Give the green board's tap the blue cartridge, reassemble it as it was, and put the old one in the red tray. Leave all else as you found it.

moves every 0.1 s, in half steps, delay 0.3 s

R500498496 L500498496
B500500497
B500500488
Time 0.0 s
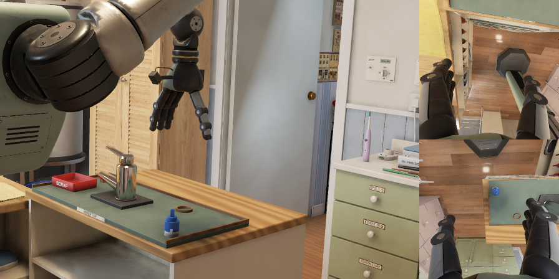C510 R487555603500600500427500569126t500425645i523574647m500574647r477574647e503467532 L378555649500600499573499432126t500576645i523426647m500426647r477426647e313466615

B500500475
B500500463
B500500453
B500500444
B500500437
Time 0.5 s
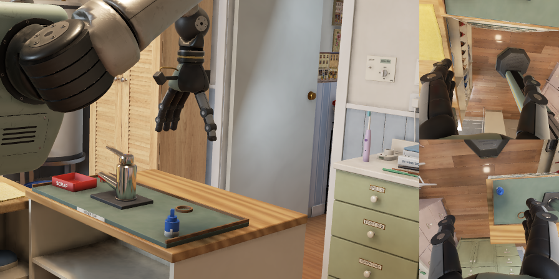C510 R493555597500600500432501574126t500425645i523574647m500574647r477574647e504467524 L388555649500600499568499427126t500576645i523426647m500426647r477426647e321466621

B500500430
B500500426
B500500424
B500500425
B500500428
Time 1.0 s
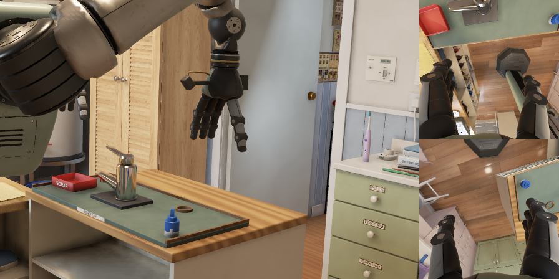C510 R512555570500600500453500588126t500425645i523574647m500574647r477574647e504467496 L423555647499600499548499412126t500576645i523426647m500426647r477426647e351466635

B500500433
B500500439
B500500447
B500500457
B500500467
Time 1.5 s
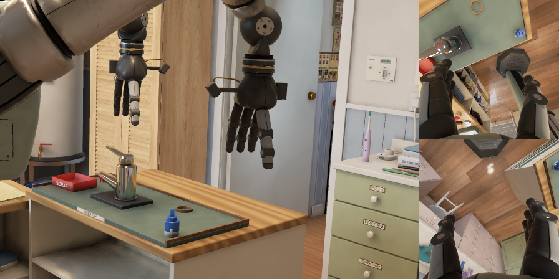C510 R524555536500600500478500598126t500425645i523574647m500574647r477574647e497467467 L458555634499600499523499403126t500576645i523426647m500426647r477426647e386466643

B500500478
B500500491
hold
hold
L492502512500494500500t500497500i500503500m500503500r500503500e496492494 B500500500
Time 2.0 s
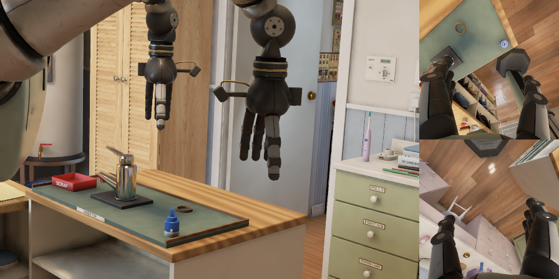C510 R526555522500600500489500599126t500425645i523574647m500574647r477574647e492467457 L471555626499600499512499401126t500576645i523426647m500426647r477426647e400466643

L483506528500484500500t500493500i500507500m500507500r500507500e486484488
L477510543500456500500t500490500i500510500m500510500r500510500e476480483
L470512555500428498500t500489500i500510500m500510500r500510500e472498495
L468514557500410498500t500490500i500510500m500510500r500510500e472504499
L468516557500400500500t500492500i500510500m500510500r500510500e478500497
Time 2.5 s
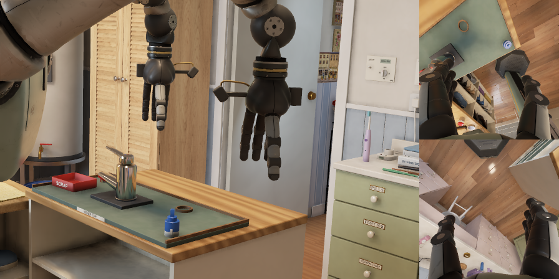C510 R526555522500600500489500599126t500425645i523574647m500574647r477574647e492467457 L468557634499600499536499407116t500568645i523435647m500435647r477435647e397463640

L468514557502398500500t500494500i500511500m500511500r500511500e480510503
L470512557502398500500t500494500i500511500m500511500r500511500e480520509
L470514555502398500500t500494500i500511500m500511500r500511500
L470514555502398500500t500493499i500510500m500510500r500510500e486516508
L470514555500398500500t500492499i500504500m500504500r500505500e492498498
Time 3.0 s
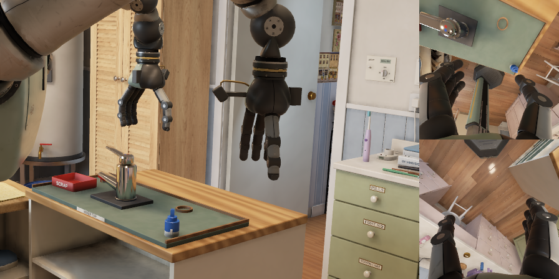C510 R526555522500600500489500599126t500425645i523574647m500574647r477574647e492467457 L460561649500600499594499466092t500558646i523449647m500449647r477449647e388466641

L470512557500398500500t500491500i500504500m500504500r500504500e494502500
L468512557502398500500t500490500e492516508
L470514555502400500500t500494500i500505499m500505499r500505499
L470514557500404500500t500501500i500501500m500501500r500501500
L470514555500416500500t500500499
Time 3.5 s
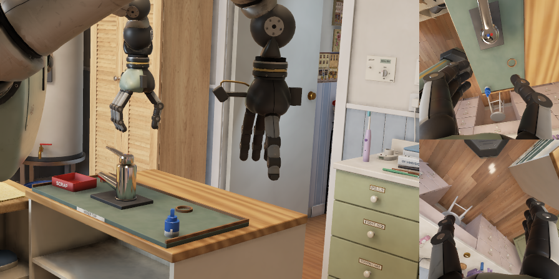C510 R526555522500600500489500599126t500425645i523574647m500574647r477574647e492467457 L452566665500600499581500559072t500548645i523458647m500458647r477458647e384469642

L475512545500444500500i500500501m500500501r500499500
L481508533502472500500t500487499i500506500m500506500r500506500
L487502518502490500500t500499500i500500499m500500499r500499500
L492500508t500499500i500499499m500499499r500499500
Li500497500m500497500
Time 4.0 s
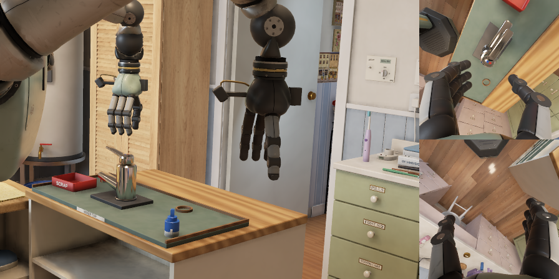C510 R526555522500600500489500599126t500425645i523574647m500574647r477574647e492467457 L446570679500600500529500596066t500544645i523460647m500460647r477460647e383474644

hold
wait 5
L496496496
L496494494
hold
hold
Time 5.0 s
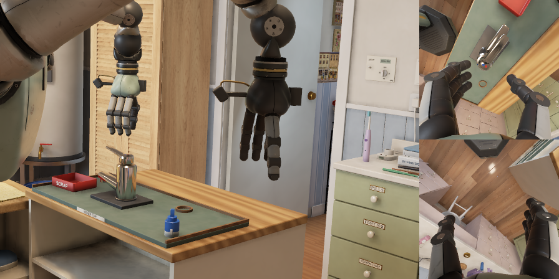C510 R526555522500600500489500599126t500425645i523574647m500574647r477574647e492467457 L445570680500600500528500596066t500543645i523459647m500459647r477459647e383474644

hold
L502508490t500497500i500503500m500503500r500503500
L505520482t500496500i500502500m500502500r500502500
L503548482t500485498i500507499m500507499r500507499
L500570488t500498500i500502500m500502500r500502500
L500572492500500498500t500493500i500505500m500505500r500505500
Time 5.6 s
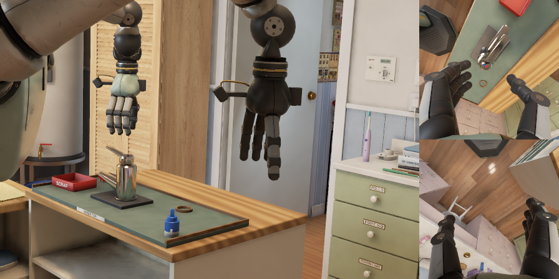C510 R526555522500600500489500599126t500425645i523574647m500574647r477574647e492467457 L446572678500600500528500596063t500541645i523461647m500461647r477461647e383475645

L500558496t500500501i500501501m500501501r500501501
L498538498t500496500i500504500m500504500r500504500
L496520498t500496500i500505500m500505500r500505500
L498510498t500496500i500505500m500505500r500505500
L498504498t500496500i500505500m500505500r500505500
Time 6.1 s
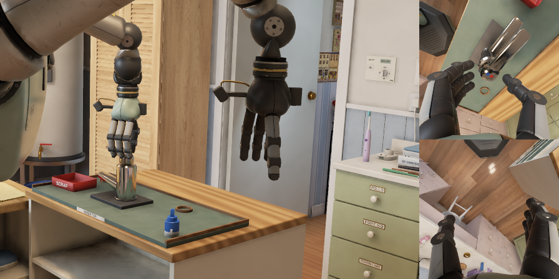C510 R526555522500600500489500599126t500425645i523574647m500574647r477574647e492467457 L446588677500600500528500596052t500534645i523465647m500465647r477465647e384482649

L498500498t500496500i500505500m500505500r500505500
Lt500496500i500505500m500505500r500505500
Lt500496500i500505500m500505500r500505500
Lt500501500i500505500m500505500r500505500
Li500505500m500500499r500505500
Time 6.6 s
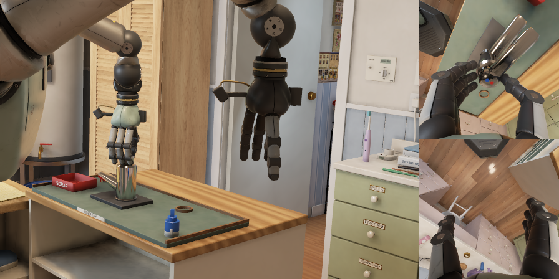C510 R526555522500600500489500599126t500425645i523574647m500574647r477574647e492467457 L446591677500600500528500596040t500529645i523472647m500472647r477472647e385483649

Li500505500r500505500
Li500505500m500499500r500505500
Li500505500r500505500
Li500505500r500505500
Li500505500r500505500
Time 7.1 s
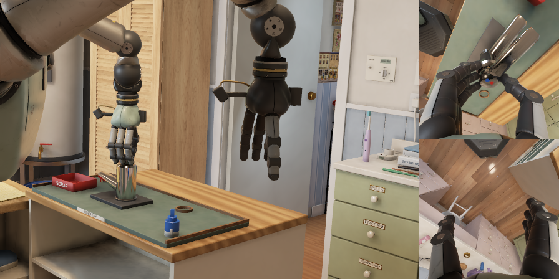C510 R526555522500600500489500599126t500425645i523574647m500574647r477574647e492467457 L446591677500600500528500596039t500530645i523479647m500473646r477479647e385483649

Li500505500r500505500
Li500505500r500505500
Li500500499r500505500
Li500499500r500505500
Lr500506500
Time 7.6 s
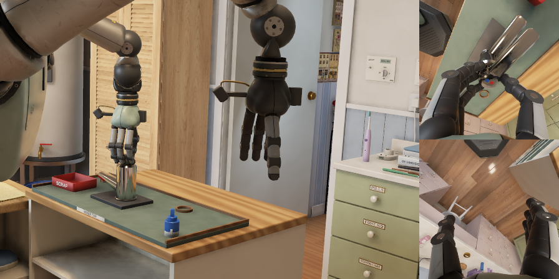C510 R526555522500600500489500599126t500425645i523574647m500574647r477574647e492467457 L446591677500600500528500596039t500530645i523485647m500473647r477486647e385483649

Lr500506500
Li500501500m500501500r500502499
Lt500488497i500507497m500507498r500507496
Lt500475491i500514494m500514496r500513493
Lt500467486i500518492m500518494r500517491
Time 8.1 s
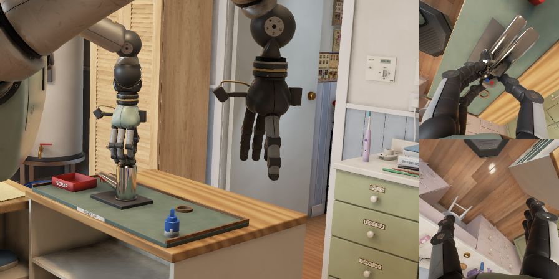C510 R526555522500600500489500599126t500425645i523574647m500574647r477574647e492467457 L446591677500600500528500596039t500530645i523485647m500473647r477491647e385483649

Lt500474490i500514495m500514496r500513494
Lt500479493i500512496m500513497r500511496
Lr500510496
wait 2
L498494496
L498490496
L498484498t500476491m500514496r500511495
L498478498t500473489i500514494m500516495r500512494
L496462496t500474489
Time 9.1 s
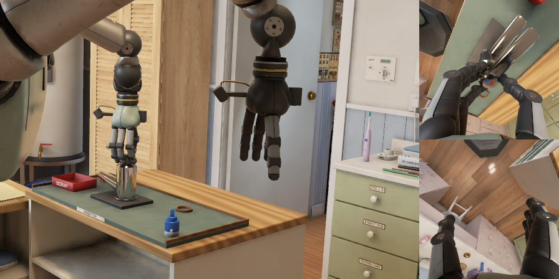C510 R526555522500600500489500599126t500425645i523574647m500574647r477574647e492467456 L446591677500600500528500596034t500527644i523487646m500475646r477494646e385483649

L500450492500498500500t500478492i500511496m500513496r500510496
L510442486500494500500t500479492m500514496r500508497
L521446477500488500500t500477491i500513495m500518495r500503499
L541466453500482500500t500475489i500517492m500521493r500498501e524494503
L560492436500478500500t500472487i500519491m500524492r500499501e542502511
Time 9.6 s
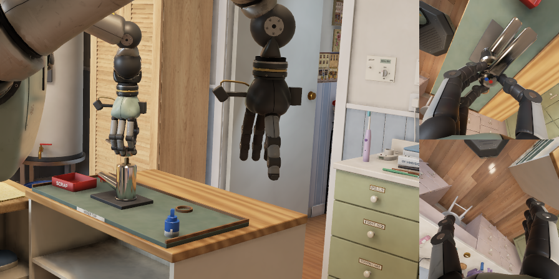C510 R526555522500600500489500599126t500425645i523574647m500574647r477574647e492467456 L447582676500600500527500596034t500525644i523487647m500474647r477501643e383479647

L566518430500476500500e556514518
L564540432498474500500t500472487i500521490m500526491r500501500e561528522
L552574445498472500500e557556530
L533602463500470498500
L519616479500470498500r500500501
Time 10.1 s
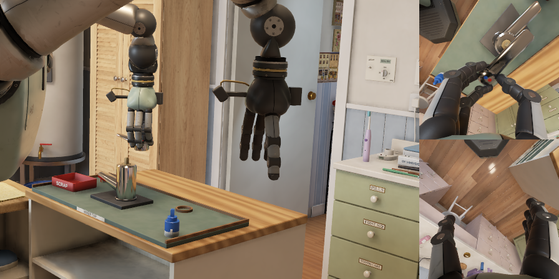C510 R526555522500600500489500599126t500425645i523574647m500574647r477574647e492467457 L461579662500600500507500600032t500523643i523487647m500473647r477502643e394481650

L510614488500472498500
L504600492500480498500
L500576496500490498500
L496548498502496500500i500522489r500499501
L496524498t500479492i500517493m500520494
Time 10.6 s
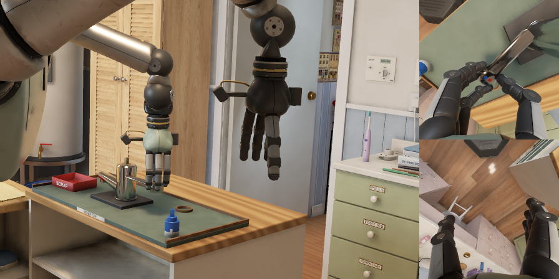C510 R526555522500600500489500599126t500425645i523574647m500574647r477574647e492467456 L469608655500600500480500598032t500523643i523487647m500473647r477502643e402506657

L496510498t500493498i500506498m500507498
L496510498t500501500i500499500m500499500r500499500
hold
Li500499500m500499500r500497501
Lt500499500i500498500m500499500
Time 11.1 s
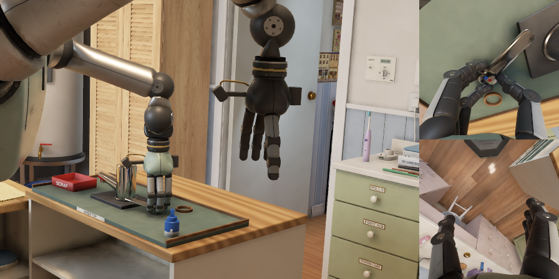C510 R525555521500600500489500599126t500425645i523574647m500574647r477574647e492467457 L469617655500600501478500597034t500524643i523487647m500473647r477503643e401518657

Lt500502500i500496501m500497500r500494502
Lt500507501i500490501m500493500r500485504
Lt500514501i500481500m500491500r500473504
L494494496t500516501i500477500m500490500r500463504
L494476496t500509501i500483499m500496500r500466502
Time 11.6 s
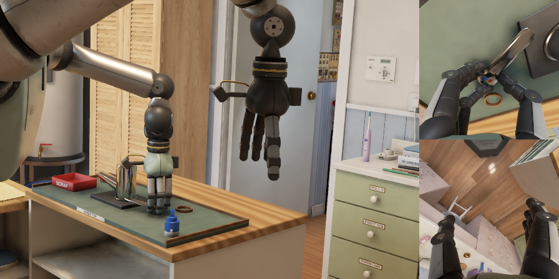C510 R525555522500600500489500599126t500425645i523574647m500574647r477574647e492467457 L469618655500600501478500597039t500526643i523484646m500470647r477503642e401518657

L494460496t500501501i500496500m500500499r500484501e502456500
L496450496t500501500i500501500m500499499e504454498
L494432502500514500500t500505500i500500501m500495500r500497500e500426494
L488412506498536500500t500509500i500495500m500491500r500494500e494400486
L477400517500556500500e483394477
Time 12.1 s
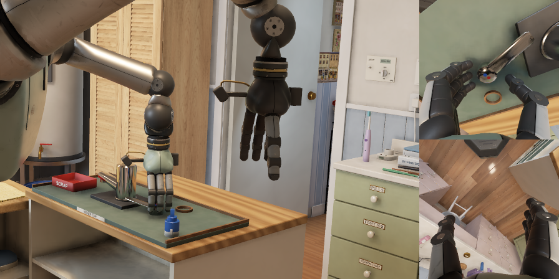C510 R526555522500600500489500599126t500425645i523574647m500574647r477574647e492467456 L469613654500600500478500597059t500539645i523463646m500462647r477464646e402509657

L463408527500570500500t500504500m500496500e475404471
L453424539500578500500t500501500i500498500m500499500
L443440550500582502500t500499500m500502500
L436456558500580502500t500498500
L434468564500580500500t500497500m500503500
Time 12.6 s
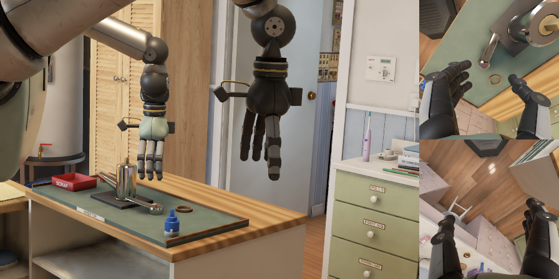C510 R526555522500600500489500599126t500425645i523574647m500574647r477574647e492467456 L464590660501600500524500597075t500546645i523459647m500454646r477459646e396481650

L442492554500574500500m500503500
L457520539502562500500
L475546521502548502500
L492562508502536502500r500501500
L498560500500522500500t500497500i500504500m500504500r500504500
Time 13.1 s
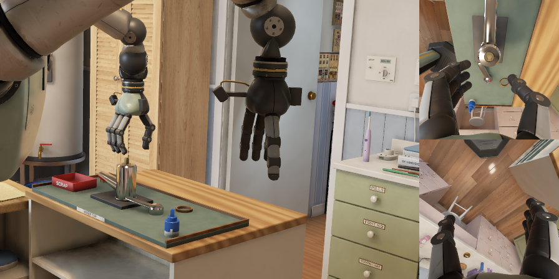C510 R525555522500600500489500599126t500425645i523574647m500574647r477574647e492467457 L447583675500600499583501556069t500544645i523459647m500457646r477459646e390470644

L498540498t500495500i500505500m500505500r500505500
L498520498i500505500m500505500r500505500
L496508496t500495500i500505500m500505500r500505500
L496502496502500500500t500495500i500505500m500505500r500505500
Lt500495500i500505500m500505500r500505500
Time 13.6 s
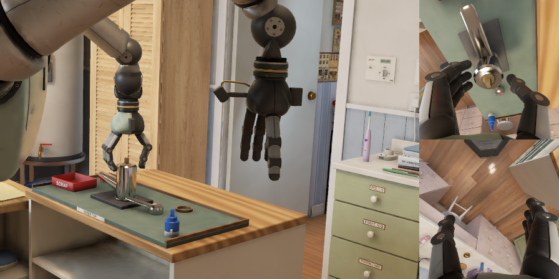C510 R526555522500600500489500599126t500425645i523574647m500574647r477574647e492467456 L446597677499600499593501536062t500541645i523462647m500461646r477462646e394476648

Lt500495500i500505500m500505500r500505500
Lt500500499i500505500m500501500r500505500
Lt500501500i500505500m500499500r500505500
Li500505500m500500499r500505500
Li500505500m500501500r500505500
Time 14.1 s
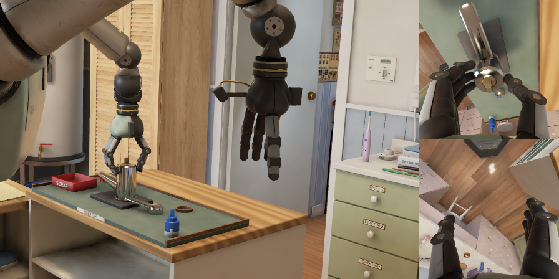C510 R526555522500600500489500599126t500425645i523574647m500574647r477574647e492467457 L446598677499600500593501536053t500536645i523469647m500465647r477469646e394477648

Li500505500m500501500r500505500
Li500506500m500500501r500501500
Lt500498500i500501500
Lt500484497i500507498m500507499r500507498
Lt500472492i500513495m500515497r500514496
Lt500465487i500519493m500519495r500519494
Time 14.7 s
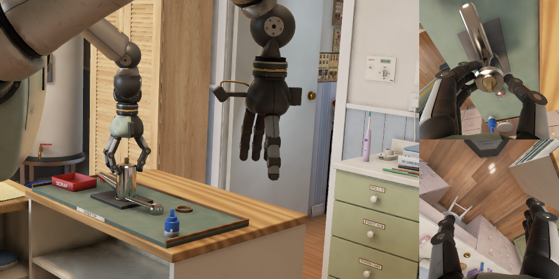C510 R526555522500600500489500599126t500425645i523574647m500574647r477574647e492467457 L445598677499600500593501536055t500537645i523475647m500465647r477474647e394477648

L498494498t500467488m500518496
L498490498t500466488i500520494m500520496r500520494
L498486496
L498486496t500467488
L498480498
L498468498
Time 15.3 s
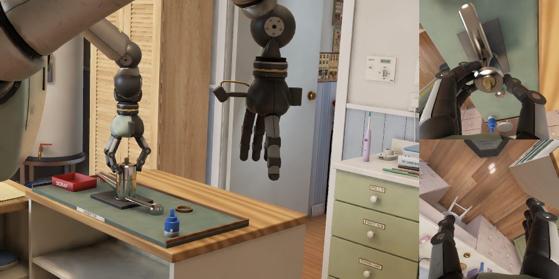C510 R526555522500600500489500599126t500425645i523574647m500574647r477574647e492467456 L446597677499600500593501536050t500534644i523476646m500467647r477476646e394476648

L498450496
L498430496500502500500
L506430498500506500500
L520444505500510500500
L546474513500516500500
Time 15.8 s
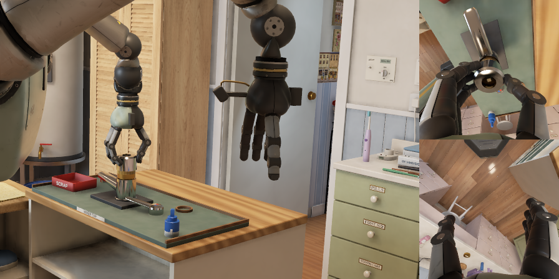C510 R526555522500600500489500599126t500425645i523574647m500574647r477574647e492467456 L446588677499600500593501536050t500534644i523477647m500467647r477476646e392469644

L573508524500520500500
L585544526498522500500
L577570522500522500500
L560590516502524500500
L540604509502524498500
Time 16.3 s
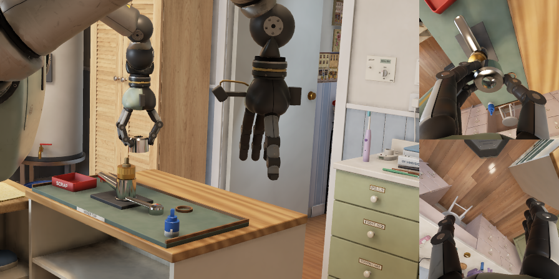C510 R525555522500600500489500599126t500425645i523574647m500574647r477574647e492467457 L458581682499600500597501522050t500534644i523477647m500467647r477476646e405472646

L522600505500520498500
L508584500500512498500
L502562498502506498500
L500534496
L498516496t500482496i500510497m500510498r500510497
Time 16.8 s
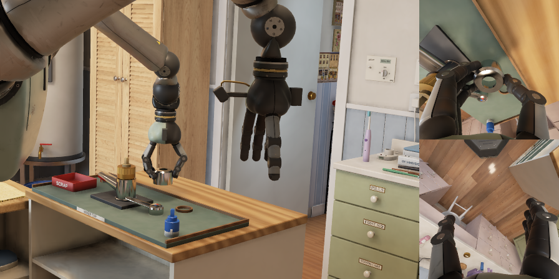C510 R526555522500600500489500599126t500425645i523574647m500574647r477574647e492467456 L470607686498600499600502503050t500534644i523477647m500467647r477476646e421489652

L498506498t500501500i500501500m500501500r500501500
L498500498i500499500m500499500r500499500
hold
Lt500499500i500499500m500499500r500499500
Lt500500499i500499500m500499500r500499500
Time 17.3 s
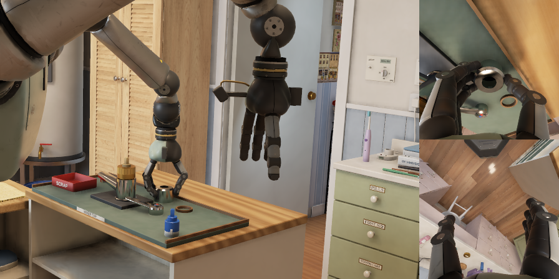C510 R526555522500600500489500599126t500425645i523574647m500574647r477574647e492467456 L471615686499600500600501501052t500536645i523476647m500466647r477475647e423492652

Lt500504500i500495500m500495500r500494500
Lt500508500i500487500m500491500r500486500
Lt500510500i500483499m500491500r500484500
L498490498t500506501i500488500m500495500r500489500
L496478498t500500501i500497500m500502500r500498500
L496464498t500496500m500504500
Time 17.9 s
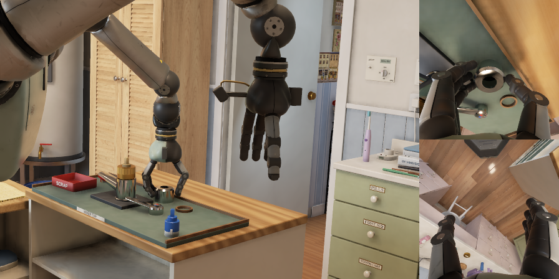C510 R526555522500600500489500599126t500425645i523574647m500574647r477574647e492467456 L471615686499600500600501501067t500543645i523465647m500458647r477463647e423492653

L496448498500502500500t500495500m500505500
L494422496500512500500
L488398494500526500500
L476388491502538500500
L460394487502546500500
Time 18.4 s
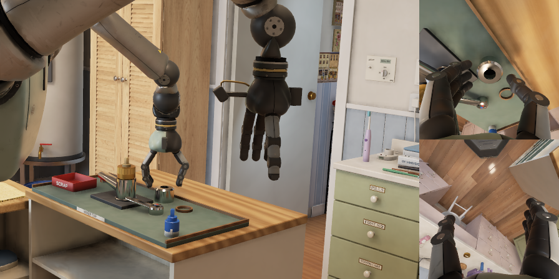C510 R526555522500600500489500599126t500425645i523574647m500574647r477574647e492467456 L471604686499600500600501497063t500541645i523461647m500461647r477461647e419485651

L441408480500550500500
L425430474500548502500
L417462472500544502500
L421496474498540500500
L443540480498540500500
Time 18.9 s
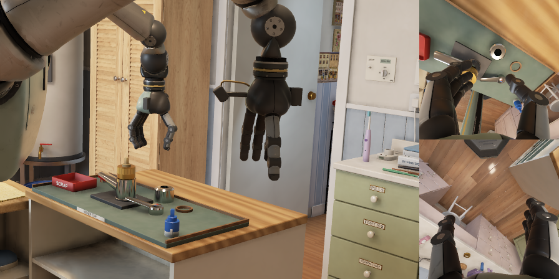C510 R526555522500600500489500599126t500425645i523574647m500574647r477574647e492467456 L459578681500600501590500456062t500541645i523461647m500462647r477461647e405463641

L466570489500538502500
L486582494500528502500
L498572498500516500500t500498500i500502500m500502500r500502500
L498550498t500495500i500505500m500505500r500505500
L496526496
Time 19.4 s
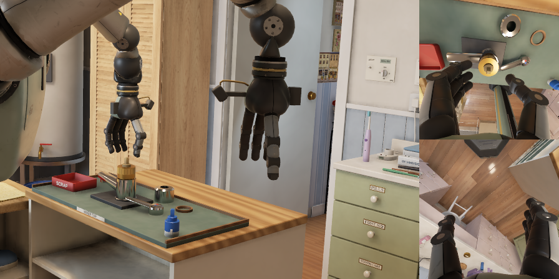C510 R526555522500600500489500599126t500425645i523574647m500574647r477574647e492467457 L445590677500600499569500428061t500540645i523461647m500462647r477461647e400464641

L498512496t500495500i500505500m500505500r500505500
L498506496t500495500i500506500m500505500r500505500
Lt500495500i500506500m500506500r500505500
Lt500495500i500506500m500501500r500506500
Lt500494500i500506500r500506500
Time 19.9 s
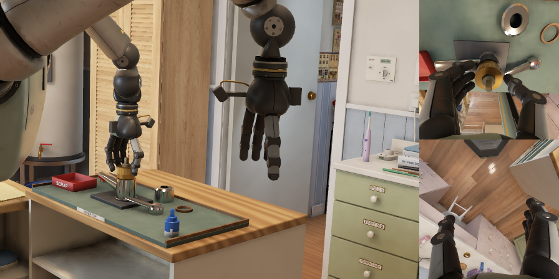C510 R525555522500600500489500599126t500425645i523574647m500574647r477574647e492467456 L445598677500600500567500426051t500535645i523467647m500467647r477467647e402469645

Lt500499500i500506500r500506500
Li500506500r500506500
Li500506500r500506500
Li500503500r500506500
Li500501499r500506499
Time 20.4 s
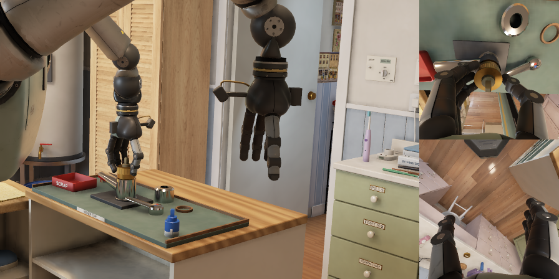C510 R526555522500600500489500599126t500425645i523574647m500574647r477574647e492467457 L445598677500600500567500426048t500532645i523476647m500467647r477475647e402469645

Lt500493499i500504499m500503499r500503499
Lt500486497i500507498m500507499r500505498
Lt500484496i500509498m500508499r500506498
hold
Lt500485496i500509498m500509499r500507498
Lm500509498
L498496498500496500500
L498496498500478498500
L498496498500454498500
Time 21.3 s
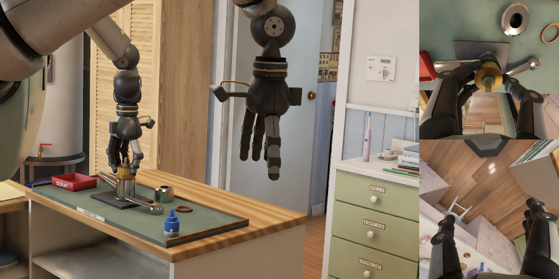C510 R526555522500600500489500599126t500425645i523574647m500574647r477574647e492467456 L445598677500600500567500426045t500530645i523478647m500468647r477479647e402469645

L498496498500428500500
L498496500500408500500
L498496500500400498500t500484495i500509497
L498496500498394498500t500482495i500510497m500510498r500508497
L498496500498392498500t500480494i500511496m500511498r500509497
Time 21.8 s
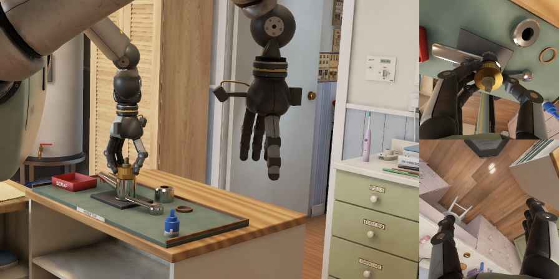C510 R526555522500600500489500599126t500425645i523574647m500574647r477574647e492467456 L446598677500600500595500469045t500530645i523479647m500468647r477479647e398473646

L498496500500392500500r500510497
L496496500500394500500
L496496500500392498500
L496496500500392498500
L496496500498394500500
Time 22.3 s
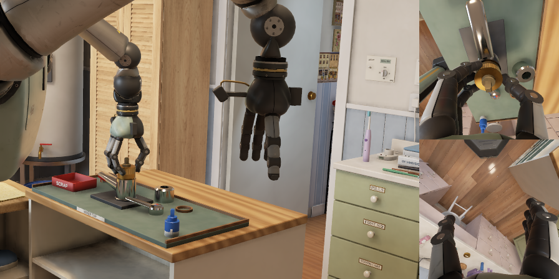C510 R526555522500600500489500599126t500425645i523574647m500574647r477574647e492467456 L446598677500600500577500564044t500530645i523479647m500468647r477480646e392479649

L496496500498392500500
L496496500500392498500
L494496498500392498500
L494496498500394500500
L496496498500392500500
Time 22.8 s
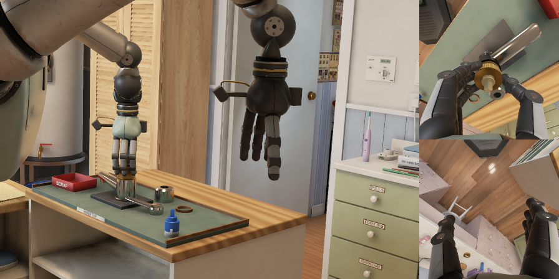C510 R526555522500600500489500599126t500425645i523574647m500574647r477574647e492467456 L446598677500600500484500599044t500530645i523479647m500468647r477479647e387485650

L496496498500392500500
L494496498498392500500
L494496498498392498500
L496496498500394498500
L496496498500394500500
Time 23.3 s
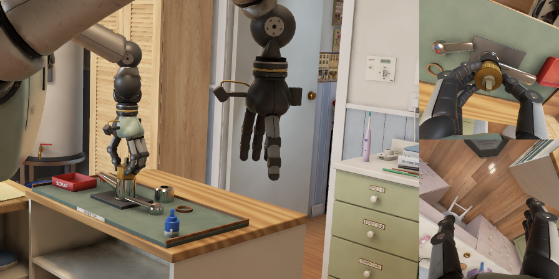C510 R526555522500600500489500599126t500425645i523574647m500574647r477574647e492467456 L446598677499600500407499538044t500530645i523478647m500468647r477479647e385489651

L496496498500392500500
L496496500500394500500i500512497m500513497
L496496500500396498500
L496496500500404498500
L496496500500422500500
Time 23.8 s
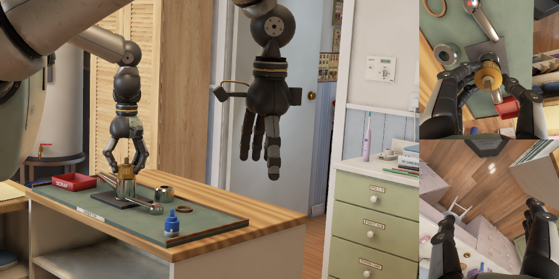C510 R526555522500600500489500599126t500425645i523574647m500574647r477574647e492467456 L446598677499600500419499441044t500530645i523478647m500468647r477480647e383493652

L496498500500446500500t500486496i500508497m500508498r500506498
L494498500500472500500t500496499i500502499m500502499r500502499
L494496500500490500500t500499500i500499500m500499500r500499500
Lt500501500
L494498500500508500500i500499500m500499500r500499500
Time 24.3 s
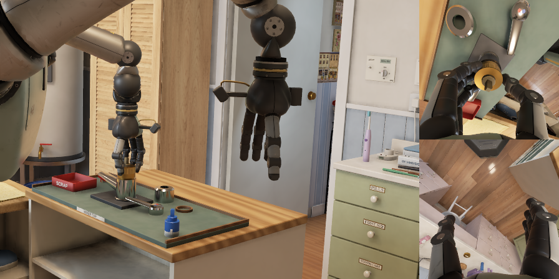C510 R526555522500600500489500599126t500425645i523574647m500574647r477574647e492467457 L446598677500600499469499405045t500531645i523479647m500468647r477480646e382494652

L496498498500526500500i500499500m500498500r500498500
L496498498502546500500t500502500i500497500m500496500r500496500
L498498498502570500500t500506499i500491499m500493500r500490500
L500498496500590500500t500509499i500485499m500492500r500486500
L500498496500602500500t500507500i500488499m500495500
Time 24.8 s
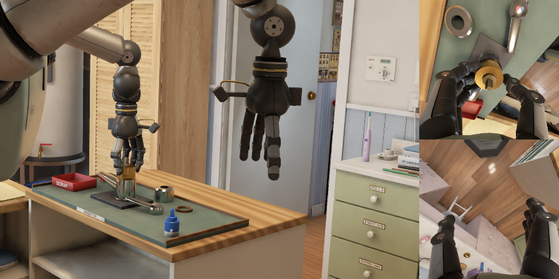C510 R525555522500600500489500599126t500425645i523574647m500574647r477574647e492467457 L445598677500600500453500412050t500533645i523475647m500466647r477478647e382494652

L498496498502604500500t500502500i500494500m500499500
L498496498502606500500t500499500i500499500m500501500
L498498496502606500500i500501500m500502500
L498498496502606500500m500503500
L500498498500606502500i500501500m500503500
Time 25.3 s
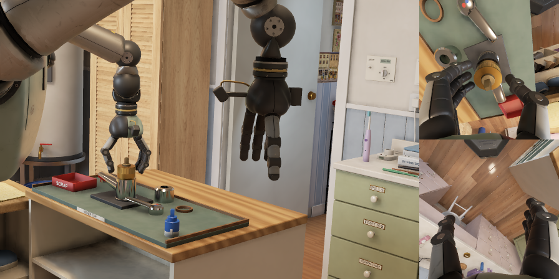C510 R526555522500600500489500599126t500425645i523574647m500574647r477574647e492467457 L445598677500600500401500487063t500540645i523462646m500460647r477464647e384490651

L498498498500604502500
L500498498502604500500m500502500e508494500
L498496498502606500500
L498496498500606500500
L498498498500606500500
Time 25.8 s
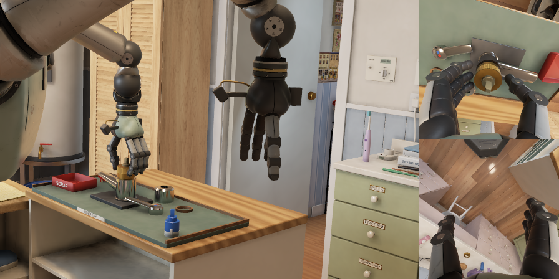C510 R526555522500600500489500599126t500425645i523574647m500574647r477574647e492467457 L445598677499600500436500577059t500539645i523463646m500463647r477464646e386486651

L500498498502606500500
L498498498502604500500
L498498496502604500500
L498496496502606500500
L498496498500608500500
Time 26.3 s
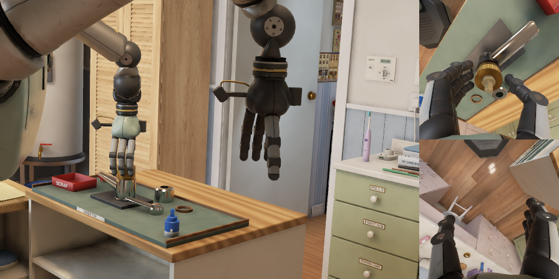C510 R526555522500600500489500599126t500425645i523574647m500574647r477574647e492467456 L445598677500600500531500595058t500539645i523463646m500463647r477464646e389482650

L500498498500606500500
L500498498502604500500
L498498498502602500500
L498496498502592500500t500498500i500502500m500502500r500502500
L498498496502574500500t500495500i500505500m500505500r500505500
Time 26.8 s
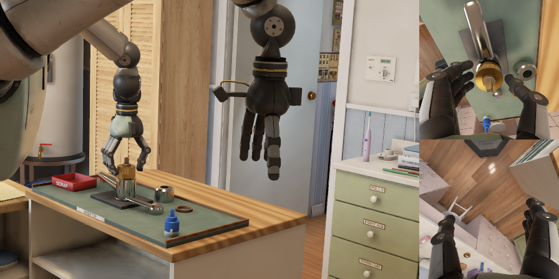C510 R526555522500600500489500599126t500425645i523574647m500574647r477574647e492467457 L446598677500600500597500524058t500539645i523463646m500463647r477464646e394475648

L498498498500552500500m500505500
L498498498500526500500t500495500i500505500m500505500r500505500
L498498498500508500500t500495500i500505500m500505500r500505500
Lt500495500i500505500m500505500r500505500
Lt500499500i500505500m500500499r500505500
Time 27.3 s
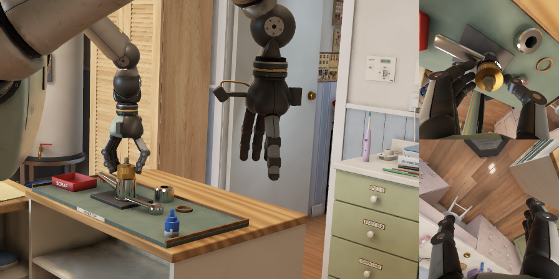C510 R526555522500600500489500599126t500425645i523574647m500574647r477574647e492467457 L446598677500600500594500465049t500535645i523467647m500468647r477468647e398472646

Lt500501500i500505500m500499500r500505500
Li500505500r500505500
Li500505500r500505500
Li500505500r500505500
Li500505500r500505500
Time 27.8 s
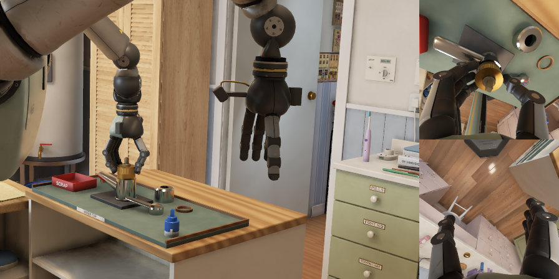C510 R526555522500600500489500599126t500425645i523574647m500574647r477574647e492467457 L445598677500600500593500464048t500534645i523475647m500468647r477475647e398472646

Li500505500r500501500
Li500505500r500499500
Lt500495499i500502499m500503499r500503499
Lt500487497i500504498m500507499r500508498
Lt500480495i500508497m500511498r500511497
L498496498500494500500t500485496i500507497m500508498r500509497
L498496498500476500500t500487497i500506498m500507499
L498496498500454498500t500486496i500507498
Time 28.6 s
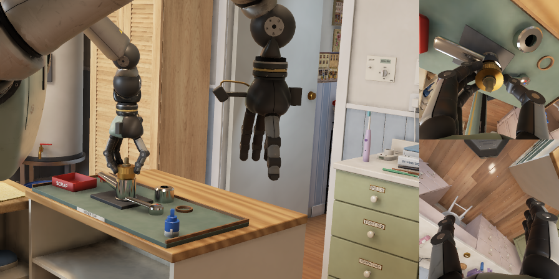C510 R526555522500600500489500599126t500425645i523574647m500574647r477574647e492467456 L445598677500600500593500464044t500532644i523480646m500470646r477480647e398472646

L498496498500430498500
L498496496500410500500m500508498
L498496496500400500500t500484496m500509498r500509497
L498496496500396498500i500508498r500510497
L496496496500392498500t500482495i500508497m500510498
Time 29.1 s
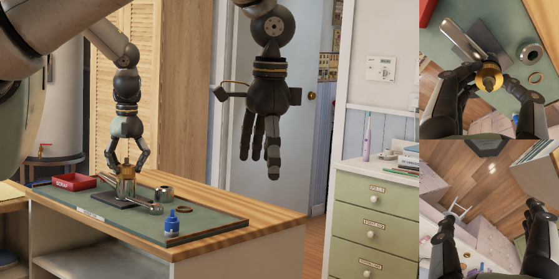C510 R525555522500600500489500599126t500425645i523574647m500574647r477574647e492467456 L445598677500600500599500516044t500531644i523481646m500470646r477480646e395475647

L498496498498392500500
L498496498498392500500m500509498
L498496496500392498500
L498496496500394498500
L498496498498394500500
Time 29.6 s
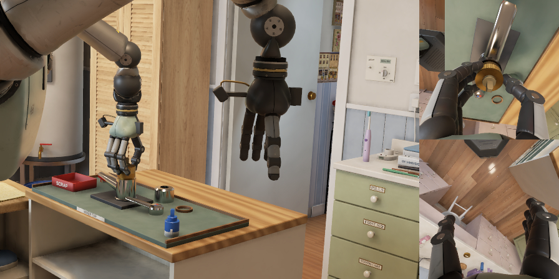C510 R526555522500600500489500599126t500425645i523574647m500574647r477574647e492467456 L446598677500600500539500592044t500531644i523481646m500470646r477480646e390481650

L498496498498394500500
L498496498500392500500
L498496498500392500500
L498496498500394498500
L498496498500394498500
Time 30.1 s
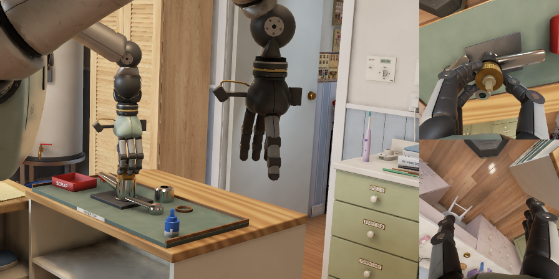C510 R526555522500600500489500599126t500425645i523574647m500574647r477574647e492467456 L446598677499600500442500581044t500531644i523481646m500470646r477480646e387486651

L498496498498394498500
L498496500498394498500
L498496500498394500500
L496496500500392500500
L496496500500394498500
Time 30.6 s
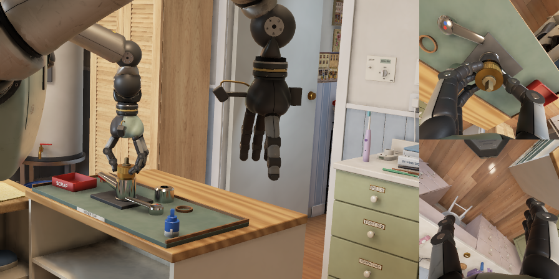C510 R526555522500600500489500599126t500425645i523574647m500574647r477574647e492467456 L446598677500600499400500494044t500531644i523481646m500470646r477480646e384491652

L496496500500398498500
L496496500500406500500
L496496500500424500500
L496496500500448498500t500487497i500505499m500507499r500507498
L496496500500470498500t500496500i500502500m500502500r500502500
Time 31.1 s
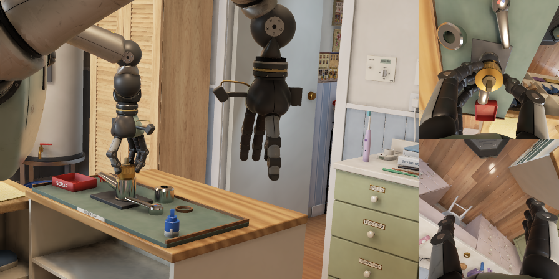C510 R526555522500600500489500599126t500425645i523574647m500574647r477574647e492467456 L446598677500600499450499414044t500531644i523481646m500470646r477480646e383494652

Lt500501500i500499500m500499500r500499500
hold
L496498498502508500500i500499500m500499500r500499500
L496498498502526502500t500500499i500499500m500499500r500499500
L496498498500546502500t500502500i500496500m500496500r500496500
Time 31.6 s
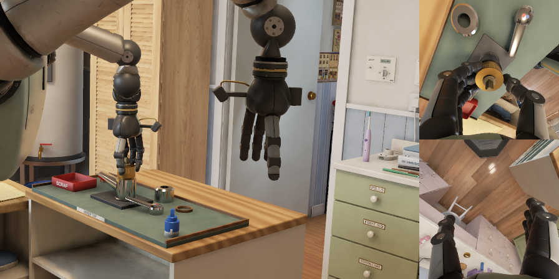C510 R526555522500600500489500599126t500425645i523574647m500574647r477574647e492467457 L446598677501600499473499404047t500534645i523480646m500469647r477479647e382494652

L498498498500570500500t500507500i500490500m500493500r500490500
L498498498502588500500t500509500i500484499m500493500r500487500
L498498496502598500500t500506500i500487500m500496500r500488500
L498496496500604500500t500502500i500493500m500499500
L500496498500604500500t500499500m500501500e506496500
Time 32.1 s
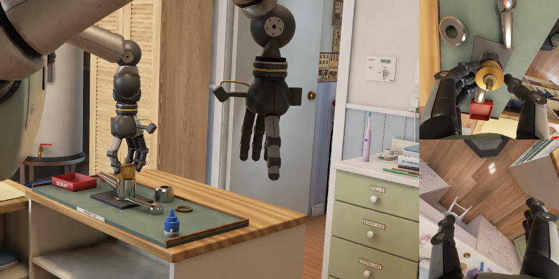C510 R526555522500600500489500599126t500425645i523574647m500574647r477574647e492467457 L446598678500600500429500430058t500538645i523470646m500463647r477471647e383492652

L500498498502604500500t500498500
L498498498502606500500t500497500
L498498496502604502500m500501500
L498498496502604502500
L498496498500604500500
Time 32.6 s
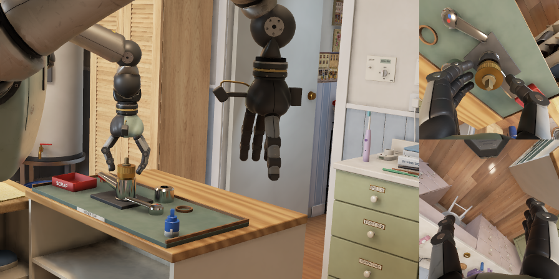C510 R526555522500600500489500599126t500425645i523574647m500574647r477574647e492467457 L446598677500600500402500522060t500540645i523463646m500463647r477464647e385489651

L498496498500604500500
L498498498502606500500
L498498498502606500500
L498496498502606500500
L500496496502604500500e512490498
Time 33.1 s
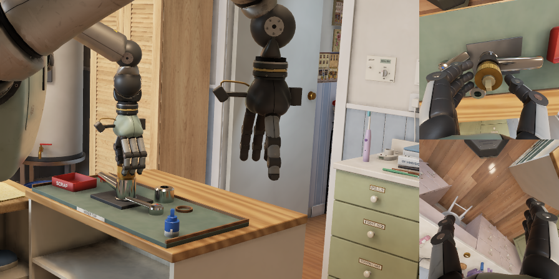C510 R526555522500600500489500599126t500425645i523574647m500574647r477574647e492467457 L446598677500600500466500594058t500538645i523463646m500463647r477464647e387485650

L500498496500604500500
L498498498500604500500
L496498498502606500500
L498498496502606500500
L500496498502604500500
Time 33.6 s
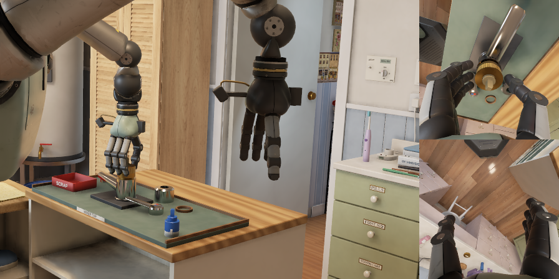C510 R526555522500600500489500599126t500425645i523574647m500574647r477574647e492467457 L446598677500600500560500580058t500538645i523463646m500463647r477464647e391480649

L500496498502600500500
L498498498502592500500t500498500i500502500m500502500r500502500
L498498496500574500500t500495500i500505500m500505500r500505500
L498498496500552500500
L498498498500528500500t500495500i500505500m500505500r500505500
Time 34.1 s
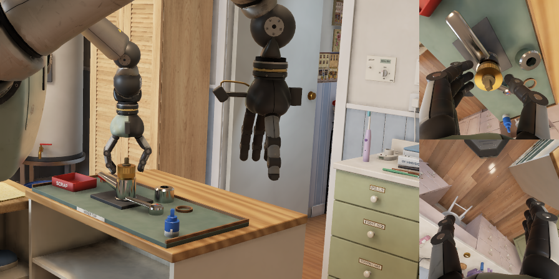C510 R526555522500600500489500599126t500425645i523574647m500574647r477574647e492467457 L446598677500600500599500489056t500538645i523464646m500464647r477464647e396474647

Lt500495500i500505500m500505500r500505500
Lt500495500i500505500m500501500r500505500
Lt500495500i500505500r500505500
Lt500501500i500505500r500505500
Li500505500r500505500
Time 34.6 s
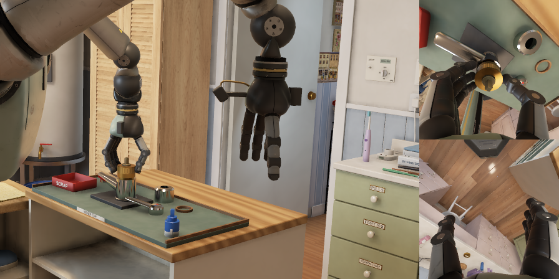C510 R526555522500600500489500599126t500425645i523574647m500574647r477574647e492467457 L446598677500600500596500471047t500532645i523471646m500468647r477472647e398472646

Li500505500r500505500
Li500505500r500505500
Li500505500r500506500
Li500505500r500501500
Lt500495499i500502499m500503499r500503499
Lt500488498i500504499m500506499r500506498
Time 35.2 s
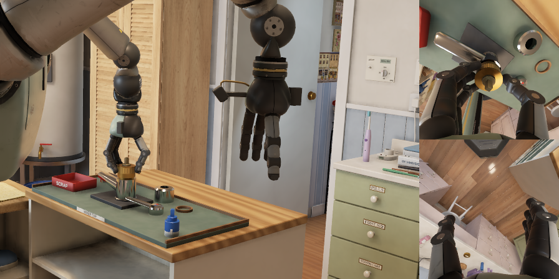C510 R525555522500600500489500599126t500425645i523574647m500574647r477574647e492467457 L445598677500600500596500471048t500533645i523479647m500468647r477478647e397472646

Lt500482495i500507497m500509498r500509496
Lt500487497i500506498m500507499r500508497
L498496498500494500500t500487497i500508498m500509499r500509498
L498496498500478500500t500487497r500509498
L498496498500456500500
L498496498500430498500
L498496498500410498500
L498496498500402500500t500485496r500509497
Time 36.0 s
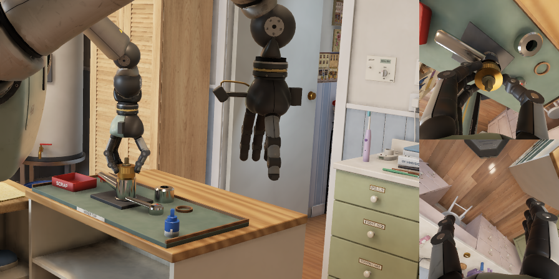C510 R526555522500600500489500599126t500425645i523574647m500574647r477574647e492467456 L446598677500600500599500483044t500531645i523480646m500469647r477479647e397473647

L498496498500396500500t500483495i500509497m500509498r500510497
L496496498500394498500t500481495m500510498r500511497
L496496498500394498500i500510497m500511498
L496496498498394500500t500481494
L496496498498394500500
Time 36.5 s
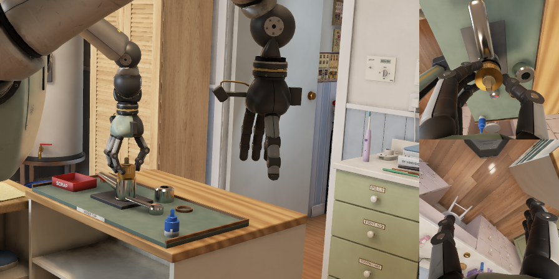C510 R526555522500600500489500599126t500425645i523574647m500574647r477574647e492467456 L446598677500600500576500566044t500531645i523480646m500469647r477479647e391479649

L496496498500396500500
L496496498500394500500
L496496498500396498500
L496496498500396498500
L496496498500396500500
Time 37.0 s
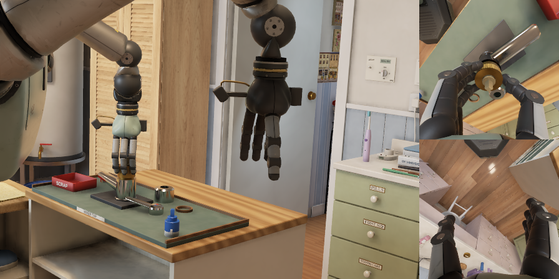C510 R526555522500600500489500599126t500425645i523574647m500574647r477574647e492467456 L446598677499600500485500599044t500530645i523480646m500469647r477480647e387485650

L496496498498394500500
L496496498500394498500
L496496498500396500500
L496496498498394500500
L496496498498394498500
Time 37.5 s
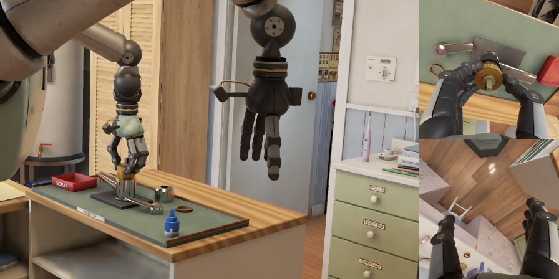C510 R526555522500600500489500599126t500425645i523574647m500574647r477574647e492467456 L446597677500600499408500540044t500530644i523480646m500469647r477479647e384489651

L496496498500396500500
L496496498500396500500
L496496498500398500500
L496498498500406500500
L496498500500426500500
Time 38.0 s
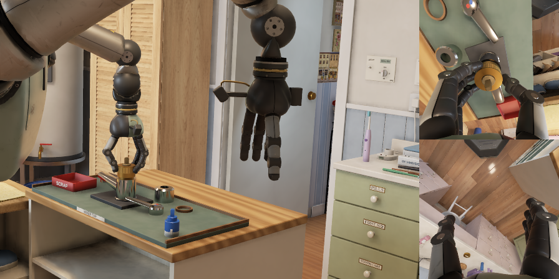C510 R526555522500600500489500599126t500425645i523574647m500574647r477574647e492467456 L446597677500600499417499445044t500530644i523480647m500469647r477479647e383493652

L494496500500448500500t500487497i500507498m500508498r500508497
L494498500500470500500t500496499i500502499m500502499r500502499
Lt500501500i500499500m500499500r500499500
hold
L494498498500508500500i500499500m500499500r500499500
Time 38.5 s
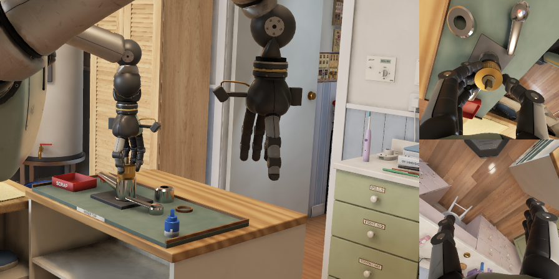C510 R526555522500600500489500599126t500425645i523574647m500574647r477574647e492467456 L446597677500600500472500404044t500531645i523480647m500469647r477480647e382494652

L496498498500526500500t500500499i500499500m500499500r500498500
L496498498500546500500t500503500i500497500m500496500r500496500
L498498498502570500500t500507500i500491500m500493500r500491500
L500498496502588500500t500510500i500485499m500493500r500487500
L500496496500598500500t500506501i500486499m500496500r500489500
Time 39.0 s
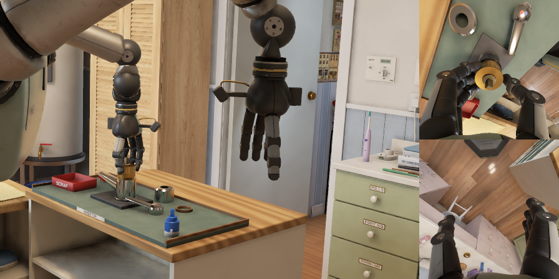C510 R526555522500600500489500599126t500425645i523574647m500574647r477574647e492467457 L445597677500600499462499408048t500533644i523477647m500467647r477478647e382494652

L498496496500602500500t500502501i500493500m500499500
L498498498502604500500t500499500i500499500m500501500e506496500
L498498498502604500500t500498500m500502500
L500498498502604500500t500498500
L498498498502604500500m500502500
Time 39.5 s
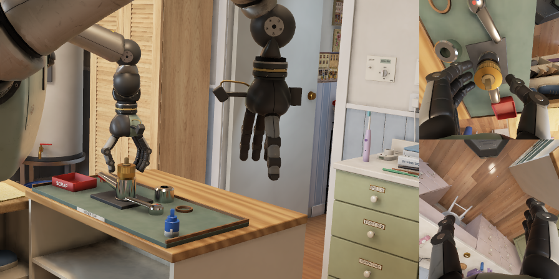C510 R526555522500600500489500599126t500425645i523574647m500574647r477574647e492467457 L445597677500600499405500470062t500540645i523462647m500461647r477465647e383491651

L498496498500606500500
L498496498500604502500
L500498498502604500500
L498498496502602500500
L498496498502602500500
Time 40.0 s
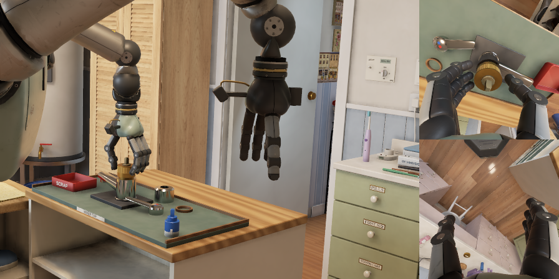C510 R526555522500600500489500599126t500425645i523574647m500574647r477574647e492467457 L445597677500600499424500565058t500538645i523463647m500463647r477464647e386487651

L498498498502604500500
L498498496502606500500
L500498496502604500500e514490498
L500496498500604502500
L498498498500604502500
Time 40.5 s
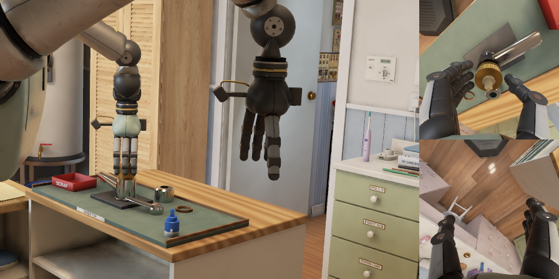C510 R526555522500600500489500599126t500425645i523574647m500574647r477574647e492467457 L445597677500600500512500599058t500538645i523463647m500463647r477464647e389481649

L498498498502604500500
L498498498502602500500
L498496498500600500500
L498498496500594500500t500498500i500502500m500502500r500503500
L498498498502574500500t500495500i500505500m500505500r500506500
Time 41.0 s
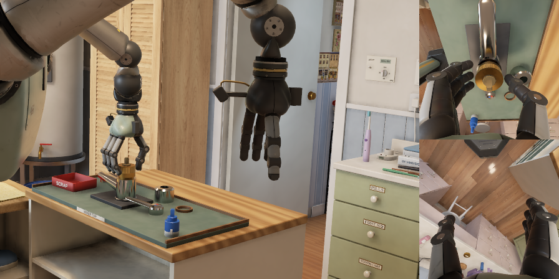C510 R526555522500600500489500599126t500425645i523574647m500574647r477574647e492467457 L446597677499600500590500544058t500538645i523463647m500463647r477464647e393476648

L498498498500550500500m500505500
L498496498500526500500t500495500i500505500m500505500r500506500
Lt500495500i500505500m500505500r500506500
Lt500495500i500505500m500506500r500506500
Lt500499500i500505500m500501500r500506500
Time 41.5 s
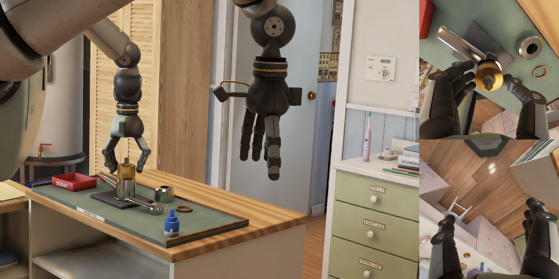C510 R526555522500600500489500599126t500425645i523574647m500574647r477574647e492467457 L445597677500600500597500477050t500535645i523467647m500467647r477469647e397473646

Li500505500r500506500
Li500505500r500506499
Li500505500r500506499
Li500505500r500501499
Li500505500
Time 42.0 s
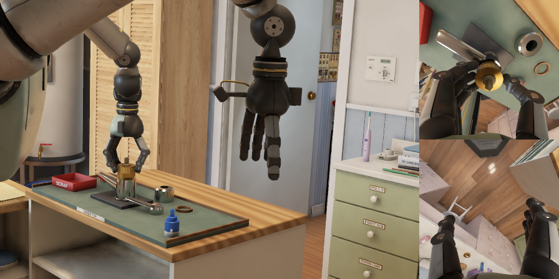C510 R526555522500600500489500599126t500425645i523574647m500574647r477574647e492467457 L445597677500600500597500476047t500533645i523474647m500468647r477477647e397473646

Li500505500
Lt500498499i500501500
Lt500490498i500503499m500506499r500505499
Lt500485496i500506498m500509498r500508498
hold
L498498498500496498500t500485496i500507497m500509498r500508498
L498498498500476498500t500484496i500508498m500510498r500508498
L498496498500452500500t500483496i500508498r500509498
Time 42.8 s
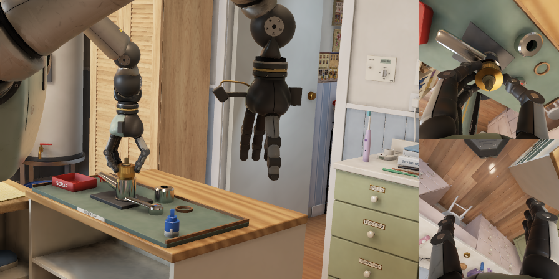C510 R526555522500600500489500599126t500425645i523574647m500574647r477574647e492467457 L445597677500600500597500476044t500531645i523479647m500469647r477479646e397473646

L498496498500424500500m500511498
L498496498500404498500t500483495i500508497
L496496498500394498500t500482495i500509497r500510497
L496496498500390500500t500480494i500510497m500512497
L498498498498386500500i500509497
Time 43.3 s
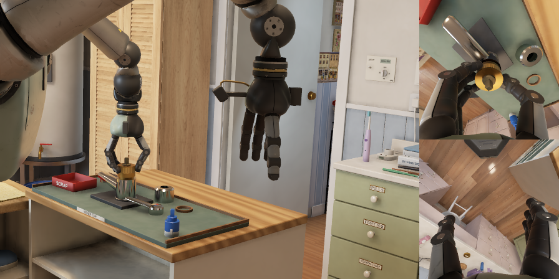C510 R526555522500600500489500599126t500425645i523574647m500574647r477574647e492467456 L446597677500600500598500521044t500531645i523480647m500469647r477480646e393476648

L498496498500386498500
L496496498500386498500
L496496498498388498500
L496496498498388500500
L496496498500386500500
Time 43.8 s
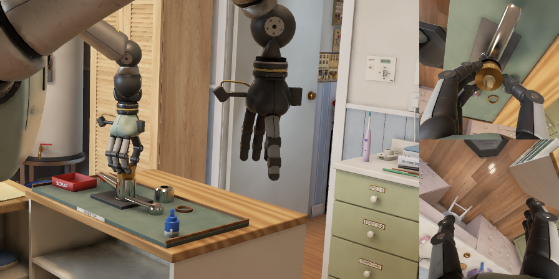C510 R526555522500600500489500599126t500425645i523574647m500574647r477574647e492467456 L446597677500600500529500596044t500531645i523480646m500470647r477480646e388483650

L496496498500386500500
L496496498500386500500
L496496498498388500500
L496496498498386498500
L496498498500386498500
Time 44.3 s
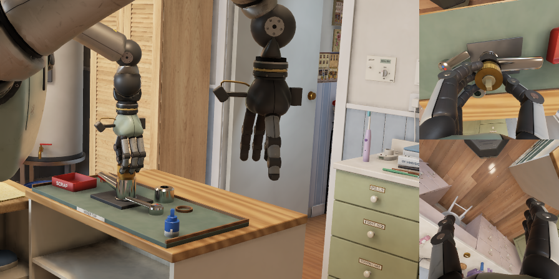C510 R526555522500600500489500599126t500425645i523574647m500574647r477574647e492467456 L446597677500600500430500571044t500531645i523480646m500470647r477480646e385488651

L496498498500386500500
L496496500498386500500
L496498500498388498500
L496498500500392498500
L496496500500398500500
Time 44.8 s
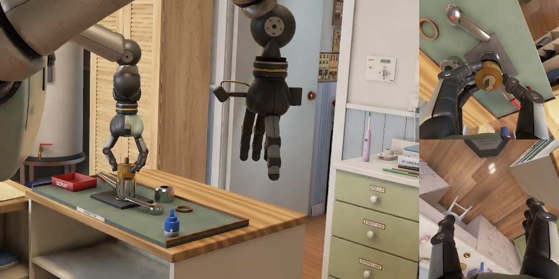C510 R526555522500600500489500599126t500425645i523574647m500574647r477574647e492467456 L446597677500600499404500471043t500530645i523480646m500469647r477480646e383492652

L496496498500420500500
L496494498500444500500
L496490500500470500500
L496488500
hold
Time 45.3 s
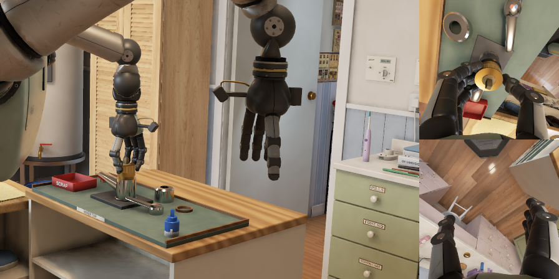C510 R526555522500600500489500599126t500425645i523574647m500574647r477574647e492467457 L446597677500600500462500407043t500530645i523480646m500469647r477480646e382494652

hold
hold
hold
L498486498
L498470498
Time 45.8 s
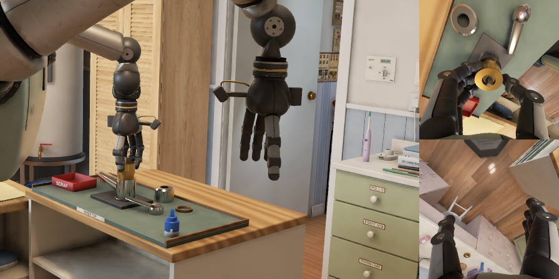C510 R526555522500600500489500599126t500425645i523574647m500574647r477574647e492467456 L446596677500600500470500404043t500530645i523480646m500469647r477480646e381494652

L498444496500504500500
L500426492500508500500e498466490
L513436478502514500500e510454488
L529458461502524500500e524460493
L554488436500540500500e540480503
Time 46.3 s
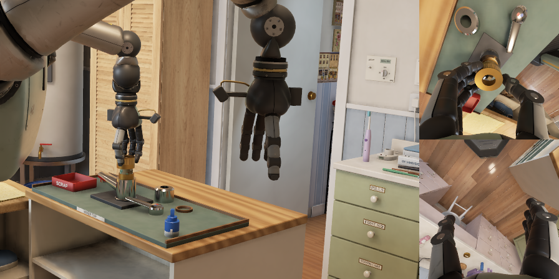C510 R526555522500600499489501599126t500425645i523574647m500574647r477574647e492467456 L446585677500600500467500405043t500530645i523480646m500469647r477480646e380489650

L571512414500550500500e558496512
L579526404500556500500e565524522
L575530408500554500500t500481494r500511496e565554528
L554528430500542500500e551564525
L531522455500528498500
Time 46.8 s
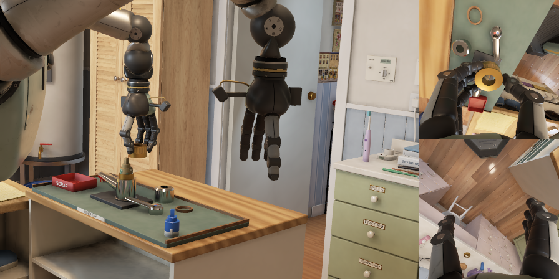C510 R526555522500600500489500599126t500425645i523574647m500574647r477574647e492467457 L461583659500600500434500425043t500530645i523480646m500469647r477480646e391485651

L525520465500522498500
L523522467500522500500e536534509
L525524467500522500500e544494499
L529538463500526498500e556458490
L529556459500534498500e581442478
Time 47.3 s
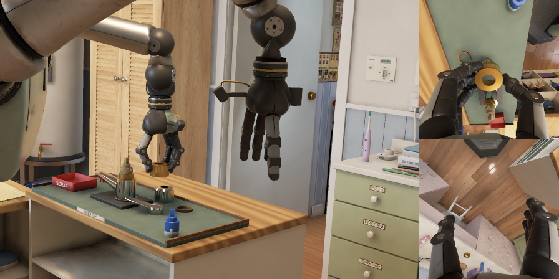C510 R525555522500600500489500599126t500425645i523574647m500574647r477574647e491467456 L472590647501600500416501446043t500530645i523480646m500469647r477480646e403499656

L527568461500536500500e593450475
L521574471498528498500e581484480
L511574482498518498500e564506486
L502552494e542510491
L498526498500502498500t500485496i500508498m500510498r500509497
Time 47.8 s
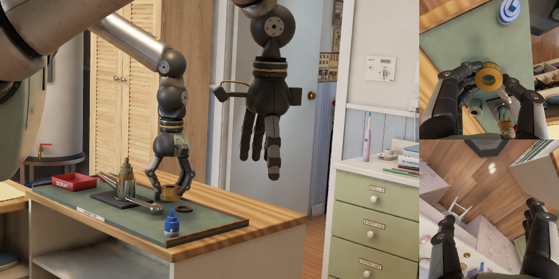C510 R526555522500600500489500599126t500425645i523574647m500574647r477574647e492467457 L479605638500600500404500471043t500530645i523480646m500469647r477480646e423488651

L496510498t500494499i500503499m500504499r500503499
L498504498t500501500i500499500m500499500r500499500
hold
Lt500501500i500499500m500499500r500499500
Li500499500m500499500
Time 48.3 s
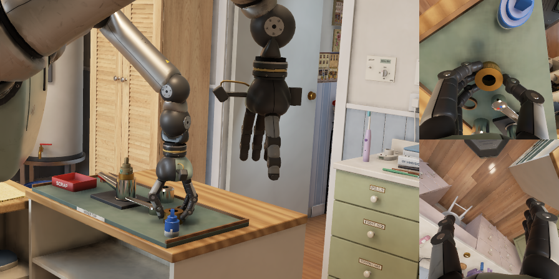C510 R525555522500600500489500599126t500425645i523574647m500574647r477574647e492467456 L480616636501600500403501477045t500531645i523480646m500469647r477479646e429490650

Lt500502500i500497500m500497500r500498500
Lt500506500i500491500m500494500r500491500
Lt500511500i500485500m500491500r500484500
Lt500509500i500486500
L498496498t500505500m500496500
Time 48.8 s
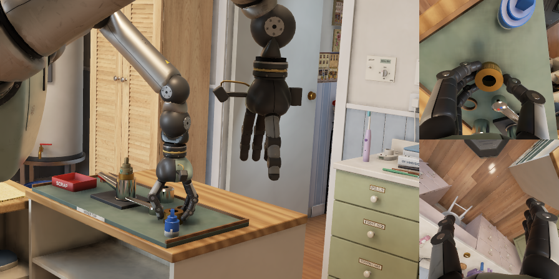C510 R526555522500600500489500599126t500425645i523574647m500574647r477574647e492467457 L480616636501600500403501476051t500534645i523476646m500466647r477476647e429490650

L498490498t500501500m500500499
L496482498t500497500i500504500m500503500r500504500
L496472498t500495500m500505500
L496454502500504500500t500495500m500505500r500505500
L490424510502516500500t500495500i500504500m500505500r500504500
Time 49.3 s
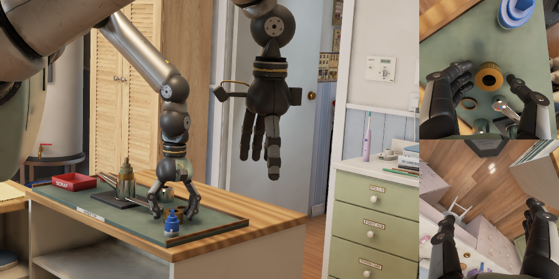C510 R526555522500600500489500599126t500425645i523574647m500574647r477574647e492467457 L480615636501600500403501476065t500542645i523462646m500460646r477462646e428489650

L479402519502530500500t500495500m500505500
L465404537502548502500t500499500i500501500m500501500r500501500e438448490
L452416555502562502500t500496500i500502500m500502500r500503500e438444482
L442434568502566502500t500497500i500501500m500502500r500501500e439446478
L434452578502568502500t500495500i500502500r500502500e445450476
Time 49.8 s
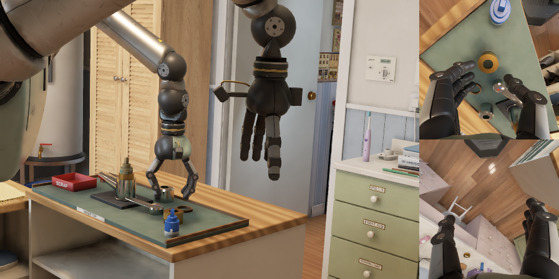C510 R526555522500600500489500599126t500425645i523574647m500574647r477574647e492467456 L478597640502600500400502494052t500536645i523468647m500467646r477468647e414480650

L432466584502568502500t500491498i500505499m500505499r500504499e459456475
L429476586502568502500t500499500i500499500m500501500r500499500e471462475
L427484588502570502500i500499500e479468477
L432492582502566500500e490478484
L448512563502554500500r500499500
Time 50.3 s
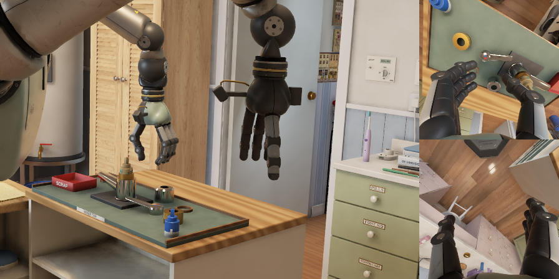C510 R525555522500600500489500599126t500425645i523574647m500574647r477574647e492467457 L461584660501600500416501554042t500530644i523471646m500470646r477471646e398467643

L465532541502544502500i500499500
L481554517502530502500t500501500
L494562504502518500500t500498500i500502500m500502500r500502500
L498548498t500495500i500505500m500505500r500505500
L498526498
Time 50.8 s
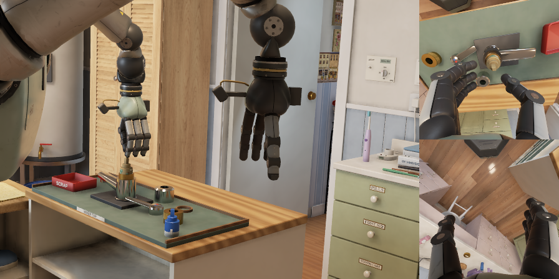C510 R525555522500600500489500599126t500425645i523574647m500574647r477574647e492467457 L447587678500600500454500589045t500532645i523470646m500469646r477469646e398467643

L498512496t500495500i500505500m500505500r500505500
L498506496500500500500t500495500i500504500m500505500r500505500
Lt500495500i500504500m500505500r500505500
Lt500495500i500504500m500505500r500505500
Lt500501500i500504500m500499500r500505500
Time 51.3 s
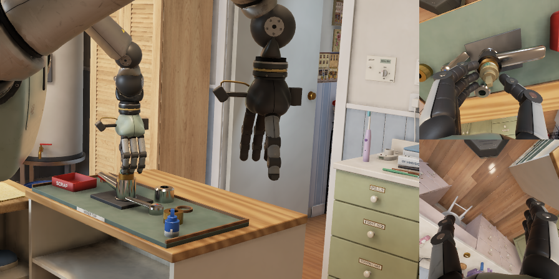C510 R526555522500600500489500599126t500425645i523574647m500574647r477574647e492467456 L447598678500600500459500591035t500527645i523475646m500474646r477475646e400472646

Lt500501500i500504500m500499500r500505500
Li500504500r500505500
Li500504500r500505500
Li500504500r500505500
Li500499500r500505500
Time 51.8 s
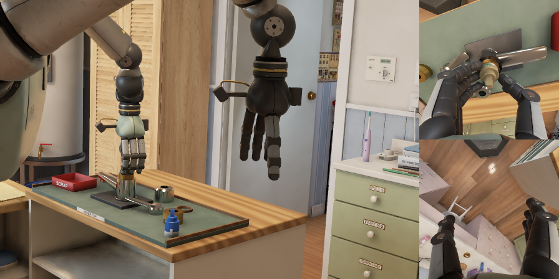C510 R526555522500600500489500599126t500425645i523574647m500574647r477574647e492467457 L447598678500600500459500591032t500525645i523480646m500476647r477482646e400472646

Li500499500r500505500
Lr500505500
Lr500505500
Lr500505500
Lr500505500
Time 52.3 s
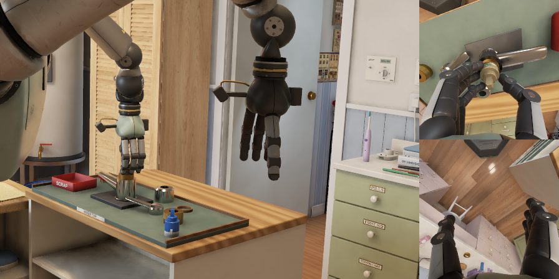C510 R526555522500600500489500599126t500425645i523574647m500574647r477574647e492467457 L447598678500600500459500591032t500526645i523481647m500476647r477489647e400472646

Lt500495498i500502499m500502499r500501499
Lt500490497i500505499m500505499r500502498
Lt500486496i500507498m500508498r500504497
Li500508498
Lm500508498
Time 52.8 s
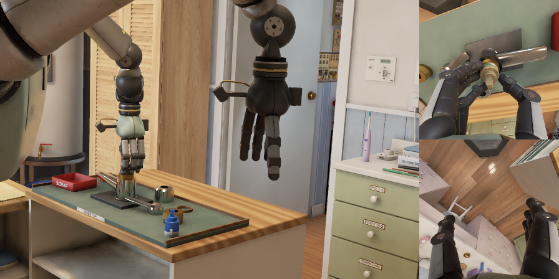C510 R526555522500600500489500599126t500425645i523574647m500574647r477574647e492467457 L447598678500600500459500591031t500524645i523481646m500476646r477494646e400472646

L498496498m500509498
L498490498t500490497i500509497
L498482496
L498470496
L494462500
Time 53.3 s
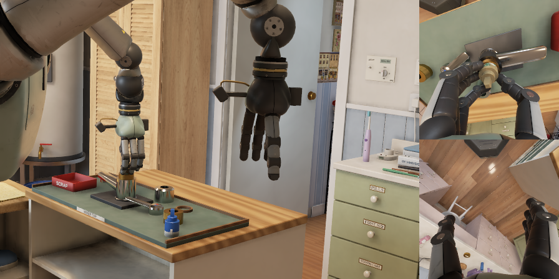C510 R526555522500600500489500599126t500425645i523574647m500574647r477574647e492467456 L447598678500600500459500591028t500522644i523482647m500476647r477498644e400472646

L480460511500498500500
L461464527500492500500
L437484548500484498500
L416506566500478498500
L406516573498474500500
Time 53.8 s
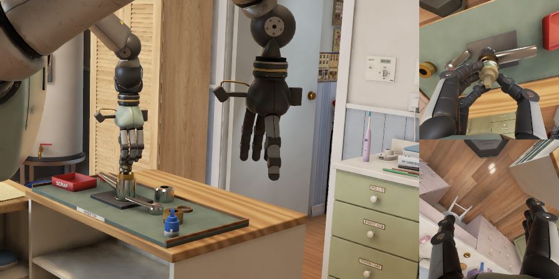C510 R526555522500600500489500599126t500425645i523574647m500574647r477574647e492467456 L444589680500600500458500591028t500522644i523482646m500476647r477498644e396466642

L404516575500472500500
L404516573500472498500
L406516569500474498500
L414518566502476500500
L426522554502480500500
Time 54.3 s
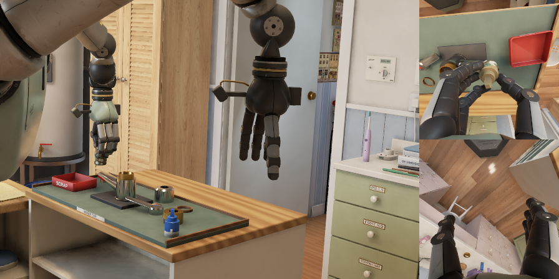C510 R525555522500600500489500599126t500425645i523574647m500574647r477574647e492467457 L421592699501600499438501579028t500522644i523482646m500476647r477498644e389472645

L455524533500490500500
L480522513
L494516502
L498506498502498500500
hold
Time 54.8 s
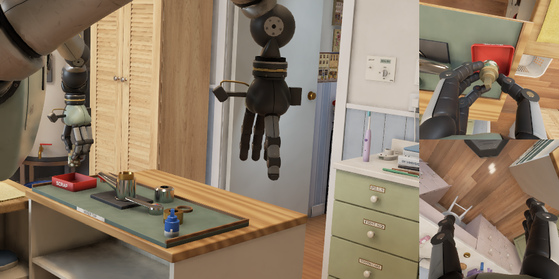C510 R525555522500600500489500599126t500425645i523574647m500574647r477574647e492467456 L403599713502600499426502567028t500522644i523482646m500476647r477498644e387481649

hold
L498498498
hold
hold
L498496496
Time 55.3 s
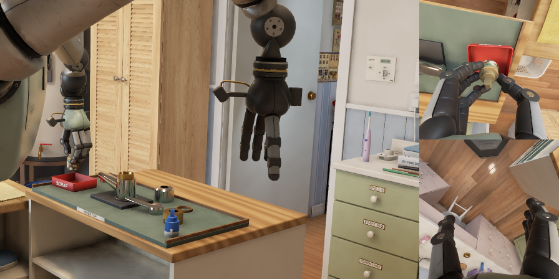C510 R526555522500600500489500599126t500425645i523574647m500574647r477574647e492467456 L402600714502600500426502567028t500522644i523482646m500476647r477498644e387482649

L498488496
L498486498
L498508498498498500500
L498538500498496500500
L498552502498496500500
L500550500
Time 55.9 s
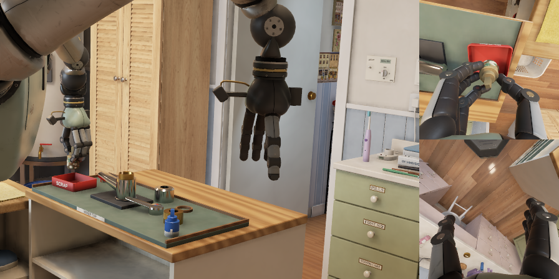C510 R526555522500600500489500599126t500425645i523574647m500574647r477574647e492467456 L402600714502600499425502566028t500522644i523482646m500476647r477498644e387482649

L500534498500498498500
L498520496t500493498i500506498m500507498
L496508498t500498499i500502499m500502499
L498504496t500501500i500499500m500499500
L498500498r500499500
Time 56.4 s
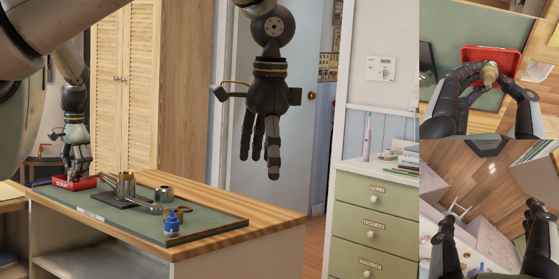C510 R526555522500600500489500599126t500425645i523574647m500574647r477574647e492467456 L403612714502600498424503564028t500522644i523482646m500476647r477498644e388490652

Lt500501500i500499500m500499500r500498500
Li500499500m500499500
Lt500503500i500497500m500497500r500496500
Lt500508500i500492500m500494500r500489501
Lt500511500i500489500m500491500r500481502
Lt500508501m500493500r500479503
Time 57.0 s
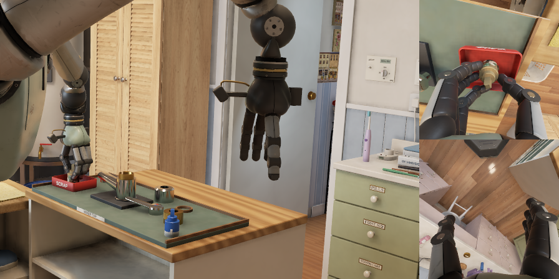C510 R526555522500600500489500599126t500425645i523574647m500574647r477574647e492467456 L403613714502600498424503564032t500524644i523480647m500474647r477497644e388491653

Lt500504500i500495500m500497500r500482502
Lt500501500m500501500
L498488498r500494500
L498472496m500502500r500496500
L498448496
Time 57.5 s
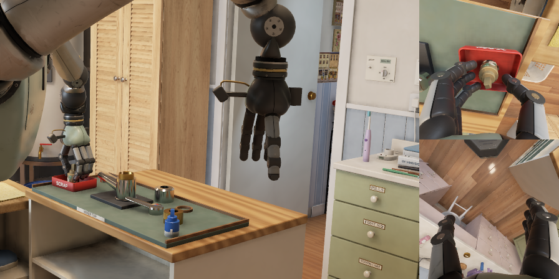C510 R526555522500600500489500599126t500425645i523574647m500574647r477574647e492467456 L403613714502600498424503564049t500533645i523469647m500466647r477474646e388491653

L500428494
L515418476500498500500
L531420453500494500500e499432470
L552444425500488502500
L571476400498482502500
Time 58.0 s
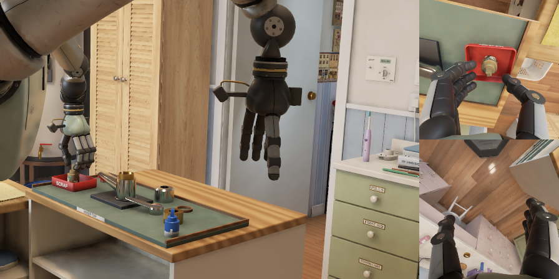C510 R526555522500600500489500599126t500425645i523574647m500574647r477574647e492467456 L403600713502600498423503564047t500533645i523469647m500468647r477469646e386480648

L581492390498478500500
L579496390500476500500
L579498390500474500500
L579500390500474500500
L581500388498474500500
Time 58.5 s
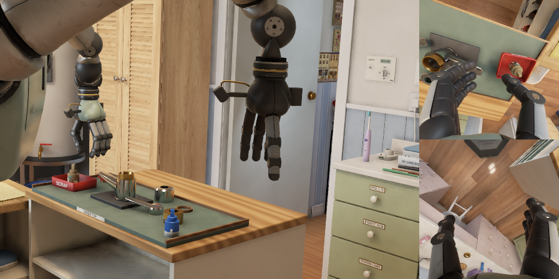C510 R526555522500600500489500599126t500425645i523574647m500574647r477574647e492467457 L421591690501600499414502552047t500533645i523469647m500468647r477469646e383468641

L581500388498474500500
L581498388498474500500
L579498392500474500500
L575500398500476500500e553548534
L571500402498478500500
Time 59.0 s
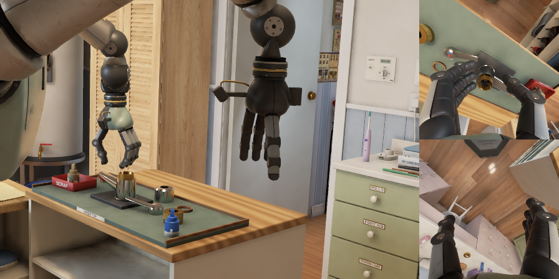C510 R526555522500600500489500599126t500425645i523574647m500574647r477574647e492467457 L444591659501600500404501529047t500533645i523469647m500468647r477468646e386473645

L561498414498480500500
L548498431500484500500
L540498445500488500500e556532514
L538498445500488500500e570484494
L544498439500488500500e587442474
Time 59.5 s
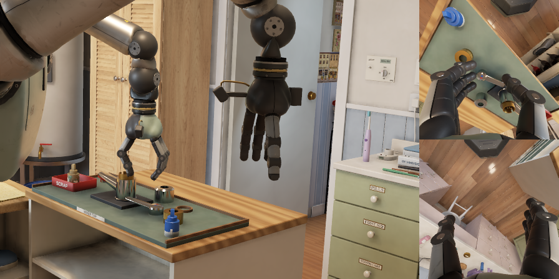C510 R526555522500600500489500599126t500425645i523574647m500574647r477574647e492467457 L464591634500600500400500508047t500533645i523469647m500468647r477468646e400488653

L554504424498490500500e609428457
L558512416498492500500e615448453
L542524437498494498500
L521530467
L506522488
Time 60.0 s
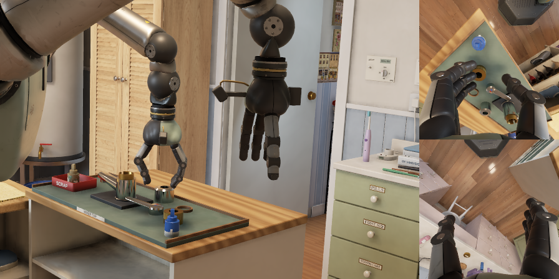C510 R525555522500600500489500599126t500425645i523574647m500574647r477574647e492467457 L476592618499600501400499497047t500533645i523469647m500468647r477468646e427476645

L498512498
L498502498
L498498496500500500500
hold
L500498498
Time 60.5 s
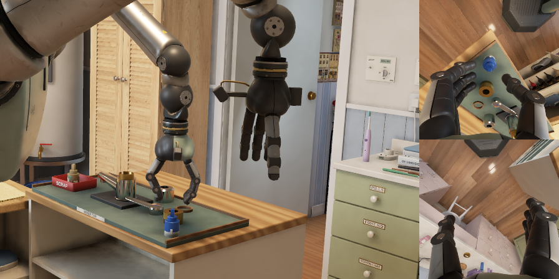C510 R525555522500600499489501599126t500425645i523574647m500574647r477574647e492467457 L481598611500600500400500494047t500533645i523469647m500468647r477468646e433478644

hold
hold
hold
hold
L496512506
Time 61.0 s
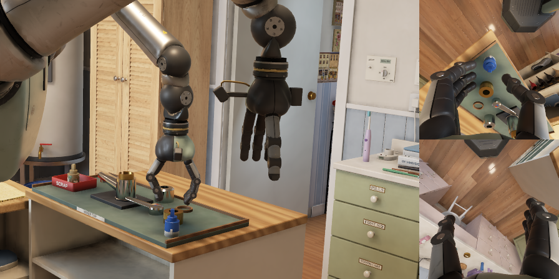C510 R526555522500600500489500599126t500425645i523574647m500574647r477574647e492467457 L481598611500600500400500494047t500533645i523469647m500468647r477468646e434478644

L494530512
L494550510
L496560502t500499500i500502500m500502500r500501500
L498548498t500495500i500505500m500505500r500505500
L498530496i500505500m500505500
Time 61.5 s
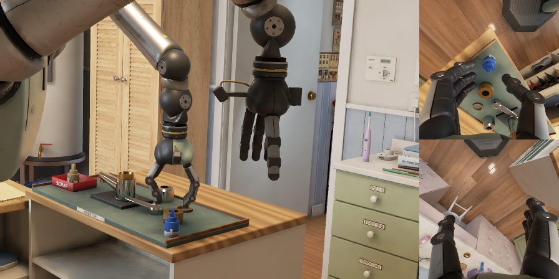C510 R526555522500600500489500599126t500425645i523574647m500574647r477574647e492467457 L481602613500600500400500494047t500533645i523469647m500468647r477468646e436481645

L498514496t500495500i500505500m500505500r500505500
L498506498t500495500i500505500m500505500r500505500
Lt500495500i500505500m500505500r500505500
Lt500495500i500505500m500505500r500505500
Lt500495500i500505500m500500499r500505500
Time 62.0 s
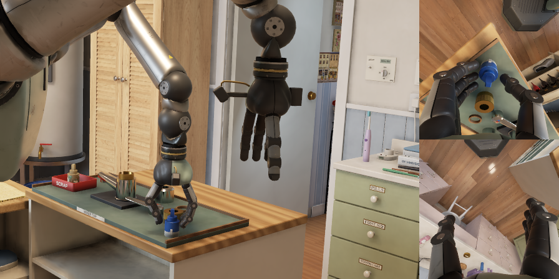C510 R526555522500600500489500599126t500425645i523574647m500574647r477574647e492467457 L481613613500600500400500494037t500529645i523474647m500474647r477474646e440486644

Lt500495500i500505500m500499500r500504500
Lt500501500i500505500r500504500
Li500501500r500504500
Lr500504501
Lr500505500
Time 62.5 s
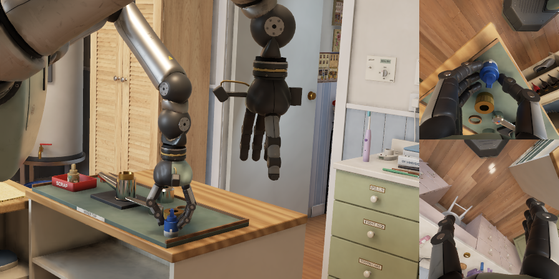C510 R526555522500600500489500599126t500425645i523574647m500574647r477574647e492467457 L480613613500600500400500494030t500523645i523480647m500475647r477480646e440486644

Lr500505500
Lr500506500
Lr500505500
Lr500505500
Lr500506500
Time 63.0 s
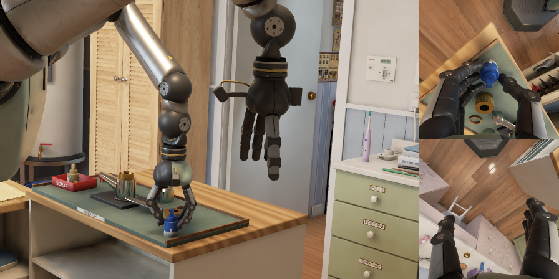C510 R526555522500600500489500599126t500425645i523574647m500574647r477574647e492467457 L481613613500600500400500494033t500525645i523481647m500475647r477487647e440486644

Lr500506500
Lt500496499i500503499m500502499r500501499
Lt500493498i500504498m500504499r500501498
L498496498
L498482500i500505499m500504499
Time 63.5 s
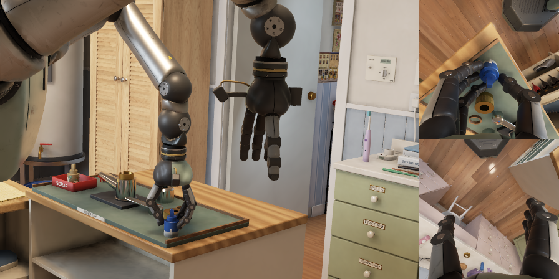C510 R526555522500600500489500599126t500425645i523574647m500574647r477574647e492467457 L481613613500600500400500494032t500525645i523481647m500475647r477494647e440486644

L494464506500506500500t500493498m500505499r500501500
L481454529502526500500t500492498i500506499r500502500
L466450557502548500500
L458458573500570500500t500491498i500507498m500506499r500502499
L456466579500588500500t500491497m500507498e418486514
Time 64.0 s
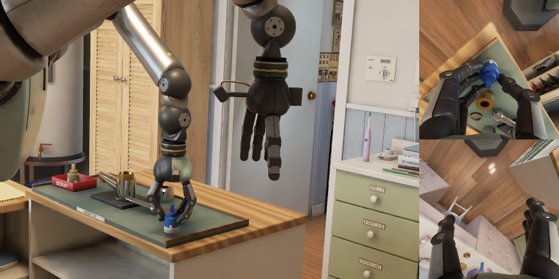C510 R526555522500600500489500599126t500425645i523574647m500574647r477574647e492467457 L480608615500600500400500499029t500523644i523482647m500477646r477495645e433483646

L456470579502594500500t500490497i500508497m500508498r500502499e432474500
L458470579504596500500i500509497e444462490
L458470577504596500500t500489496m500509498e459456481
L456470577502596502500r500501500e469450475
L454472577502594502500e479454473
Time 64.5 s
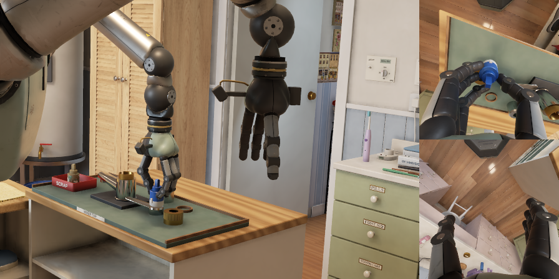C510 R525555522500600500489500599126t500425645i523574647m500574647r477574647e492467457 L469599635501600499426501567028t500522644i523482647m500477647r477497644e410477649

L456470577502596500500e485456474
L458470577502596500500e493460474
L458472575502592502500e503466476
L456474575502586502500e507474480
L460478573502574500500e508482486
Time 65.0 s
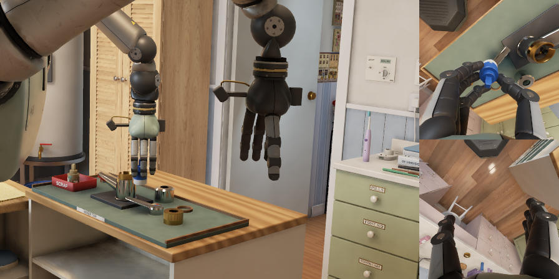C510 R526555522500600500489500599126t500425645i523574647m500574647r477574647e492467457 L457591656500600499508501600027t500522644i523482647m500477647r477499644e403464641

L468498555500548500500
L479518531500522500500
L490520512
L496510502
L498504496502500500500
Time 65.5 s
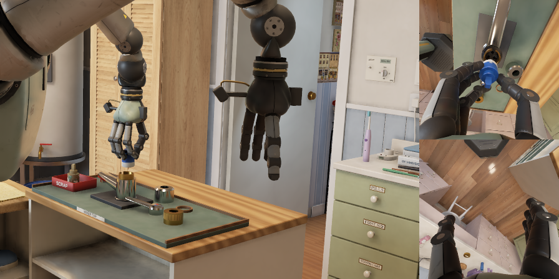C510 R526555522500600500489500599126t500425645i523574647m500574647r477574647e492467457 L447588675499600499566501575027t500522644i523482647m500477647r477499644e405461639

L500502496
hold
L498498498500500500500
hold
hold
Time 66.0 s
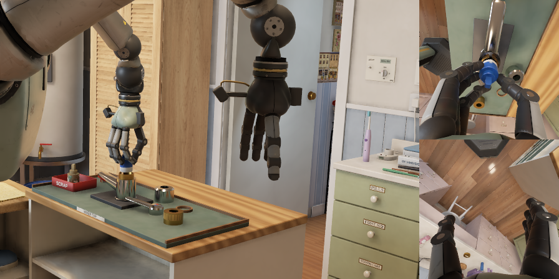C510 R526555522500600500489500599126t500425645i523574647m500574647r477574647e492467456 L447591676499600500567501574027t500522644i523482647m500477647r477499644e405463640

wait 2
L498498500496496502500
L498500502494490504500
L498504502
L498506498
L498508498
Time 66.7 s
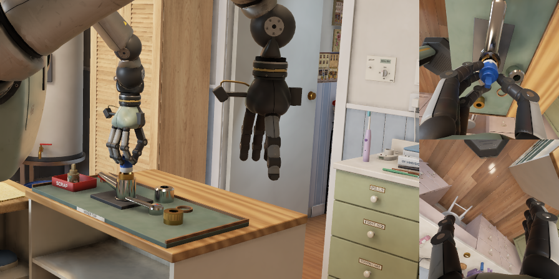C510 R526555522500600500489500599126t500425645i523574647m500574647r477574647e492467456 L447591676498600498565503576027t500522644i523482647m500477647r477499644e406464641

L498508496
L498508498
L498508498
L498508498
L498508498
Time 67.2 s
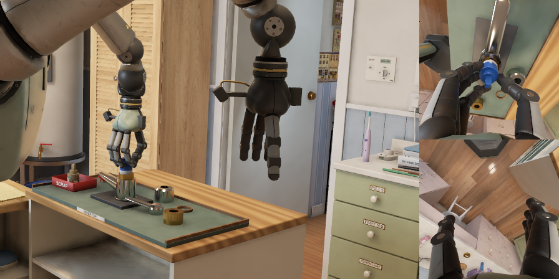C510 R526555522500600500489500599126t500425645i523574647m500574647r477574647e492467456 L447594676498600497563504577027t500522644i523482647m500477647r477499644e406466642

L498508498
L498508498
L498508498
L498506498
L498498498
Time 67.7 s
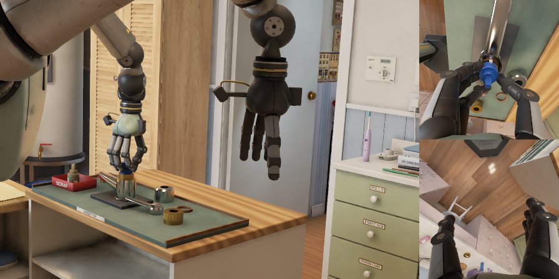C510 R526555522500600500489500599126t500425645i523574647m500574647r477574647e492467456 L447597677498600497563504577027t500522644i523482647m500477647r477499644e407468644

hold
L498498498
hold
hold
hold
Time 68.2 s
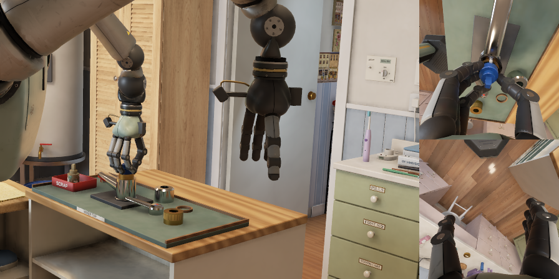C510 R526555522500600500489500599126t500425645i523574647m500574647r477574647e492467457 L447598677497600497563504577027t500522644i523482647m500477647r477499644e407468644

L498498498500498500500t500491498i500508498
Lt500496499i500504499m500504499
Lt500501500i500499500m500499500
L498496496500502500500r500499500
L498486496i500499500m500499500
L498472498
L498448498t500500499m500499500r500498500
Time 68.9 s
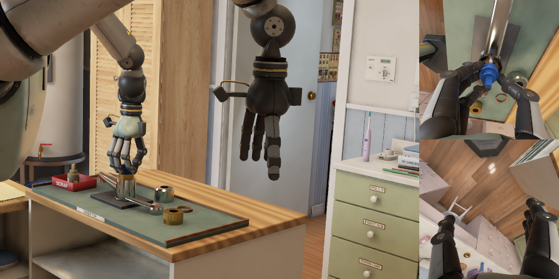C510 R526555522500600500489500599126t500425645i523574647m500574647r477574647e492467457 L447598677497600497563504578030t500523645i523481647m500476647r477499644e407468644

L500432494500498500500t500504500i500496500m500496500r500495500
L513436476500488500500t500509500i500490500m500492500r500487502
L529456457500470500500t500513500i500488499m500490500r500480502
L548482437502442498500t500513501i500488500m500489500r500475502
L562504422502420498500t500513501i500489500m500489500r500475501
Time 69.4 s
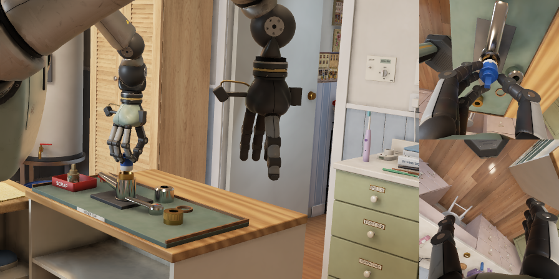C510 R526555522500600500489500599126t500425645i523574647m500574647r477574647e492467456 L447586676497600497562504578034t500525644i523479647m500473647r477495644e405460638

L569512414500410500500t500508500e517530523
L571514412500404500500t500504500m500497500e531534525
L569518410502404500500t500501500e541542527
L565526414502406500500t500499500m500502500r500498500e553546526
L558546424500410500500m500503500e567554524
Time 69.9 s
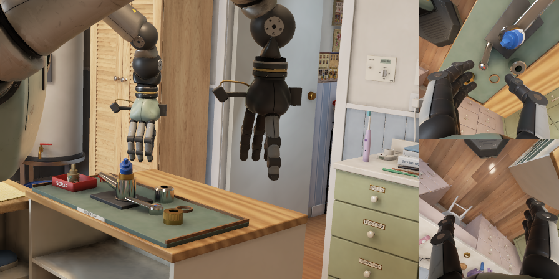C510 R526555522500600499489500599126t500425645i523574647m500574647r477574647e492467457 L464585657500600498500502600064t500541645i523463647m500459647r477465647e406465642

L546562439500420500500e572552518
L527560463500446498500
L513548482500474498500
L502528494500490498500
L498512496
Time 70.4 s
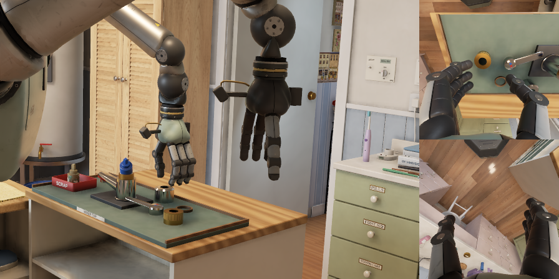C510 R526555522500600500489500599126t500425645i523574647m500574647r477574647e492467457 L479597637499600500428499569062t500541645i523462647m500461647r477462647e422478647

hold
hold
hold
hold
hold
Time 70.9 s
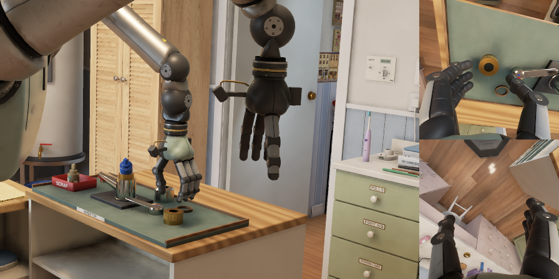C510 R525555522500600500489500599126t500425645i523574647m500574647r477574647e492467456 L480603636500600500423500564062t500541645i523462647m500462647r477462647e425480648

hold
hold
L498506498
L498518498
L498534498
L498544498t500498500i500502500m500502500r500502500
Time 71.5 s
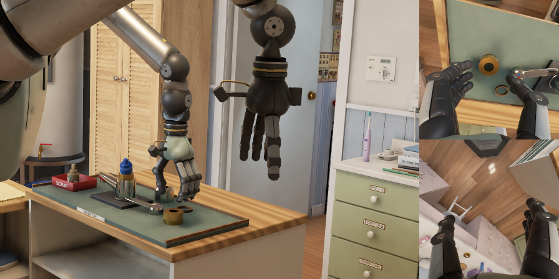C510 R526555522500600500489500599126t500425645i523574647m500574647r477574647e492467457 L480603636500600500423500564062t500541645i523462647m500462647r477462647e425481648

L498544498t500495500i500505500m500505500r500505500
L498540498m500505500
L498526498t500495500i500505500m500505500r500505500
L498510496t500495500i500505500m500505500r500505500
Lt500495500i500505500m500506500r500505500
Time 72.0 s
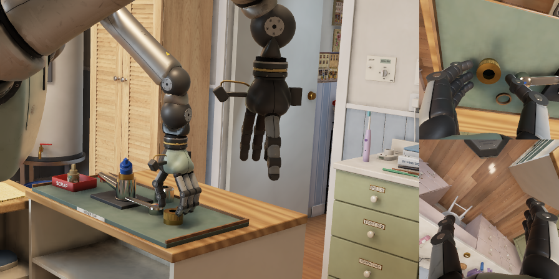C510 R526555522500600500489500599126t500425645i523574647m500574647r477574647e492467457 L480614637500600500423500563057t500538645i523464647m500464647r477465647e431487649

L498498498t500495500i500505500m500506500r500505500
Lt500495500i500506500m500501500r500505500
Lt500499500i500506500m500500499r500505500
Li500506500r500505500
Li500506500r500505500
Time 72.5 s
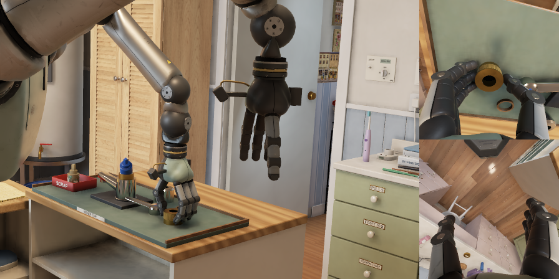C510 R526555522500600500489500599126t500425645i523574647m500574647r477574647e492467456 L480616636500600500423500564046t500533645i523472647m500469647r477472647e431488649

Li500506500r500505500
Li500506500r500505500
Li500500499r500505500
Lt500498499i500502499r500501499
Lt500491498i500505498m500504500r500503499
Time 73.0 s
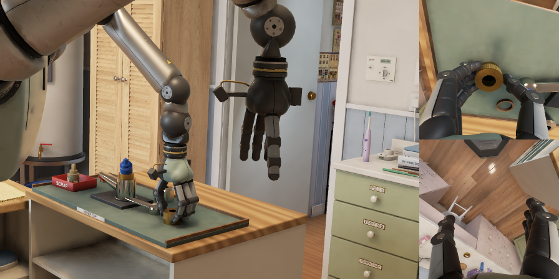C510 R526555522500600500489500599126t500425645i523574647m500574647r477574647e492467457 L480616636500600500423500564047t500533645i523479647m500468647r477479647e431488649

Lt500485496i500509498m500507499r500506498
Lt500485496r500507498
Li500509498m500507499r500507498
L498494498
L498480498
L496462500500496500500
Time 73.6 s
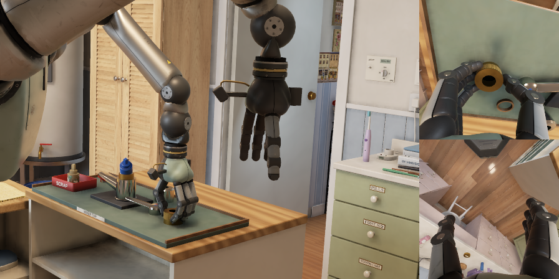C510 R526555522500600500489500599126t500425645i523574647m500574647r477574647e492467457 L480616637500600500423500564044t500531645i523480647m500469647r477480647e431488649

L488430508500480500500
L479404519500462500500t500485496i500509497m500508498e438464502
L465402537500444500500t500483496i500510497m500509498r500509498e428458498
L453412551500432500500t500480495i500512496m500511498r500510497e422464496
L442426564500426500500e418474494
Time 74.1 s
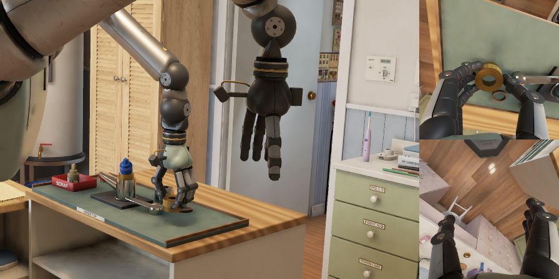C510 R526555522500600500489500599126t500425645i523574647m500574647r477574647e492467456 L479603639500600500414500551044t500531645i523480647m500469647r477480647e421482650

L432440576500422502500e422476490
L426454582500422502500e432478486
L426464584500422500500e442480486
L424470584500422500500e450484487
L428476580500428500500
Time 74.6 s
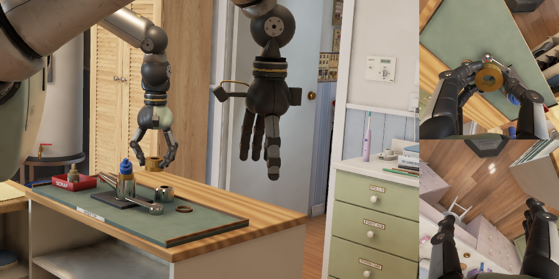C510 R526555522500600500489500599126t500425645i523574647m500574647r477574647e492467457 L463585657500600500401500484044t500531645i523480647m500470647r477480647e398474647

L442498564500440500500
L459522545502454500500
L479544521502472502500
L494556506500484502500
L498546498500492500500
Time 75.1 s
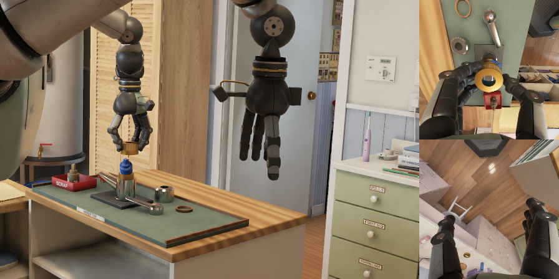C510 R525555522500600500489500599126t500425645i523574647m500574647r477574647e492467456 L446583677501600500429500429044t500531645i523480647m500470647r477480647e387473645

L498532500
L498524500i500509497
L500520502
L500520502
hold
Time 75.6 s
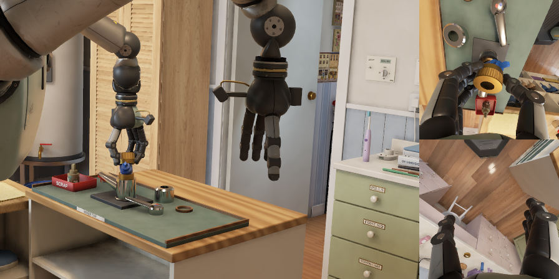C510 R525555521500600500489500599126t500425645i523574647m500574647r477574647e492467457 L445592677500600499435499424044t500532645i523481646m500470647r477481647e388479648

hold
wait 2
L498512500
L498510498
L498506498
L498502498
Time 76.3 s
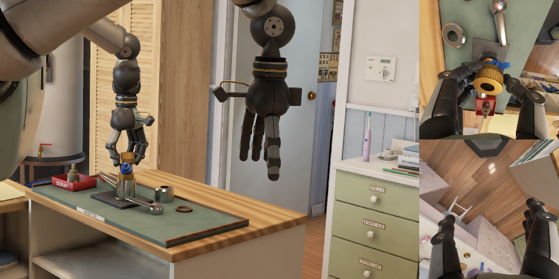C510 R525555521500600500489500599126t500425645i523574647m500574647r477574647e492467457 L445592677500600499435499424044t500532645i523481645m500471646r477481646e388479648

L498498498
L498494498
L498492498t500479494i500511498m500509498
L498490498
L498486498
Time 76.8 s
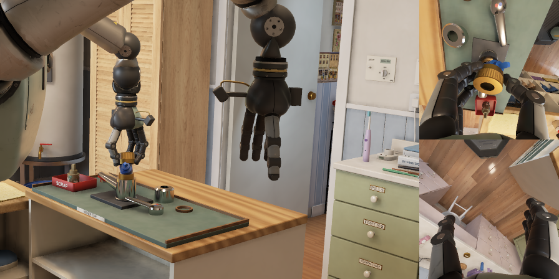C510 R526555522500600500489500599126t500425645i523574647m500574647r477574647e492467457 L445592677500600499435499424044t500532645i523481646m500471647r477481646e388478648

L500482496
L500478496
L498476498
L498476498
L498478496
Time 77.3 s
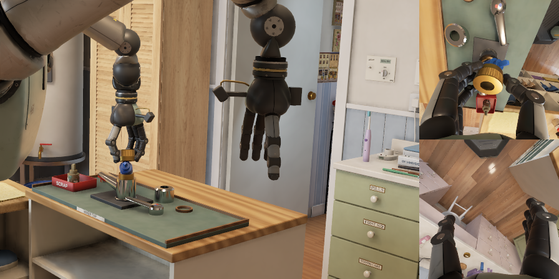C510 R526555522500600500489500599126t500425645i523574647m500574647r477574647e492467456 L445589677500600500435500424044t500532645i523481647m500470647r477481646e387477647

L496482496
L498486498
L498490498i500512496
L498492498
hold
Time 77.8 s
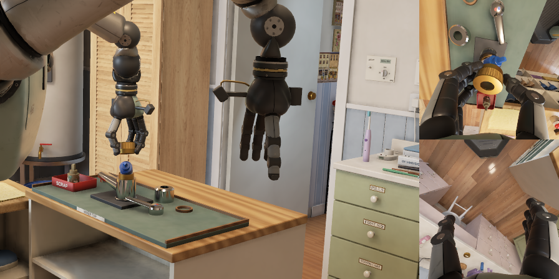C510 R526555522500600500489500599126t500425645i523574647m500574647r477574647e492467456 L445584677500600500435500424044t500532645i523481647m500470647r477481646e386474645

hold
hold
L498488496
L500478494502502500500
L511468480502512500500e508480490
L523464465502528502500
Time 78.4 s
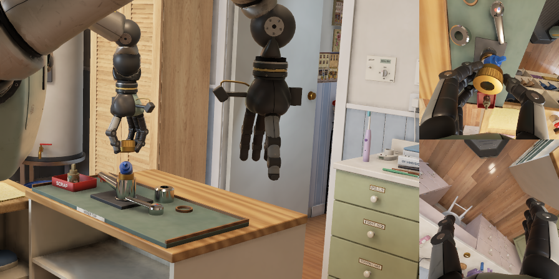C510 R526555522500600500489500599126t500425645i523574647m500574647r477574647e492467456 L445583677500600500435500424044t500532645i523481647m500470647r477481646e386474645

L537478451506558502500
L546500439508584502500
L548512437508596500500
L544514441508600498500
L542518443508600496500e526496501
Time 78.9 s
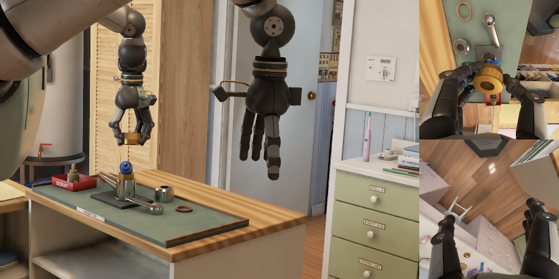C510 R526555522500600500489500599126t500425645i523574647m500574647r477574647e492467456 L452577669500600503414501449044t500532645i523481647m500470647r477481646e390469643

L542520443508598494500e526500503
L540524445506600494500e524508509
L540530447506600492500i500513495e524516513
L537536451504598490500e524524515
L535542455502600490500e526530517
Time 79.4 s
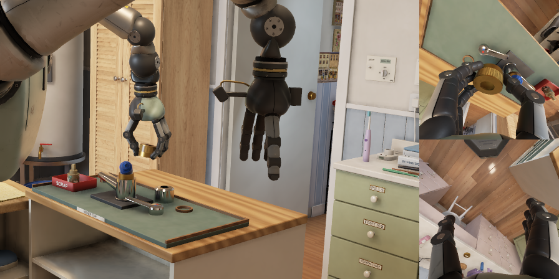C510 R526555522500600500489500599126t500425645i523574647m500574647r477574647e492467457 L465583654508599507409504541044t500532645i523481647m500470647r477481646e397468644

L531548459500602492500e529536521
L527552465498600492500e533544523
L525560471498600490500e537550523
L519568477496596492500e545554521
L513574482496576494500
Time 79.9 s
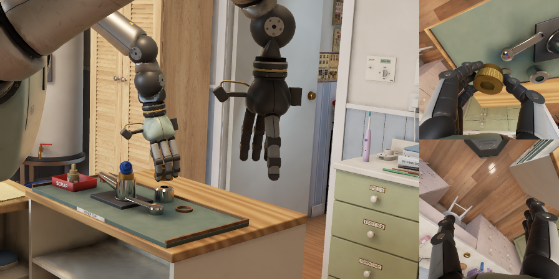C510 R526555522500600500489500599126t500425645i523574647m500574647r477574647e492467457 L475595641518598495482508598044t500532645i523481646m500471647r477481646e404477649

L508576488498552496500
L502556494498526498500
L498532496500508498500t500484496i500510496m500507498r500506498
L498514496t500495499i500503499m500502499r500502499
L496506496t500501500i500500501m500499500r500499500
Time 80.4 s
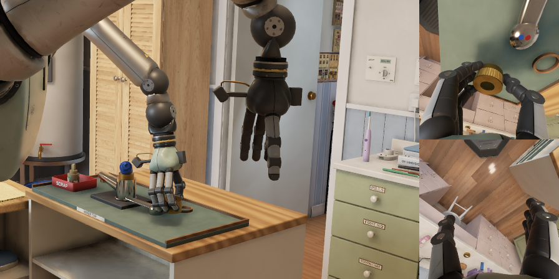C510 R526555522500600500489500599126t500425645i523574647m500574647r477574647e492467456 L479616637514597480549511586044t500532645i523481646m500471647r477481646e415492654

Lt500501500i500499501
Lt500501500m500499500
Lt500501500i500497501m500499500r500499500
Lt500504500i500495501m500497500r500497500
Lt500508501i500488501m500494500r500491500
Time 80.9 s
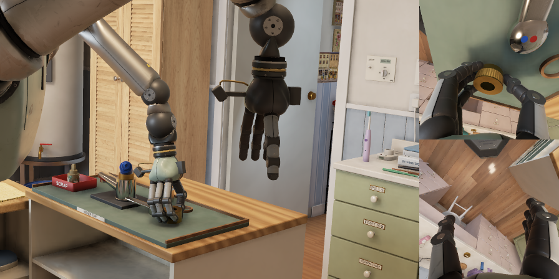C510 R525555522500600500489500599126t500425645i523574647m500574647r477574647e492467457 L479618637515597480551510585047t500533645i523481646m500469647r477479646e415493654

L496506498t500514501i500479501m500491500r500482500
Lt500516501i500474501m500493500r500480499
Lt500518501i500475500m500497500r500489500
Lt500519501r500497500
L500504502t500519501i500501500m500501500
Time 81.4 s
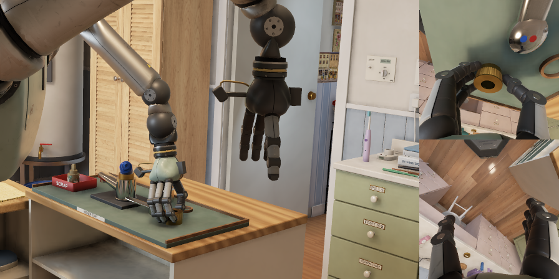C510 R525555522500600500489500599126t500425645i523574647m500574647r477574647e492467457 L479618636515597480551510585056t500535644i523465646m500461647r477464647e415493654

L500498504t500520500i500508500
L498494504t500520500r500501500
L496494502i500506500
L494486498t500507500
L494470498t500501500
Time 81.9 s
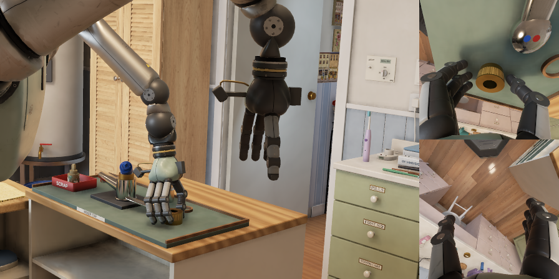C510 R526555522500600500489500599126t500425645i523574647m500574647r477574647e492467457 L480618636515597480551509586070t500549645i523458646m500461647r477461647e415493654

L496448498502502502500t500494500i500502500m500503500r500503500
L494426500504512508500t500488500i500505500m500505500r500505500
L488420504509524518500t500485500m500505500r500505500
L482434509517538531500t500485500i500505500m500505500r500505500
L472454513523550539500t500487500i500504500r500504500e608426435
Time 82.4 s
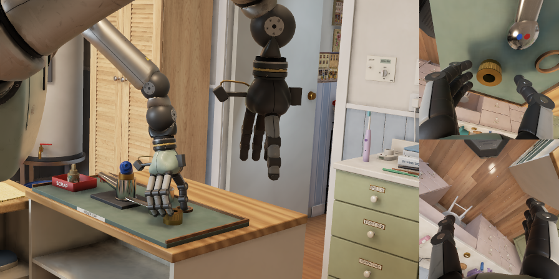C510 R525555522500600500489500599126t500425645i523574647m500574647r477574647e492467456 L479610637513597480552510585075t500555645i523462646m500462647r477462647e414485652

L467468517527554539500t500496500i500501500m500501500r500501500e606442433
L461476521529554535500t500495500i500505500m500505500r500505500e581474450
L455480525533554531500t500499500i500501500m500501500r500501500e557496472
L451484527537554527500t500495500e544510485
L449490527541554523500i500501500m500501500r500501500e538520493
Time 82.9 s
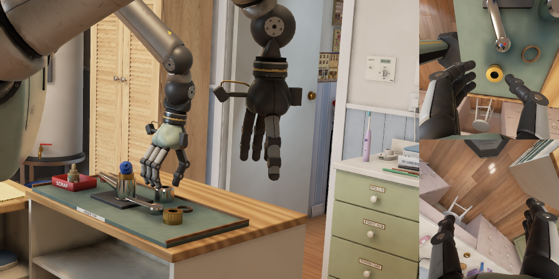C510 R526555522500600500489500599126t500425645i523574647m500574647r477574647e492467457 L472595642479598501579516559054t500539645i523467646m500467647r477468647e435468637

L449494527543554519500t500490498i500505499m500505499r500505499e542524491
L451494527546554515500t500499500i500499500m500499500r500499500e557518478
L449496527546554511500t500499500i500498500m500498500r500498500
L445498526548552507500
L447500524542548503500
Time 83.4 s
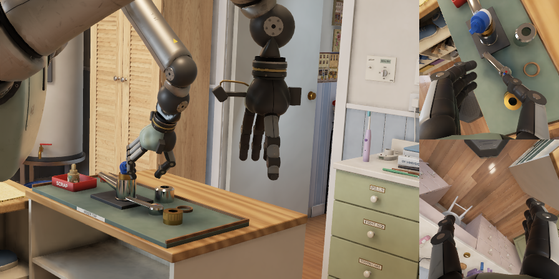C510 R525555522500600500489500599126t500425645i523574647m500574647r477574647e492467457 L459592651471582549596522520043t500532644i523471646m500471646r477471646e446472634

L457502521530536499500e575568470
L467500519516520498500e536556489
L476500513508508498500e514530502
L486498506e502512504
hold
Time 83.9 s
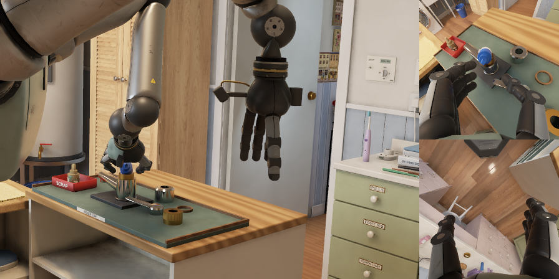C510 R526555522500600500489500599126t500425645i523574647m500574647r477574647e492467457 L447591659496557582596525487047t500533644i523468646m500469647r477469647e465485625

hold
hold
hold
hold
hold
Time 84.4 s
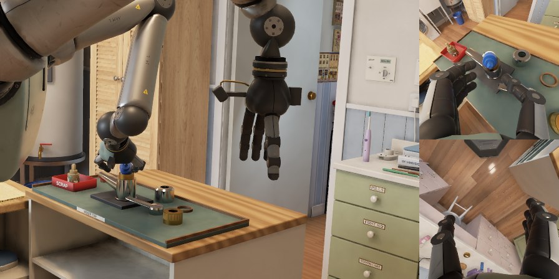C510 R526555522500600500489500599126t500425645i523574647m500574647r477574647e491467457 L444591661498556583596525486047t500533644i523468646m500469647r477469647e466487626

hold
L498504508
L499510522500502502500
L499516536502502502500
L499520540
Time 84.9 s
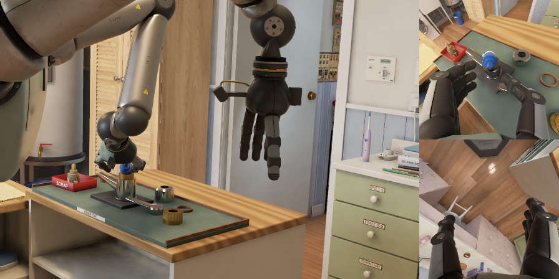C510 R526555522500600500489500599126t500425645i523574647m500574647r477574647e492467457 L444591661498556583596525486047t500533644i523468646m500469647r477469647e465487626

L499516534
L499510522500502500500t500499500i500501500m500502500r500502500
L498504510t500496500i500504500m500505500r500505500
L498500502
L498498500t500496500i500504500m500505500r500505500
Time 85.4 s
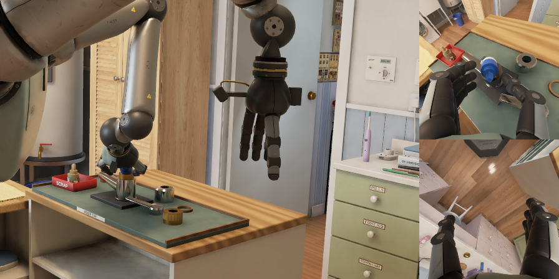C510 R526555522500600500489500599126t500425645i523574647m500574647r477574647e491467457 L445596671498555584595526485047t500533644i523468646m500469647r477469647e459488633

Lt500496500i500504500m500505500r500505500
Lt500496500i500504500m500505500r500505500
Lt500496500i500504500m500505500r500505500
Lt500496500i500504500m500505500r500505500
Lt500496500i500504500m500500499r500505500
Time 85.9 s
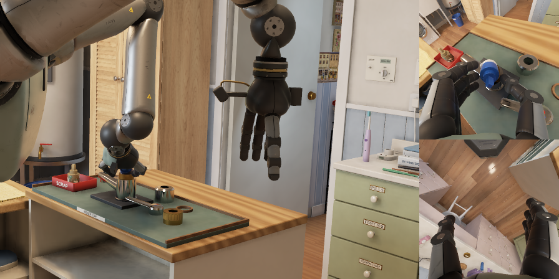C510 R526555522500600500489500599126t500425645i523574647m500574647r477574647e491467457 L445597672498555583595526484034t500527644i523474646m500476647r477476647e458489634

Lt500501501i500504501m500499500r500505500
Li500504500r500505500
Li500504500r500505500
L498498498t500501500i500505500r500505500
Li500505500r500505500
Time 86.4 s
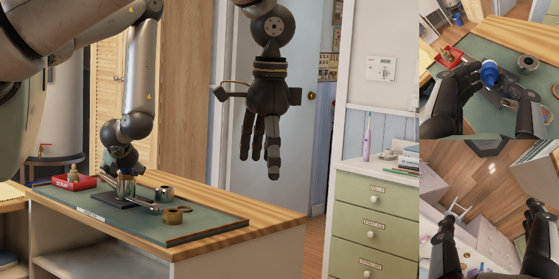C510 R526555522500600500489500599126t500425645i523574647m500574647r477574647e492467457 L445597672498555583595526485032t500525645i523479647m500476647r477483647e458489634

Li500499500r500505500
Li500499500r500505500
Lr500505500
Lr500505500
Lt500497499i500502499m500502499r500501499
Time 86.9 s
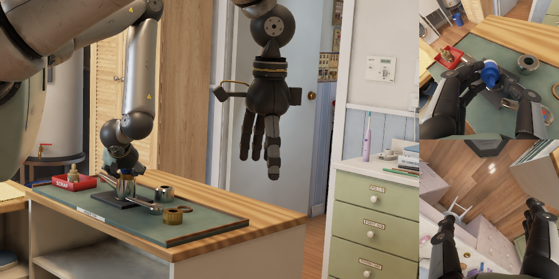C510 R526555522500600500489500599126t500425645i523574647m500574647r477574647e492467457 L444597672498555584595526485033t500527645i523482647m500476647r477490647e458489634

Lt500492498i500505499m500505499r500502499
Lt500487496i500507498m500507498r500503498
L498496498t500491498i500505499m500505499r500502499
L498482498t500492498i500506498m500506499r500502499
L498466498498500500500
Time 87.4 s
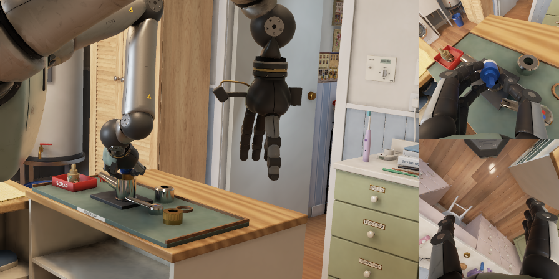C510 R526555522500600500489500599126t500425645i523574647m500574647r477574647e492467457 L445597672498555583595526485029t500524645i523483647m500478646r477494646e458489634

L496464500490500502500e444432510
L494468502480500499500e405414517
L496472502476502499500t500492498i500507498m500507498r500501500e379418523
L496476500474502499500
L498480502470502499500t500491498r500502500e376440504
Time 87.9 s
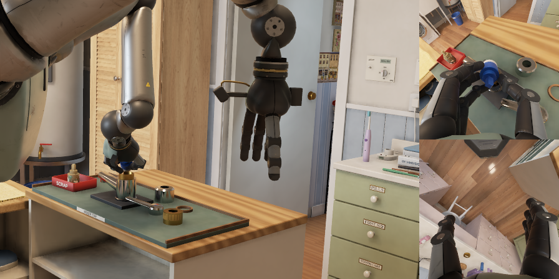C510 R526555522500600500489500599126t500425645i523574647m500574647r477574647e492467457 L445591672498560580595526483028t500523644i523483647m500477647r477496645e445475636

L500484504466502499500t500490497i500508498m500508498r500502499e396444489
L500484506466502499500t500488496r500502499e412456483
L500486508460504501500i500509497e404474491
L498492510450504501500m500509497e408492499
L498498514444504498500r500501500
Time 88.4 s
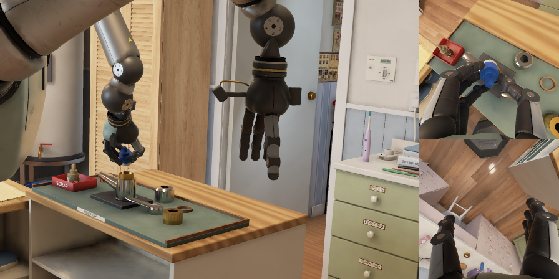C510 R525555522500600500489500599126t500425645i523574647m500574647r477574647e492467457 L444588673500580560595519475028t500523645i523483647m500478647r477498645e414458636

L498504514446504498500
L500508510454504501500
L500512506462502501500
L500510502476500499500
L498506500488500500500
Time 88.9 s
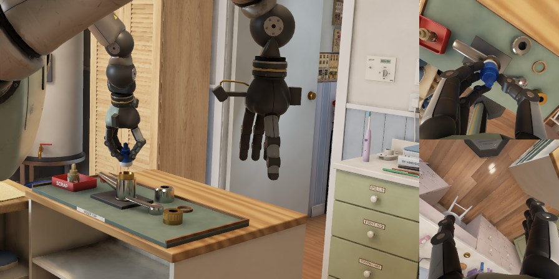C510 R525555522500600500489500599126t500425645i523574647m500574647r477574647e492467457 L444588675502599517594504467027t500523644i523483647m500478647r477499644e398460638

hold
hold
hold
hold
hold
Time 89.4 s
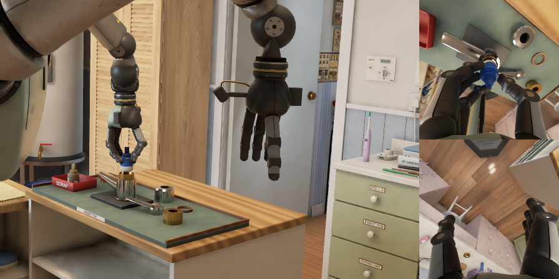C510 R526555522500600500489500599126t500425645i523574647m500574647r477574647e492467456 L445591676502600501594498466027t500523644i523483647m500478647r477499644e399463641

hold
hold
L498500496502496502500
L500502496502490504500
L502504496502492502500
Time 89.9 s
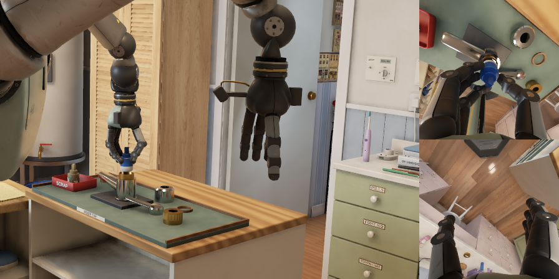C510 R526555522500600500489500599126t500425645i523574647m500574647r477574647e492467457 L445591676502600501594499466027t500523644i523483647m500478647r477499644e399463641

L500506498
L498508496
L496508498
L498508498
L498508498
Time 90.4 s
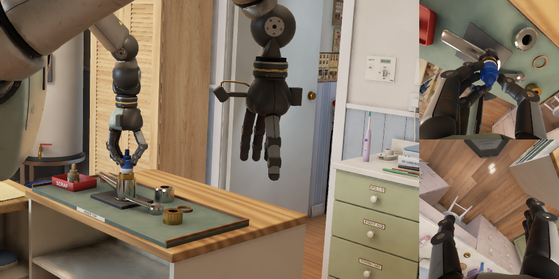C510 R526555522500600500489500599126t500425645i523574647m500574647r477574647e492467457 L445593675500600502596501470027t500523644i523483647m500478647r477499644e400465642

L498510498
L498510498
L498508498
L498506498
L498508498
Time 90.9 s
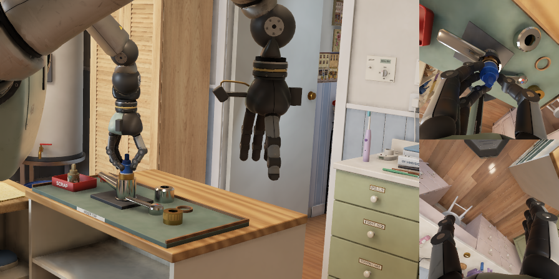C510 R526555522500600500489500599126t500425645i523574647m500574647r477574647e492467457 L445596676500600502596501470027t500523644i523483647m500478647r477499644e401467643

L498508498
L500504498
L498498498
Lt500489497i500510497
L498498498
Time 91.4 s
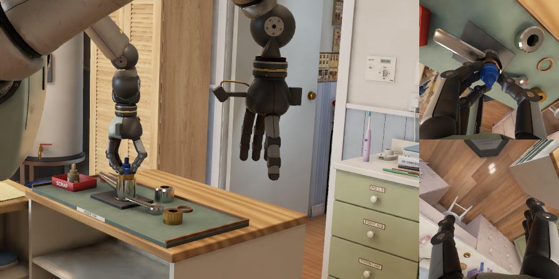C510 R525555522500600500489500599126t500425645i523574647m500574647r477574647e492467457 L445598676500600503596501470027t500522644i523483647m500478646r477499644e401468644

hold
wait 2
L500498498500498500500t500492498i500508498m500507499
Lt500497499i500503499m500502499
Lt500501500i500499500m500499500
L498498498500502500500r500499500
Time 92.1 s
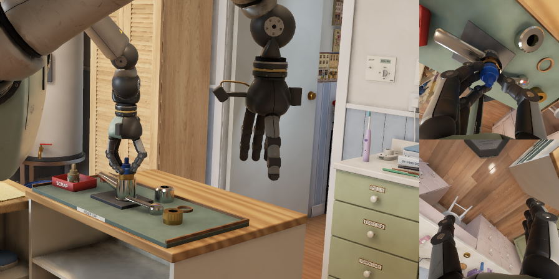C510 R526555522500600500489500599126t500425645i523574647m500574647r477574647e492467457 L445598676500600502596501471028t500523645i523483647m500478647r477499644e401468644

Lt500501500i500499500r500498500
Lt500501500i500499500m500499500
Lt500503500i500497500m500497500r500496500
Lt500508500i500491499m500493500r500490501
Lt500511500i500489499m500490500r500482502
L498496496i500490499r500479502
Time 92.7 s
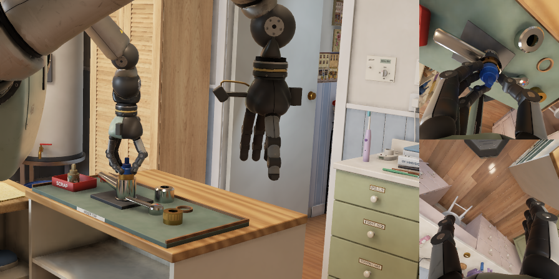C510 R526555522500600500489500599126t500425645i523574647m500574647r477574647e492467457 L445598676500600502596501470032t500525645i523480647m500475647r477497644e401468644

L498486496t500505500i500494500m500496500r500479502
L498472498t500500501i500499500m500501500r500488501
L498450498t500502500i500498500m500498500r500490500
L498432494500498500500t500506500i500494500m500494500r500491500
L513438478500490500500t500507500i500493500m500493500r500491500
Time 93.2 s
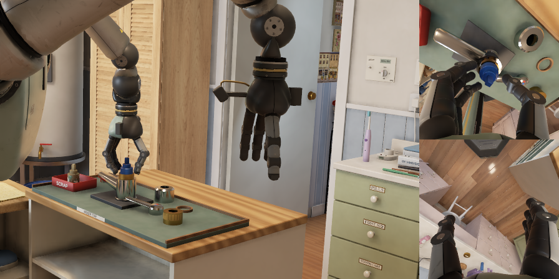C510 R526555522500600500489500599126t500425645i523574647m500574647r477574647e492467456 L445596676500600502596501470051t500534645i523469646m500466647r477474647e401466643

L531456459500476500500t500505500i500494500m500495500
L552482437498452500500t500502500m500499500
L568502422498430500500
L575514412498420500500r500499500
L575514412498418498500
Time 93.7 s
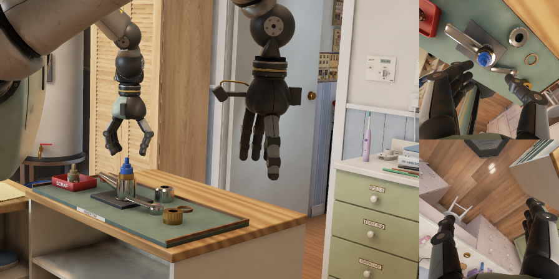C510 R525555522500600500489500599126t500425645i523574647m500574647r477574647e492467457 L450583670500600503599501484062t500540645i523463646m500461647r477463647e399460638

L575518412498416498500
L571528414498416498500e567546524
L560550426498422498500e576548518
L550566441498434496500
L529560465498458496500
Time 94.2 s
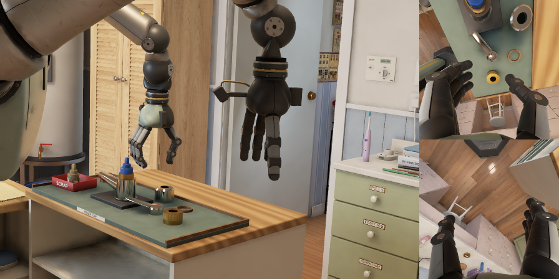C510 R526555522500600500489500599126t500425645i523574647m500574647r477574647e492467457 L473588645499600501578500563061t500540645i523462646m500461647r477462647e412472646

L510544484498480498500
L500524494
L498510496
hold
hold
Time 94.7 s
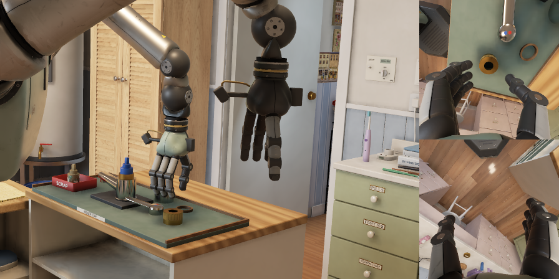C510 R526555522500600500489500599126t500425645i523574647m500574647r477574647e492467457 L480602636499600500551501586061t500540645i523462646m500461647r477462647e424481648

hold
hold
hold
hold
hold
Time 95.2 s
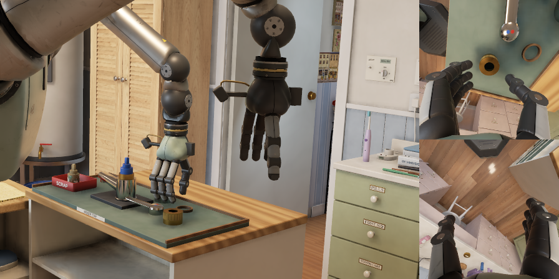C510 R526555522500600500489500599126t500425645i523574647m500574647r477574647e492467457 L481603636500600500552500586061t500540645i523462646m500461647r477462647e424481648

L496506498
L496518500
L496532500
L498544498t500498500i500502500m500502500r500502500
L498546496t500495500i500505500m500505500r500505500
L498540498
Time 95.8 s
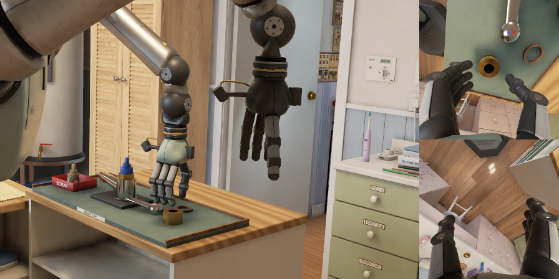C510 R526555522500600500489500599126t500425645i523574647m500574647r477574647e492467457 L480607636500600500552500586061t500540645i523462646m500461647r477462647e426483649

L498524498t500495500i500505500m500505500r500505500
L496510498t500495500i500505500m500505500r500505500
L498502498t500495500i500505500m500505500r500505500
Lt500495500i500505500m500505500r500505500
Lt500499500i500505500m500506500r500505500
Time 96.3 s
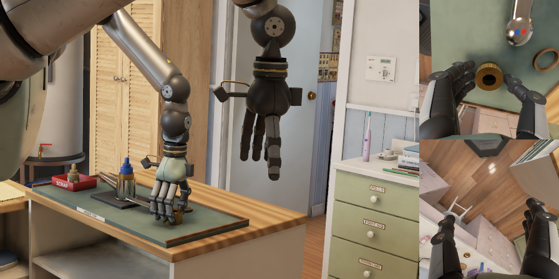C510 R526555522500600500489500599126t500425645i523574647m500574647r477574647e492467456 L480616636500600500552500586050t500535645i523468646m500467647r477468647e431488649

Li500505500m500501500r500505500
Li500505500r500505500
Li500505500r500505500
Li500505500r500505500
Li500505500r500505500
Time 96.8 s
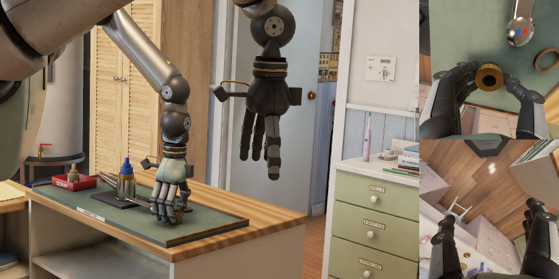C510 R526555522500600500489500599126t500425645i523574647m500574647r477574647e492467457 L480616636500600500552500586047t500533645i523475646m500469647r477475647e431488649

Li500505500r500505500
Li500501500r500501500
Lt500491498i500503499m500505499r500503499
Lt500484496i500506498m500509498r500506498
L498498498t500478493i500510496m500511497r500510496
Lt500480494m500511497
L498494496t500480494i500510497m500512497r500511497
L498480498502498500500r500510497
L496460500502496500500
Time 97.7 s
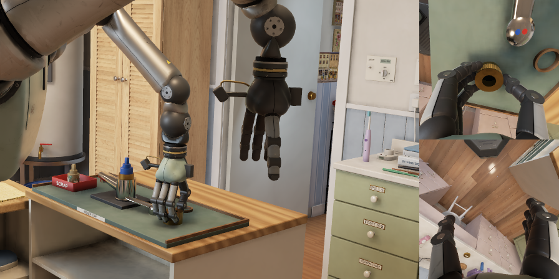C510 R526555522500600500489500599126t500425645i523574647m500574647r477574647e492467457 L480617637500600500552500586044t500531645i523480646m500470647r477480646e431488649

L488430508500480500500
L477406519500462500500
L465402537500444500500e430456496
L453412551500432500500e430450488
L442426564500424500500e422464490
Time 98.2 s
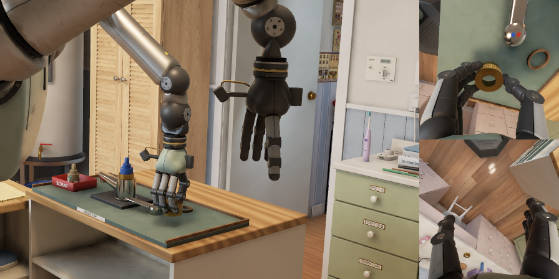C510 R526555522500600500489500599126t500425645i523574647m500574647r477574647e492467456 L479606638500600500542500591043t500531645i523480646m500470647r477480646e420483650

L434440574500422500500e422474490
L428452582500422500500e430478488
L424462584500422502500e440482486
L424470584500424502500e452486487
L428478580500426500500e460492489
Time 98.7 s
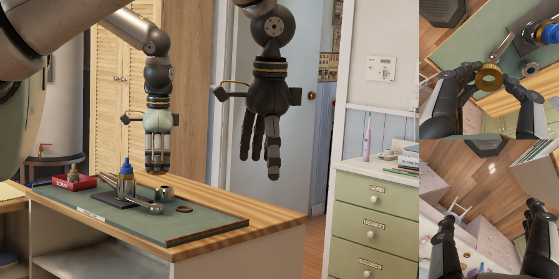C510 R526555522500600500489500599126t500425645i523574647m500574647r477574647e492467457 L465586654501600500476500597043t500531645i523480646m500470647r477480646e398473647

L442498564500438500500
L459522545500454500500
L477544523502472500500
L494554508502484500500
L500544498500492500500
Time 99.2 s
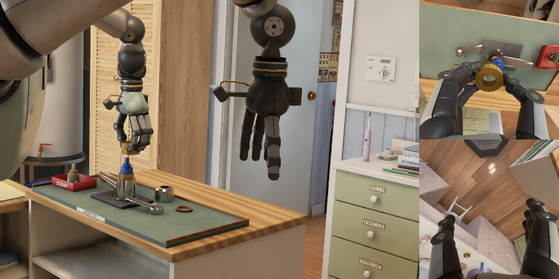C510 R525555522500600500489500599126t500425645i523574647m500574647r477574647e492467456 L447582675500600499421501562043t500531645i523480646m500470647r477480646e387473645

L498528496
L498512496502500500500
L498504496
L498500496
L498498498
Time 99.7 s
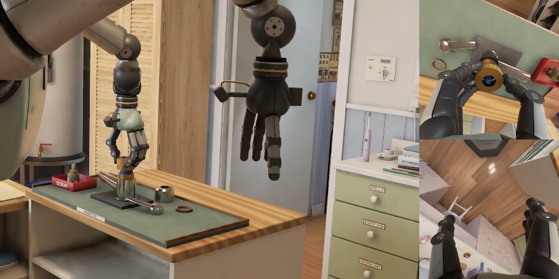C510 R526555522500600500489500599126t500425645i523574647m500574647r477574647e492467456 L445594677500600499415500552043t500531645i523480646m500470647r477480646e389479648

hold
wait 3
L500498498
L500500498500500498500
L500504498
L498506496
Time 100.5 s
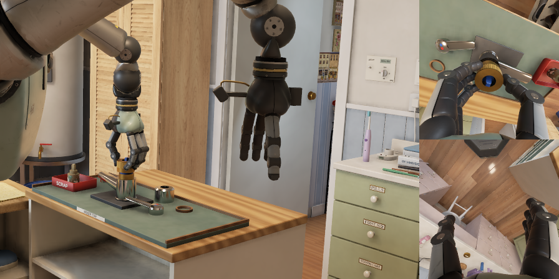C510 R526555522500600500489500599126t500425645i523574647m500574647r477574647e492467456 L445595677500600500415500552043t500531645i523480646m500470647r477480646e389479649

L498508496
L498506498
L498506498
L498504498
hold
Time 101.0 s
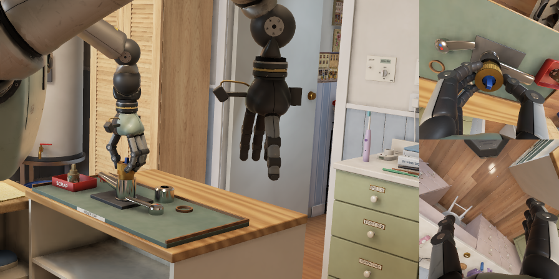C510 R526555522500600500489500599126t500425645i523574647m500574647r477574647e492467456 L446597677500600500415500552043t500531645i523480646m500470647r477480646e389481649

L498500496
hold
hold
L498500498500522500500
L498500496500544500500
L498500496500568500500
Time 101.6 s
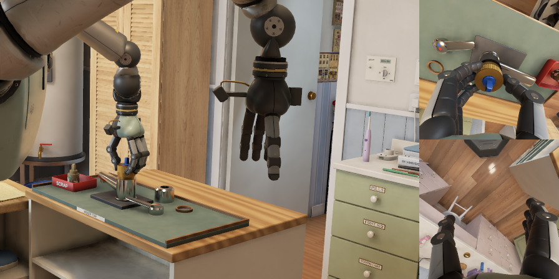C510 R526555522500600500489500599126t500425645i523574647m500574647r477574647e492467457 L446598677500600500415500552043t500531645i523480646m500470647r477480646e390481649

L498500496502588500500
L498500496502600500500
L498500496500604502500
L498500496500604502500
L498500496502604500500e528478491
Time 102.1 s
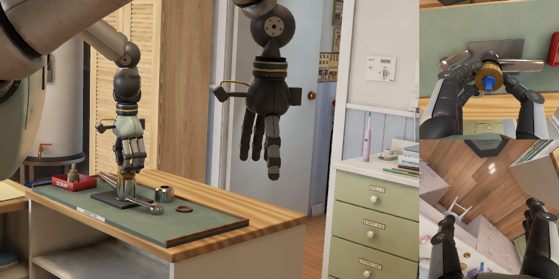C510 R526555522500600500489500599126t500425645i523574647m500574647r477574647e492467457 L446598677500600500458500591043t500531645i523480646m500470646r477481646e393477648

L498500496502606500500
L498500496500606500500
L498500496500606500500
L498500496502604500500
L498500496502604500500
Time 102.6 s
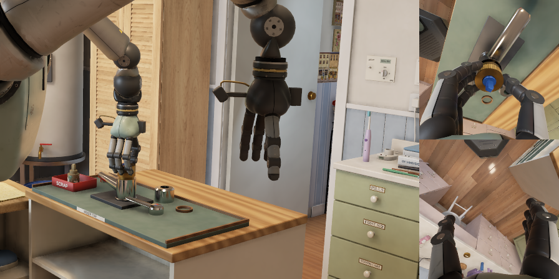C510 R526555522500600500489500599126t500425645i523574647m500574647r477574647e492467457 L446598677500600500554501584043t500531645i523480646m500470646r477481646e400471646

L498500496500606500500
L498500496500604500500
L498500496502604500500
L498502496502606500500e544486487
L498502496500604500500
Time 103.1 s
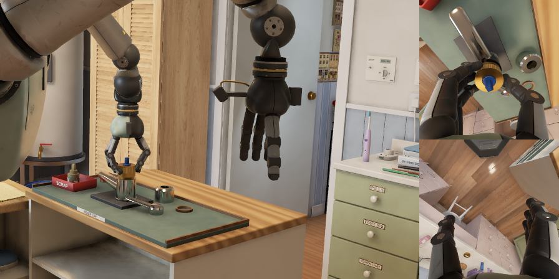C510 R526555522500600500489500599126t500425645i523574647m500574647r477574647e492467457 L445598677499600499600501501043t500531645i523480646m500470646r477481646e408466642

L498502496500602500500
L500502496500594500500
L500502496500576500500
L500502496500554500500t500486497i500508498m500509499r500508498
L500502496500528498500t500495499i500503499m500503499r500503499
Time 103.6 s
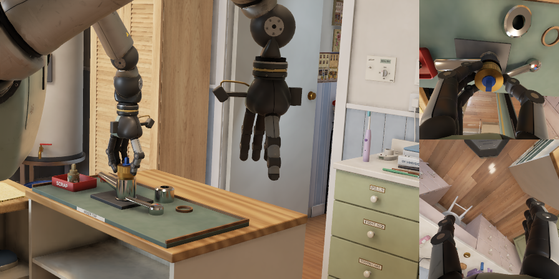C510 R526555522500600500489500599126t500425645i523574647m500574647r477574647e492467457 L445598678499600500556501417043t500530644i523480646m500470646r477481646e418462638

Lt500501500i500499500m500499500r500499500
hold
L500502496500496500500t500501500
L500500496500480500500t500501500i500499500m500499500r500499500
L498498496500456500500t500503500i500497500m500498500r500498500
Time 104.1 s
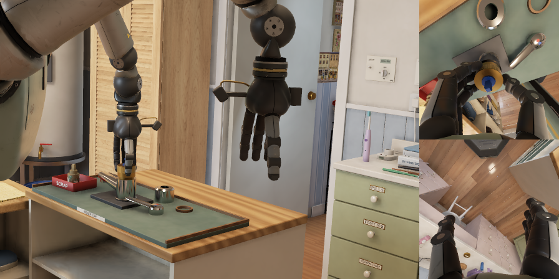C510 R525555522500600500489500599126t500425645i523574647m500574647r477574647e492467457 L445598677500600500525500403046t500532644i523478647m500468646r477479647e421461637

L498498498500428498500t500508500i500491500m500493500r500492500
L498496498500408498500t500509500i500484499m500491500r500486499
L498496500500398500500t500506501i500486500m500494500r500486500
L496496500500394500500t500502500i500492500m500499500r500492500
L498496498500390498500t500499500i500498500m500502500r500498500e468518515
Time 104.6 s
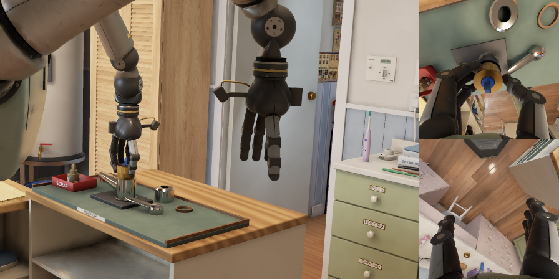C510 R526555522500600500489500599126t500425645i523574647m500574647r477574647e492467456 L445599677500600500563500422055t500536645i523473647m500464647r477473647e415463640

L498496498500390498500i500501500m500503500
L498498498498390500500m500503500
L498496500498390500500
L498496498500390500500
L498498498500392500500m500501500
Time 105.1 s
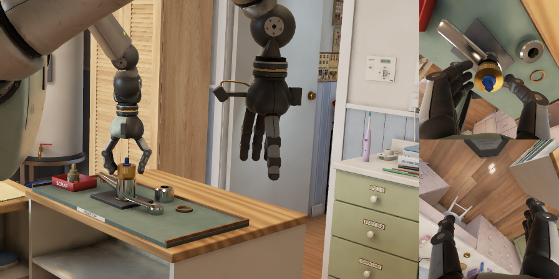C510 R526555522500600500489500599126t500425645i523574647m500574647r477574647e492467457 L445598677500600500599500513060t500539645i523463646m500461647r477463647e405467644

L498498498500390500500
L496496498500390500500e480524511
L496496498500390500500
L498498498500390498500
L498498498500390498500
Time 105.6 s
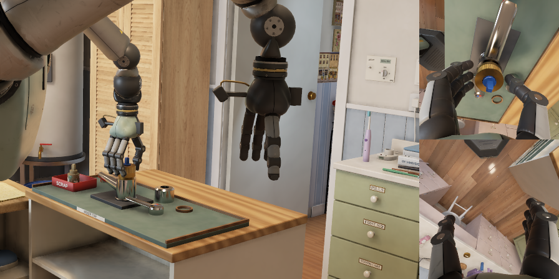C510 R526555522500600500489500599126t500425645i523574647m500574647r477574647e492467456 L446598677500600500538500592058t500539645i523463647m500463647r477463647e396474647

L496496498498390500500
L496498498498390500500
L498498498500390500500
L498498498500392500500
L498496498498392498500
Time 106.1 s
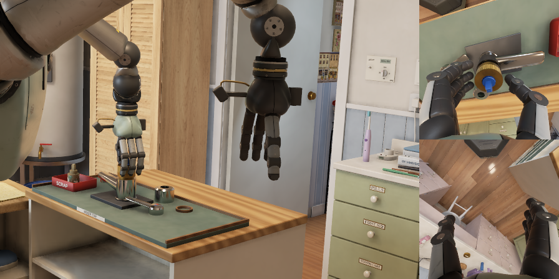C510 R526555522500600500489500599126t500425645i523574647m500574647r477574647e492467456 L445598677500600500438500579058t500539645i523463647m500463647r477463647e390480649

L498496496498390498500e494514504
L496498498500392500500
L496498498500394500500
L498498498498400498500t500498500i500502500m500502500r500502500
L498498498498420500500t500495500i500505500m500505500r500505500
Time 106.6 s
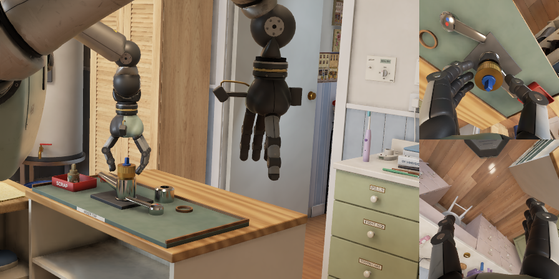C510 R526555522500600500489500599126t500425645i523574647m500574647r477574647e492467456 L445598677500600500401500487058t500539645i523463647m500463647r477463647e387485650

L498498498500444500500m500505500
L498496498500470500500t500495500i500505500m500505500r500505500
Lt500495500i500505500m500505500r500505500
Lt500495500i500505500m500505500r500505500
L498498496t500495500i500505500m500501500r500505500
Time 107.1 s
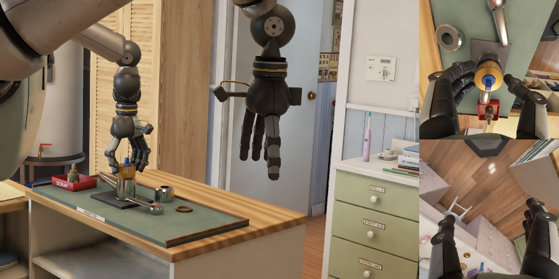C510 R526555522500600500489500599126t500425645i523574647m500574647r477574647e492467456 L445598677500600500436500423051t500535645i523467647m500467647r477467647e385488651

Lt500501500i500505500r500505500
Lt500501500i500505500r500505500
Li500505500m500501500r500505500
Li500505500r500505500
Li500500499r500505500
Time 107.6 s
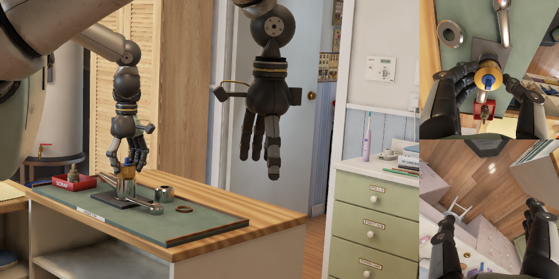C510 R526555522500600500489500599126t500425645i523574647m500574647r477574647e492467456 L445598677500600499437499422047t500532645i523474647m500468647r477474647e385488651

Li500499500r500505500
Lr500505500
Lt500496499i500503499m500503499r500502499
Lt500488497i500507498m500507498r500505498
Lt500481495i500510498m500511498r500508497
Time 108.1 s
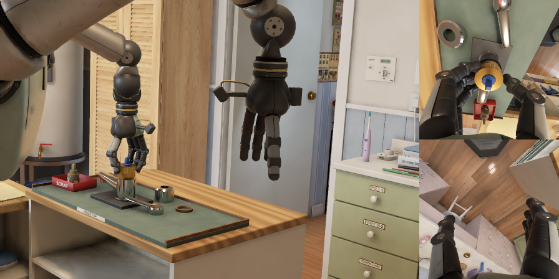C510 R526555522500600500489500599126t500425645i523574647m500574647r477574647e492467456 L445598677500600499437499422047t500532645i523476646m500468647r477481647e385488651

L498498498502504500500t500484496m500509498
L498496498502520500500t500488497i500507499m500508499r500506498
L498496498500542500500
L498498498500570500500i500507498
L498498498502590500500
L500498498502600500500t500487497
L500496498500606502500t500485496i500508498m500510498r500507498
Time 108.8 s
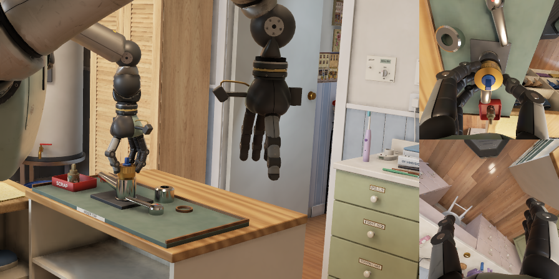C510 R526555522500600500489500599126t500425645i523574647m500574647r477574647e492467456 L445598677500600500420500439044t500531644i523477647m500469647r477481646e386487651

L500496496500608502500t500483495i500509497r500508497
L500498496502610500500t500482495i500510497m500511498
L500498496502610500500
L498496496502608500500
L498496496502608500500
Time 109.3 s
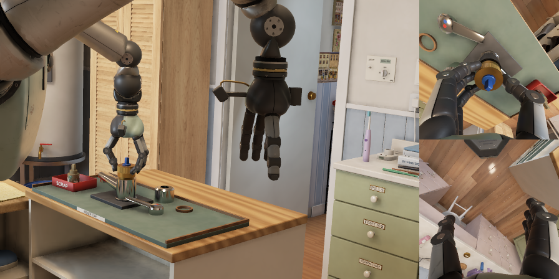C510 R526555522500600500489500599126t500425645i523574647m500574647r477574647e492467456 L446598678500600500405500533044t500531644i523478646m500469647r477482646e389482650

L498498496502610502500
L498496494502610502500
L498496494500608500500
L498498496500608500500
L498498496502608500500
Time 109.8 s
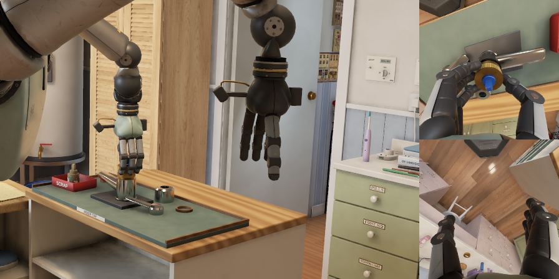C510 R526555522500600500489500599126t500425645i523574647m500574647r477574647e492467456 L446598677499600500480500598044t500531644i523478646m500469647r477482646e394476648

L498498496502608500500e532476489
L500498496502608500500
L500498496502608500500
L498498496500610500500
L498498496500608500500
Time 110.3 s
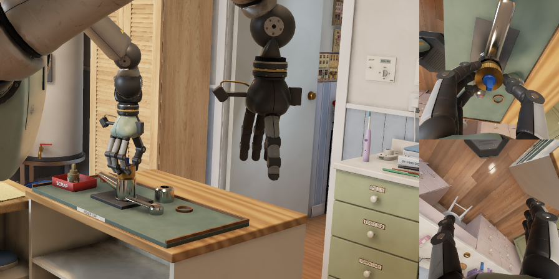C510 R526555522500600500489500599126t500425645i523574647m500574647r477574647e492467456 L446598677499600500574501567044t500531645i523478646m500470647r477482646e402470645

L500498496500608498500
L500498496500608498500
L500498496502608500500
L500498496502606500500
L500498496500598498500
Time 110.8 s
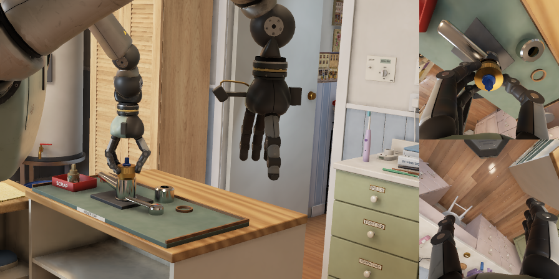C510 R526555522500600500489500599126t500425645i523574647m500574647r477574647e492467457 L445598677500600500596500471044t500530644i523478646m500469647r477482646e410464641

L502498496500578498500e534494491
L502500496500556500500t500487497i500508498m500509498r500506499
L502500496500530500500t500496499i500503499m500503499r500502499
Lt500501500i500499500m500499500r500500499
Lr500500499
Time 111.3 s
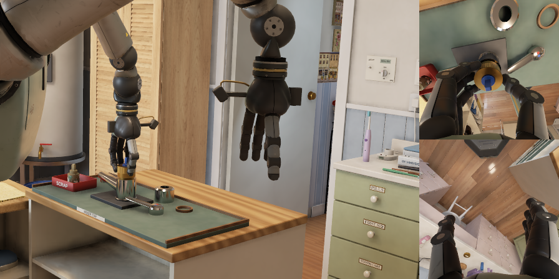C510 R525555522500600500489500599126t500425645i523574647m500574647r477574647e492467457 L445598677500600500535501406044t500530644i523477646m500469647r477481646e420461638

L502498496498496498500t500501500r500499500
L502498496500478498500t500501500i500499500m500499500
L502498498500456500500t500504500i500498500m500498500r500498500
L500498498500428500500t500507500i500491500m500494500r500492500
L498498498500406498500t500508501i500488500m500492500r500486500
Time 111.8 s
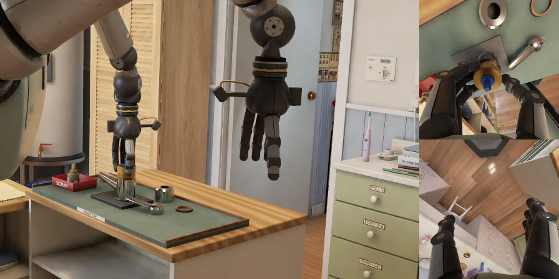C510 R526555522500600500489500599126t500425645i523574647m500574647r477574647e492467457 L445598677500600500534500406048t500531644i523475647m500466647r477479646e419461638

L498496498500394498500t500505501i500491500m500495500r500484500
L496496500500392500500t500502500m500499500r500491500
L496496500500390500500m500502500r500498500
L498498500500390500500m500503500
L498498498498390500500m500504500
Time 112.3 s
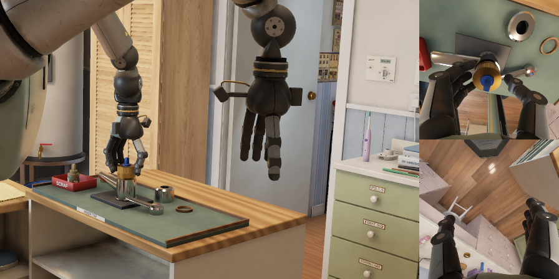C510 R526555522500600500489500599126t500425645i523574647m500574647r477574647e492467456 L446598677500600500591500458062t500538645i523465647m500459647r477463646e410465642

L498496498498388498500
L498496498500388500500e476522511
L498498498500390500500
L498498498500392500500
L498496498500390500500
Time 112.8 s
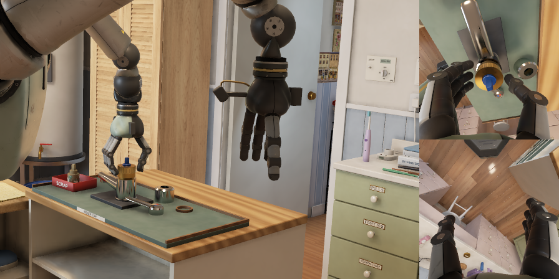C510 R526555522500600500489500599126t500425645i523574647m500574647r477574647e492467456 L446598677500600500581500559058t500538645i523464647m500463647r477463646e400470645

L496498498498388500500
L496498500498390498500
L498498498500390498500
L498498498500390500500
L498498498498390500500
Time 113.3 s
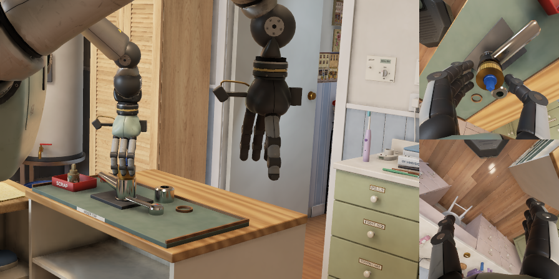C510 R526555522500600500489500599126t500425645i523574647m500574647r477574647e492467456 L446598677500600499489501599057t500538645i523464647m500463647r477463646e393477648

L498498498498390500500e492520508
L498498498500390500500
L496496498500390500500
L496496498500392498500
L498498498500392498500
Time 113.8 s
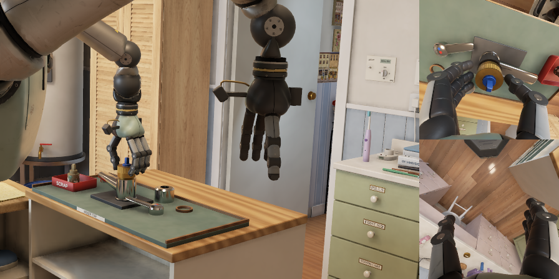C510 R526555522500600500489500599126t500425645i523574647m500574647r477574647e492467456 L446598677500600500408500539057t500538645i523464647m500463647r477463646e388483650

L498498496498394498500
L498498498498398500500t500498500i500502500m500502499r500502500
L498498498500418500500t500495500i500505500m500505499r500505500
L498498498500442500500m500505500
L498498498500470500500t500495500i500505500m500505500r500505500
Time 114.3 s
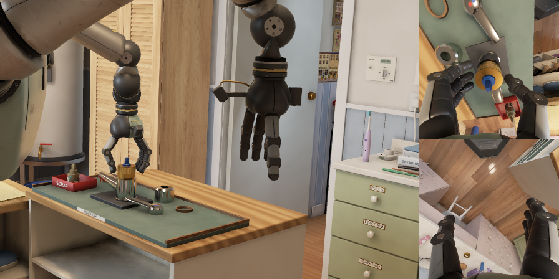C510 R526555522500600500489500599126t500425645i523574647m500574647r477574647e492467456 L446598677500600500419500442057t500538645i523464647m500463647r477463646e385488651

Lt500495500i500505500m500504500r500505500
Lt500495500i500505500m500501500r500505500
Lt500501500i500505500r500505500
Lt500501500i500505500r500505500
Li500505500r500505500
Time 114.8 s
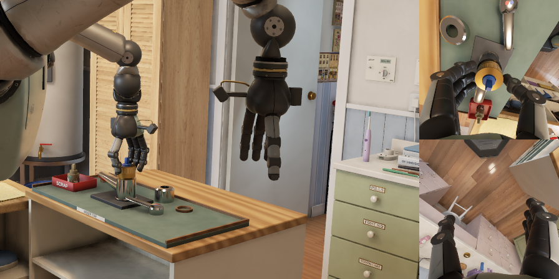C510 R526555522500600500489500599126t500425645i523574647m500574647r477574647e492467456 L446598677500600500445500417047t500533645i523470647m500468647r477470647e385489651

Li500505500r500505500
Li500505500r500505500
Li500502500r500505500
Li500500499r500505500
Li500499500r500502500
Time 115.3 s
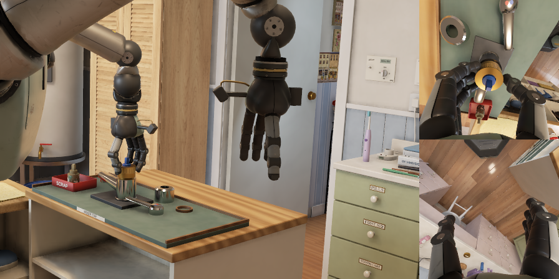C510 R526555522500600500489500599126t500425645i523574647m500574647r477574647e492467457 L446598677500600500444500417048t500534645i523477647m500468647r477477647e385489651

Lt500493499i500505499m500504500r500502499
Lt500485497i500509498m500508499r500506498
Lt500480495i500512497m500511498r500509497
L498496496500504498500t500484496i500510497m500508498r500507498
L498496498500520500500t500488497i500508498m500507498r500505498
L498496498500544500500
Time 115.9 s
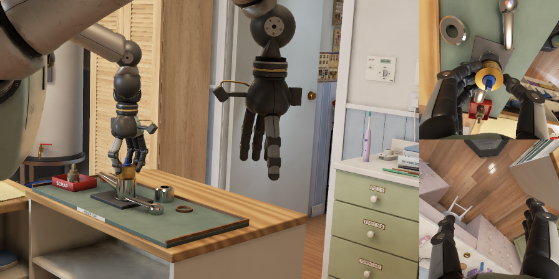C510 R526555522500600500489500599126t500425645i523574647m500574647r477574647e492467456 L446598677500600500444500417045t500531645i523479647m500469647r477481646e385489651

L498496496502570500500
L498496496502592500500
L498496496502604500500
L500496496502610500500t500486496i500509497m500509498r500507498
L500496496502610500500t500484496i500510497m500510498
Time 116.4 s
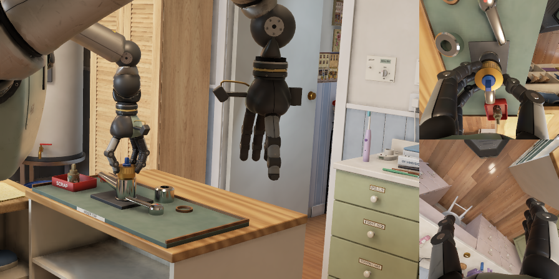C510 R526555522500600500489500599126t500425645i523574647m500574647r477574647e492467456 L446598677500600500411500455045t500531645i523479647m500469646r477481646e386487651

L498496496500610502500t500482495i500511497m500511498r500508498
L498496496500610502500
L498496494502612500500i500510497
L498496494502610500500r500508497
L498496494502610500500
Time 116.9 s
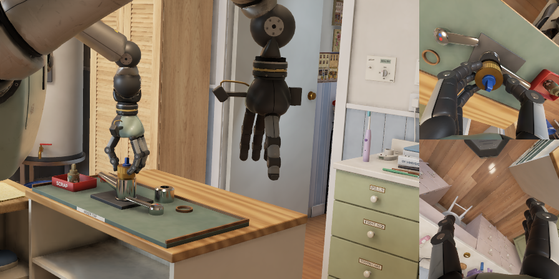C510 R526555522500600500489500599126t500425645i523574647m500574647r477574647e492467456 L446598677500600499416500555044t500531645i523479646m500469646r477481646e389482650

L498496494500610500500e528476493
L498496496500610500500
L498496496502610500500
L498496496502610500500
L498498496502610500500
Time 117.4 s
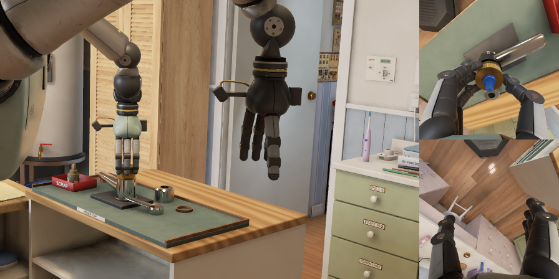C510 R526555522500600500489500599126t500425645i523574647m500574647r477574647e492467456 L446598677500600499506501600044t500531645i523480646m500470646r477482646e395475648

L498498496502610500500
L498496496502610500500
L500498496502610500500
L500498496500612500500
L500498496500612500500
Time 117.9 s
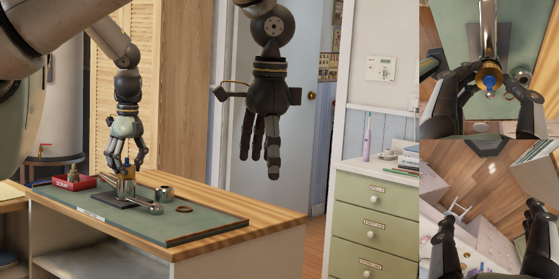C510 R526555522500600500489500599126t500425645i523574647m500574647r477574647e492467456 L445598677499600500590501545044t500531645i523480646m500470646r477482646e402469645

L500498496502610500500
L500498496502610500500e543484483
L500498496500606500500
L502498496500600500500
L502498496500582498500
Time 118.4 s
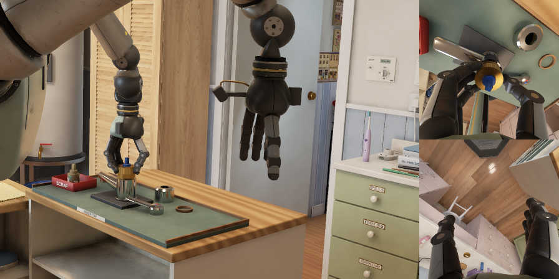C510 R525555522500600500489500599126t500425645i523574647m500574647r477574647e492467457 L445598677499600501583501444044t500531645i523479646m500469646r477481646e413464641

L502498496500558498500t500487497i500508498m500509499r500506499
L502498496500528500500t500496499i500503499m500503499r500502499
Lt500501500i500499500m500500499r500500499
Lm500499500r500500499
L502498496500498498500t500501500r500500499
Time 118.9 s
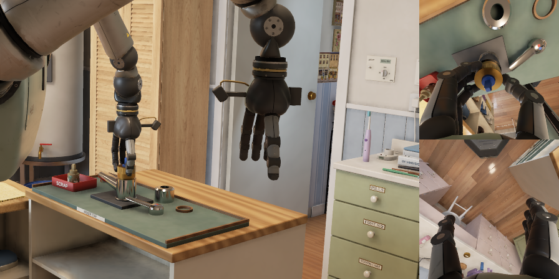C510 R525555522500600500489500599126t500425645i523574647m500574647r477574647e492467457 L445598677499600501532501405045t500530645i523478647m500468647r477480646e419461638

L502498498500480498500t500501500i500500499r500499500
L502498498500454498500t500504500i500498500m500498500r500498500
L500498498498428498500t500507500i500491500m500494500r500492500
L498498498498406498500t500508500i500484500m500492500r500486500
L496496500500394500500t500505500i500488500m500494500r500485500
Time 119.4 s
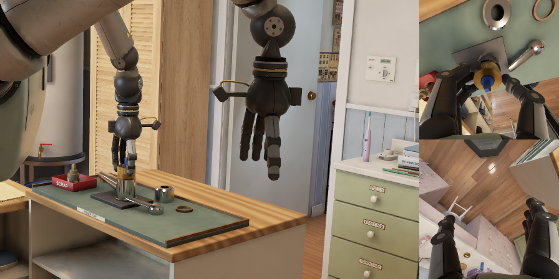C510 R526555522500600500489500599126t500425645i523574647m500574647r477574647e492467457 L446598677499600501546501411049t500532645i523476646m500465647r477476646e417462639

L496496500500390500500t500502500i500494500m500499500r500491500e472516515
L498498498500390500500m500502500r500498500
L498498498500390500500m500503500
L498496498500390500500m500503500
L496496500500390500500m500503500
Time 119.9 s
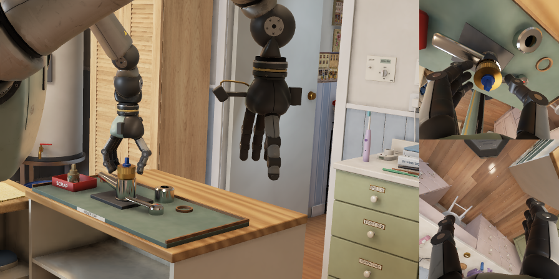C510 R526555522500600500489500599126t500425645i523574647m500574647r477574647e492467456 L446598677500600500599500489061t500538645i523463647m500460647r477462646e408466643

L498498500500390500500r500501500
L498498498500390500500
L498498498500390498500
L496498498500390498500
L496498498498390500500
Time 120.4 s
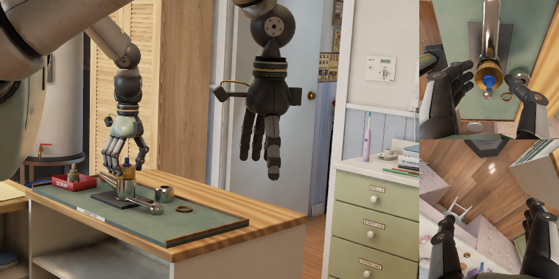C510 R526555522500600500489500599126t500425645i523574647m500574647r477574647e492467456 L446598677499600500558501581058t500538645i523463647m500463647r477463646e398472646

L496498498498392500500e488522510
L498496498500390500500
L498496498500390500500
L498498498498390498500
L498498498498388498500
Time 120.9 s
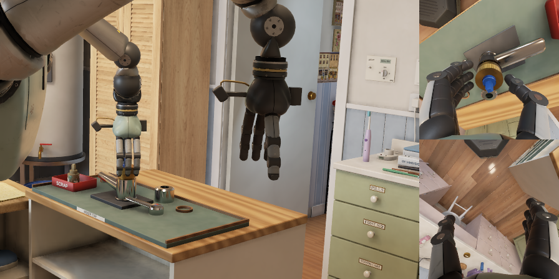C510 R526555522500600500489500599126t500425645i523574647m500574647r477574647e492467456 L446598677500600500459500591058t500538645i523463647m500463647r477463646e392478649

L496498498498390500500
L496498498500390500500
L498498496500390500500
L498498496498390500500
L498498498498392498500
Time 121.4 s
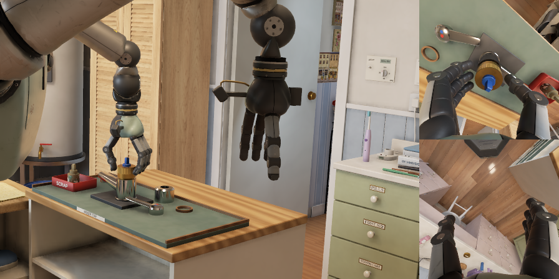C510 R526555522500600500489500599126t500425645i523574647m500574647r477574647e492467456 L446598677500600500400500509058t500538645i523463647m500463647r477463646e387484650

L498498498500400498500t500498500i500502500m500502500r500502500
L498498498500422500500t500495500i500505500m500505500r500505500
L496498498500444500500m500505500
L498496498500470500500t500495500i500505500m500505500r500505500
L498496498500490500500t500495500i500505500m500505500r500505500
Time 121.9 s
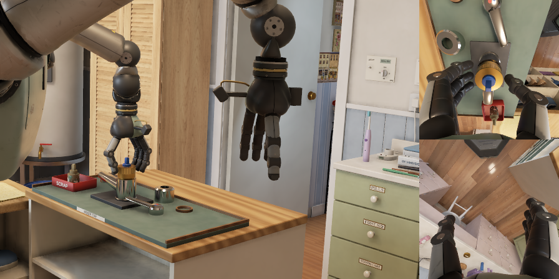C510 R526555522500600500489500599126t500425645i523574647m500574647r477574647e492467456 L446598677500600500434500425055t500537645i523465647m500465647r477465646e385489651

L498498498t500495500i500505500m500505500r500505500
Li500505500m500501500r500505500
Lt500501500i500505500r500505500
Li500505500r500505500
Li500505500r500505500
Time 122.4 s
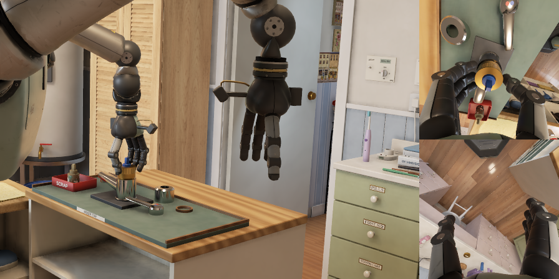C510 R526555522500600500489500599126t500425645i523574647m500574647r477574647e492467456 L446598677500600500445500416046t500532645i523472647m500469647r477472646e384489651

Li500505500r500505500
Li500505500r500505500
Li500501500r500505500
Lr500505500
Lt500496499i500503499m500503499r500501499
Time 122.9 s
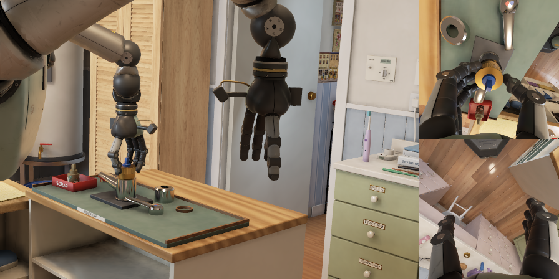C510 R526555522500600500489500599126t500425645i523574647m500574647r477574647e492467457 L446598677500600500445500416048t500534645i523478647m500468647r477479647e384489651

Lt500489498i500507498m500507499r500504499
Lt500485497i500509498m500508499r500506498
L498498496500504500500t500487497m500508499
L498498496500522500500t500487497i500509498m500509498r500507498
L498498496500544500500
L498498496500570500500
L498498496502592500500t500485496i500510497m500510498r500508497
L498498496502604500500t500483496m500511498r500509497
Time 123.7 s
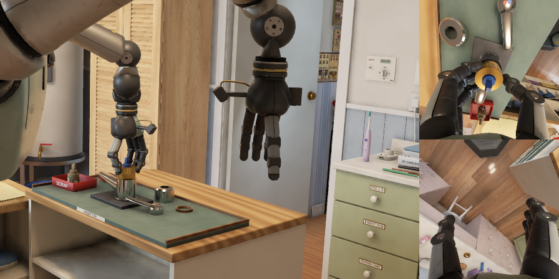C510 R526555522500600500489500599126t500425645i523574647m500574647r477574647e492467456 L446598677500600500436500423044t500531645i523479647m500470647r477480646e385489651

L498498496502610502500t500481495i500511497r500510497
L498498496502612502500
L498498496500610500500
L498496496500612500500
L498498494502612502500
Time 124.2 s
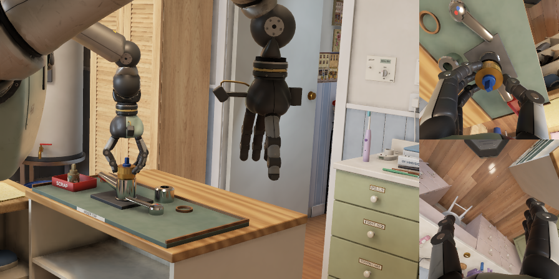C510 R526555522500600500489500599126t500425645i523574647m500574647r477574647e492467456 L446598677500600500400500505044t500531645i523480647m500470647r477481646e387484650

L498498494502610502500e526478495
L498498494502610500500
L498498496502612500500
L498498496500612500500
L498498496500610502500
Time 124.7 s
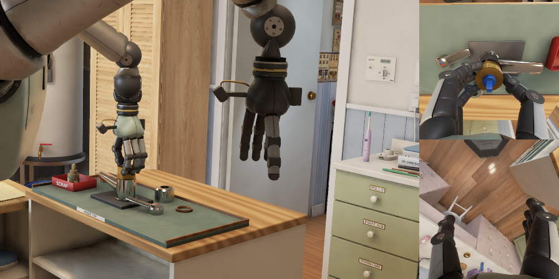C510 R526555522500600500489500599126t500425645i523574647m500574647r477574647e492467456 L446598677500600499455500589044t500531645i523480647m500470647r477481646e392478649

L498498496502610500500
L498498496502610500500
L498498496502612500500
L500498496502612500500
L500498496502610500500
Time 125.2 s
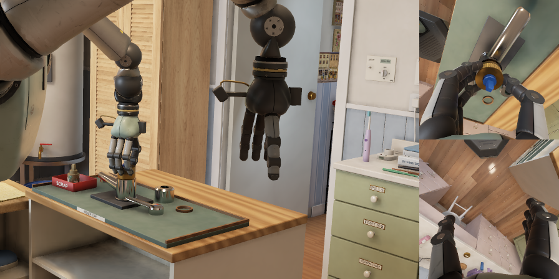C510 R526555522500600500489500599126t500425645i523574647m500574647r477574647e492467456 L446598677499600499564501577043t500531645i523480647m500470647r477482646e399472646

L500498496500610500500e538478487
L500498496500604500500
L500498496500580498500
L500498496500554498500
L500498496500540498500
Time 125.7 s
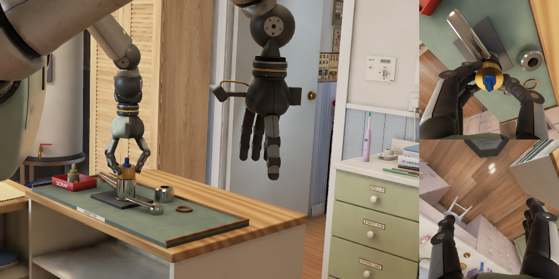C510 R525555522500600500489500599126t500425645i523574647m500574647r477574647e492467457 L445598677499600500600501494043t500531645i523480647m500470647r477482646e408466643

L502498494500536498500
L502498494500534500500
L502498494500532500500
L502498496500524498500
L502498496500516498500
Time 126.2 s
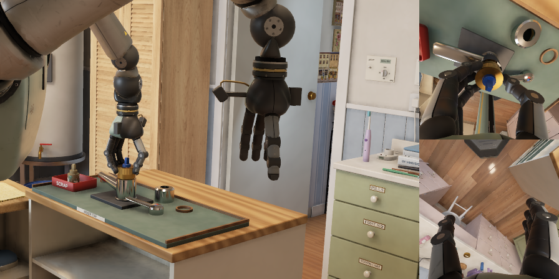C510 R525555522500600500489500599126t500425645i523574647m500574647r477574647e492467457 L445598677499600501586501448043t500531645i523480647m500470647r477481646e412464641

L502498494500512498500
L498498498500496500500
Li500512496m500512497
hold
hold
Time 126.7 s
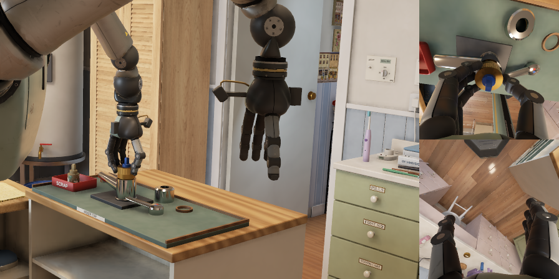C510 R525555522500600500489500599126t500425645i523574647m500574647r477574647e492467456 L445598677499600501576501434043t500531645i523480647m500470647r477481646e413463640

hold
L498498498500498500500t500490497i500506498m500506499r500505498
L498498498500496500500t500499500i500501500m500501500r500501500
L498498496500498500500t500501500i500499500m500499500r500499500
L498498496500502498500
Li500499500m500499500r500499500
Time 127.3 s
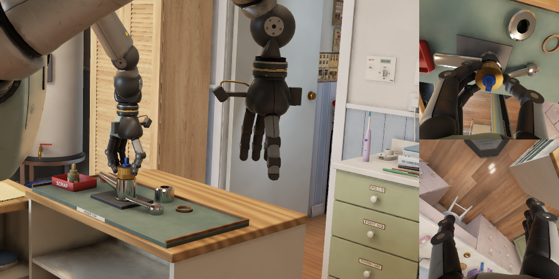C510 R526555522500600500489500599126t500425645i523574647m500574647r477574647e492467456 L445598677499600501578501438044t500531645i523480647m500470647r477481646e413464641

L498496498500500500500t500501500i500499500m500499500r500499500
L498486498t500505500i500496500m500496500r500496500
L498472498t500503500m500498500r500496500
L498448498t500505500i500493499m500496500r500492500
L498430498500498500500t500506500i500488499m500494500r500488500e481468475
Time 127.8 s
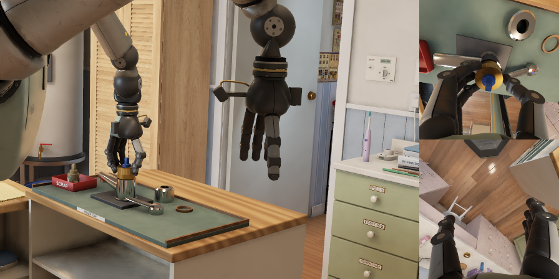C510 R526555522500600500489500599126t500425645i523574647m500574647r477574647e492467456 L445598677499600500578501437048t500533645i523477647m500467647r477478647e412463640

L510434500500488500500t500509500i500486500m500491500r500486500e474482487
L528450507500474500500t500509500i500488500m500492500r500487500
L558472518500454500500t500506500
L581494526500436500500t500502500m500499500
L589520527498424498500t500499500m500501500
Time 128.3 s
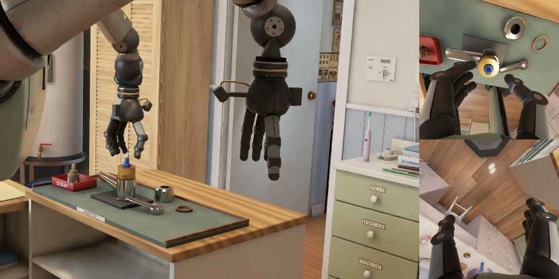C510 R525555521500600500489500599126t500425645i523574647m500574647r477574647e492467456 L447583678500600501582501443064t500541645i523464647m500459647r477465647e407456635

L579542522498422498500m500502500
L554564516500426498500
L528574507502436498500
L510560500502458498500
L502538498502480498500
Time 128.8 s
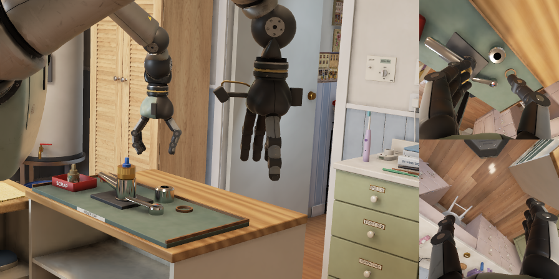C510 R526555522500600500489500599126t500425645i523574647m500574647r477574647e492467457 L468588685499600499600501503069t500544645i523459647m500457647r477458647e419472645

L500520496
L500510498
hold
hold
hold
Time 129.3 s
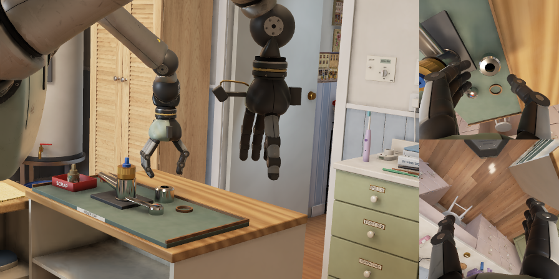C510 R526555522500600500489500599126t500425645i523574647m500574647r477574647e492467456 L471601686500600500595500531068t500544645i523459647m500458647r477458647e421481649

hold
hold
L496504496
L496514496
L498530496498500500500
L498540498
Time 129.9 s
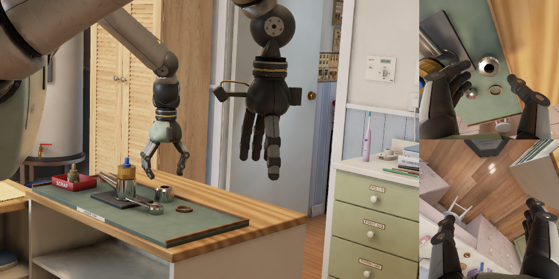C510 R526555522500600500489500599126t500425645i523574647m500574647r477574647e492467456 L471602686500600501595500531068t500544645i523459647m500458647r477458647e421481649

L498544498
L498542498t500498500i500502500m500501500r500502500
L498528498t500495500i500505500m500505500r500505500
L498516496
L498506496t500495500i500505500m500505500r500505500
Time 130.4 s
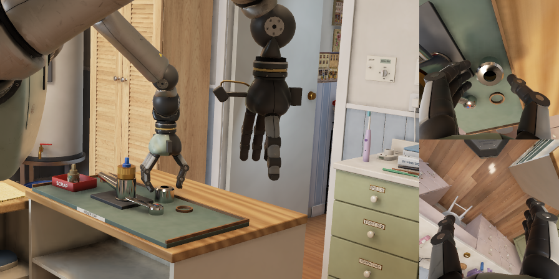C510 R526555522500600500489500599126t500425645i523574647m500574647r477574647e492467456 L471613686500600500595500531068t500543645i523459647m500458647r477459647e424488651

L498502496t500495500i500505500m500505500r500505500
L498500498t500495500i500505500m500505500r500505500
Lt500495500i500505500m500505500r500505500
Lt500495500i500505500m500505500r500506500
Lt500500499i500505500m500501500r500506500
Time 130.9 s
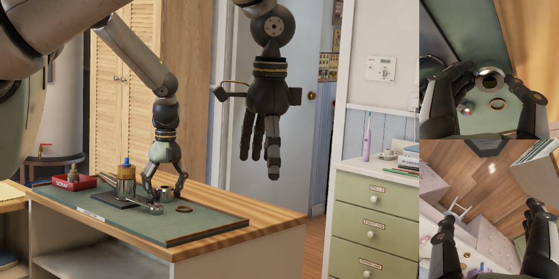C510 R526555522500600500489500599126t500425645i523574647m500574647r477574647e492467456 L471616685500600500595500531055t500537645i523466647m500465647r477466647e425490652

Lt500501500i500505500r500506500
Li500506500r500506500
Li500506500r500506500
Li500506500r500506500
Li500500499r500506500
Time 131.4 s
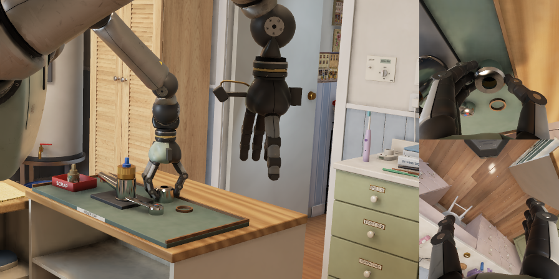C510 R526555522500600500489500599126t500425645i523574647m500574647r477574647e492467456 L471616686500600500595500531054t500537645i523473647m500466647r477474647e425490652

Lt500493499i500504499m500504499r500503499
Lt500479495i500510497m500511498r500509497
Lt500467489i500517495m500517496r500515494
L498494498t500465487i500519494m500518495r500517493
L496478498t500465487i500520493m500520495r500519493
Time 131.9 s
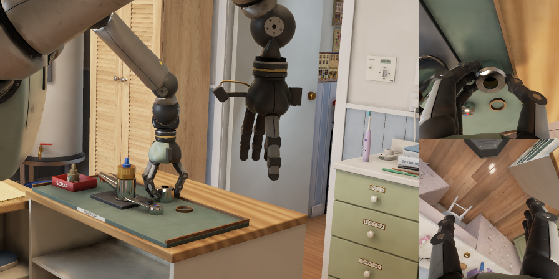C510 R526555522500600500489500599126t500425645i523574647m500574647r477574647e492467456 L471616686500600500595500531051t500536645i523476647m500468647r477478647e425490652

L494454496t500466488
L490418494500498500500
L480388491
L458378487500496500500e455414469
L437382478e441408458
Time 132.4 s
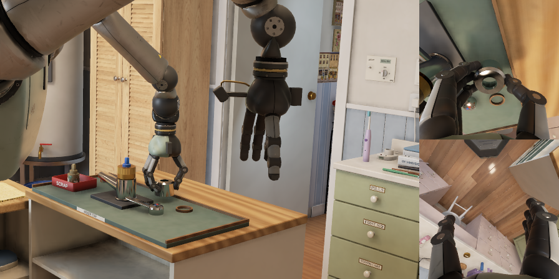C510 R526555522500600500489500599126t500425645i523574647m500574647r477574647e492467456 L470606685500600500595500531049t500534644i523476646m500468647r477478646e421484650

L413406471500496502500
L399438467500496502500
L417486474
L446524482
L474542491498498502500
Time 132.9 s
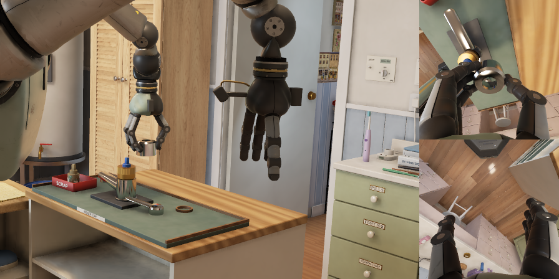C510 R526555522500600500489500599126t500425645i523574647m500574647r477574647e492467456 L453580679501600500594499534049t500534644i523476646m500468647r477478646e401462640

L494540498
L500528498
L498510496
L496500494
L496498496
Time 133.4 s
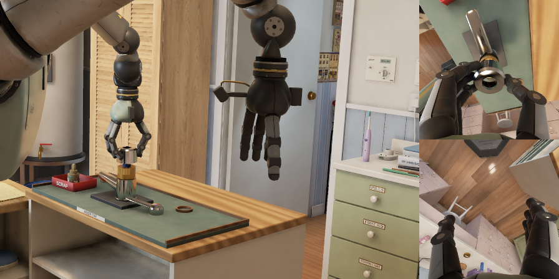C510 R526555522500600499489501599126t500425645i523574647m500574647r477574647e492467457 L446589677500600499594500535049t500534644i523476646m500468647r477478646e398465642

hold
hold
hold
hold
hold
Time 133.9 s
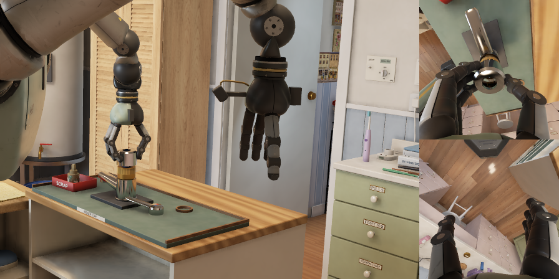C510 R526555522500600500489500599126t500425645i523574647m500574647r477574647e492467457 L445589677500600499594500535049t500534644i523476646m500468647r477478646e398465642

hold
hold
L498500500502500500500
L498504500
L498508498
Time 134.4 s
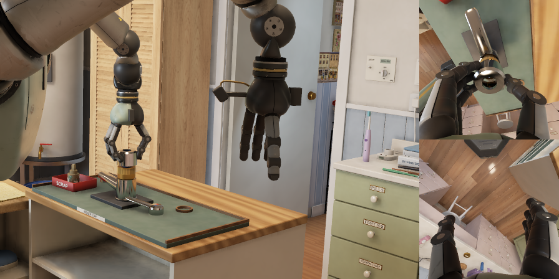C510 R526555522500600500489500599126t500425645i523574647m500574647r477574647e492467456 L445589677500600499594500535049t500534644i523476646m500468647r477478646e398465642

L498508498
L498508498
L498508498
L498508498
L498508498
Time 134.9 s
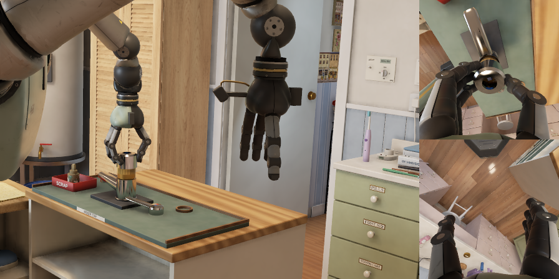C510 R526555522500600500489500599126t500425645i523574647m500574647r477574647e492467457 L445592677500600500594500535049t500534644i523476646m500468647r477478646e398467643

L498508498
L498508498
L498508498
L498508498
L498508498
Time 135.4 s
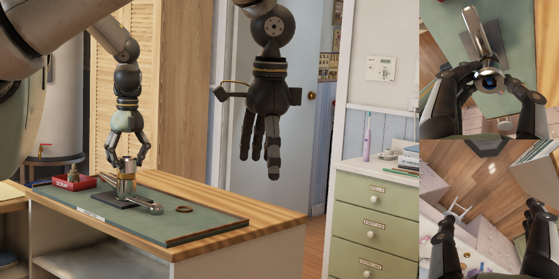C510 R526555522500600500489500599126t500425645i523574647m500574647r477574647e492467457 L445595677500600500594500535049t500534644i523476646m500468647r477478646e399469644

L498510498
L498510498
L498508498
L498506498
L498504498
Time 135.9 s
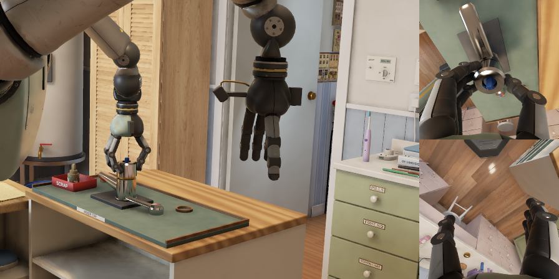C510 R526555522500600500489500599126t500425645i523574647m500574647r477574647e492467457 L445598677500600500594500535049t500534644i523476646m500468647r477478646e399471646

L498498498
hold
hold
hold
hold
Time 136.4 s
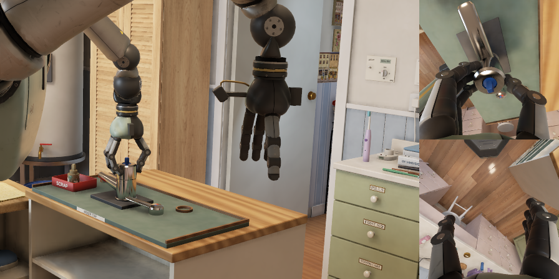C510 R526555522500600500489500599126t500425645i523574647m500574647r477574647e492467457 L445599677500600500594500535049t500534644i523477646m500468646r477478646e400472646

hold
L498502498
L498508498
L498510498
L498514498
L498516498
L498518500
hold
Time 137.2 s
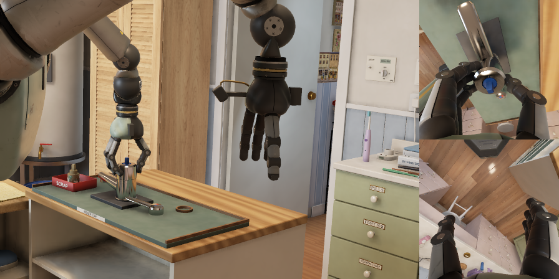C510 R525555521500600500489500599126t500425645i523574647m500574647r477574647e492467457 L445599677500600500594500535049t500534644i523477646m500468646r477478646e400472646

hold
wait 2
L498510500
L498502500
L498498500
L498494498
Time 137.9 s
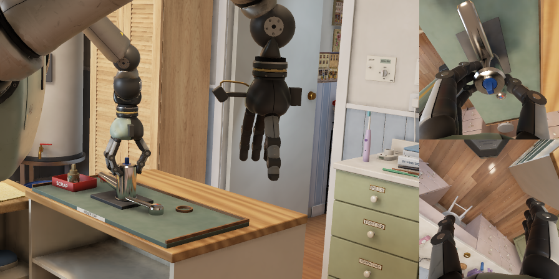C510 R525555521500600500489500599126t500425645i523574647m500574647r477574647e492467457 L445599677500600500594500535049t500534644i523477646m500468646r477479646e400472647

L498492498
hold
L498492498
hold
hold
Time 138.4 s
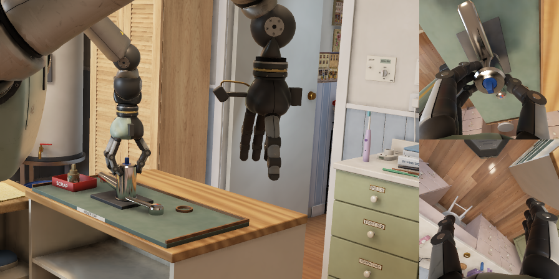C510 R526555522500600500489500599126t500425645i523574647m500574647r477574647e492467457 L445599677499600500594501535049t500534644i523477646m500468646r477479646e400472646

L498494500t500482495i500510497m500510498r500509497
L498498500500498498500t500501500i500501500m500501500r500501500
Li500499500m500499500r500499500
L498498498500502498500
Lt500499500i500499500m500499500r500499500
Lt500501500m500499500
Lt500504500i500495500m500495500r500495500
L498496498t500509500i500487500m500491500r500487500
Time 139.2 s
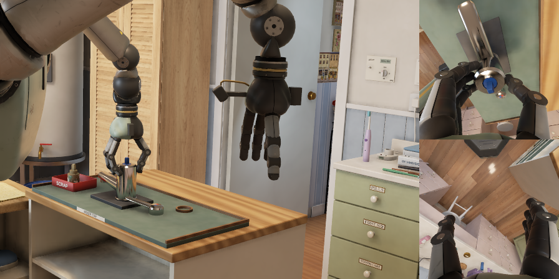C510 R526555522500600500489500599126t500425645i523574647m500574647r477574647e492467457 L445599677500600500594500535053t500537645i523475647m500466647r477477647e399472646

L498486498t500510500i500480499m500491500r500479499
L498470498t500501500i500493500m500501500r500491500
L496446496m500504500
L498428492500496500500t500495500m500505500r500503500
L513436480500480500500t500496500
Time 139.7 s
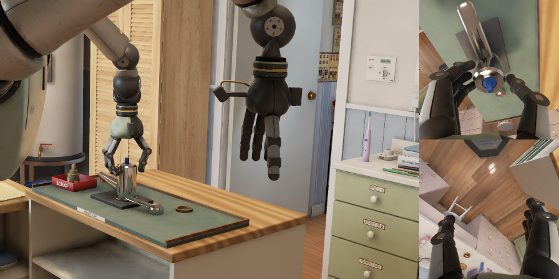C510 R526555522500600500489500599126t500425645i523574647m500574647r477574647e492467457 L445597677500600500594500535069t500544645i523461646m500458647r477462647e399470645

L531458465500460500500t500496500
L549486451500432500500i500501500
L560510442498408500500
L562526438498398500500
L560534438500396500500
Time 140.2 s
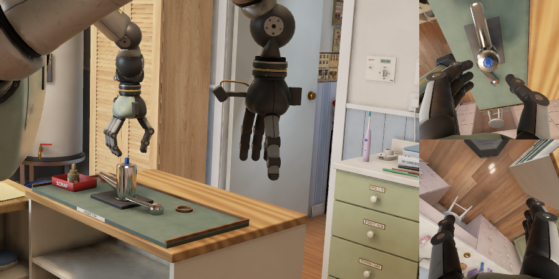C510 R525555521500600500489500599126t500425645i523574647m500574647r477574647e492467457 L450583672501600501583499555059t500539645i523463647m500463647r477463647e396465641

L552548445500398500500e539570537
L539558459500408498500
L523556475500434498500
L508544486500464498500
L502528494500484498500
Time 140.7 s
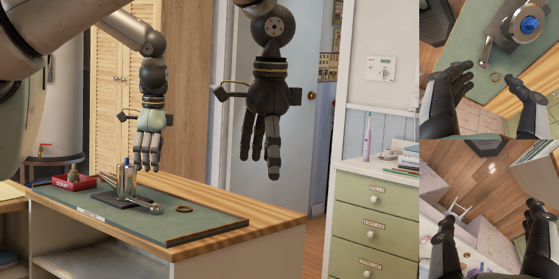C510 R526555522500600500489500599126t500425645i523574647m500574647r477574647e492467457 L467593657499600501503499600058t500538645i523463647m500463647r477463647e404482651

L500512498
hold
hold
hold
hold
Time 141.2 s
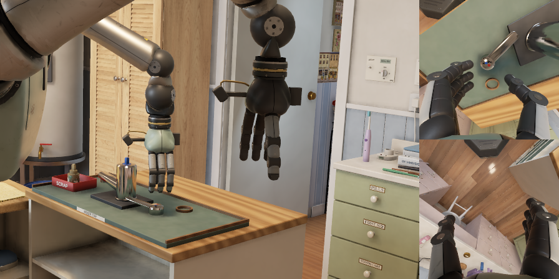C510 R525555522500600500489500599126t500425645i523574647m500574647r477574647e492467456 L469602655500600501478499598058t500538645i523463647m500463647r477463647e406489654

L496498498
hold
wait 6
L494504496500504500500
L494514494500508500500
L494532494500512500500
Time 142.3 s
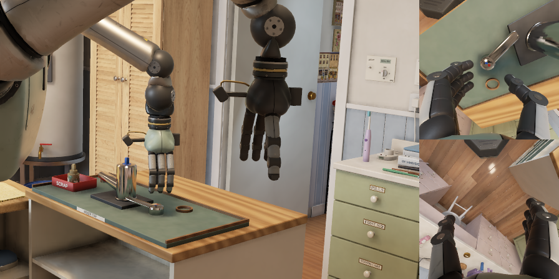C510 R526555522500600500489500599126t500425645i523574647m500574647r477574647e492467457 L469602655500600501478499598058t500538645i523463647m500463647r477463647e406489654

L496546496498516500500
L498550496498512500500
L498546498t500498500i500502500m500502500r500502500
L496534496t500495500i500505500m500505500r500505500
L498518496i500505500
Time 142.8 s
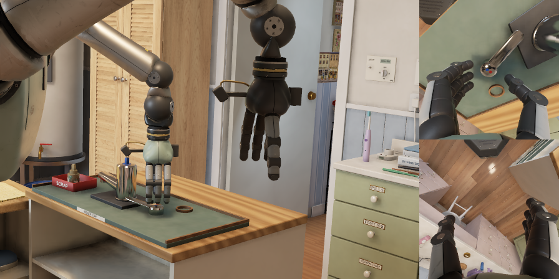C510 R526555522500600500489500599126t500425645i523574647m500574647r477574647e492467457 L469612654500600500489500599058t500538645i523463647m500463647r477463647e408496655

L498506498t500495500i500505500m500505500r500505500
L496502498t500495500i500505500m500505500r500505500
L498500498t500495500i500505500m500505500r500505500
Lt500495500i500505500m500505500r500505500
Lt500495500i500505500m500505500r500505500
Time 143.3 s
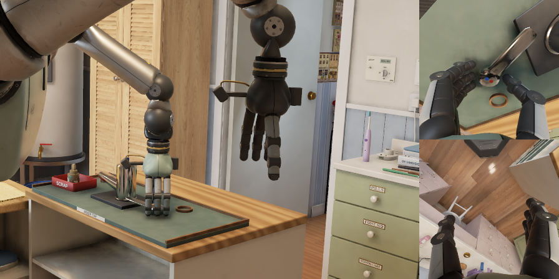C510 R526555522500600500489500599126t500425645i523574647m500574647r477574647e492467456 L468618654500600500489500599045t500532645i523470647m500469647r477469647e409500656

Lt500495500i500505500m500505500r500505500
Lt500495500i500505500m500505500r500505500
Lt500501500i500505500m500500499r500505500
Lt500501500i500505500r500505500
Li500505500r500505500
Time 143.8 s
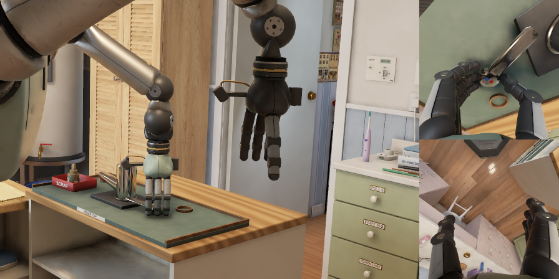C510 R526555522500600500489500599126t500425645i523574647m500574647r477574647e492467457 L469618654500600500489500599037t500528645i523476647m500474647r477476647e409500656

Li500505500r500505500
Li500505500r500505500
Li500505500m500499501r500505500
Li500501500r500505500
Lr500505500
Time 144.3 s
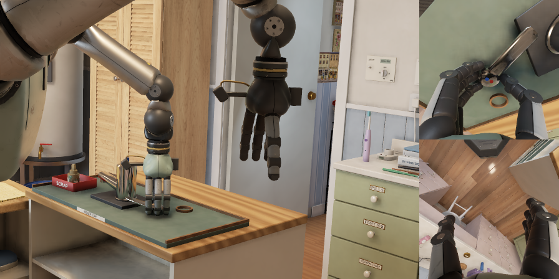C510 R526555522500600500489500599126t500425645i523574647m500574647r477574647e492467456 L469618654500600500489500599039t500529645i523483647m500473646r477483647e409500656

Lr500505500
Lr500505500
Lr500505500
Lr500506500
Lt500497499i500503499m500502499r500501499
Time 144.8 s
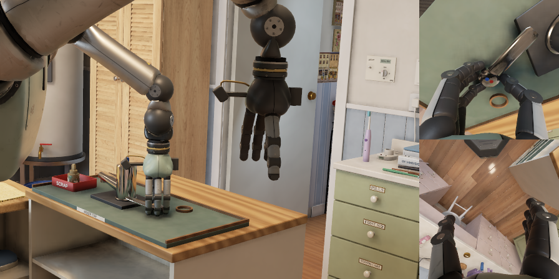C510 R526555522500600500489500599126t500425645i523574647m500574647r477574647e492467457 L469618654500600500489500599040t500529645i523483647m500472647r477490647e409500656

Lt500492498i500505498m500505499r500502498
Lt500487496i500508497m500507498r500504497
Lt500488497i500507498
Lt500491498i500506498
L496494498t500492498r500503499
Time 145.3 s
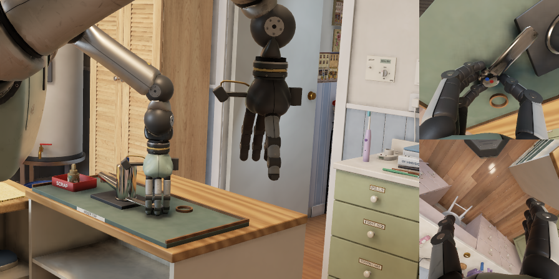C510 R526555522500600500489500599126t500425645i523574647m500574647r477574647e492467457 L469618654500600500489500599036t500527645i523484647m500474646r477492646e409500656

L496480498
L496460498500502500500
L494426500502508500500
L490398502502514500500t500491498e483424481
L486380508500518500500t500490497i500507498r500504499e479408471
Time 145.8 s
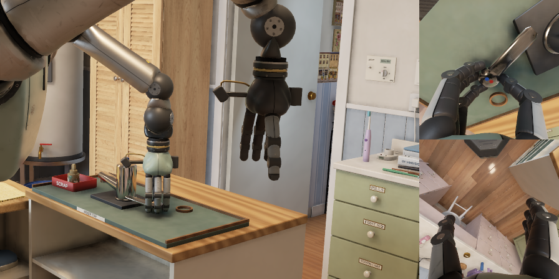C510 R526555522500600500489500599126t500425645i523574647m500574647r477574647e492467456 L469615654500600500490500599035t500527645i523484647m500474646r477493646e408498656

L478378515500522502500t500488497i500508498m500506499e473408465
L465386529500526502500i500508497
L451402545500526502500m500507498r500504498
L432436564500524500500i500509497
L424472576500522500500
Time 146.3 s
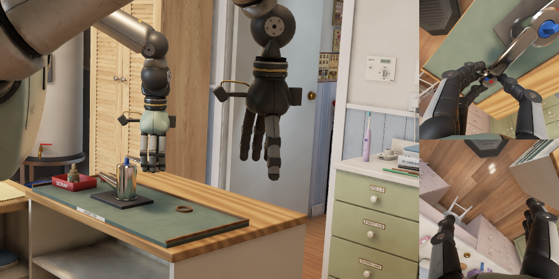C510 R526555522500600500489500599126t500425645i523574647m500574647r477574647e492467456 L464585658500600500508500600035t500526645i523484647m500474646r477493646e399474647

L432496568500518502500
L449510551500514502500
L471528527502508500500
L488540510502504500500
L494532500
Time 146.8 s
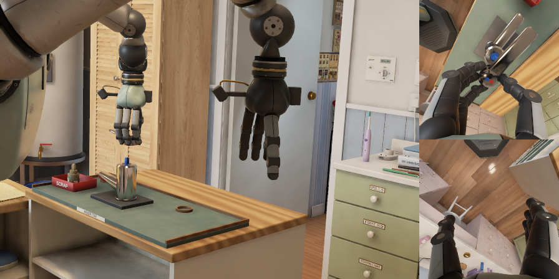C510 R525555522500600500489500599126t500425645i523574647m500574647r477574647e492467457 L446579677500600499528501596035t500527645i523485647m500474646r477494646e390467642

L498514498
L498504496
L498502496
hold
hold
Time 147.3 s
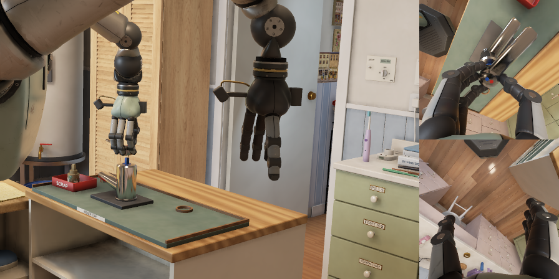C510 R526555522500600500489500599126t500425645i523574647m500574647r477574647e492467456 L446585677500600500529500596035t500527645i523485647m500474646r477494646e390470644

hold
Lt500487496i500508497r500503499
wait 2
L498498496500498500500
L498498496500494500500
L500502498
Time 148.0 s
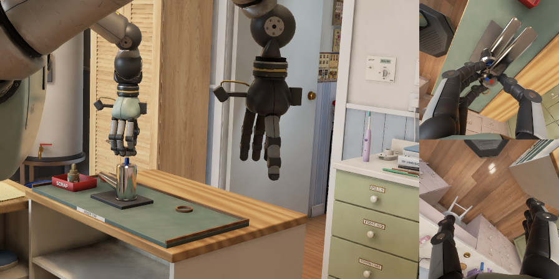C510 R526555522500600500489500599126t500425645i523574647m500574647r477574647e492467457 L446585677500600500529500596035t500527645i523485647m500474646r477493646e390470644

L500504498
L498506498
L498506498
L498506498
L496508496
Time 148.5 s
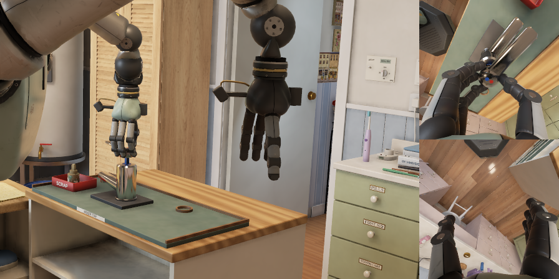C510 R526555522500600500489500599126t500425645i523574647m500574647r477574647e492467457 L446586677500600500526500596035t500527645i523485647m500474646r477493646e391472645

L496508496
L496508496
L496508496
L496506496
L496504496
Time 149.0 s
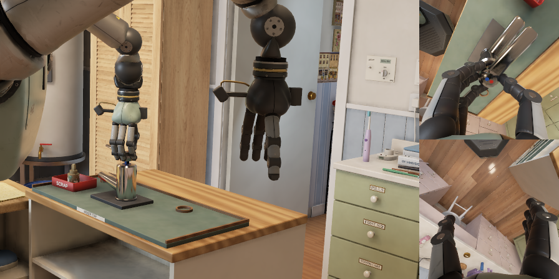C510 R526555522500600500489500599126t500425645i523574647m500574647r477574647e492467456 L446589677500600500526500596035t500527645i523485647m500474646r477493646e391473646

hold
L498496498r500502500
hold
hold
L496498496
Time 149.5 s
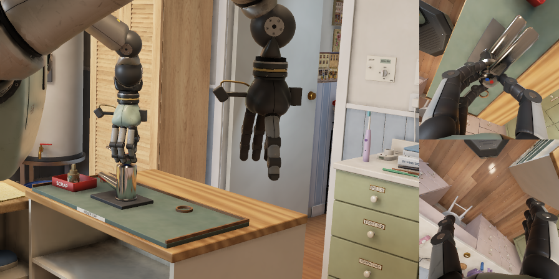C510 R526555522500600500489500599126t500425645i523574647m500574647r477574647e492467456 L446590677500600500526500596035t500527645i523485646m500475646r477493646e391474646

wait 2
L496502498t500484495i500509497m500509498r500504498
L496506498t500474489i500515494m500514496r500510495
L496510498t500468486i500518493m500518495r500513494
L498514498t500468485
L498514496m500519495
L496516496m500519494r500511495
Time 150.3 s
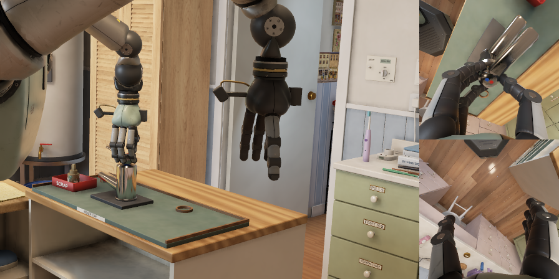C510 R526555522500600500489500599126t500425645i523574647m500574647r477574647e492467456 L446590677500600500526500596034t500526644i523486646m500475646r477494646e391474646

hold
L496516496m500517495r500514493
hold
L496514496
L496508496
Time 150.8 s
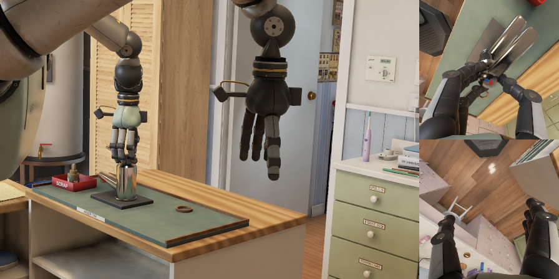C510 R526555522500600500489500599126t500425645i523574647m500574647r477574647e492467457 L446591677500600500526500596033t500525644i523486646m500475646r477495645e392474647

L496500496m500518495r500510495
L496496494
L496492494
L496490494
L496488494
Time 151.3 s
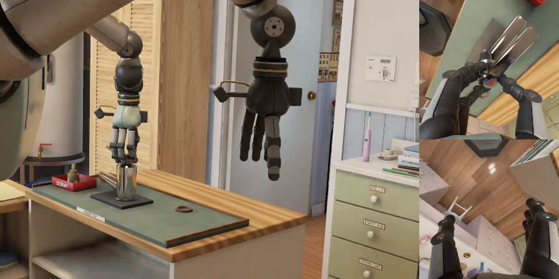C510 R526555522500600500489500599126t500425645i523574647m500574647r477574647e492467457 L446591677499600500526501596033t500525644i523486646m500474646r477498644e392474646

hold
hold
L498494496502498498500t500484495i500509497m500510498r500504498
L498498498t500499500i500501500m500501500r500499500
Lt500501500i500499500m500499500
Lr500499500
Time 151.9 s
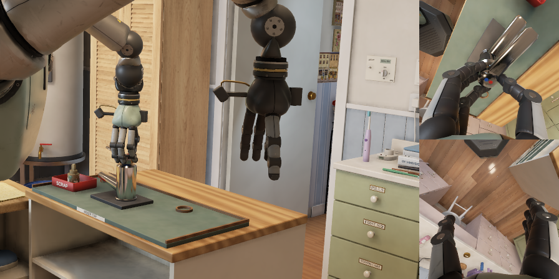C510 R526555522500600500489500599126t500425645i523574647m500574647r477574647e492467456 L446591677499600500526501596033t500525644i523486646m500474646r477499644e391474646

L498498498t500500499i500499500m500499500r500499500
L498496498i500499500m500499500r500498500
Lt500504500i500494500m500495500r500493500
L498494496t500510501i500486500m500490500r500484501
L496486496t500514501i500479499m500488500r500478501
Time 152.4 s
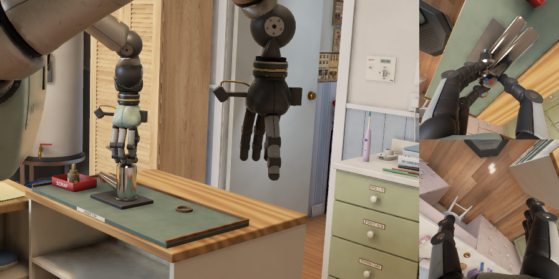C510 R526555522500600500489500599126t500425645i523574647m500574647r477574647e492467456 L446591677499600500526500597038t500527644i523484647m500472646r477498645e391474646

L496478498t500503500i500491499m500499500r500478501
L498464498t500502500i500496500m500499500r500484501
L496452494t500503500i500499500m500498500r500487501
L489444472t500508501i500495501m500492501r500489501
L480442445t500511500i500491500m500490500r500489500
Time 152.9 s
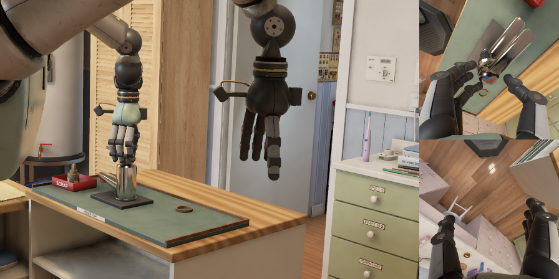C510 R525555522500600500489500599126t500425645i523574647m500574647r477574647e492467456 L446587677500600500526500597056t500537644i523468646m500463646r477476646e390471645

L464452415t500512500i500489500m500488500r500489500
L453466393t500512500i500488500m500488500r500488500
L453474389498500498500t500513500i500488500m500488500r500488500e431484460
L459478401t500513500i500488500m500488500r500488500e427514476
L470484429t500513500i500489500m500489500r500488500e440532494
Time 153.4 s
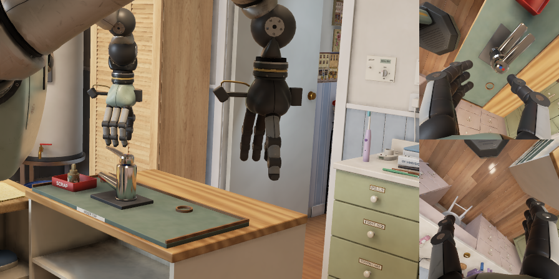C510 R526555522500600500489500599126t500425645i523574647m500574647r477574647e492467456 L441574663500600501526499597077t500547645i523459647m500453647r477459646e378461634

L481490455t500509500i500492500m500493500e462532503
L491494474t500504500m500498500e480526509
L494496486t500500499e490518510
Lt500498500m500502500e498510508
Lt500498500m500502500
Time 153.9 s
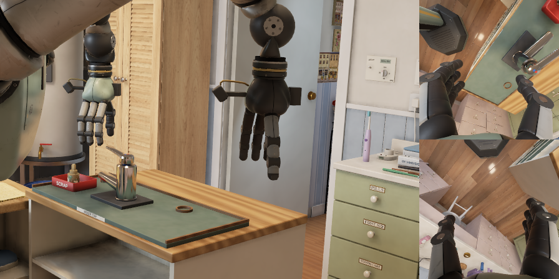C510 R525555522500600500489500599126t500425645i523574647m500574647r477574647e492467457 L433569643501600500526499597108t500563645i523443647m500437647r477443647e364467631

Lt500498500m500503500
Lm500503500
hold
hold
L498498498502500500500
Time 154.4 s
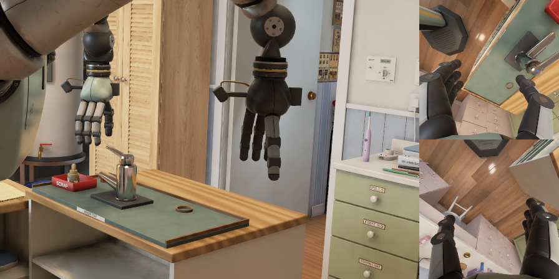C510 R526555522500600500489500599126t500425645i523574647m500574647r477574647e492467457 L433569642501600500526500597101t500560645i523442647m500441647r477442647e363468631

L500498496
hold
hold
hold
hold
hold
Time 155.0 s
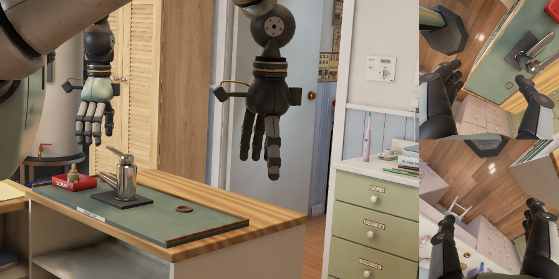C510 R526555522500600500489500599126t500425645i523574647m500574647r477574647e492467457 L433569642501600501526499597101t500559645i523442647m500441647r477442647e363468632

hold
hold
hold
hold
hold
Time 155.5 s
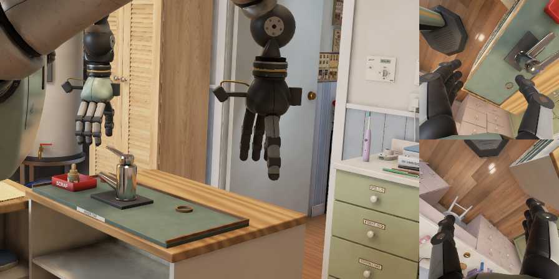C510 R526555522500600500489500599126t500425645i523574647m500574647r477574647e492467457 L433569642501600501526499597101t500559645i523442647m500441647r477442647e363468632

hold
hold
hold
hold
hold
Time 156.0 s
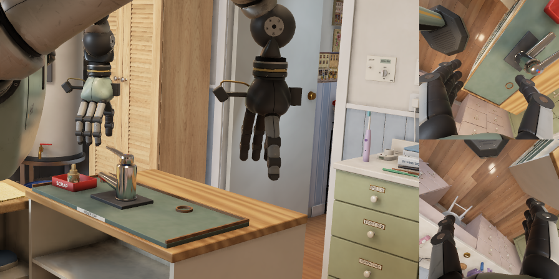C510 R526555522500600500489500599126t500425645i523574647m500574647r477574647e492467457 L433569642501600501526499597101t500559645i523442647m500441647r477442647e363468632

done
